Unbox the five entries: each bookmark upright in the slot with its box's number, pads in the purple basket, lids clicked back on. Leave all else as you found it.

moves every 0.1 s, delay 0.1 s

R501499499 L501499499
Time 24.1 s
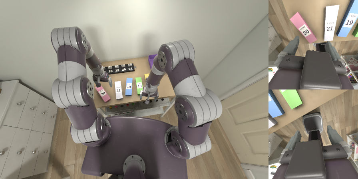C562 R525688330500600500599500489094e532563311 L443680355500600499599500488094e448561324

B501504505
B504516517
B508531532
B511544545
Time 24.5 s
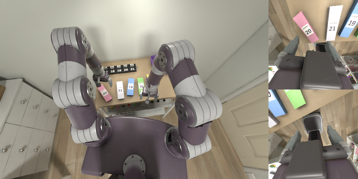C562 R524688330499600500599501489094e529563312 L442680356499600499599501488094e445561325

B513552554
B514555557
R500499498 B513552555
B511545548
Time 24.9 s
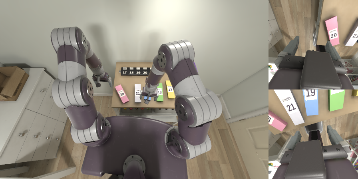C562 R526688329500600499599499489094e537563308 L443681355500600499599500488094e453561323

B508534536
B504518519
hold
hold
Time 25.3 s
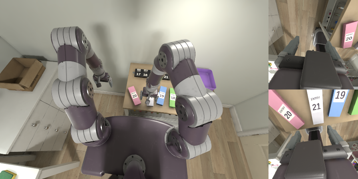C562 R527688329501600499599499489094e535563310 L445681355501600499599499488094e452560323

hold
hold
hold
hold
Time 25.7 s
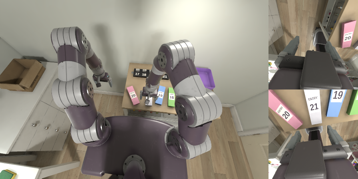C562 R525688330500600500599500489094e531563311 L442680355500600499599500488094e447561324

hold
hold
hold
R500500499501497500460 L510503499500498500478
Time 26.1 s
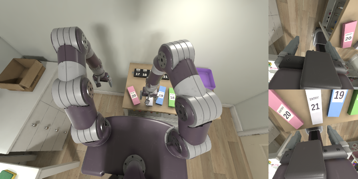C562 R525688330500600500599500489094e532563311 L443680355500600499599500488094e448561324

R498501498502493500460 L519507499499495499500
R496503497503488501460 L533513499498492498500
R496504497504484501460 L545517498497489498500
R496504497505482501460 L551519498496487498500
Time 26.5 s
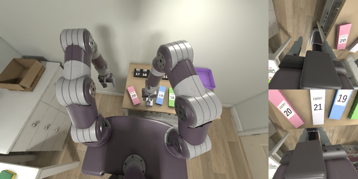C562 R524689329499600503600501503027e531563311 L453685355502600497600498497072e453563327

R495504497505482501485 L552520498496487498500
R494504496505482501500e496503501 L552520498496487498500
R494504496505482501500e495503502 L552520498496486499500
R494505497506482500500e495504502 L551520499496486500500
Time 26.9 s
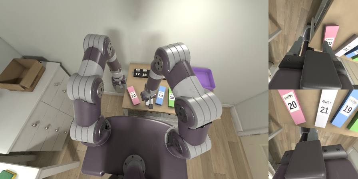C562 R521692328496599509595501530000e529565310 L475694355504600491599498517072e466572332

R494505497506482500500e494505500 L549519499495486500500
R494504496506481499500e494506500 L539514498496489500500
R494504496505482499500e494505501 L526509498498493499500
R494504496505482499500 L513504499500496499500
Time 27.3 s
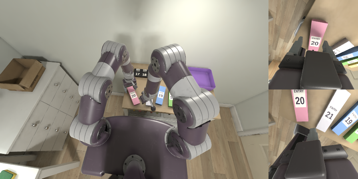C562 R519694327493598516584497555000e526567310 L493701355504599486594501534072e479581333

R493504497506482499500
R493504497506482499500
R494504496506482499500
R494504496507482499500
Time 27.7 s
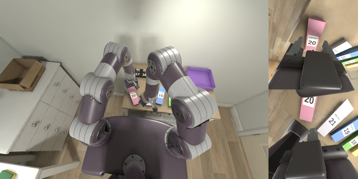C562 R517695327490597521569491572000e524569310 L495702355505599486593500536072e481583334

R494504496507482498500
R494504497506482498500
R494504497506482498500
R494504497507483498500
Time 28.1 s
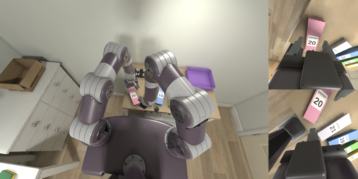C562 R514697326486595527546482587000e522572310 L495702355505599486593500536072e481583334

R494504497508483498500
R494504496507483497500
R494504496507483497500
R495504496507483495500
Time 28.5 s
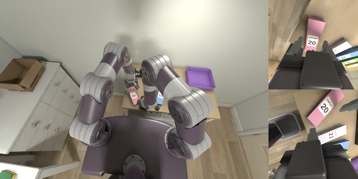C562 R511700324481592533518470594000e519576310 L495702355505599486593500536072e481583334

R495503497507484494500
R495503497507484493500
R496503497507484492500
R496503497507485491500
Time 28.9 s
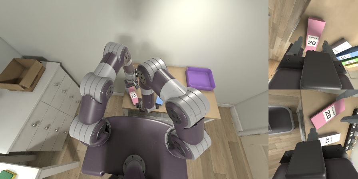C562 R509702323481591538492460591000e515580309 L495702355505599486593500536072e481583334

R496503497506486492500
R497502497505489494500
R498501498503493496500
R499501499502496498500
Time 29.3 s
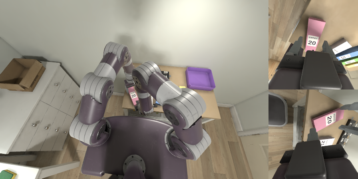C562 R508703323483589542471455584000e511582306 L495702355505599486593500536072e481583334

R500500499
R501499498500500500500
hold
R500499499
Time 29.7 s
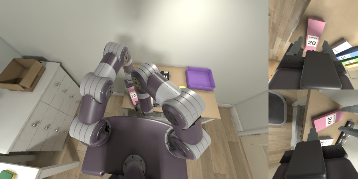C562 R507703322483589543468454583000e510583306 L495702355505599486593500536072e481583334

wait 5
R500499498 L501498499
hold
L500499498
hold
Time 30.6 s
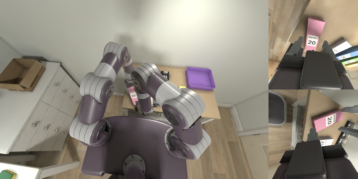C562 R507703322483589542468454583000e510582306 L495702355505599486593500536072e481583334

L500499499
R500501499 L500500500
R501508501 L500505500
R501517503 L499512500499501500500
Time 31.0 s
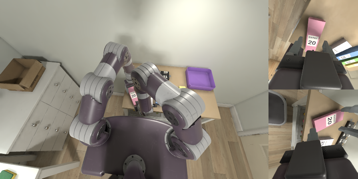C562 R507704322483589542468454583000e510583306 L495702355505599486593500536072e481583334

R500525506 L499520501
R499529508500499500500 L499524501
R499522506 L499520500
R499512503 L500512499
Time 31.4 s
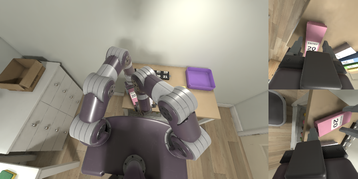C562 R507715325483589542468455583000e510593309 L494711355505599484594501535072e482590336

R499504501
L500500498
R500499499
hold
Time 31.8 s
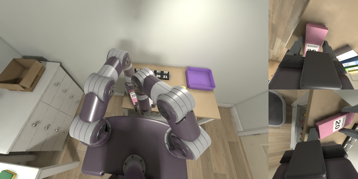C562 R507717326483589542467455583000e510596311 L494713355505599485594500535072e482593337

L500499499500500500478
hold
hold
hold
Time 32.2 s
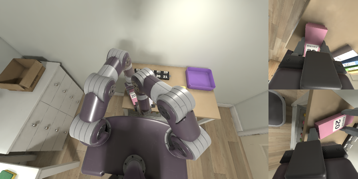C562 R507717326483589542467455583000e510596311 L494713355505599485594500535054e482593337

hold
R500499501 L500498500500500500494
R499499503 L500496500
R498499504
R498500504
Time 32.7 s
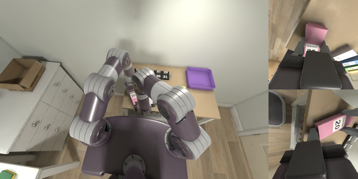C562 R506717327483589542467455583000e510596311 L494712355505599485594500535054e482593337

R498499504 L501497498
R499499502 L501496498
R501500497
R502499492 L500496497
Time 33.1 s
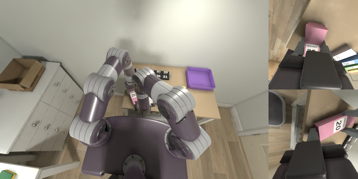C562 R506717327483589542467455583000e510596311 L494711356505599485594500535054e482592336

R503495492 L500491498
R502489494 L498485498
R502481495 L489481497
R501476496 L477481495
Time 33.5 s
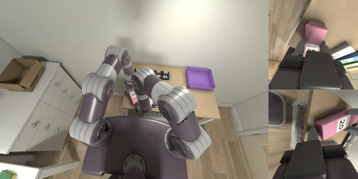C562 R507714325483589542467455583000e510594310 L493707355505599485594500535054e481588336

R499479500497501502500 L462487492500500500500
R496485505494501503540 L451495490
R494493512490501501540 L447499490
R493498517487501498537 L449499490
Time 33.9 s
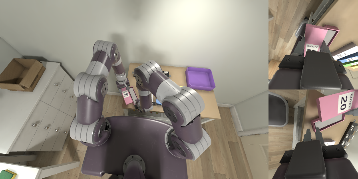C562 R506706326481591537470459586034e513585310 L476703352506599485594499535054e471582336

R493500520485500494500 L461499491
R494501521485499491500 L473499493
R494501520485498490500 L487499496
R494500519485498490500 L496499498
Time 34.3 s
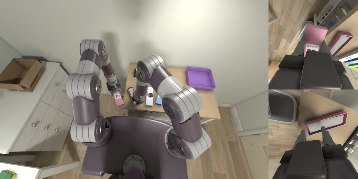C562 R503707335490598516466481592056e516581314 L461703349506599485594499535054e459580335

R496499515488498492500
R498499509492499495500
R499500503496500498500
hold
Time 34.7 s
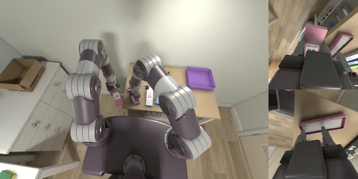C562 R501707341500600500463500593056e514584317 L461703349506599485594500535054e458580335

hold
hold
R501499499
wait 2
R501504499 L501499499
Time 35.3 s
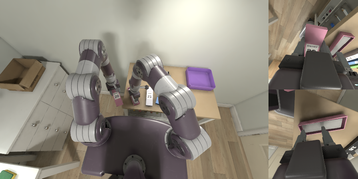C562 R501707341500600500464500593056e514584318 L461703349506599485594500535054e458580335

R500510498500499500500
R500514498
R500515498
R500512499
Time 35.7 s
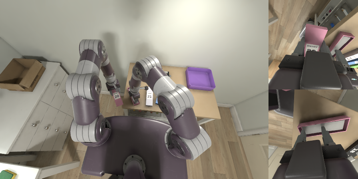C562 R501711341500600500463501593056e514588319 L461703349506599485594500535054e458580335

R501507499
R501503499
hold
hold
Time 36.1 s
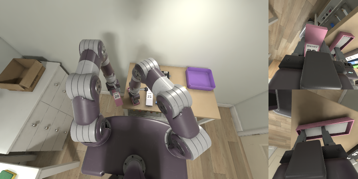C562 R501715341500600500463500593056e513591319 L461703349506599485594500535054e458580335

R501501499500500500490
R501501499500500500490
R501501498500500500490
R501501498500500500490
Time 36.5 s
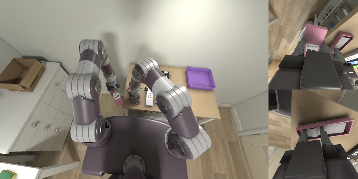C562 R501715341500600500463500593046e513591319 L461703349506599485594500535054e458580336

R501501498500500500490
R501501498500500500490
R501501498500500500490
R501501499500500500490
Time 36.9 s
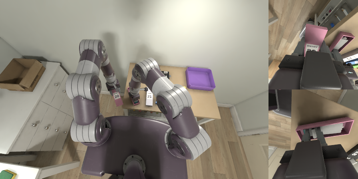C562 R501715341500600500463500593026e513591319 L461703349506599485594500535054e458580336

R502501499500499500491
R502501498500499500492
R501501498500500500494
R501501498500500500495
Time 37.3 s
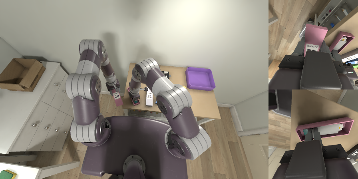C562 R501715341500600500462500593011e513591319 L461703349506599485594500535054e458580336

hold
hold
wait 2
R502491499501499501500
R503478499502498501500
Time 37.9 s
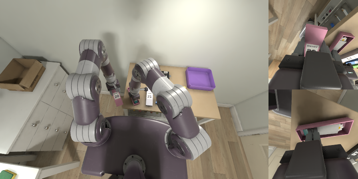C562 R501715341500600500462500593008e513591319 L461703349506599485594500535054e458580335

R504462501504497502500
R506451502506496503500
R510449504507497503500
R517456507506499503500
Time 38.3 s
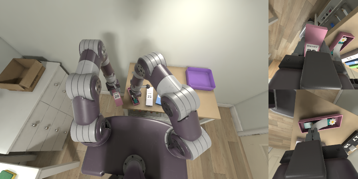C562 R502700342496600507458493591007e517577315 L461703349506599485594500535054e458580335

R531472514506503502500
R544487521507507502500
R551496524508509501500
R554498525508510500500
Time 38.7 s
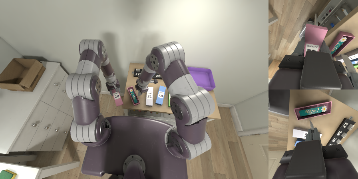C562 R514687348493598517462482591007e528566313 L461703349506599485594500535054e458580336

R556498525508511500500
R557498525508510499500
R558497525508509498500
R559497526508509498500
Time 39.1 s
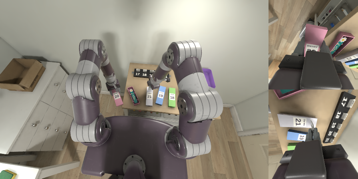C562 R535687358496596529476471593007e542566316 L461703349506599485594500535054e457580335

R559497526508509497500
R559498525508508497500
R558498524508508496500
R558498523508507495500
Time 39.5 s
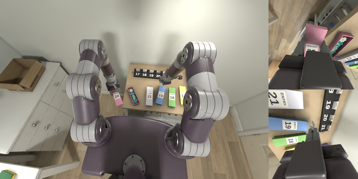C562 R559686370503592539486462591006e555569317 L461703349506599485594500535054e457580335

R557497523507506495490
R557497524507506495500
R557497524507505494500
R557497524507504494500
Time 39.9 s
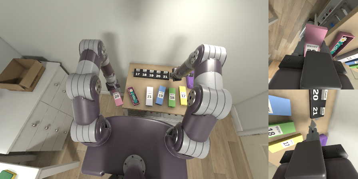C562 R582686380512587547492453588004e567574319 L461703349506599485594500535054e457580335

R558496524507504493500
R557497523506504492500
R557496522505504492500
R556497522504504492500
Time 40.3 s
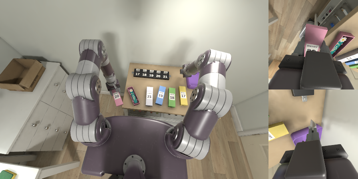C562 R606685391523581554492447584004e577582320 L461703349506599485594500535054e457580335

R554500522504503492500
R550506519503502492500
R540519515502502494500e507566489
R528531508e503569489
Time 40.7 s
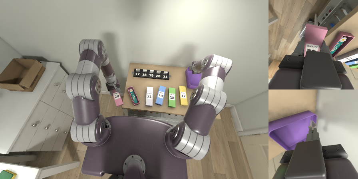C562 R629686400533576556489444582004e586592324 L461703349506599485594500535054e457580335

R514534495
R504531483
R498525474
R496521469501500499500
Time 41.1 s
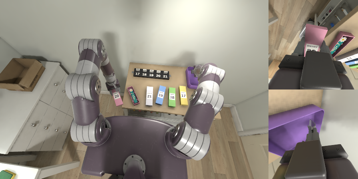C562 R636699399536575555489444582004e589608322 L461702349506599485594500535054e457579335

R495517472
R496513480
R498508489e499505495
R499503496500500500540e501500501
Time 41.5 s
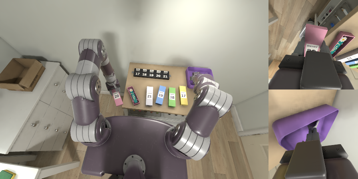C562 R636706389537574556489444582004e586617312 L461702349506599485594500535054e457579335

R499501499500500500540e501499502
R498500498500500500540e501500502
R498500498500500500536e501500501
Re501500501
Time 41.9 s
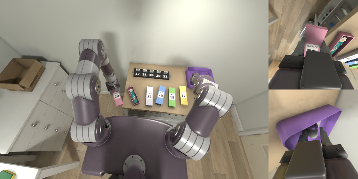C562 R635708388537575556489444582047e586618311 L461702349506599485594500535054e457579335

Re501500501
Re501499501
Re501499501
Re501500501
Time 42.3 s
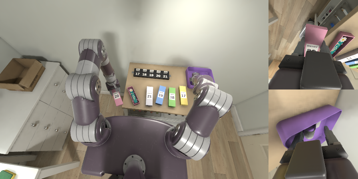C562 R635708388537575556489444582074e586618312 L461702349506599485594500535054e457579335

Re501500501
Re501500501
Re501499501
Re501500501
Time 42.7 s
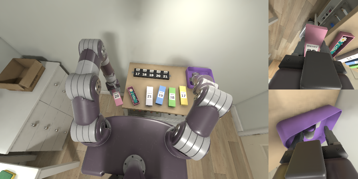C562 R635708388536575556489444582074e586618312 L461702349506599485594500535054e457579335

Re501500501
Re501500501
Re501499501
Re501499501
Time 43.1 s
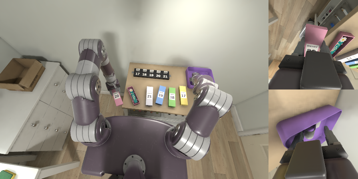C562 R635708388536575556489444582074e586618312 L461702349506599485594500535054e457579335

Re501500501
Re501500500
Re501500501
Re501499501
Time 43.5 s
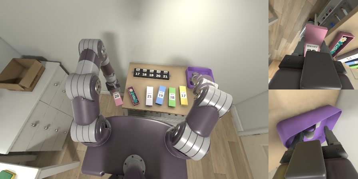C562 R635708388536575556489444582074e586618312 L461702349506599485594500535054e457579335

Re501499501
Re501499500
Re501499500
Re501499500
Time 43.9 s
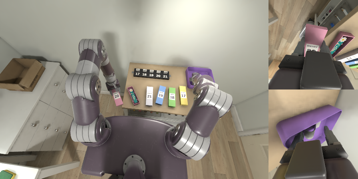C562 R635708388536575556489444582074e586618312 L461702349506599485594500535054e457579335

Re501499500
Re501499500
Re501499500
Re501500500
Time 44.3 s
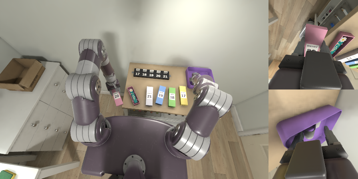C562 R635708388536575556489444582074e586617312 L461702349506599485594500535054e457579335

Re501500500
Re501499500
Re501499500
hold
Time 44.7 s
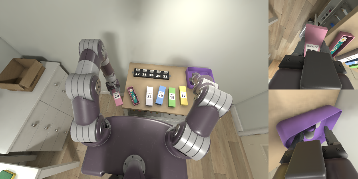C562 R635708388536575556489444582074e586617312 L461702349506599485594500535054e457579335

hold
R496492493498501502500
R490484487497502505500
R481474482496502508500
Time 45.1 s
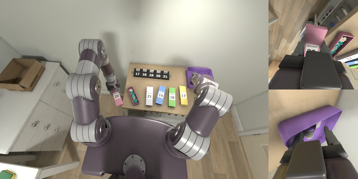C562 R634707387536576555490445583074e586615312 L461702349506599485594500535054e457579335

R472470477493502511500
R462476480490501511500
R453487487488500510500
R447496491487500510500
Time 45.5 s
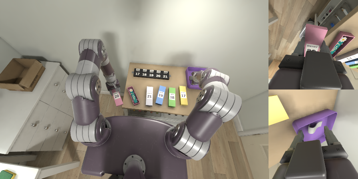C562 R623697380526584547499452588074e583597312 L461702349506599485594500535054e457579335

R443499494486500509500
R441500495485500509500
R440500494485499509500
R440500494486499510500
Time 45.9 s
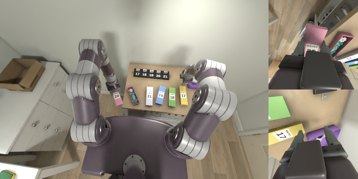C562 R600696377515595529504470595074e574589316 L461702349506599485594500535054e457579335

R441501495486499510500
R441502494488497508500e476498517 Le500501499
R442503493491495505500
R443505491494494503500
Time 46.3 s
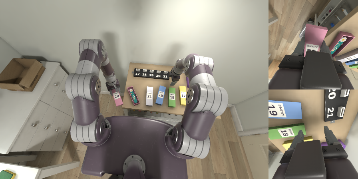C562 R575697375502599510505490599074e564588322 L461702349506599485594500535054e457580335

R444506490496492501500
R444506490497492500500
R444506489498492500468
R445506489498491500500
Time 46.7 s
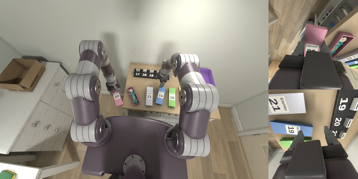C562 R555700372501600503496497600074e551589324 L461703349506599485594500535054e457580335

R445506490498491500500
R445507490497491501500
R445507490497492501500
R445506490498492500500
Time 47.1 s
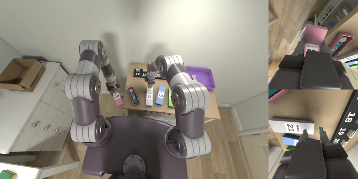C562 R529703367501600499482501598042e537591324 L461703349506599485594500535054e458580335

R445506490498492500500
R446507489498492500500
R448506490498492500500
R459504492498493501500
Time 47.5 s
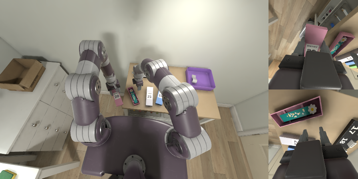C562 R506707363503600496470505595042e522597322 L461703349506599485594500535054e458580335

R473503495499495501500
R487501497
R496499498
R500499499
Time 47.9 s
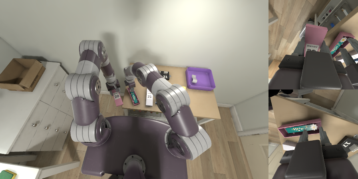C562 R493708361503600494464507593042e515601320 L461703349506599485594500535054e458580335

hold
hold
R502505497500500501500
R503511495
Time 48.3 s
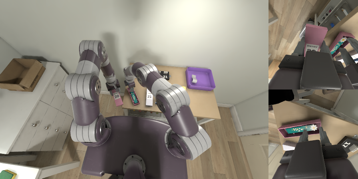C562 R493708361503600494464506593042e515601320 L461703349506599485594500535054e458580335

R503513496501500501500
R502510499
R501506500
R500503501
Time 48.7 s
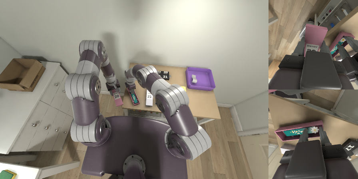C562 R494714360502600495463505593042e515604321 L461703349506599485594500535054e458580335

R499504501
R500506500
hold
R501501499
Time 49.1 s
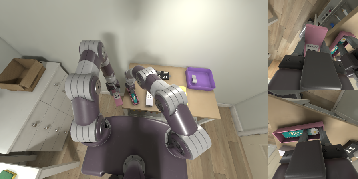C562 R493716361502600495463505593042e515607321 L461703349506599485594500535054e458580335

R501500499500500500460
R501500499500500500460
R501500499500500500460
hold
hold
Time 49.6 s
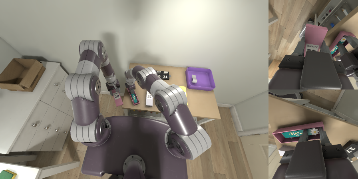C562 R493716361502600495463506593042e515608321 L461703349506599485594500535054e458580335

R501500499501500500460
hold
hold
R501499498
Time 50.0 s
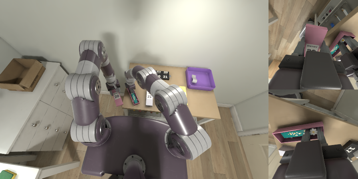C562 R493716361502600495464505593028e515607321 L461703349506599485594500535054e458580335

R501493498
R501486499 L503499499
R502476501501500501500 L512501497
R505469503504501502500 L521503494
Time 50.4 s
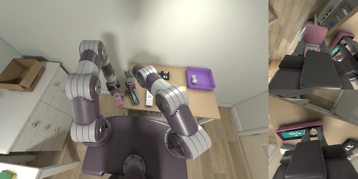C562 R493712361502600496463505593028e515605321 L462703349506599485594500535054e458580335

R510469507509502504500 L526503493501499500500
R514473510513502506500 L526503494
R515474513515503507500 L517501496
R516475514516504508500
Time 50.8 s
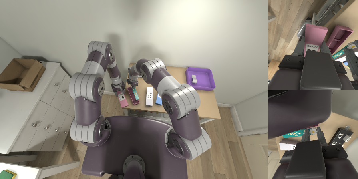C562 R497700365494599511466488593028e519590318 L472705347505599485593500536054e465581334

R516475514517504507500
R516475514518503506500
R518475514518504506500
R519477514518504506500
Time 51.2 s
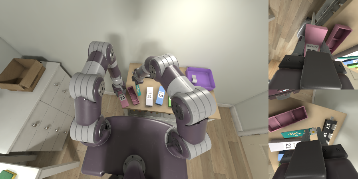C562 R504689371485592536474461588028e527580313 L472705347506599485593500536054e466581334

R522483514517504506500
R525488515517505505500
R527491515518506504500
R529492515518507503500
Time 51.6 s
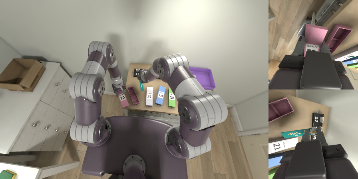C562 R514683378482578559484438577028e533576310 L472705347506599486593500536054e466581334

R529493514518507503500
R529494513518507502500
R529493513518507501500
R529493513518507500500
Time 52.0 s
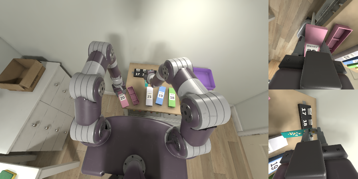C562 R526680384486559579494419559028e539581311 L472705347506599486593500536054e466581334

R529493513518508500500
R529493513519508500500
R530492512519508500500
R529492512518508500500
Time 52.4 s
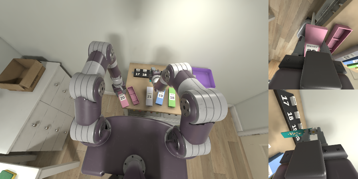C562 R538677390495536593499407536028e543589313 L472705347506599486593500536054e466581334

R529492511518508499500
R529493511518508499500
R526494513516507499500
R523495517513506499500
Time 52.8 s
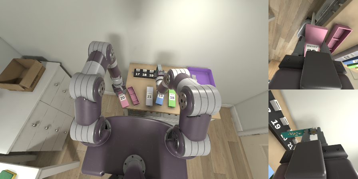C562 R551674395506511599501401511028e547600315 L472705347506599486593500536054e466581334

R516499522508504500500
R509502525504502500500
R504503522
R501502515
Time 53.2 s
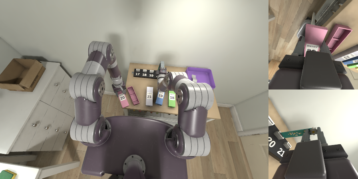C562 R557674405511499599500400499028e550610318 L472705347506599486593500536054e466581334

R500501507
hold
hold
hold
hold
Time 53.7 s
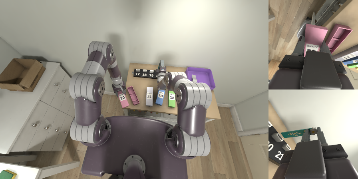C562 R557675408511500599500400500028e550612320 L472705347506599486593500536054e466581334

hold
R500500500499500500500 L508499503502500498500
R501501500 L519499506504501495500
R502502500498500500500 L533499510507501491500
R503503499497501500500 L541498513509501489500
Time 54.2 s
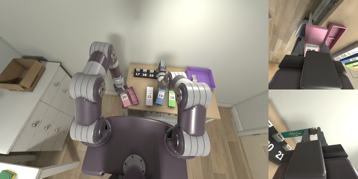C562 R557676408511501599500400501028e551612320 L478705348510599489593494535054e468581333

R503503499497501500500 L536498511508501490500
R502502499498500500500 L525499507506501492500
L515503505
L508507503
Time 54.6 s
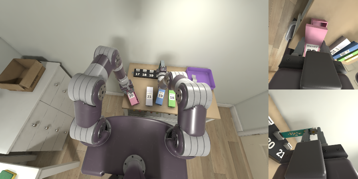C562 R558677409511505599500400505028e551612320 L491705353522597499592479533054e472583329

R499500499 L504508502
R499501499 L503507502
R500501499 L501504504
R500500499 L499501506500500499500
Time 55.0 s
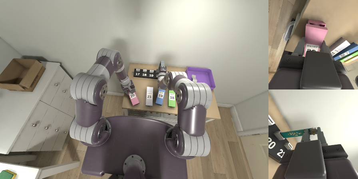C562 R558678409511505599500400505028e551612320 L493709354523597499592479533054e473587330

R500500499 L498504505496500498500
R499501499 L499507503492500497500
L503505502494500499500
R500501499 L507501502497500502500
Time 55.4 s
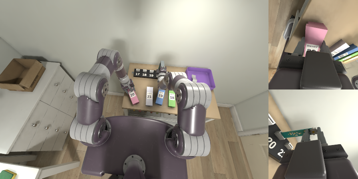C562 R558678409511505599500400505028e551613320 L493710357525596493592478534054e472591334

L506500500497500506500
R501501498 L504500500497500510500
R500501499 L503501500496500513500
R500501500 L501502499496500512500
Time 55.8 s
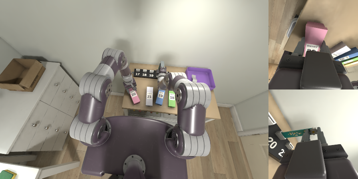C562 R558679409511505599501400505028e551614320 L495711358515598487593490535054e477592336

R500500500 L500504500497500508500
R500500499 L500506499
R499500498500500499500 L499506499
L499506498
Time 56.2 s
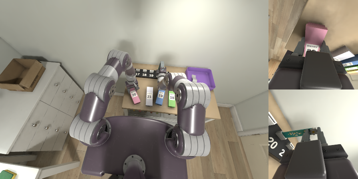C562 R558680409511505599501400505028e551614320 L495713358505599484594501535054e481595336

R500499499
hold
hold
hold
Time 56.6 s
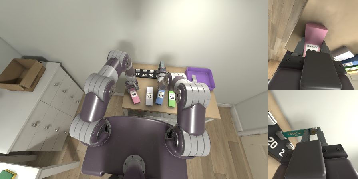C562 R558680409511505599500400505028e551614321 L495713358505599484594501535054e481595337

R500503500
R500507500
R500508499
R500506499
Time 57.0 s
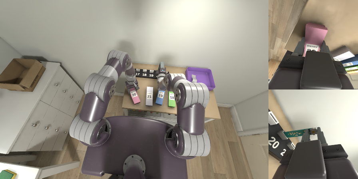C562 R558682409511505599500400505028e551616321 L495713358505599484594501535054e481595337

R500504499
R500501500500501500514 L499505498500500500518
hold
hold
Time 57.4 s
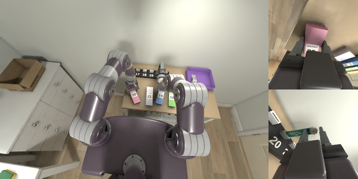C562 R558684409512505599501400505042e551618321 L495714358505598483594501535072e481595337

hold
R499498496 L500497498
R499498488 L500488499
R497499480499499500500 L500479499
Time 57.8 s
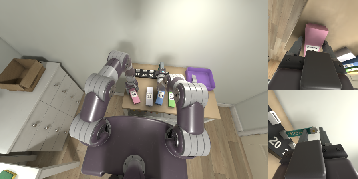C562 R558683408512505599500400505042e551618320 L495715357505599484594501535072e481596336

R490500468497498499500 L500475499
R482503459494496499500 L500477499
R474507457490494499500 L499485499
R468510459487492499500
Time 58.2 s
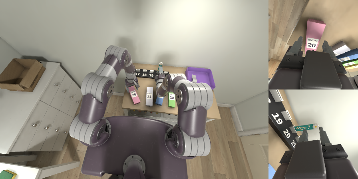C562 R553684394508512599499401512042e549612317 L495705358505599484594501535072e481588335

R465512461485490498500
R464513462484489498460 L500500500
R464513461485489498460 L501499500501503500500
R464512461485488498467 L502498501502506500500
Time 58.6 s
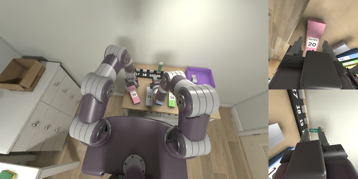C562 R538689377495534594493406533018e543602313 L495704358505599484594501535072e481587335

R466511461485488498500 L503498502503510501500
R466511461485488497500 L504498504504514501500
R466512462486487497500 L505497505504516501500
R467511463486487497500 L505497505505516501500
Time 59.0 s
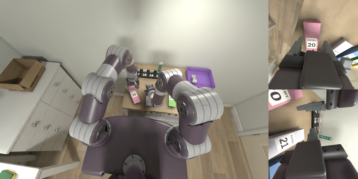C562 R524694361482553583483416551000e536595309 L497704360502599488598501518072e483587334

R468511463486487497500 L506497505505516501500
R468510462486487496500 L506497504504515501500
R469510463487486496500 L504498504503511500500
R470510463487486495500 L503498502502508499500
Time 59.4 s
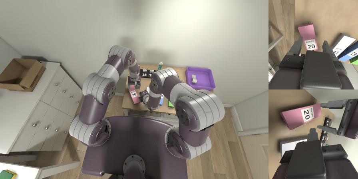C562 R511699345471569566468428562000e529590306 L499703362498600494600501495072e485586333

R471509465488486495500
R473508466488487495500 L501499500500501499500
R479506473491489496500 L500500499
R485504481493492498500
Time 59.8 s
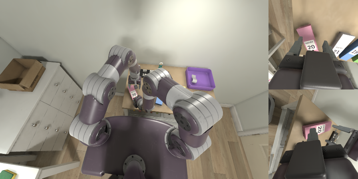C562 R499703331466581547451442565000e521587302 L500703363499600495600500490072e486586333

R492502491496496499500
R498500497
hold
hold
B500499500
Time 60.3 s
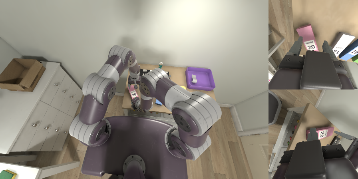C562 R497704328465584542447446565000e519586301 L500703363500600495600500490072e486586333

B499491500
B497477501
B494462501
B492451501
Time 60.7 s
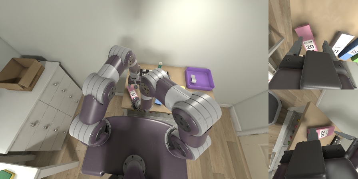C562 R498704328466584542447446565000e523586300 L501703362500600494600499490072e490586332

B492446501
B492447501
B493455501
B495468500
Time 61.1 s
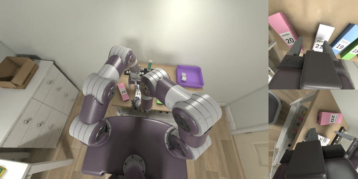C562 R496704328465584542447445565000e517586302 L499702363499600495600500490072e484586333

B498484500
hold
hold
hold
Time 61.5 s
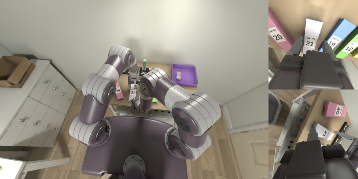C562 R495704329465584542447446565000e517586302 L498703363499600495600500490072e483586333

hold
hold
R502499498
hold
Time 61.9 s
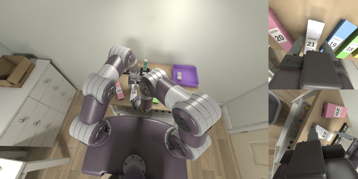C562 R497704328465584542447446565000e519586301 L500703363500600495600500490072e486586333

hold
R498507500 L498511501500501500500
R497516501500501500500 L498522502500503500500
R497524502 L499524501
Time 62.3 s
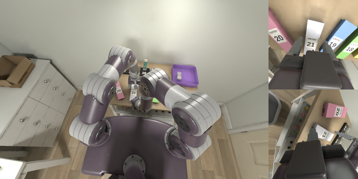C562 R497705328465584542447446565000e518587302 L500705363499600494599500490072e486588333

R497526503501501500500 L499520500501501500500
R498519503 L500512500
R499510502 L500503499
R500504501
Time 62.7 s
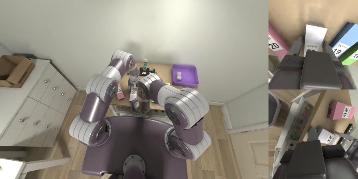C562 R495715329466584543448445565000e516597303 L499713363499600495599500487072e486595335

hold
R501499499
L500499500500500500479
hold
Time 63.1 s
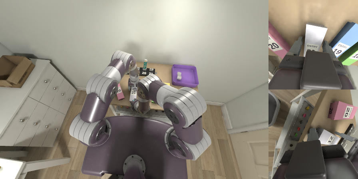C562 R495717330466584543448445565000e516598304 L499713363499600495599500487072e486595335

L500499499
L500499498500500500495
hold
L500499499500500500494
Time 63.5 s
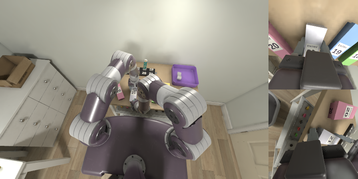C562 R495716330466584543448445565000e516598304 L499713363499600495599500487054e486595335

hold
R500499501 L500496499
R500499503 L500494499
R501499505 L500495499
R501499505
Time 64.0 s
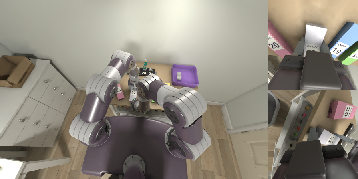C562 R495716331466584543448445565000e516598304 L499712363499600495599500487054e486594335

R500499504 L500497499
R500499502 L500496498
R499499496 L500496497
R499498491 L500496497
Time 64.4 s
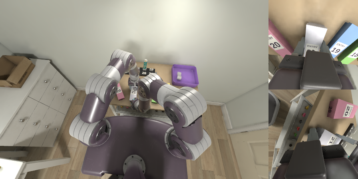C562 R496717332466584542448446566000e517598305 L499711364500600495599500488054e486593334

R499494491 L500492498
R499489493 L497487499
R500482495 L488483501
R500476495499501500500 L477482502
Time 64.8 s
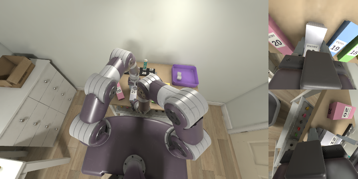C562 R495714329466584543448445565000e516596303 L499708363499600495599500487054e485590334

R500479499497503499500 L463488504
R500485503495506498540 L453495505
R501492508492510498540 L449498505
R501497511489512498540 L451499505
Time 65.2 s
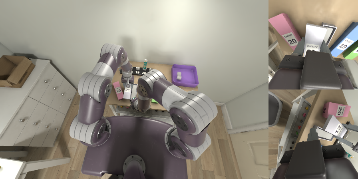C562 R495706329469586541450449570007e516587301 L484703366500600495599499487054e475585336

R502500513488514498519 L462499504
R503501513488514497500 L475499502
R503501513489515497500 L488499500
R503500512489515497500
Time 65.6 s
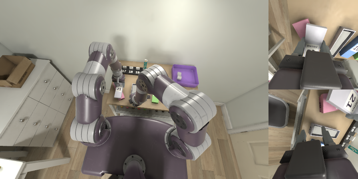C562 R496706334479593531464464586056e517584304 L468703367500600495599499488054e465584337

R503500512489514497500
R502500512489514497500
R502500512489515497500
R503500512490515496500e495503519 Le500501499
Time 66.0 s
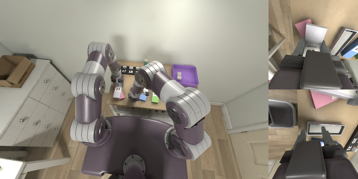C562 R497707340488598518483480597056e516584309 L467703367499600495599500487054e464584337

R504500513491515495500
R503499512491514495500
R502499509493511496500
R501499505495507498500
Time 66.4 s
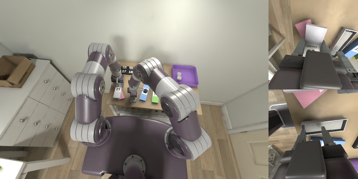C562 R498708346498600505504495600056e515587315 L467704367500600495599500487054e464585337

R501499502498504499500
hold
hold
hold
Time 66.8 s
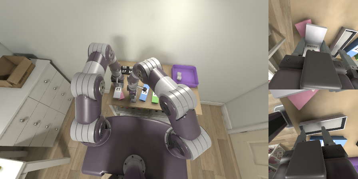C562 R498708347500600500512500599056e515589317 L467704367500600495599500487054e464585337

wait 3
L501498499
hold
L501499499
hold
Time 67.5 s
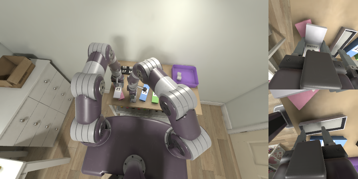C562 R498708347500600500511500599056e515589317 L467704367500600495599500487054e464585337

hold
R500505499
R500511499500499500500
R501515499
R500516500
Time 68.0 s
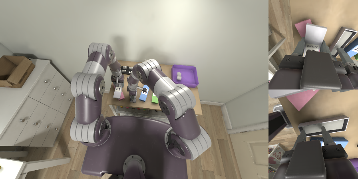C562 R498711347500600500511500599056e515591317 L467704367500600495599500487054e464585337

R501513499
R501507499
R501502498
R501501498
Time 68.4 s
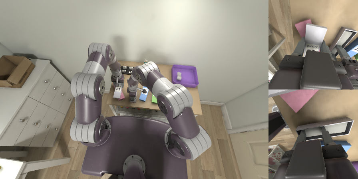C562 R498716348500600500511500599056e514596318 L467704367500600495599500487054e464585337

hold
R501501499499500500500
R501501498499500500490
R501501498500500500490
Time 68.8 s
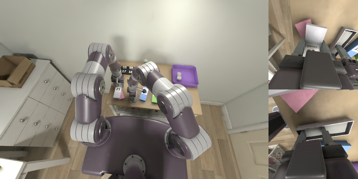C562 R498716348500600500511500599055e514596319 L467704367500600495599500487054e464585337

R501501498500500500490
R501501498500500500490
R501501499500500500490
R501501498500500500490
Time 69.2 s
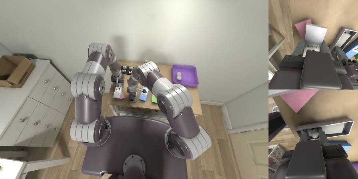C562 R498716348500600500511500599027e514596319 L467704367500600495599500487054e464585337

R501501498500500500490
R501501498500500500490
R501501498500500500491
R501501498500500500492
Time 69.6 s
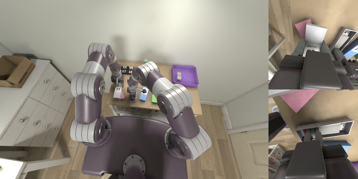C562 R498716348500600500511500599010e514596319 L467704367500600495599500487054e464585337

R501501498500500500495
R501501498500500500495
hold
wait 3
R502492498500498501500
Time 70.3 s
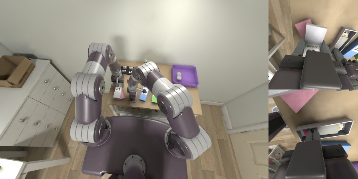C562 R498716348500600500511500599008e514596319 L467704367500600495599500487054e464585337

R502480499502496501500
R503463501504494502500
R503451501505493503500
R504445501506492503500
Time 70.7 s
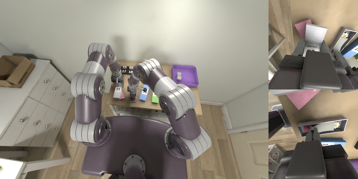C562 R498707348498600504505497600007e516588316 L467704367500600495599500487054e464585336

R507446503507492502500
R516457507506494501500
R527471512506497501500
R539485518507501501500
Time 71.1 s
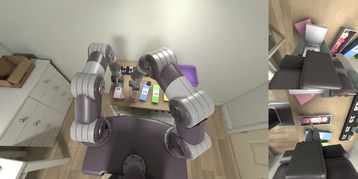C562 R502686350494599513495487599007e522569310 L467704367500600495599500487054e464585337

R548495522507504501500
R552499523507505500500
R553500523507505499500
R553500523508505498500
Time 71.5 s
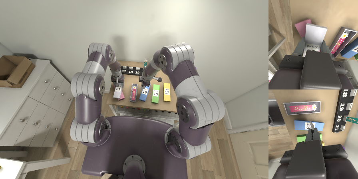C562 R520682359493597523499477597007e534566311 L467704367500600495599500487054e464585337

R554500523508505497500
R555499523508505497500
R556499524508505496500
R556499524507504496500
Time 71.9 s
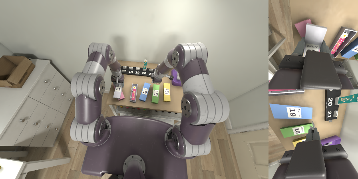C562 R542683369497594534505466594006e546567314 L467704367500600495599500487054e464585337

R557499524507503495500
R557499524507503495490
R557498524507503494500
R557498524507502493500
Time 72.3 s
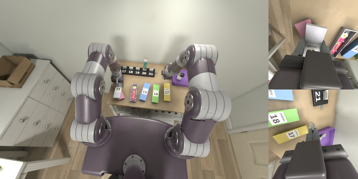C562 R564683380505590543507457590004e557571317 L467704367500600495599500487054e464585337

R557498523507501493500
R557498523506501493500
R557497523506501492500
R557498523505501491500
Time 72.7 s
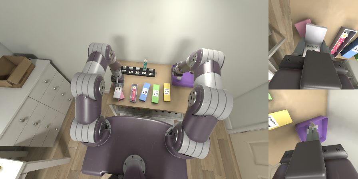C562 R587683390514585551504448586004e568578319 L467704367500600495599500487054e464585337

R556497523505501491500 L500499499
R556497523504500490500
R556498523504500490500
R551503521503500491500
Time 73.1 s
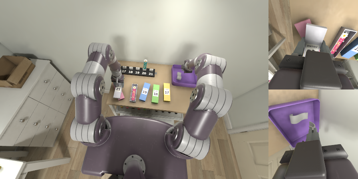C562 R610683400524580555497443582004e577588321 L467704367499600495599500487054e464585337

R544511518502500492500
R531525511502500494500
R518537502
R507536491
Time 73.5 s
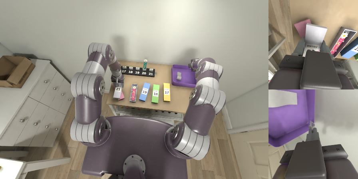C562 R628689407532575557491442581004e584603324 L467704367499600495599500487054e463585336

R501530480
R497525472
R495521470
R495516475
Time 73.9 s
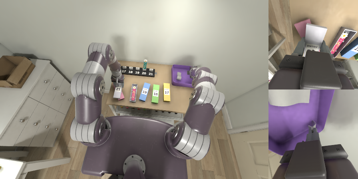C562 R629703400533574558491441580004e585614319 L467704367499600495599500487054e463585336

R497512482
R498506491
R498502496500500500540
R498500498500500500540
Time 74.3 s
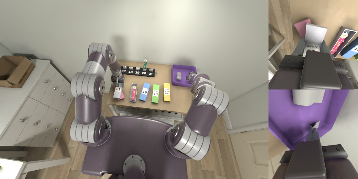C562 R628708393533574558491441580004e584618314 L467704367499600495599500487054e464585337

R499500499500500500540
R499499499500500500530
hold
hold
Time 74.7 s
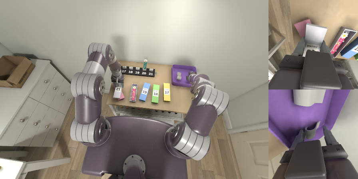C562 R628709393533574558491441580074e584619314 L467704367499600495599500487054e464585337

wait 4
R499498499
hold
hold
hold
R496490496499501501500
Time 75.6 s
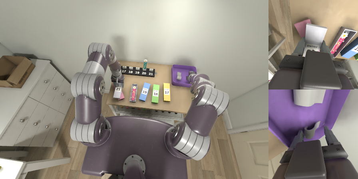C562 R628709393533574558491441580074e583618314 L467704367499600495599500487054e464585337

R492481494498502503500
R484472493497504507500
R475470491496505509500
R461477491496504510500
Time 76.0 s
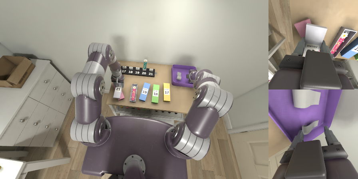C562 R624701391530578555498443582074e583608315 L467704367499600495599500487054e463585337

R449490492495502510500
R444498492494500510500
R441500492494499509500
R441503491493500509500
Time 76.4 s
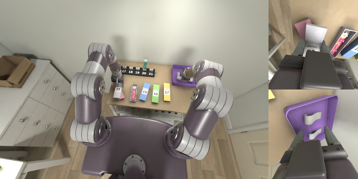C562 R604697388520586548508450586074e577593319 L467704367499600495599500487054e464585337

R440505489493500509500
R440506488493499508500
R440506488492499507468
R441506488492499507500
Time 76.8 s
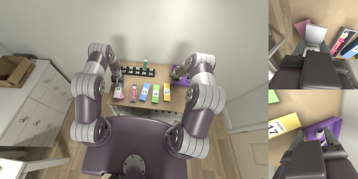C562 R580699384510592539512460591074e567587323 L467704367499600495599500487054e464585337

R440507488491499506500
R441507488491498505500
R442506488491498504500
R444505488491498504500
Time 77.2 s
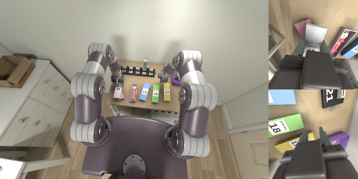C562 R556702379502596527514473595042e555586326 L467704367499600495599500487054e464585336

R444505488491498503500
R444505488491499502500
R444506488491499501500
R445505488491498501500
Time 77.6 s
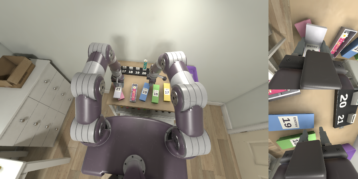C562 R535704375499599515513485598042e541588327 L467704367499600495599500487054e464585337

R445506488491498500500
R446505488491499500500
R449504488492500500500
R460503491494500500500
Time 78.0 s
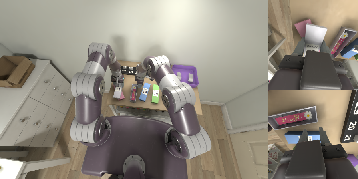C562 R510707369500600500511500599042e526595327 L467704367499600495599500487054e464585336

R473502494495500501500
R487501496
hold
R500499499
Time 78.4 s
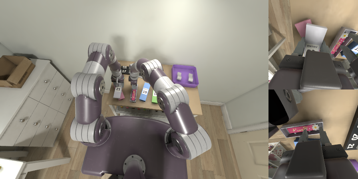C562 R500709367500600494511505599042e520600326 L467704367500600495599500487054e464585336

hold
hold
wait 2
R502499499
hold
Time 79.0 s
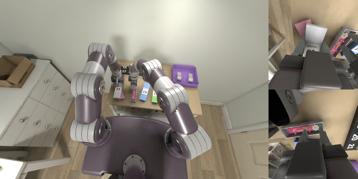C562 R500709368499600495511505599042e519600326 L467704367500600495599500487054e464585336

hold
R501499499e498500504
Re498500504
Re498500504
Re498500504
R501500499
R502506499
R502513499
R502514499
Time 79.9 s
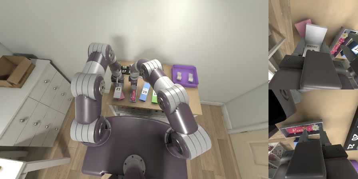C562 R500710368499600495511505599042e520601326 L467704367500600495599500487054e464585337

R501511500
R501506500
R501503501
R501504501
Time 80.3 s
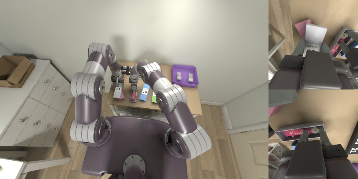C562 R501715368500600494511506599042e520606327 L467704367500600495599500487054e464585336

R501506500
R501504499
hold
hold
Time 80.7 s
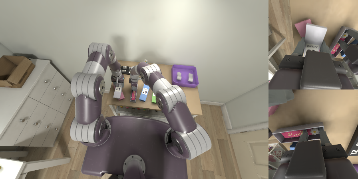C562 R501717368499600494511506599042e520608327 L467704367500600495599500487054e464585337

R500500499500500500460
R500500499500500500460
R501500499501500500460
R501501498501500500490
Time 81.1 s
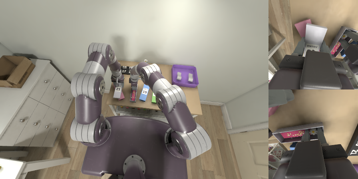C562 R500717369499600494511506599029e520608327 L467704367500600495599500487054e464585337

R501497498500500500490
R501491498500500500490
R501481500501500500500
R502472501503499501500
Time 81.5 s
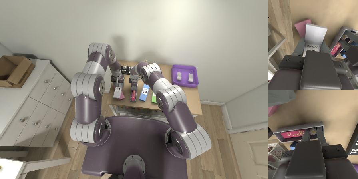C562 R501715368499600495511505599028e520606327 L467704367500600495599500487054e464585336

R504470504507498502500
R506474508512498503500
R508477510515497504500 L505499499
R509478512517497504500 L514498498
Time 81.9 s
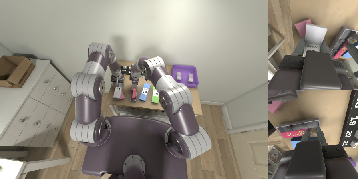C562 R502705370497600503509497600028e522593325 L467704367500600495599500487054e464585337

R509478512518497505500 L520497498
R509478512518497505500 L522497498
R509477512518497504500 L517498498
R508477512518497504500 L508499498
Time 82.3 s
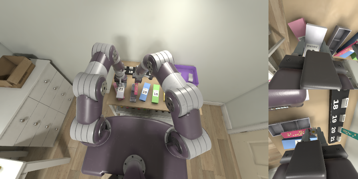C562 R505695376489594531505469595028e526582321 L474703367499600495599500487054e469585336

R508478512519498504500
R510480513519499503500e510497490 L500499499e500501502
R513483514519499502500e506501495 Le500501500
R517487514519500501500
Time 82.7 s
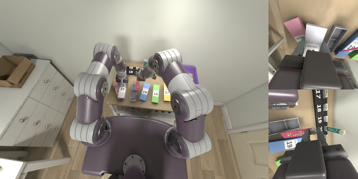C562 R509685382482582555505445583028e530577317 L476703366500600495599500488054e470584336

R520490515519501501500
R520492515519502500500
R520492515519503498500
R520492514519504496500
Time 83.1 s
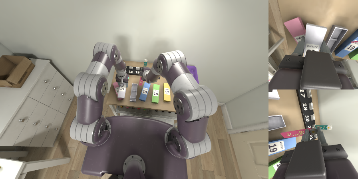C562 R517681389482563575506424565028e534580317 L476702366499600495599500488054e470584336

R521492513519505496500
R521492513519506496500
R521492513518507496500
R521491513518507496500
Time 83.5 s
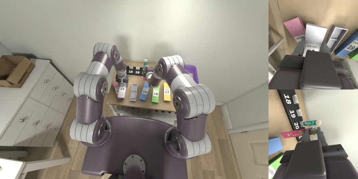C562 R526677395491541591504409542028e536588319 L476702366499600495599500487054e470584336

R521492513518507496500
R521492512518508496500
R521492513516508497500
R519493515514507498500
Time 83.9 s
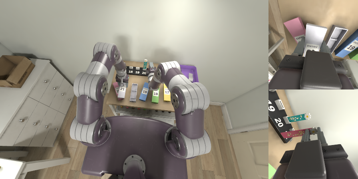C562 R535674401502516599501401516028e537598322 L476702366499600495599500487054e470584336

R515496519511506499500
R510501524506504499500
R505502524
R502502519
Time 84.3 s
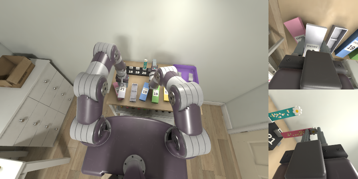C562 R541673410511500599499400500028e539609325 L476702366499600495599500487054e470584336

R501501511
R500500504
hold
hold
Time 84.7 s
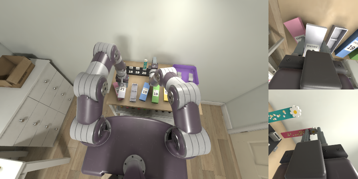C562 R542674415512500599499400500028e540612326 L476702366499600495599500487054e470584335

hold
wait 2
R499500499 L509500497501500497500
R499501499 L519501495502500494500
R499503498498500500500 L532502492503500489500
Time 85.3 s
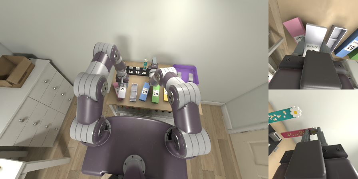C562 R542674416511500599499400501028e540612326 L477702366501600495599498488054e470584335

R499505498 L541502491503501486500
R499504498498501500500 L537502493503501487500
R499502499 L526502495502500490500
R499501499499500500500 L516504497501500494500
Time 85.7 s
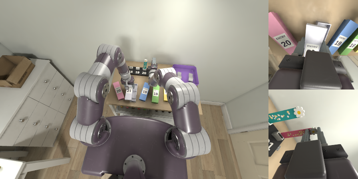C562 R541676415512503599499400503028e539612326 L492704363517599499598483486054e474585333

L509507498
L505509499
R501500499 L504507500
R501501499 L503504503
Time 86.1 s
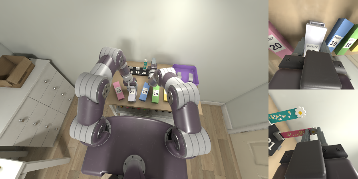C562 R541677415512504599499400504028e539612326 L497707362522598500597478486054e476588333

L502501506
R500500499 L502503506496500500500
R500501499 L502507503492500501500
L504505500494500502500
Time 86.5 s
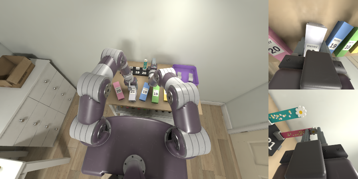C562 R541677416512504599499400504028e539613326 L498709365522597497597478487054e476591335

R500500499 L507501498498500503500
R500500498 L507499497501500507500
R500501498 L504500497502500511500
L503501498502500513500
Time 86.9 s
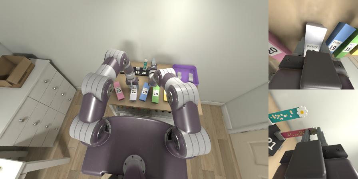C562 R541678415512504599500400504028e539614326 L500710365516598492598483488054e480593336

R500501499 L502503499502500513500
R500501499e501505497 L501505500501500509500e510505499
R500501499 L500505500
L500506499
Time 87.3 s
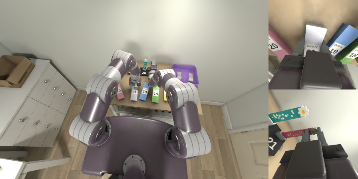C562 R541679415512504599500400504028e539615325 L501712365499600494599500487054e487595335

L499506499
hold
hold
hold
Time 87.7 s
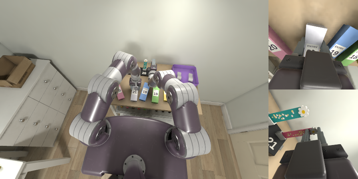C562 R541680416512503599500400503028e539616326 L501713366499600495599500487054e487597336

hold
hold
hold
R499499500
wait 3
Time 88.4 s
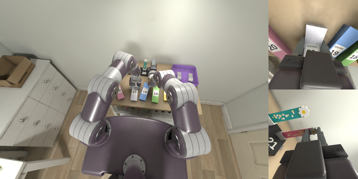C562 R541680416512504599499400504028e539616326 L501713366499600495599500487054e487597336

R500503499
R500506499
R500507500
R500507500
R500505499
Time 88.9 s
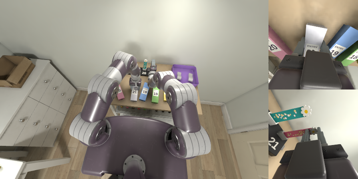C562 R541681416512504599499400504028e539619326 L501713365499600495599500487054e487597336

R500501499500500500514 L499504498500500500518
hold
hold
L500499499
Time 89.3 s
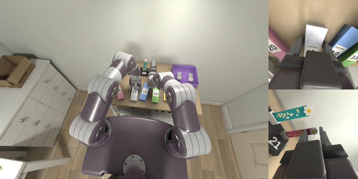C562 R541683416512504599499400504042e539620325 L501715365499600494599500487072e487597335

R500498496 L500496498
R499498488 L500488498
R497499479 L500480499
R494501465497499500500 L500475499
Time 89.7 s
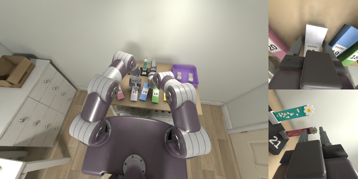C562 R541683414512504599499400504042e539619325 L501713365499600495599500487072e487595335

R490505453493497500500 L500476499
R488509448488495500500 L500485499
R487513447484494499500
R486515448483493499500
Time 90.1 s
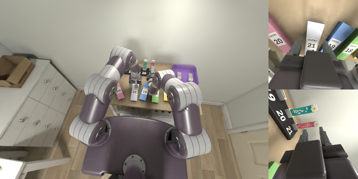C562 R538685396508514599499401514042e536610321 L501704365499600495599500487072e486588333

R486516447483493499460
R486515447482493499460
R485515447482492499470
R480514451483491499500
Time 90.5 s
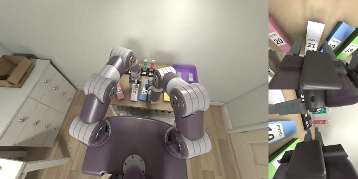C562 R532692374499539592495408539000e533600316 L501704365499600494599500487072e486588333

R476513456483491499500 L500499499
R470512461484489498500 L504498500500502500500
R466511464484488498500 L509497500501505500500
R466510465484488498500 L517496501501510500500
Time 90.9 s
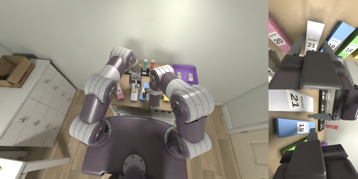C562 R522697355488560579487420559000e528593312 L502704365499600494599500486072e487588333

R467509465485488497500 L522495502500512500500
R467509466485487497500 L521495502500511500500
R468508468486488496500 L515496501500508499500
R475506474488490497500 L508498500
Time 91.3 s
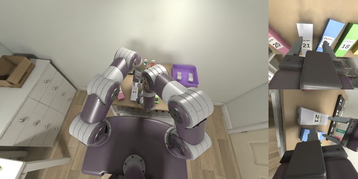C562 R510701342480574564474433570000e519588307 L509702366498600495596501473072e491589332

R482504482492493498500
R491502490496496499500
R497500496
hold
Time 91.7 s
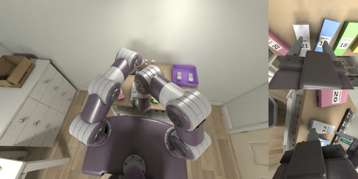C562 R501704333476584549463445575000e514585304 L512702366499600495595500468072e493590332

hold
hold
hold
L499499499
hold
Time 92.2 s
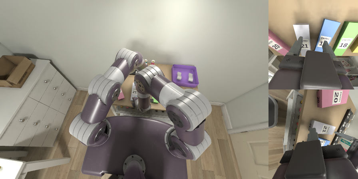C562 R500704333476584549463445575000e514585304 L512702366499600495595500469072e492590332

L499499499
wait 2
B500499500
B500490500
B501477500
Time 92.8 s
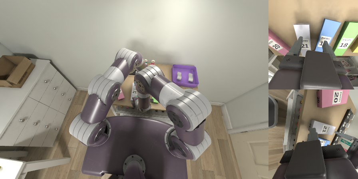C562 R501704333476584549462445575000e514585304 L511702366499600495595500469072e492589332

B501467500
B501468500
B501480500
hold
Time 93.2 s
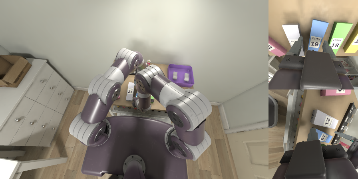C562 R501704333476584549463445575000e514585305 L511702366498600495595500468072e492590332

hold
hold
hold
hold
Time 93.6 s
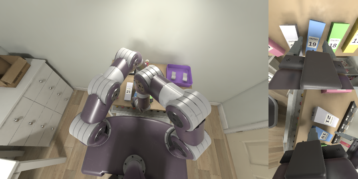C562 R501704333476584549462446575000e515585304 L512702366499600495595499469072e493589332

hold
hold
hold
hold
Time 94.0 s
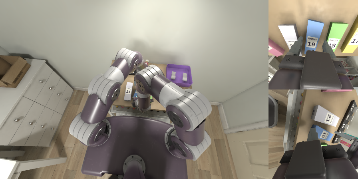C562 R500704333476584549463445575000e513585305 L511702366498600495595500469072e491589332

R499501499 L499500499
R501507500 L500505499
R501516501 L501512500500501500500
R501524503 L501520500
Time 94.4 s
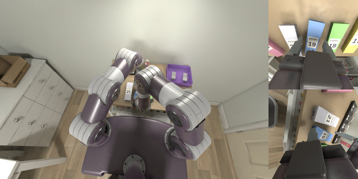C562 R501705333476584549463445575000e514587305 L511703366499600495595500469072e492590332

R501527505 L500524500
R501520504 L499519500
R501511502 L499512499
R501504500 L500505498
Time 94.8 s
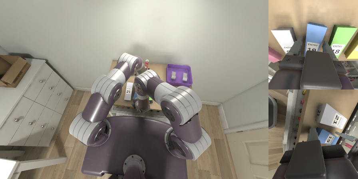C562 R501715334476584549463446575000e513597308 L511712367499600495595500468072e493598333

hold
R500499499
L500499499500500500479
hold
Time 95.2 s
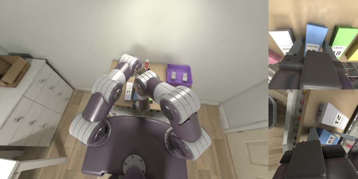C562 R501717335476584549463445575000e513598309 L511713367499600495595500468072e493600334

hold
L500499499500500500494
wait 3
R500499501 L500496499
R501499503 L500493499
R502499504
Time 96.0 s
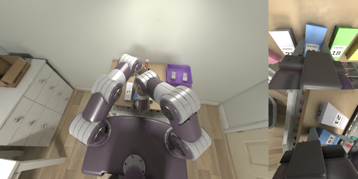C562 R501717335476584549463445575000e514598309 L511713366499600495595500468054e493599333

R502499505 L500497499
L500497498
R500499501 L499497497
R499499495 L499497497
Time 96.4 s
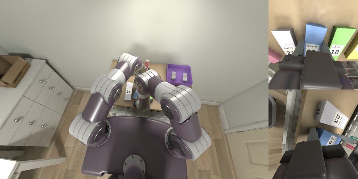C562 R502717337476584549462446575000e515598310 L512711367499600495595499468054e493598333

R497498491 L499497497
R497494491 L499492498
R498489494 L497486499
R499482496 L488483501
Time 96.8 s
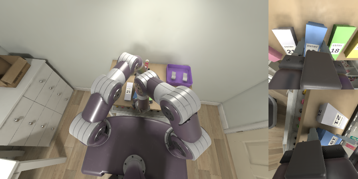C562 R501716334476584549462445575000e513597308 L511710366499600495595500468054e493596333

R499476496499500500500 L477483502
R499478498497502501500 L463488503
R500485502494506503540 L453495504500500501500
R502493507491509504540 L449498506
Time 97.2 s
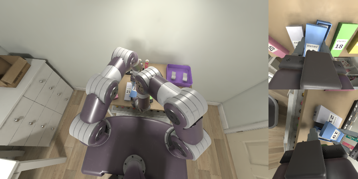C562 R500707333476585548464447576000e514588306 L502703368499600495595499468054e486589334

R503498510488511504540 L451499505
R505500512488513502528 L462499504
R506500512488514500500 L475499502
R506500511488514499500 L488498500
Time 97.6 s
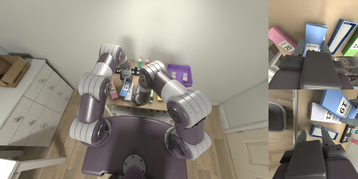C562 R502706337478590538480458589056e518584309 L482703370499600495595499468054e474587337

R506501511487515498500
R505500512488515497500
R505500512488514497500
R505500512489514497500
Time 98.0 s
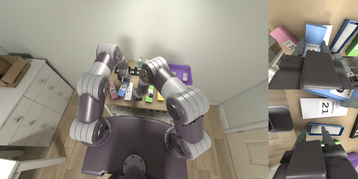C562 R504706343488596524499476597056e519583313 L479703370498600495595500468054e472586337

R506500513489515496500
R507500512489515496500
R506499511490514496500
R504499508492510497500
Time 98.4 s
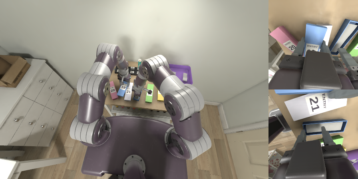C562 R506707348496600509520492598056e521585317 L479703370498600495595500468054e473586337

R503499506495507498500
R501500502498504499500
hold
R500499499
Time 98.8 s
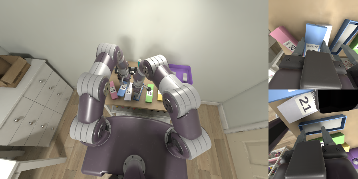C562 R507707351500600500532500595056e521588320 L479703370498600495595500468054e472586337

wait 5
L501499499
hold
hold
hold
R501505499
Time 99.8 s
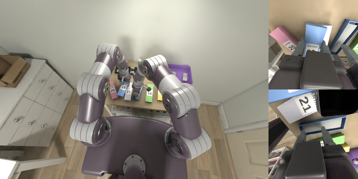C562 R507707351500600500531500595056e521588320 L479703370498600495595500468054e473586337

R500511499500499500500
R500515498
R500516498500499500500
R501512498
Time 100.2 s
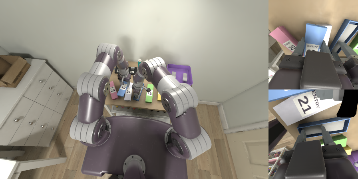C562 R507712351500600500531500595056e520591321 L479703370498600495595500468054e473586337

R500507499
R500503499500500500500
hold
hold
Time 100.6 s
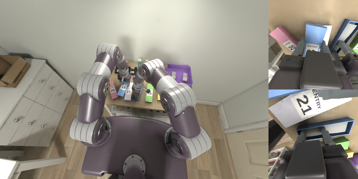C562 R507715351500600500530500595056e520595322 L479703370498600495595500468054e472586337

hold
R501500499500500500490
R501501499500500500490
R500501499500500500490
R500501499500500500490
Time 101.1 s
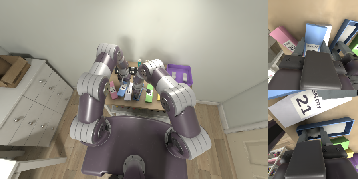C562 R507715351500600500530500595044e520595322 L479703370498600495595500468054e473586337

R501501499500500500490
R501501499500500500490
R501501498500500500490
R501501498500500500490
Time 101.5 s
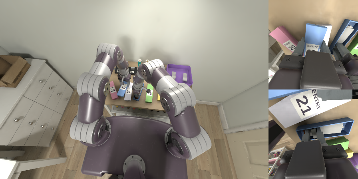C562 R507715352500600500530500595024e520595322 L479703370498600495595500468054e473586337

R501501498500500500490
R501501498500500500492
R501501498500500500493
R501501498500500500495
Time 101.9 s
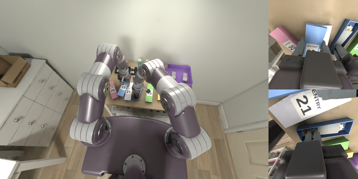C562 R507715351500600500530500595010e520595322 L479703370498600495595500468054e473586337

R501501498500500500495
hold
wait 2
R501491499500498500500
R502480499502496501500
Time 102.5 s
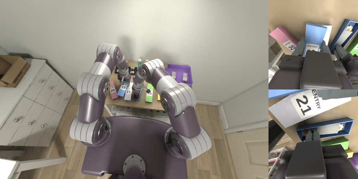C562 R507715351500600500530499595007e520595322 L479703370498600495595500468054e473586337

R502464501504494502500
R503452501505492502500
R504445502506491502500
R506447503506491501500
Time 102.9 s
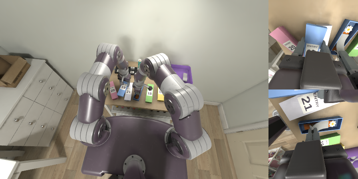C562 R508701352498600506522495598006e523582318 L479703370498600494595500468054e473586337

R514457508505493501500
R525470514506496500500
R537484521506500500500
R545494526507503500500
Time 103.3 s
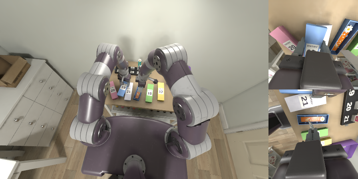C562 R514683356495599514512486598006e530567312 L479703370498600495595500468054e473586337

R549499528507503499490
R550499528507503498500
R550499528507503497500
R550499527507503497500
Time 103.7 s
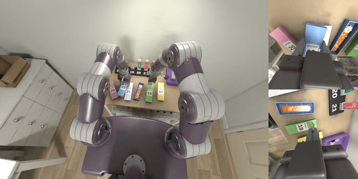C562 R533682368496597524515477596005e541567315 L479703370498600495595500468054e472586337

R550499528508502496500
R551499528508501496500
R551498528507501495500
R551498527506501494500
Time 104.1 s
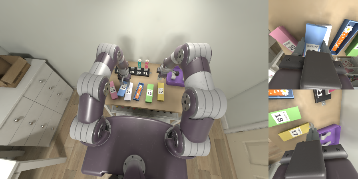C562 R554682380501594533516467593004e552571318 L479703370498600495595500468054e472586337

R551499527506500494500
R551499528506500494500
R551498528506500493500
R551498527505499492500
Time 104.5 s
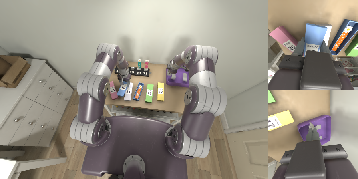C562 R576682392508591540514459590004e562577322 L479703370498600495595500468054e472586337

R551498527505498492500
R549499527505498492500
R544507524504499493500
R536517519504499494500
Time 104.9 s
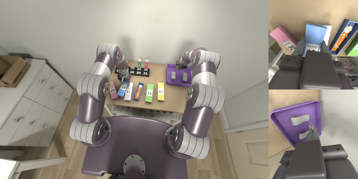C562 R597682404516587546507453588004e572587325 L479703370498600495595500468054e472586337

R523530510
R511537500
R502535487
R497529476
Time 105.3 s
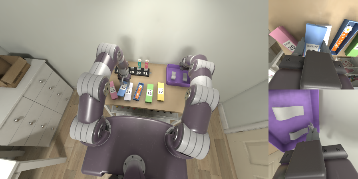C562 R607692409519585548503450587004e577602327 L479703370498600495595500468054e472586337

R495522470
R495518469
R496515475
R497510484e500505494 Le500502502
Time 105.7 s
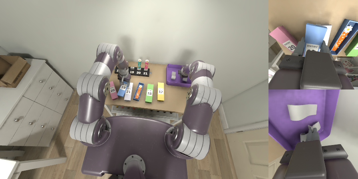C562 R607705398520585549503449586004e578603325 L479703370498600495595500468054e472586337

R498505491e500506496
R499500496500500500540e500503498
R499499498500500500540e500502500
R499499499500500500540e500503500
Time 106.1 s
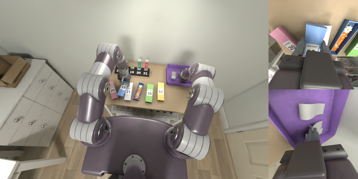C562 R606708393520585549503450586007e578604324 L479703370498600495595500468054e472586337

R500499500500500500537e500503501
Re500502501
hold
hold
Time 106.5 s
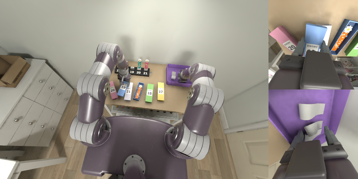C562 R606707393520585549504450586074e578604324 L479702370498600495595500468054e472586337

hold
hold
hold
R499498498
hold
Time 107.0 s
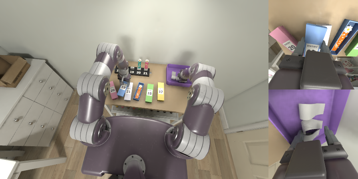C562 R606707393520585549503450586074e578604324 L479702370498600495595500468054e472586337

hold
hold
hold
hold
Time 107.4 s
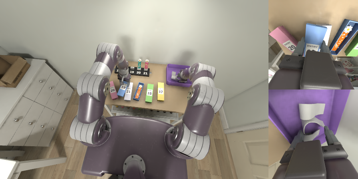C562 R606707393520585549503450586074e578603324 L479702370498600495595500468054e472586337

hold
hold
hold
hold
R497490497499502502500
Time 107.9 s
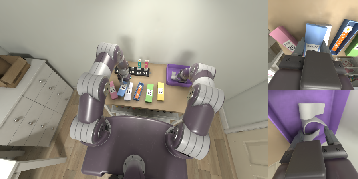C562 R606707393520585549503450586074e578603324 L479702370498600495595500468054e472586337

R493480494498504504500
R483473492496506506500
R472473490494506508500
R459482489493505509500
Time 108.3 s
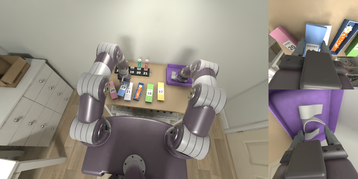C562 R603700391518587545511452587074e576596323 L479702370498600495595500468054e472586337

R449492489493503509500
R444499490492502508500
R443502490492502507500
R443505488491502507500
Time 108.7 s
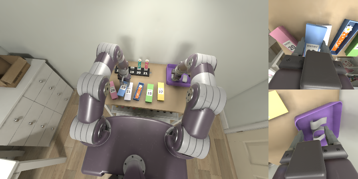C562 R584696387509593535521463591074e567588324 L479702370498600495595500468054e472586337

R443506487491501506500
R443508486491501505500
R443509486491501504468
R444509486490501504500
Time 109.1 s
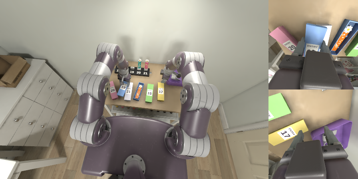C562 R560699383503597523526477594074e555587325 L479702370498600495595500468054e472586337

R445509486490501503500
R445509486491501502500
R445509486491501501500
R446509486490501501500
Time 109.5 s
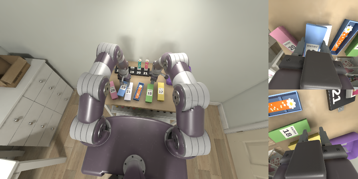C562 R537703377500600510528491596042e542591327 L479702370498600495595500468054e472586337

R449508486491502501500
R459506489493502501500
R472504492495501502500
R487502495
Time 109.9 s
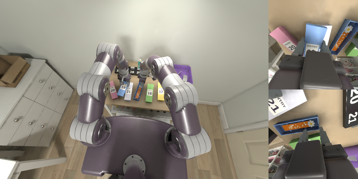C562 R516706372500600497530503595042e530597327 L479702370498600495595500468054e473586337

R496500498
R500499499500500500500
hold
hold
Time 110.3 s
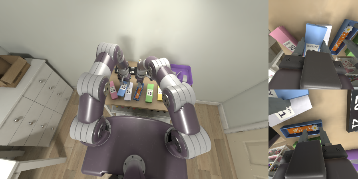C562 R513707371498600495531505595042e528599327 L479702370498600495595500468054e472586337

hold
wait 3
R501500499
hold
hold
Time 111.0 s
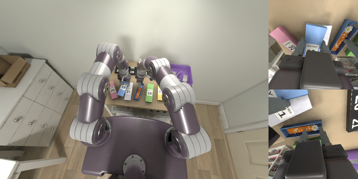C562 R513707371498600495531505595042e528599327 L479702370498600495595500468054e473586337

hold
R502506497
R504514496
R504515497
R502511499
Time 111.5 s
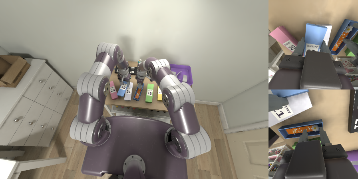C562 R514710371499600495531506595042e528601328 L479702370498600495595500468054e473586337

R501506500
R501503501
R501504501
R500506500
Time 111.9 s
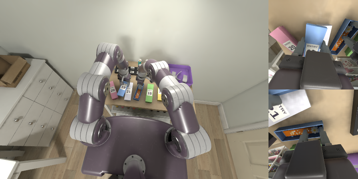C562 R514714371498600495531506595042e529605328 L479702370498600495595500468054e473586337

R500505499
hold
hold
R500499499500500500460
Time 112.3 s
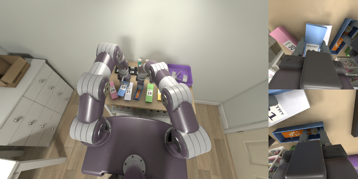C562 R514716371498600495531506595042e529607329 L479702370498600495595500468054e473586337

R500499499500500500460
R500500499501500500466
hold
R501496499
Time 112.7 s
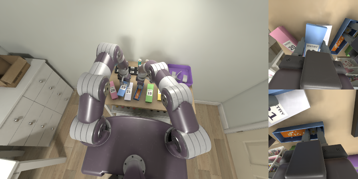C562 R514716371498600495531506595029e529606329 L479702370498600495595500468054e472586337

R501490499
R501480500501499500500
R502472500503499501500
R504469503507498501500 L506499501
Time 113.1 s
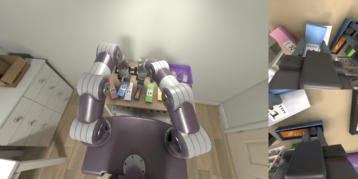C562 R514712371498600496530505595028e529602328 L479702370498600495595500468054e473586337

R506473506512496501500 L515498504
R508476508516495502500 L522498507501500500500
R510477508518496503500 L524498508
R510477509519496503500e510478484 L520498506e508505501
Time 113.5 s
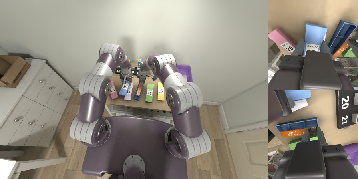C562 R517700374496599512525489596028e531588324 L485702372498600495595500468054e476587337

R509477509519496502500 L509499502500499500500e505504502
R508477509519496502500 Le501502501
R508476509519496501500
R510479509519497501500
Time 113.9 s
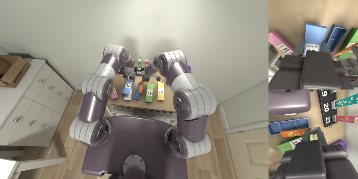C562 R520690379490591540521463591028e535579318 L489702374498600495595500469054e478588337

R512481511519498500500
R516485513520498500500
R519488514520499499500
R520491514520500498500
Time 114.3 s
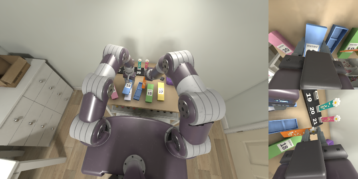C562 R526682384488577563517439577028e539576314 L489702374498600495595500469054e479588337

R520491514519501496500
R520491514519502495500
R520491513519503495500
R521491513519504495500
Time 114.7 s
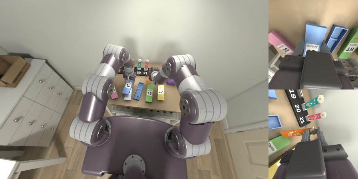C562 R534679390492556582514419557028e542582315 L489702374498600495595500469054e478588337

R521491513519504495500
R520491512519504494500
R521490512519505494500
R521490511518505494500
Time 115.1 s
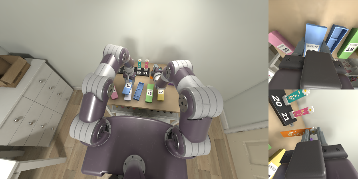C562 R543675396500532595509406532028e545591317 L489702374498600495595500469054e478588337

R521490511518506494500
R518492509516505495500
R513494507512504496500
R507495504507503497500
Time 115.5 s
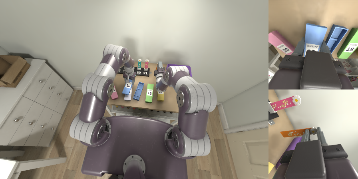C562 R552672401509507599502400507028e548602319 L489702374498600495595500469054e478588337

hold
hold
hold
hold
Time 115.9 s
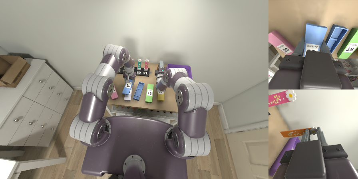C562 R554671402512500599500400500028e548605320 L489702374498600495595500469054e478588337

L500499499
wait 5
L499499499
R499499498
hold
hold
L510499495500501497500
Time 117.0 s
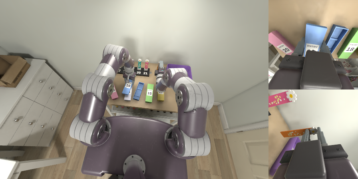C562 R554671402512500599500400501028e548605320 L489702374498600495595500469054e478588337

L522499490500501493500
L536500485500501488500
L544501481500501485500
L535502485500501486500
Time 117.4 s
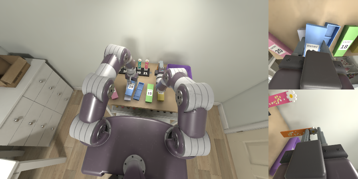C562 R554671402512500599500400500028e548605320 L498702370507600495594492468054e481587336

L521505491500501490500
L509507496500500494500
L503508499
L501509499
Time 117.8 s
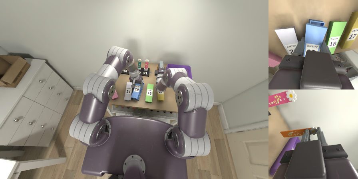C562 R554671402512500599500400501028e548605320 L509705366522598495592478467054e483589335

L502508499
L503504503
L504501505
L503503505496500501500
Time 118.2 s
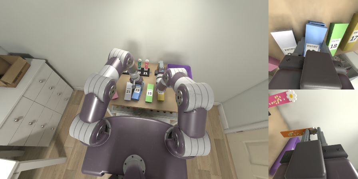C562 R554671402512500599500400501028e548605320 L509708366522597495592477467054e483593335

L502506503492500503500
L504505499494500503500
L507501497499500503500
L506500496503500507500
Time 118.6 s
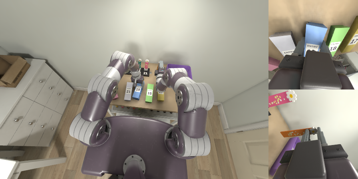C562 R554671402512501599500400501028e548605320 L511710368519597487592478469054e485598337

L503500497504500511500
L502501498505500513500
L501502499505500512500
R500499500 L501504499503500508500
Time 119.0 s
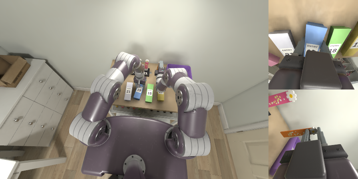C562 R554671402512500599500400500028e548605320 L513711368508599491594490468054e491598335

L500506499
L499506499
L499505499
hold
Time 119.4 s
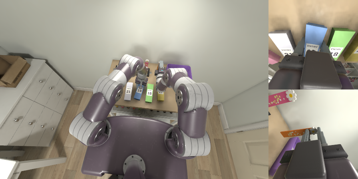C562 R554671402512500599500400501028e548605320 L513713368498600495595500468054e494600334

L499504498
hold
hold
L500499500500500500500
hold
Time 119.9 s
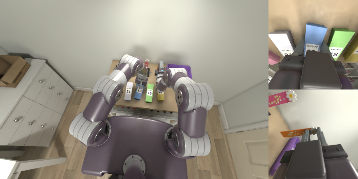C562 R554671403512500599500400500028e548605320 L513713368498600495595500468054e494601334

hold
hold
hold
L499499498500500500518
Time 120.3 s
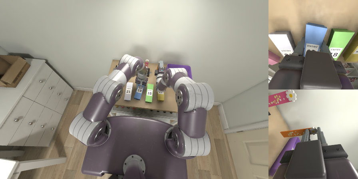C562 R554671402512500599500400501028e548605320 L513713368498600495595500468054e494600334

hold
hold
hold
L499498499
L499491498
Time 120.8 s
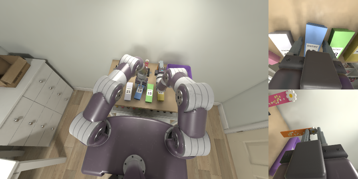C562 R554671402512500599500400501028e548605320 L513713368498600495595500468072e494600334

R497499499 L496484498
R490499500 L485477500
R479499501 L472476502
R464499503 L458483504
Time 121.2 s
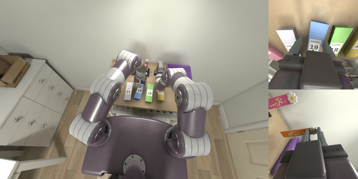C562 R552671402512500599500400500028e546605320 L510707368498600495595500468072e491594333

R451499505 L447492505499500501500
R446499506500499501500 L442496506
R445499506 L442497506
R446499505 L443496506
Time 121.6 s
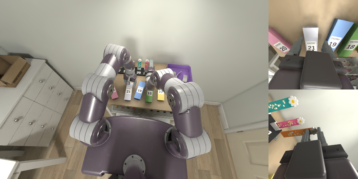C562 R534671405512500599500400500028e534607319 L491703370498600494595500468072e480587336

R447499504 L444496506
R447499505 L444496506
R448499506 L447497505
R453500508 L458498504
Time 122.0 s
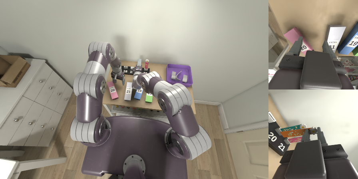C562 R509671408512500599500400500028e520611317 L464701373499600494595499468072e464585339

R463501512 L472498502
R480502519 L487499500
R494503523
R502503520
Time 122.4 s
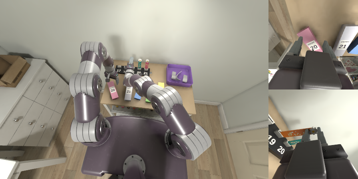C562 R495672415512500599500400500028e513619317 L454701374498600494595499468072e456585339

R504502513
R503500505
hold
R502498499
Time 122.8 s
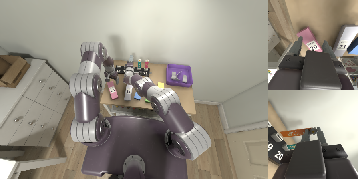C562 R495674420511500599500400500028e513625319 L454701374498600494595500468072e456585339

hold
hold
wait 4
L501498499
R502499499 L502498499
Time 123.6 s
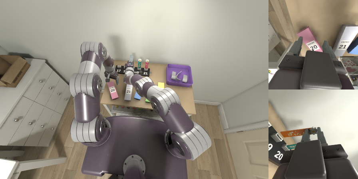C562 R495674420511500599500400500028e514625319 L454701374498600494595500468072e456585339

hold
hold
hold
R502501499499500499500
R503504499498501499500
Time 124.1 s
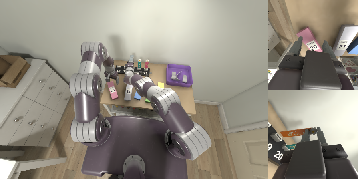C562 R496674420511501599500400501028e514625319 L454701374498600494595500468072e456585339

R504505500497501499500
R503505500497501498500
hold
R501501498499500500500
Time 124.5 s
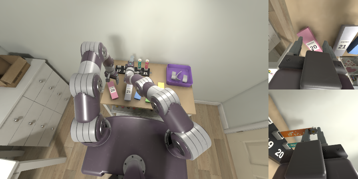C562 R497677420513504599497400505028e514625319 L454701374498600494595500468072e456585339

R501501499
R501504499
R502505499
R501504499
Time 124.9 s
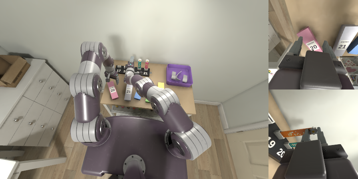C562 R497678421513505599498400505028e514626319 L454701374498600494595500468072e456585339

hold
R501500498
hold
hold
R501502499
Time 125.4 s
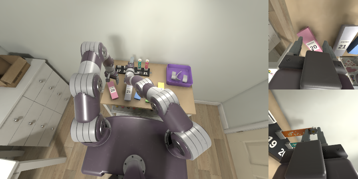C562 R497679420512505599498400505028e514628319 L454701374498600494595500468072e456585339

R501505499
R501507498
R501506498
R501504498
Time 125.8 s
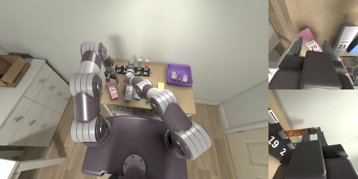C562 R497682420513505599498400505028e514631319 L454701374498600494595500468072e456585339

R501500499500500500514
hold
hold
hold
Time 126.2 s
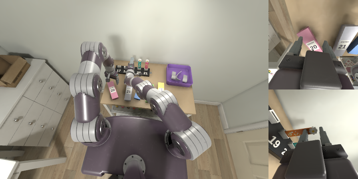C562 R497683421513505599498400505042e514632319 L454701374498600494595500468072e456585339

R501499497 L501499499501501500460
R500498489 L504499497501503500460
R499498479 L507499494502506499460
R499499471498498503500 L511499490504511499467
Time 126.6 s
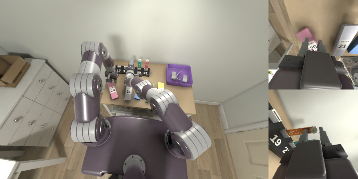C562 R497683419512505599498400505042e514631318 L455701374498600495594500466033e456585339

R499500468496496506530 L515499488506515499500
R502502474494494510500 L517500486506518499500
R504505483492493513500 L517500487506518499500
R505506488490493515500 L517500488506518500500
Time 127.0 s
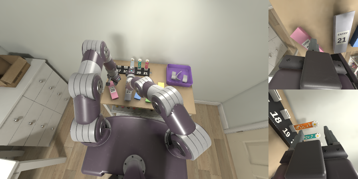C562 R496683408506511599506401511072e513619316 L460701370499600502585502447000e460581337

R505506488490494515500 L517500487506518500500
R505506488489495515500 L516500487506518500500
R505505487488496515500 L515499487506517501500
R505505488488497515500 L516499487506517501500
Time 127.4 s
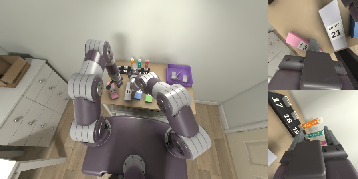C562 R498687402491528596528408529072e518611316 L468701364502599512565508425000e464579334

R505505488488497515500 L517500487506518501500
R505505489488498515500 L517500487506518501500
R504505489487499514500e512488499 L517500487506517502500
R504504489487500514500e512489498 L516500487506517502500
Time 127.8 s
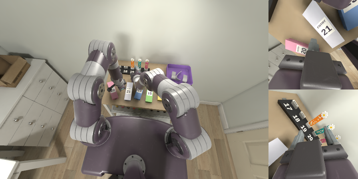C562 R499689397481541589546424545072e523604316 L474702359504598520543516411000e468578331

R504504488487501514500 L516499487507518502500
R505504489487503513500 L516499487507518501500
R505504489486504511500 L515500487506517501500
R505504489485506509500 L516500488506517502500
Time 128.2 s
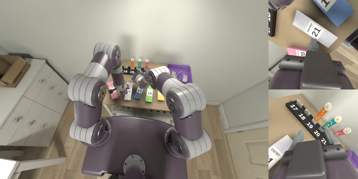C562 R501692393474553580561445557072e527599316 L481702354508596528518526405000e474578329

R505504489484508508500 L516500488506518502500
R506505488484508506500 L515500488507518502500
R506505488484509505500 L515500487507517502500
R506505488484510505500 L516499487507517502500
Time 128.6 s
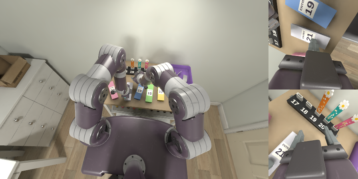C562 R503694388475568569573466560072e529594316 L488703349513593534492536407000e479579326

R505504489484511504500 L516499488507517502500
R505504489484511504500 L515500487507517502500
R506504488485511503500 L515500487507517502500
R506504488485512502500 L516500487506518501500
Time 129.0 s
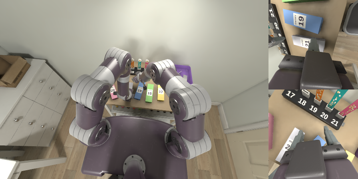C562 R505696384481581555584485552072e529590317 L494703344519590540468544416000e484581323

R506504487485512502500 L518499486505518500500
R505504487485512502500 L518500485504518499500
R506503488486513502500 L518500485503518498500
R506503488486513500500 L518500484503518497500
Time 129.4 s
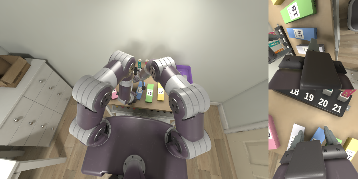C562 R507698379486590541591496540072e528588318 L501703339529587540449549429000e488583321

R506503488486513500500 L518500484503518497500
R505503488486513499500 L514499487502514497500
R506503487487514499500 L509499491501509498500
R506503487487514499500 L504499496501505499500
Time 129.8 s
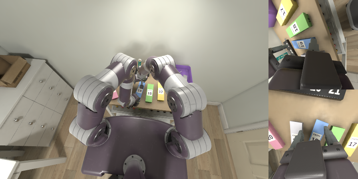C562 R510700374493598521598503519072e528588321 L508703333542584534435554447000e489586320

R505502488487514498500
R505503487487514498500
R505502489488513498500
R504501491490510498500
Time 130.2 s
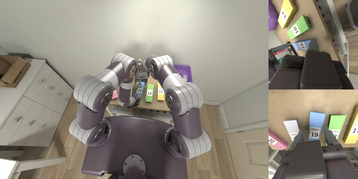C562 R513702369498600503600502497072e528590323 L509703332543584534434555449000e489586320

R503501493493507499500
hold
R500499499500501500500
hold
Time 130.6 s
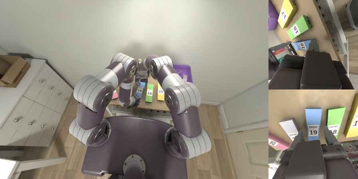C562 R514702366499600495599500488072e528593324 L509703332543584534434555449000e489586320

hold
R500499499500500500500
hold
L500500499
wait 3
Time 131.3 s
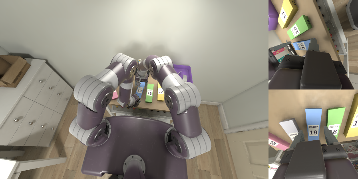C562 R513702367499600495599500488072e528593324 L509703332543584534434555449000e489586320

B500496500
B501486500
B502471500
B504458500
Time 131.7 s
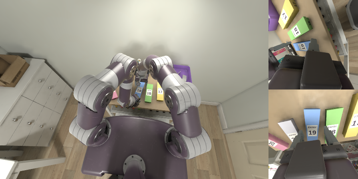C562 R515702367500600495599499488072e529593324 L510703332544583534434555449000e490586320

B505448500
B505442500
B504442500
B504446500
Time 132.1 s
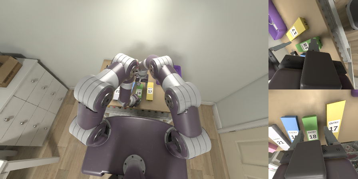C562 R513702366499600495599500488072e524593325 L509703332543584534433555449000e485586320

L497499499 B504455500
B503467500
B501483499
hold
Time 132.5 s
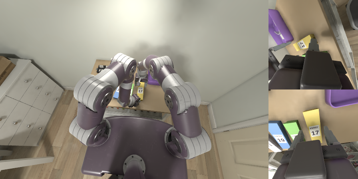C562 R512702367499600495599501488072e525593325 L508703332543584534433554449000e485586321

hold
hold
hold
hold
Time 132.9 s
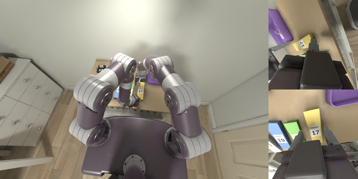C562 R514702367500600495599500488072e529593324 L510703332544584534434555449000e490586321

hold
hold
hold
hold
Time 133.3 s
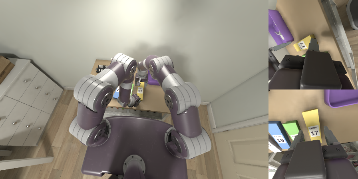C562 R513702367499600495599500488072e528593324 L509703332543584534434555449000e489586320

hold
R501506500 L501507499
R501514500500499500500 L503517499
R500522500 L503525501
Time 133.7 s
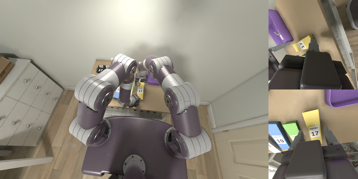C562 R514704367499600495599500488072e528594325 L509705332543584534434555449000e489587321

R500525501 L503527502
R500521500 L501520502
R500512499501499500500 L500511502
R500504499
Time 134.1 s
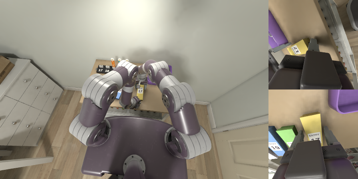C562 R514714367499600494599500489072e528602326 L510715333543584533434555449000e491598322

hold
hold
R500499499500500500478
hold
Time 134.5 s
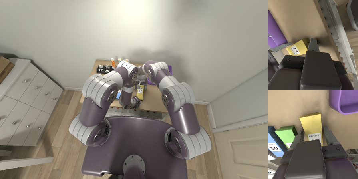C562 R514714367500600495599500490072e528603327 L510716334543584534434555449000e491599323

hold
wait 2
R500496499500500500494 L501499501
R500494499 L501499503
R500495499 L501500504
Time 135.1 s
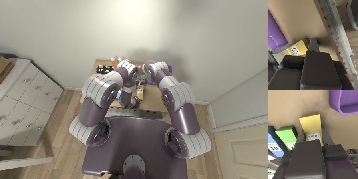C562 R514714367500600495599500490054e528603326 L510716334543584534434555449000e491599323

R500497499 L500500505
R500497498
R501496498 L501498501500499500500
R501496497 L500498495
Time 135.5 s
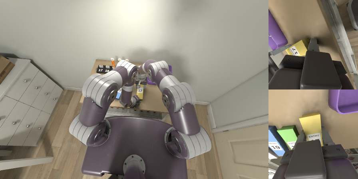C562 R513713367499600495599500490054e528602326 L510716336543584533433555449000e490599324

R500496497 L499498490
R500491498 L499496490
R501484498 L499492494
R506477495 L499487494
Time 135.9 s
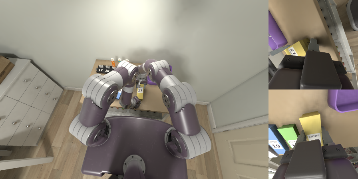C562 R514710367500600495599500490054e528600326 L510715333543584534434554448000e491599322

R514474490 L499483492
R527481481 L500480492
R538491473 L500481494499499501500
R544497469 L500487500498496503500
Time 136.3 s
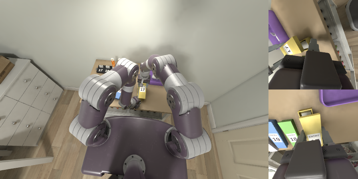C562 R520701363499600495599500490054e532589323 L510709330543584534434555448000e492592320

R546499469 L501492508497492506540
R546500469 L501497513496488507540
R544499470 L501500515494486508540
R535499475 L501501515491486506519
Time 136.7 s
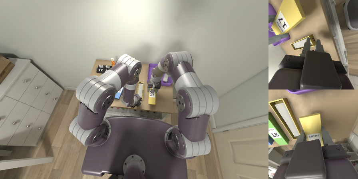C562 R539701350499600495599501490054e543581320 L510705333533588534437547439037e494585318

R524499483 L502500513490486504500
R511500491 L501500513489486503500
R503500496 L501500513489485503500
L500501513489485504500
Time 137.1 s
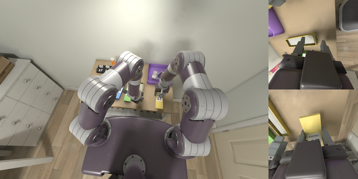C562 R549700343499600495599500490054e550578318 L510706340520594526449533421056e495582319

L501500512489486504500
L502500511490486504500
L502500512490485504500
L501500512490486505500
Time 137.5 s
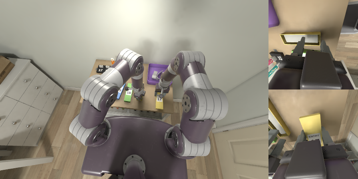C562 R550701343500600495599500490054e550578317 L511706345510599514466516407056e495582322

L501500511491487505500
L501500509494489504500
L500500506496493502500
L499499502498496501500
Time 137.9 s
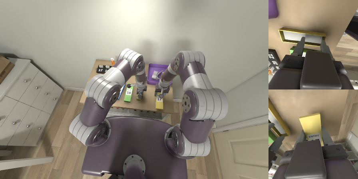C562 R550701343500600495599500490054e550578317 L512706350501600502484502401056e496585325

hold
hold
hold
hold
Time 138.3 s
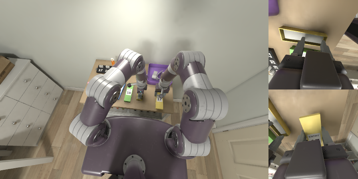C562 R550701343500600495599500490054e550578317 L512706351500600500488500401056e495586326

hold
hold
R498499500
hold
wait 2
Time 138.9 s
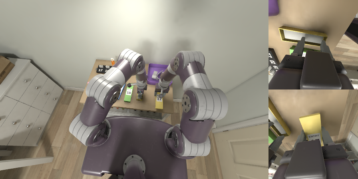C562 R549701343500600495599500490054e550578318 L512706351500600500488500401056e495586326

L499505500
L499510500
L499514500
L499515500
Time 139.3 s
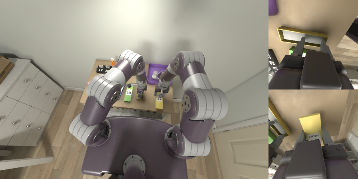C562 R549701343499600495599500490054e550578318 L512709351500600500488500401056e496588327

L499511499500499500500
L499507499
hold
L499501499
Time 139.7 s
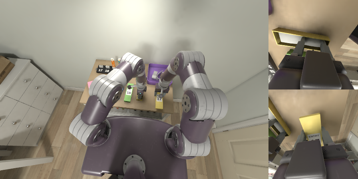C562 R549701343499600495599500490054e550578317 L511714352500600500489500401056e496593328

hold
L499501499500500500490
L499501499500500500490
L499502499500500500490
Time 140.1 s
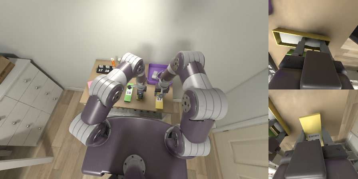C562 R549701343499600495599500490054e550579318 L511714352500600500489500401046e496593328

L499502498500500500490
L499501498500500500490
L499501498500500500490
L499502498500500500490
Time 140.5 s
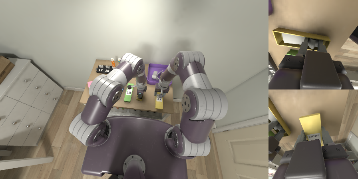C562 R549701343500600495599500490054e550579318 L512714352500600500489500401036e496593328

L499502498500501500490
L499501498500501500490
L499501498500500500490
L499502499500500500492
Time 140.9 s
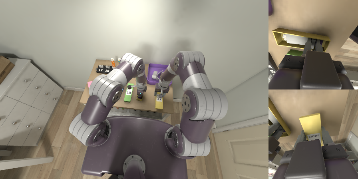C562 R549701343499600495599500490054e550579318 L512714352500600500488500401017e496592328

L499502499499500500494
L499501498499500500495
hold
hold
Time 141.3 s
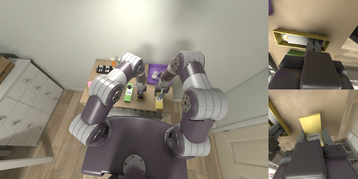C562 R549701343500600495599500490054e550579318 L512714352500600500488500401008e496593328

hold
L499492499501500500500
L500480500503500499500
L501463503505500497500
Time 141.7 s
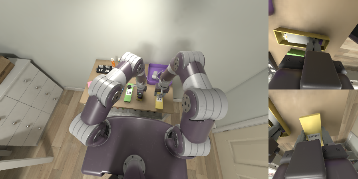C562 R549701343499600495599500490054e550578317 L511711352501600501488501401008e496591327

L502451504506500496500
L502444505507500495500
L503446507507500496500
L508457516506500496500
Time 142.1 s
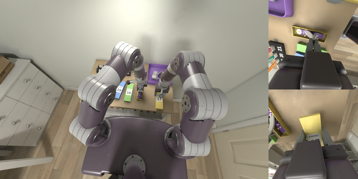C562 R549701343499600495599500490054e550578318 L513691354507599511489512401008e492574322

R500500500 L513470528506499496500
L518484540507499496500
L522495548507499496500
L525499552507499495500
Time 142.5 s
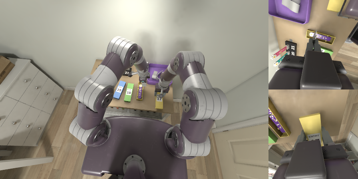C562 R550701343500600495599500490054e550579318 L519680368512597520490522403008e490568320

L524499552508499495500
L524499552508499495500
L524499552508499495500
L524499552508499495500
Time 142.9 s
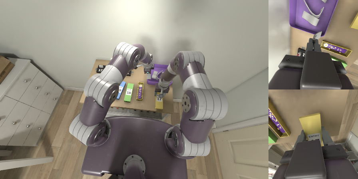C562 R549701343500600495599500490054e550579317 L528681388518594529493530405008e492579327

L523500551508499495500
L521508545508499495500
L517518537506500495500
L510530521504500497500
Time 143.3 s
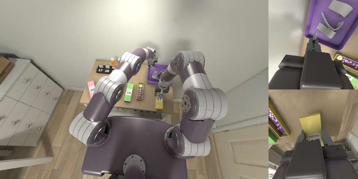C562 R549701343500600495599500490054e549579317 L539683411523589539497540409008e495597334

L504539504
L500536488
L498528476
L496522469501500499500
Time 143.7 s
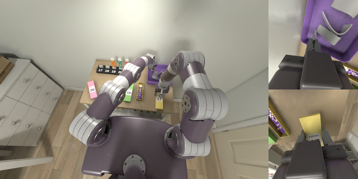C562 R549701343499600495599500490054e550578317 L541698411525588541498543410008e496616334

L495519468
L495515474
L497510482
L498505490
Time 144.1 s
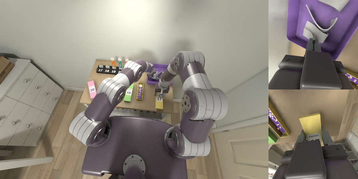C562 R549701343499600495599500490054e550579318 L539706400526587541498543410008e497609332

L499501496500500500540
L499499499500500500540
L499499499500500500540
L499500499500500500529
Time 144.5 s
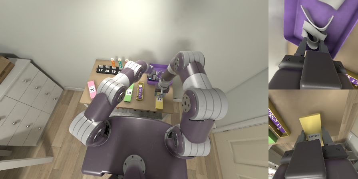C562 R549701343499600495599500490054e550579317 L539707399526587541498543410055e497609331

hold
hold
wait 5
L499498499
hold
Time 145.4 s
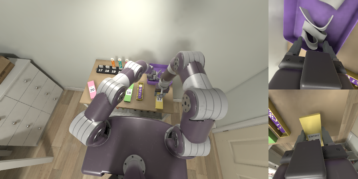C562 R549701343499600495599500490054e550579317 L539707399526587541498543410074e497609332

hold
hold
L498492497498500502500
L495484493495501503500
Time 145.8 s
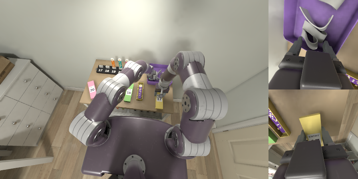C562 R549701343499600495599500490054e550579317 L539707398525588541498543410074e497609332

L490475487492501505500
L483473481489502508500
L475480474487502509500
L468490467486501509500
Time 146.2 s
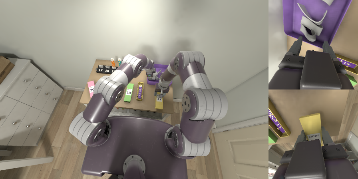C562 R549701343499600495599500490054e550579317 L534697393518594529493531405074e496598331

L464498464486500510500
L464503464486500510500
L468513468485501508500
L475522474486501507468
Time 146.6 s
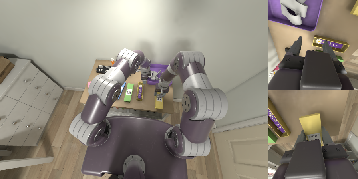C562 R549701343499600495599500490054e550579318 L520697378505599510489510401074e493589331

L484524482489500505500
L491518490493500503500
L496510495496500501500
hold
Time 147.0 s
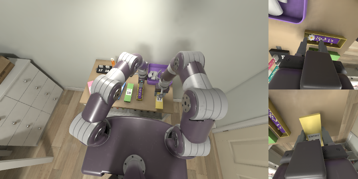C562 R549701343500600495599500490054e550579317 L514706372499600495489495401042e492596333

hold
hold
hold
L499507499
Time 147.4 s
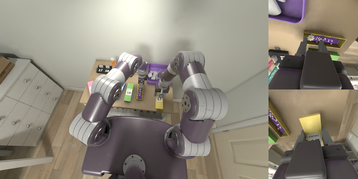C562 R549701343500600495599500490054e550579318 L514706372499600495489495401042e492597334

L498514498
L498515498
L500510499
L500506500
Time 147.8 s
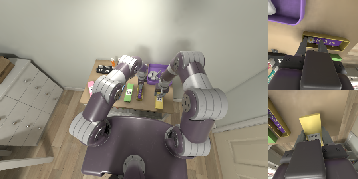C562 R549701343500600495599500490054e550579317 L513712372499600494489494401042e492601334

L500503501
L499504501
L499506500
L500504499
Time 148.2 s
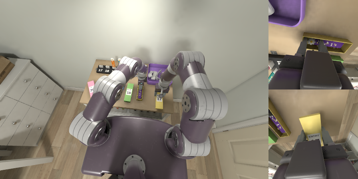C562 R549701343499600495599500490054e550579318 L513714372499600494489494401042e492604334

L500501499
L500501499500501500460
L500501499500501500460
L500501499501500500470
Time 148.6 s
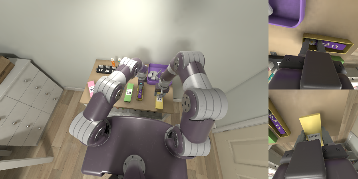C562 R549701343500600495599500490054e550579318 L514714373499600495488495401017e492605335

L499502498
L499498498
L499492498
R497498502 L498481500501500499500
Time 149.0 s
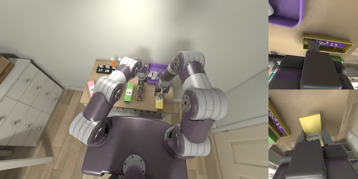C562 R549701343499600495599500490054e550579318 L514714372499600495488495401000e492605334

R494497507 L495471502503499499500
R488495517 L488468506507499498500
R482494527 L481470511511498496500
R478493534e493505505 L475472515515497494500e481463497
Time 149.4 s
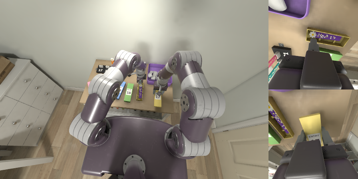C562 R546700349500600495599500490054e548579319 L510702375502600503489503401000e490593333

R476493537e487512510 L472473516517497494500e488480499
R479494532 L472473517518496495500
R486496522 L472473516518496495500
R492496512 L475474515516497495500
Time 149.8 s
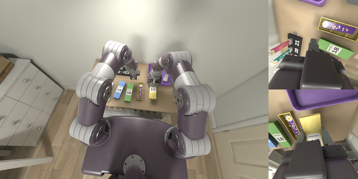C562 R537697363500600494599500490054e543584322 L499691382510595528496529404000e482579330

R497498504 L478480512514497496500
L479485510512497498500
L476488511512496499500
L470490513515495499500
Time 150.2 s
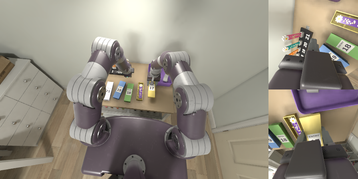C562 R536697365499600495599500490054e542585324 L490683387513587547502548412000e474573327

L465492513517495499500
L463493514518494499500
L462494514519493499500
L461493514519494500500
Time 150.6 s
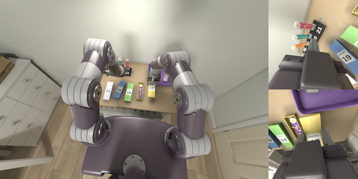C562 R536697365499600495599500490054e542585324 L475680394510572568510568427000e466574327

L459493514519495500500
L457493514519496499500
L454493515519497498500
L452492515519499498500
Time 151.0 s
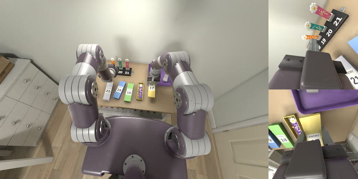C562 R536697365499600495599500490054e542585324 L457678400506551586515585449000e456581329

L452491515519501500500
L453492514519502502500
L454492514519502504500
L455492513518502506500
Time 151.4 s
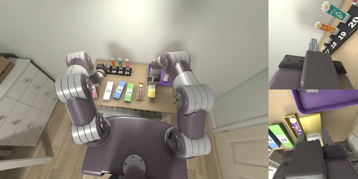C562 R536697365500600495599500490054e542585324 L437674407508525596514595474000e440592331

L457492513517503508500
L463493515515503508500
L473496518511502507500
L486500524506501505500
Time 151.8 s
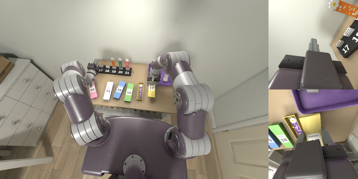C562 R536697365500600495599500490054e542585324 L419672414511503599503600496000e427606330

Re500501502 L497503526e506526500
L503502521
L504500513500500500500
hold
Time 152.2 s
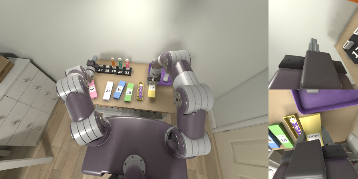C562 R536696365500600495599500490054e542584324 L417672423512500599500600500000e427615330

hold
hold
hold
hold
hold
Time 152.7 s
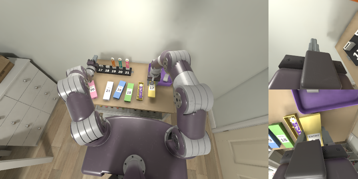C562 R536696365500600495599500490054e542584324 L417672424512500599500600500000e427616330

hold
R502499498 L502499499
hold
R502499499 L502498499
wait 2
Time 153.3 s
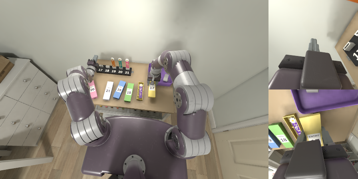C562 R537696365500600495599500490054e542584324 L418672424512500599500600500000e427616330

hold
Le499497505
Le496495510
Le496494512
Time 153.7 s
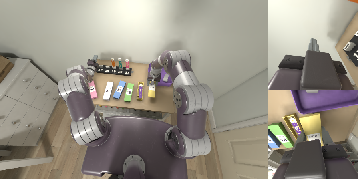C562 R537696365500600495599500490054e542584324 L418672424512500599500600500000e427615331

L501499499e496495511
Le496495510
Le497496508
Re500501502 Le497497508
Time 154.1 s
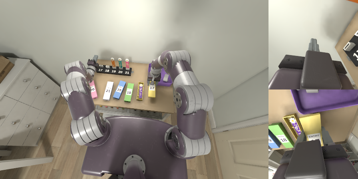C562 R537696365500600495599500490054e542584324 L418672424512500599500600500000e425612336

R502499497 L502499498500500500540
R507499488 L508501494497499498540
R513498478 L515504490494498496540
R517497473 L527507483490497494511
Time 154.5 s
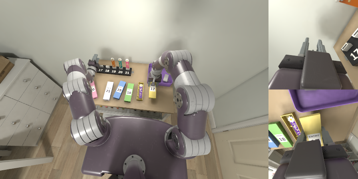C562 R539697361500600495599500490054e543583323 L420674423511503599502600497040e425610337

R516497474 L536510477486496492500
R510498484 L541512473484496492500
R504499494 L542513473483496493500
L544515472481497495500
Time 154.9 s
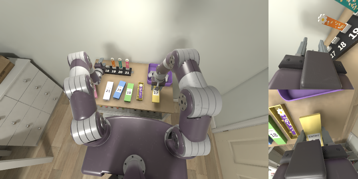C562 R543696354499600495599500490054e546578320 L435679413506522597514596477042e434600340

R500500500500499500500 L545515471480498496500
R500499499 L546515469480499498500
L546515468481499500500
L545514469481501501500
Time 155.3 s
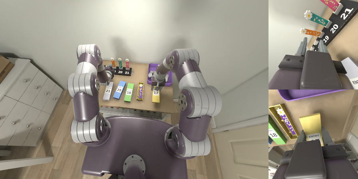C562 R543696354500600495600500490054e546578320 L453685401505549587519585451042e449590340

L543513471480503500500
L540512472480505500500
L538511473481506499500
L538511474481506499500
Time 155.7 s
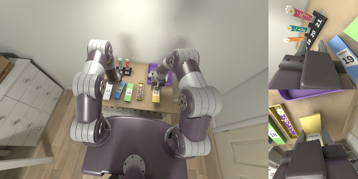C562 R543696354500600495600500490054e546578320 L471691389508571570516568429042e464582338

L538511474481506500500
L537511473481507501500
L536510473480507502500
L535510473481506503500
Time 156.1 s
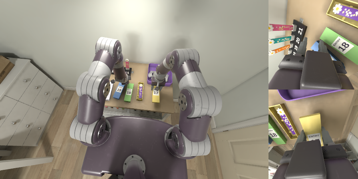C562 R543696354500600495600500490054e546578320 L486696378512587547508546412042e474578335

L534509474482506504500
L532508476484506504500
L528507479486505504500
L527507479486505505500
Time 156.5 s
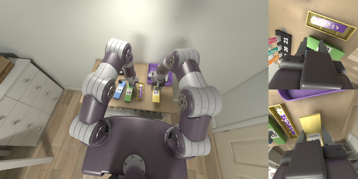C562 R543696354500600495600500490054e546578320 L498700368510596525499526403042e484578332

L529507478486506507500
L527510478487505507500
L520517484491504504500
L511522491495502502500
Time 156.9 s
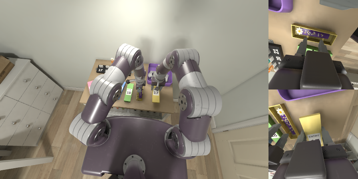C562 R543696354500600495600500490054e545578320 L511704359501600503490503401042e494583330

L504522496
L500518499
L499511499500500499500
L499505499
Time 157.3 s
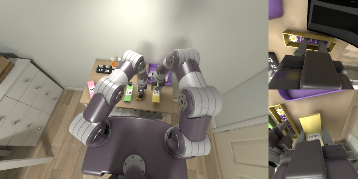C562 R543696354500600495600500490054e546578320 L513713357499600500489500401042e497592331

hold
hold
L499500498
L498500497
L498500495
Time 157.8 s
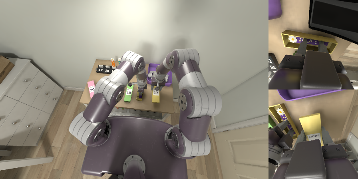C562 R543696354500600495600500490054e546578320 L513714357500600500489500401042e497593332

L497500495
L498500495
hold
hold
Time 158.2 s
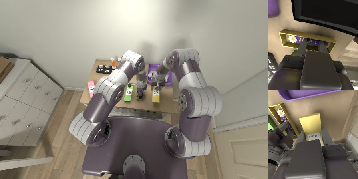C562 R543696354500600495600500490054e546578320 L512714356500600500489500401042e497593332

L499498499
L499489501
L500481509499500500500
L503480525498500500500
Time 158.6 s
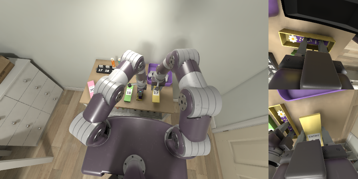C562 R543696354500600495600500490054e546578320 L512712356500600500489500401042e497591331

L504484536497500501500
L503491535497500501500
L502497526498500500500
L501499512
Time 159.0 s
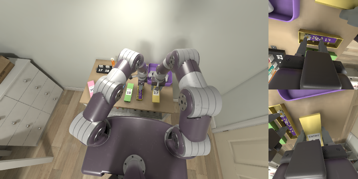C562 R543696354500600495600500490054e546578320 L513706369499600496489496401042e494593334

L500498503500500500500
hold
hold
L500500499
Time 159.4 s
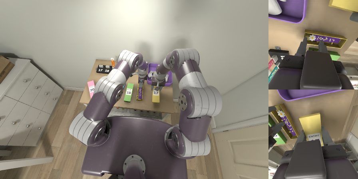C562 R543696354500600495600500490054e546578320 L513706372499600495489495401042e493595335

hold
hold
hold
hold
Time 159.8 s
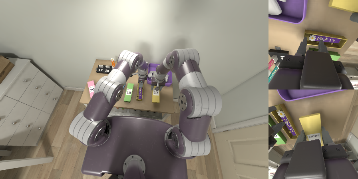C562 R543696354500600495600500490054e546578320 L514706372499600495489495401042e493595335

hold
R499499499 L498499498
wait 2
R499499499 L499500499
hold
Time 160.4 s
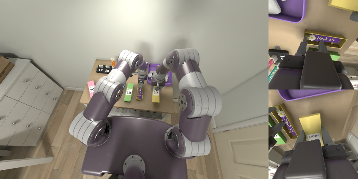C562 R543696354500600495600500490054e545578320 L513706372499600495489495401042e493595335

hold
L500504499500499500500
L499511498500496499500
L499514498500496499500
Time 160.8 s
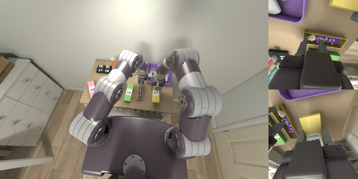C562 R543696354500600495600500490054e545578320 L513707372499600495489495401042e493596335

L500512499
L500508500
L500503502
L499503501
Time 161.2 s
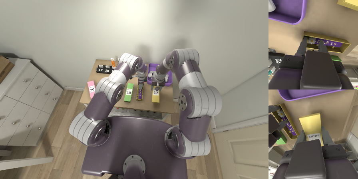C562 R543696354500600495600500490054e545578320 L513712372500600494493494400042e493601336

L499506500
L500505499
L500502499
hold
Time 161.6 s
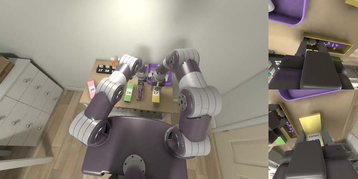C562 R543696354500600495600500490054e545578320 L513714373500600495493495400042e493603336

hold
L499501499500500500460
L499501499500500500460
L499501499501500500463
hold
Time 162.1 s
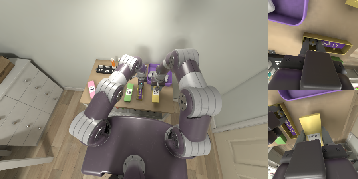C562 R543696354500600495600500490054e545578320 L513714373500600494493494400029e493603337

L499499498
L499493498
L499484500
L496474502502500499500
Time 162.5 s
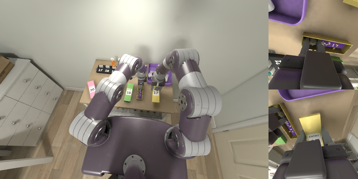C562 R543696354500600495600500490054e545578320 L513713372500600495493495400028e493602336

R497499502 L491469504505499498500
R491500512 L483468509510498497500
R486500521 L477471513514498495500
R483501525 L473473516517497494500
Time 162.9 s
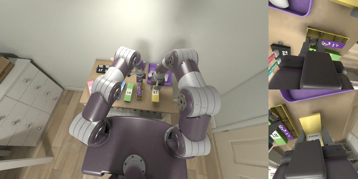C562 R541696356500600495600500490054e544579321 L509701375503600504494504400028e489588335

R484501522 L472473517518496495500
R491500512 L472473517518497495500
L472473516518497495500
L471475516518496496500
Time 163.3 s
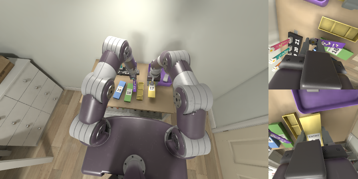C562 R536697365500600494600500490054e542584324 L498690382511595529500530404028e481575332

L468479516518496497500
R500499499 L464486516519495498500
L463491515519494499500
L462493515519494500500
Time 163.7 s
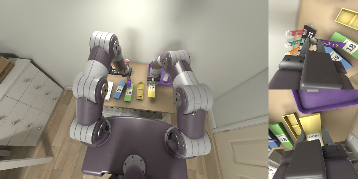C562 R536697365499600495600500490054e541584324 L485682389513583554508554416028e471570332

L462494514518494501500
L461494513518494500500
L460493514519494500500
L456493515519496499500
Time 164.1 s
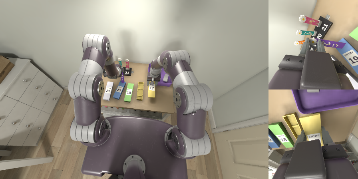C562 R536697365500600495600500490054e541584324 L468679396508565575514574434028e462574334

L454493515519498499500
L452492515520500499500
L452492515520501500500
L453492514519502502500
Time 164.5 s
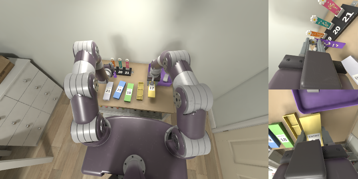C562 R536697365500600495600500490054e542584324 L449676403506542591517589458028e447584337

L454492513518502505500
L455491513518502507500
L458492513517503508500
L464494515514503508500
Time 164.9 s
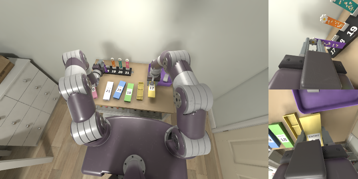C562 R536697365500600495600500490054e542584324 L432674408508519598512597480028e430597336

L472496518511502508500
Re500501502 L486499523507501505500e497526497
L497502525
L503502521500500501500
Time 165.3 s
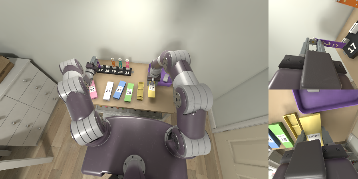C562 R536696365500600495600500490054e542583324 L417672417511500599501600500028e423609334

L504500515
hold
L502499501
hold
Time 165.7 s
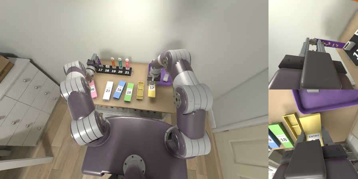C562 R536696365500600495600500490054e542583324 L417672424511500599500600500028e424612335

hold
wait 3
R502499499
L502498499
hold
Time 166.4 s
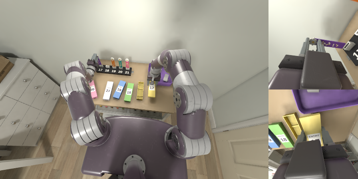C562 R536696365500600495600500490054e542583324 L417672424511500599500600500028e425612335

hold
L501499499
hold
R492500499501500502500 L501499499
R479500499503500505500 L501499500499500500500
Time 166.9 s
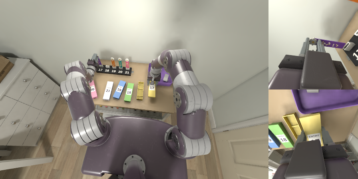C562 R536696365500600495600500490054e542583324 L418672424511500599500600500028e425612336

R465504500505500509500 L501501501498500500500
R455510500506500513500 L501502502498501501500
R461516500506499513500 L501502502498501501500
R478518501505499510500 L501501501498500500500
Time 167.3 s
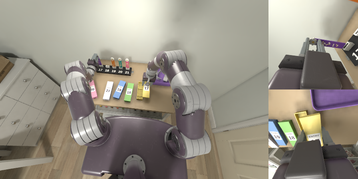C562 R523698365488599501599512491054e537584324 L418673425512502599500600498028e425612336

R491517500503500507500 L502500500498500500500
R497513500
R498510500 L501499498
R497508500 L500500498
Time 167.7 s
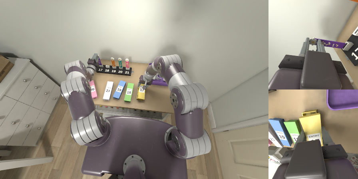C562 R516705366479598505597522492054e537591324 L418674426512505599499600495028e425612336

R498505503 L500501499
R500502506 L501500499
R501502506497500500500 L502500499
R501506504492500501500 L502500499
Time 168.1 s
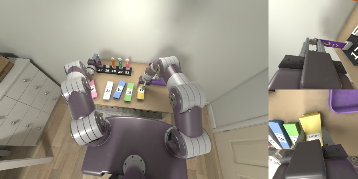C562 R515708367479598505597522492054e536594325 L418675426512505599499600495028e425612336

R498506502493500500500 L501501499
R494502500497500499500
R493499499499500494500 L500500498
R496499498499500489500 L500500498
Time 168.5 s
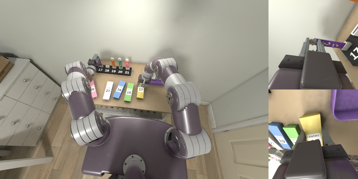C562 R514710369479598497597521490054e535599327 L418676426512505599499600495028e425613336

R499501499499500487500
R500502500499500486500 L501501499
R500504500500500490500
R500505499500500496500 L501501498
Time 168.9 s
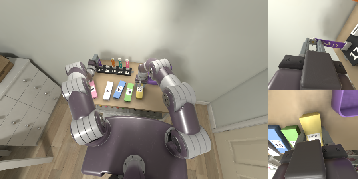C562 R513711369497600495599503490054e528601328 L418676426512504599499600496028e425614336

R501506498 L501500498
R501505499
R501504499
R501504498
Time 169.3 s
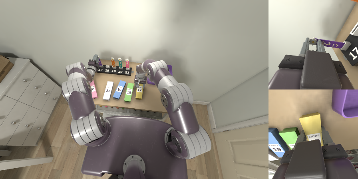C562 R512713369500600495599500490054e527603328 L418677426512504599499600496028e425615336

hold
hold
L501503498
L501506498
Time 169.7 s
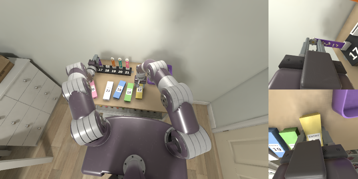C562 R512713370500600495599500490054e527603328 L418677426512504599499600496028e425615336

L500508498
L500507499
L501504498
R501504498500500499518 L501501498499500500514
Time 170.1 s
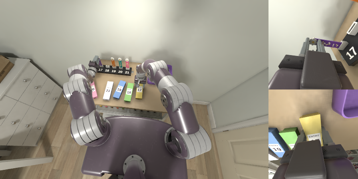C562 R512713370500600495599500490054e527603328 L418680426512504599499600496028e425619336

L501500498499500500500
R501501499500500500500
R501498499
R501497498 L501498497
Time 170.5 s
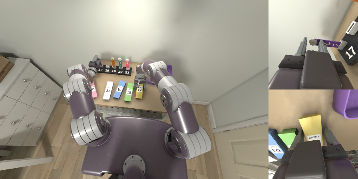C562 R513714369500600494599499490072e527604327 L418680426512505599500600495042e425618335

R501490498 L500498489
R501480499 L499498479
R500467498 L504499466497500500500
R497460496 L512502456494500500500
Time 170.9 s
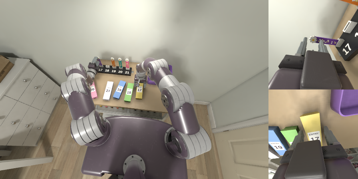C562 R512709369500600495599499490072e527600327 L418680420512506599499600494042e424616334

R486468494500501499500 L523505453491500500500
R474484491501502499500 L531508455489500499500
R463499489501504500500 L535511457487501500500
R457509487500505501500 L536511457486502500460
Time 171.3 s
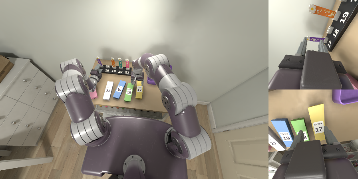C562 R504698367501600496599498488072e524590324 L428683401511520597500598480042e425605333

R464510489499504502500 L538511456486503501460
R477507492 L538511455486503501473
R489503495500501502500 L538511454485504502500
R497500498500501501500 L538511455485506503500
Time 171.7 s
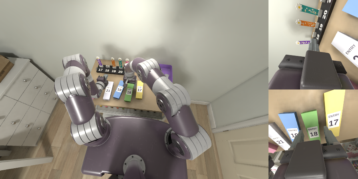C562 R491702363500600495599499483072e516595322 L443688382514540590498591460000e433597332

L539512454485508503500
L538512454485509503500
L537511455485510504500
L537510455486512505500e529492504
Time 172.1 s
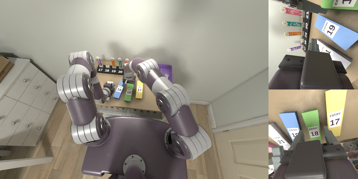C562 R490702363499600495598500482072e515595322 L459693363521560577488580441000e442592332

Re500501501 L535510456487513506500e529495504
L533510457487514506500
L531509460488514506500
L529507463489515506500
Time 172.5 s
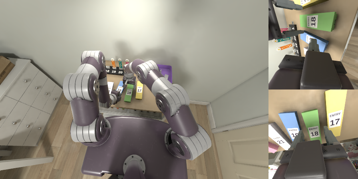C562 R490704363499600494598500482072e515597322 L473700344528575559469566431000e455592333

L528507465490516506500
L525506468491515506500
L519504476493512505500
L513502484496508503500
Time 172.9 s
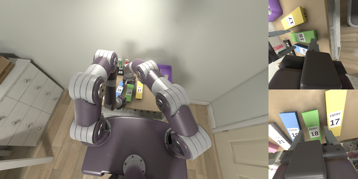C562 R490704363499600495598500482072e514597322 L483703331531585542449552432000e469590331

L507501491498504501500
hold
L500499499500501500500
hold
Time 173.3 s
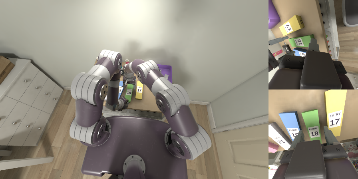C562 R490704363499600495598500482072e514597322 L486703328532587538444549433000e474589330

hold
hold
R501505499 L501508500
R500512499 L501517501
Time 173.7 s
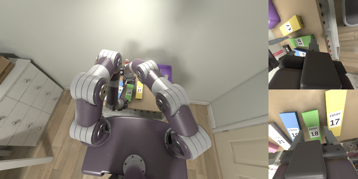C562 R490704363499600495598500482072e514597322 L486704328532587538444550434000e474589330

R500520500501499500500 L500524503
R500524500 L500527505500501500500
R500519500 L500521504
R500512499 L501511502
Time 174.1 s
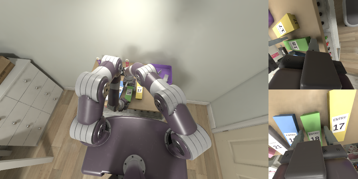C562 R490713363499600495599500483072e514604322 L486714330533587537443550434000e473599332

L501503500
L501500499
R501499499
hold
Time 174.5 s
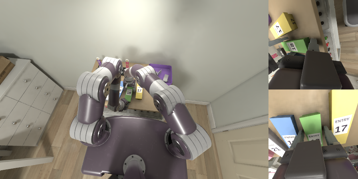C562 R490715363499600495599500483072e514607323 L486716330533587537443550434000e473602332

R501499499500500500479
R501499499
hold
R501499499500500500494
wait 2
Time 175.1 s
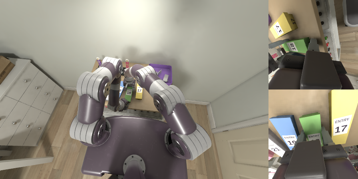C562 R490715363499600495599500483054e514607323 L486716330533587537443550434000e473602332

R500498499 L501500500
R500495499 L501499502
R501494499 L501499504
L502499505
R501497499 L502499504
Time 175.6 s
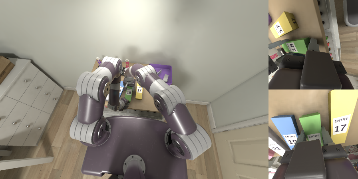C562 R490714363499600496599500483054e514606323 L486716332533587537443549434000e473601333

R500497498
R500497497 L500499498
R500497497 L499499493
R501494497 L499497490
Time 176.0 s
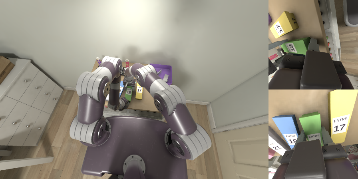C562 R490713363499600495599500483054e514605323 L486716332533587537443549434000e473601333

R502487498 L499493492
R509483495 L500486495
R520482490 L500479496
R533486484 L501477497499499502500
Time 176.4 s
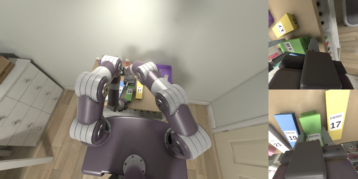C562 R493708362499600496599500483054e515600322 L486712329533587537443550434000e473599332

R544492478 L501481501498497504500
R550497475 L501488509497495507540
R552499475 L501495515495493510540
R552500474 L502499517493490510540
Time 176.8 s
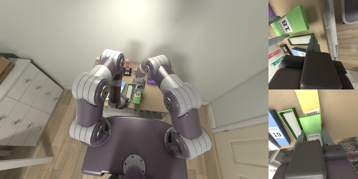C562 R508705355499600496599501483054e524589321 L485706331526590536443545431003e477588329

R552500474 L503501517491488507522
R552500475 L503501515489487504500
R550500475 L502501513488487502500
R543500478 L502500513488487502500
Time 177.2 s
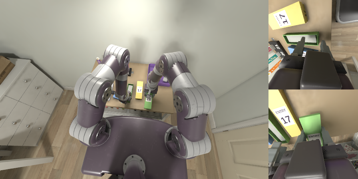C562 R533705343498600496599501483054e536582320 L486706339510596525454526415056e482582328

R532499483 L502500513488487502500
R520499489 L502500513489487502500
L502501512489487503500
R501500499 L502500510490489503500
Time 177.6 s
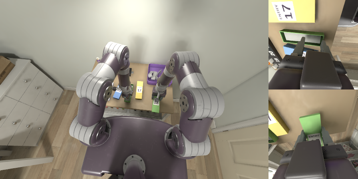C562 R545705337499600495599500483054e546580319 L487707345503600509471509405056e481580330

L501500507493492502500
L500500504496495502500
R500499499 L500499501
L500499499500500500500
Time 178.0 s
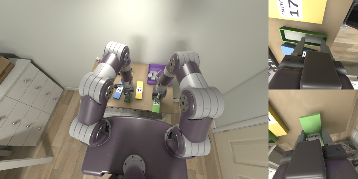C562 R545705337499600495599500483054e546580318 L487707348500600499482499402056e482582332

hold
hold
hold
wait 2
R499499499 L499499499
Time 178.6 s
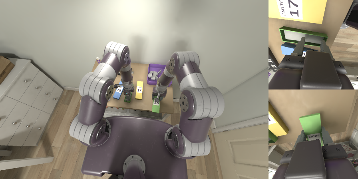C562 R545705337499600495599500483054e546580319 L487707348500600500481500402056e482582332

hold
L499500499
R500499500
hold
hold
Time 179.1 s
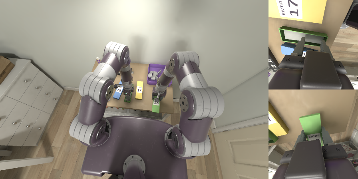C562 R545705337499600495599500483054e546580319 L487707348500600500481500402056e482582332

L499504499
L498509499
L498514499
L498515499500499500500
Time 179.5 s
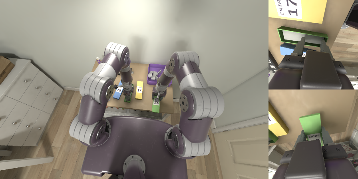C562 R545705337499600495599500483054e546580319 L487709348500600500481500402056e482584333

L499512499
L500507499
hold
hold
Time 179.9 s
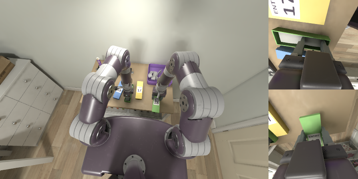C562 R545705337499600495599500483054e546580319 L486714348500600499482499402056e482588334

hold
hold
L500502498500500500490
L500502499500500500490
L500502499500500500490
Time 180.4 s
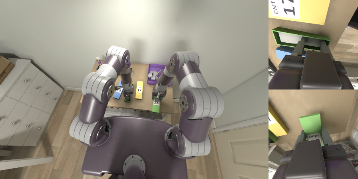C562 R545705337499600495599500483054e546580319 L486714348500600500482500402051e482589335

L499502499500500500490
L499502498500501500490
L499502498500501500490
L500502498500500500490
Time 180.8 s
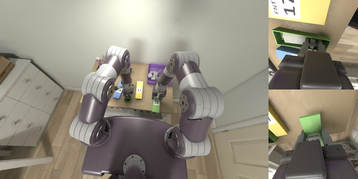C562 R545705337499600495599500483054e546580319 L486714348500600500482500402031e482588335

L500502498500500500490
L499502498500500500490
L499502498500500500491
L499502498500500500494
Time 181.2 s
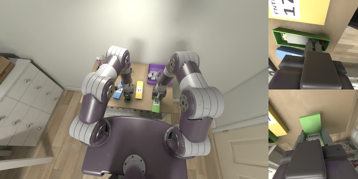C562 R545705337499600495599500483054e546580319 L486714348500600500482500402013e482588335

L499502498500500500495
L499502498499500500495
hold
hold
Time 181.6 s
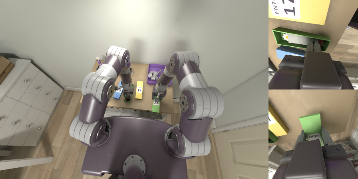C562 R545705337499600495599500483054e546580319 L486714348500600501482501402006e482588335

hold
L500492498
L501480499
L503464501
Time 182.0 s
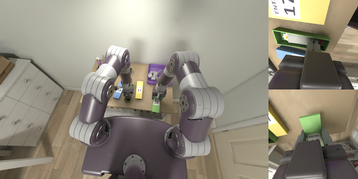C562 R545705337499600495599500483054e546580319 L486713348500600500482500402005e482587334

L504452501
L505448504
L508452508501500500500
L517464519502499499500
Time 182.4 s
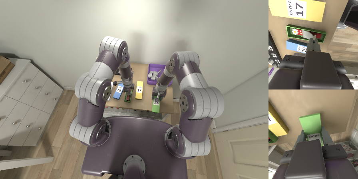C562 R545705337499600495599500483054e546580319 L488695349500600500482500402005e480571328

L526476530503499498500
L532486539503499498500
L535490543504498497500
L536492543505498497500
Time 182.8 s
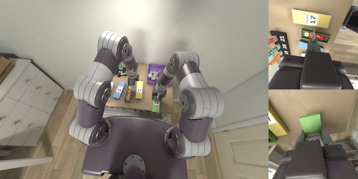C562 R545705337499600495599500483054e546580319 L498684361502600504484504401005e483567326

L536492543506498497500
L536493543508498495500
L536495544510498494500
L536498545512498492500
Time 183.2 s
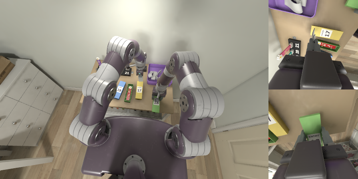C562 R545705337499600495599500483054e546580319 L513681380506599511487512402005e488575329

L538500546514498490500
L539500546516498489500
L537500545517497489500
L536501544516497489500
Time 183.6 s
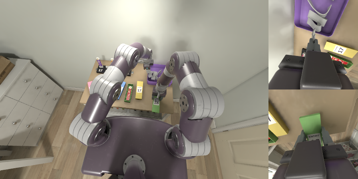C562 R544705337499600495599500483054e546580318 L529681399517594529493531405005e492586332

L534505542516498489490
L527519534514498490500
L519531523511498492500
Re500501502 L510537508507498494500e502550499
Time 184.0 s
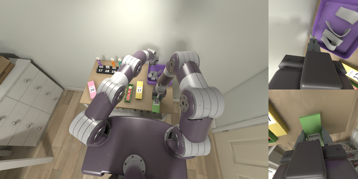C562 R544705337499600495599500483054e546580319 L543685417528583548502550413004e496606335

L503537494503499497500
Re501501498 L498533480498501501500
L496525473496502503500
L496518475496501503500
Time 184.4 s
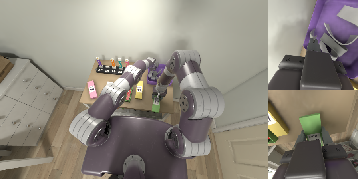C562 R544703337499600495599500483054e546578318 L546699416531580552505553415004e497619334

L496512482497501502500
L497506491
L499501497499500500540
L499500499499500500540
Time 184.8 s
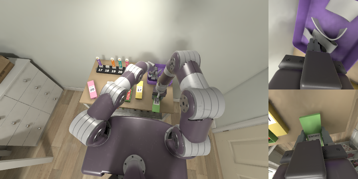C562 R544703337499600495599500483054e546579318 L545705409530583548502550413004e498616333

L499499499500500500540
L499499499500500500533
hold
hold
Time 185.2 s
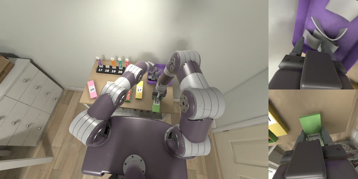C562 R544703337499600495599500483054e546579318 L545705409529583547502549413070e498617333

hold
hold
L497491496499501501500
L494482493497502503500
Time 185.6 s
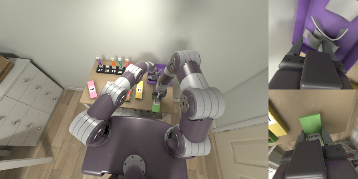C562 R544703337499600495599500483054e546578318 L545706409529583547502549413070e498617333

L487474488494503506500
L479473482492504509500
L469480476491504510500
L461491471490503509500
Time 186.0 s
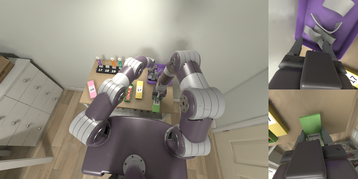C562 R544703337499600495599500483054e546579318 L540696404524588540494542410070e497603334

R499499499 L456498468489502509500
L454502468489502509500
L454506468489502509500
L454510467489502508500
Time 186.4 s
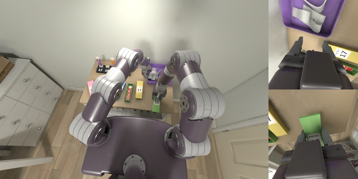C562 R544703337499600495599500483054e546579318 L523695392514596526486528405070e492590334

L455513467488501507500
L456515467487501507472
L458516468488501506500
L460515469489500505500
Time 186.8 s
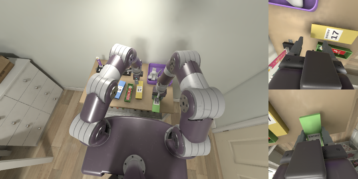C562 R544703337499600495599500483054e546579318 L504700379505599509482510402056e485586335

L469511475491500504500
L480506483493500502500
L489503491
hold
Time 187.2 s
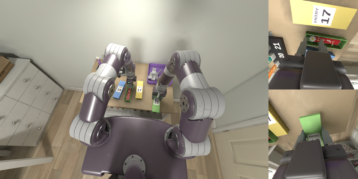C562 R545703337499600495599500483054e546579318 L492705369500600497482497402042e480587337

L500499499500500501500
L500499499
hold
hold
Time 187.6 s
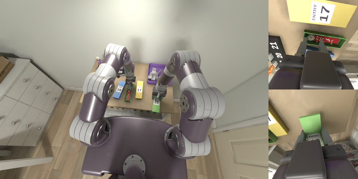C562 R544703337499600495599500483054e546579318 L490705368499600495482495402042e480588337

L500507499
L500514499
L499515499
L499511499
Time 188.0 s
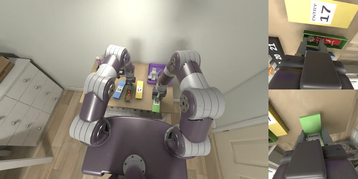C562 R545703337499600495599500483054e546579318 L490708368499600495482495402042e480590338

L500506500
L501502501
L500504501
L500507500
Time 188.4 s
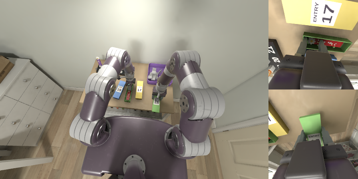C562 R545703337499600495599500483054e546579318 L490712368499600495482495402042e480594338

hold
L500501499
L500500499500500500460
L500500499500500500460
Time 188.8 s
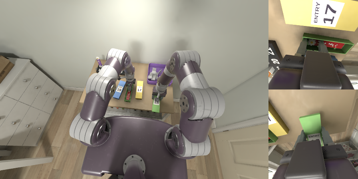C562 R545703337499600495599500483054e546579318 L490714369499600495482495402042e480596339

L499501498500500500471
hold
L499500499
L499494499
R498499500 L499487499
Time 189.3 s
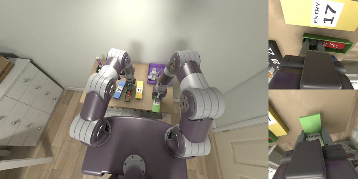C562 R544703337499600495599500483054e546579318 L490714369499600495482495402028e480595339

R493499503 L499477501502499499500
R486499508e496502500 L497470503504499499500e496471497
R474498516e484506503 L492470508509499498500e498482499
R464498524500499500500e488504502 L488473512514498497500e489472494
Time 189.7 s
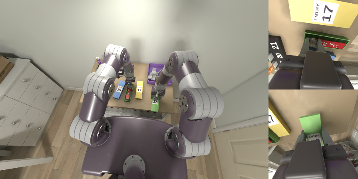C562 R542704339499600495599500483054e544580318 L489706369500600498483498402028e479588337

R460498526e476511506 L486476514516497495500e493484495
R458497528 L486475516518497495500e486477492
R459498527 L485476516518497496500
R461498526501499501500 L486474516518497497500
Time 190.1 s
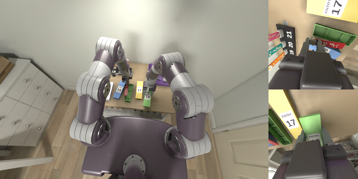C562 R528704348500600494599499484054e534584321 L485697375505598517486518403028e474577334

R470498520 L485475515518497497500
R480498513 L484476516518497497500
R490498506 L482481516518496497500
L480485516518495498500
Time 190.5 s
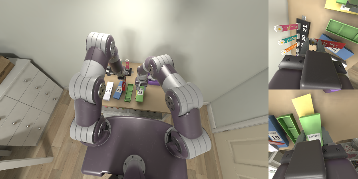C562 R513704359500600495599500485054e527589322 L478685383509588546493547412028e469570330

L478489517519495499500
L476491517519495499500
L474493516518495498500
L473492517518496497500
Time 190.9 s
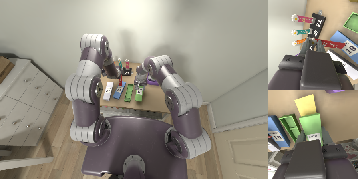C562 R512704359499600495599500485054e526590322 L469681390507572569500569428028e463572331

L473492517518498496500
L473492517519499496500
L472492516519499497500
L472491516519500499500
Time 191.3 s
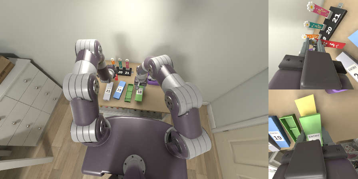C562 R512704359499600495599500485054e527590322 L457678398508551586507585449028e453580334

L473491516519501500500
L472491516519501501500
L472491516518501503500
L473491516518501504500
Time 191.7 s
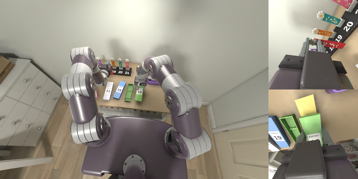C562 R512704359499600495599500485054e527590322 L445674406509525596507596474028e442592336

L477492517516502504500
L482495518513502504500
L491499523508501503500
L499501526
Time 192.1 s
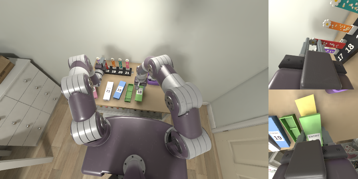C562 R512704359499600495599500485054e527590322 L434672414511503599502600497028e434604337

L503502522501499501500
L504501514
L503500506
hold
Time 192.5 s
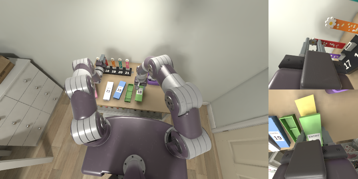C562 R512704359499600495599500485054e527590322 L434673423511499599500600501028e435610338

L501499500
hold
hold
hold
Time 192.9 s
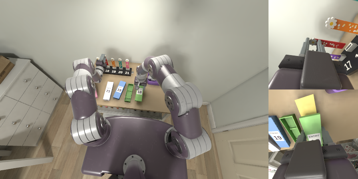C562 R512704359499600495599500485054e527590322 L434673424511500599500600500028e436610339

hold
hold
R502499499 L502498498
hold
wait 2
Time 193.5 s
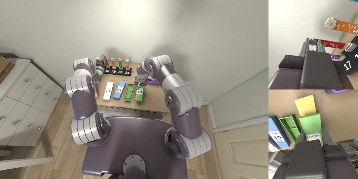C562 R512704359499600495599500485054e527590322 L434673424511500599500600500028e436610339

R492500499501500503500 L501500499499501500500
R482501500503500506500 L501501499
R469503502506500510500 L501503500498501500500
R460503503507500514500 L501504500497501500500
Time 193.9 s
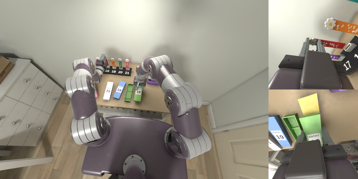C562 R509704360495600497599504485054e526590322 L434673424512501599500600499028e436610339

R465502502506500512500 L501504499
R475502501505500509500 L501503499498500501500
R485505500
R492507501
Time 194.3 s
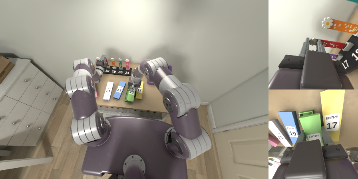C562 R495706361480598506597520486054e523592320 L435676424513504599500600496028e436610339

R496508500500500501500
R497507501 L501500499
R499504503 L501501498
R501501507500500500500 L501501498
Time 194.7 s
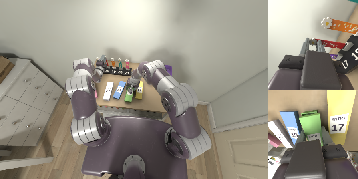C562 R492709362479597506596522486054e521596320 L435676424512505599499600495028e436610339

R502503505495500501500
R501506503492500501500 L501500499
R497505501494500500500 L501501499
R494501501498501498500 L501501499
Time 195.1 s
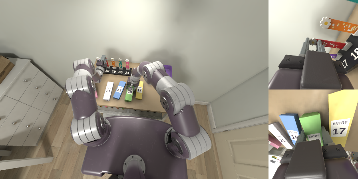C562 R492711364478597500596522484054e522601323 L435677424512505599499600495028e436611339

R494499499499501493500
R497499499499500489500 L501500498
R499502499498500487500
R500503500498500487500 L501501499
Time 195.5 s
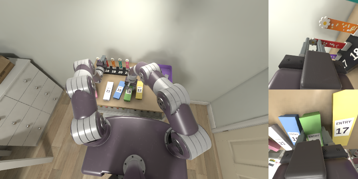C562 R489712365487599497598512483054e518603323 L435677424512504599499600496028e436612339

R500504500499500491500 L501502499
R500505499
R501506499 L501499498
R502505498
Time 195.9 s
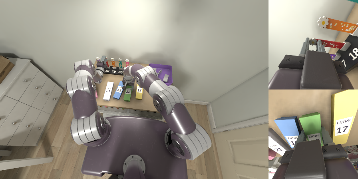C562 R489714365500600494599499483054e514609323 L435678424512505599499600495028e436613339

R502504498
hold
hold
L501503499
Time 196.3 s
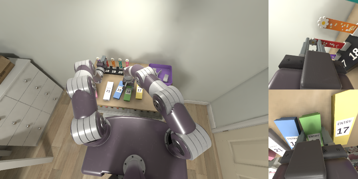C562 R489715365499600495599500483054e514609323 L435678425512504599499600496028e436613339

L501506499
L500507499
L500507499
hold
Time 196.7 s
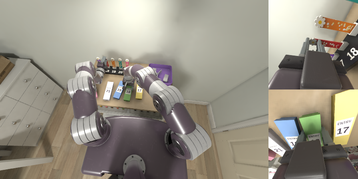C562 R489715365499600495599500483054e514609323 L435681425513504599499600496028e436616339

R501504498499500500510 L501501498500500500514
R501504498499500500508
hold
hold
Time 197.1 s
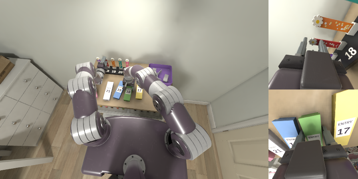C562 R489716365499600494599500483062e514611323 L435682424513504599499600496042e436617339

R501497498 L501498497
R502491498 L500497488
R502483498 L498496477
R503471498 L496491464
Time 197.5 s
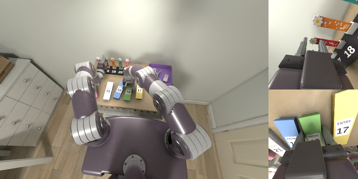C562 R489714365499600494599500483062e514609323 L434682421513505599499600495042e435616338

R506461498500500500532 L495485455500500500540
R509457498 L496483461500501500540
R512459497 L498485473501501500540
R511468498 L500491487501500500518
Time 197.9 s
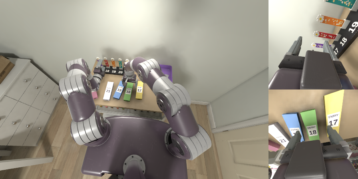C562 R492698365499600495599500483094e516595322 L432676405513505599500600495084e431607335

R508479498 L501496496
R505489499
hold
hold
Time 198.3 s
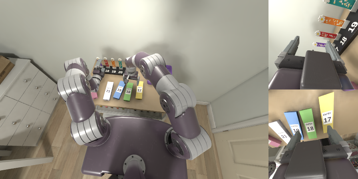C562 R494691364499600494599500483094e518587320 L432675403513505599500600495094e430605334

hold
hold
hold
hold
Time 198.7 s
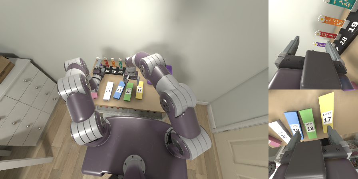C562 R494690364499600494599500483094e518587320 L432675403513504599500600496094e430605334

hold
hold
hold
hold
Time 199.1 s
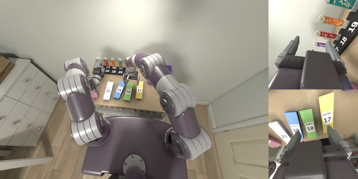C562 R494691364499600494599500483094e518587320 L432675403513505599500600495094e430605334

done
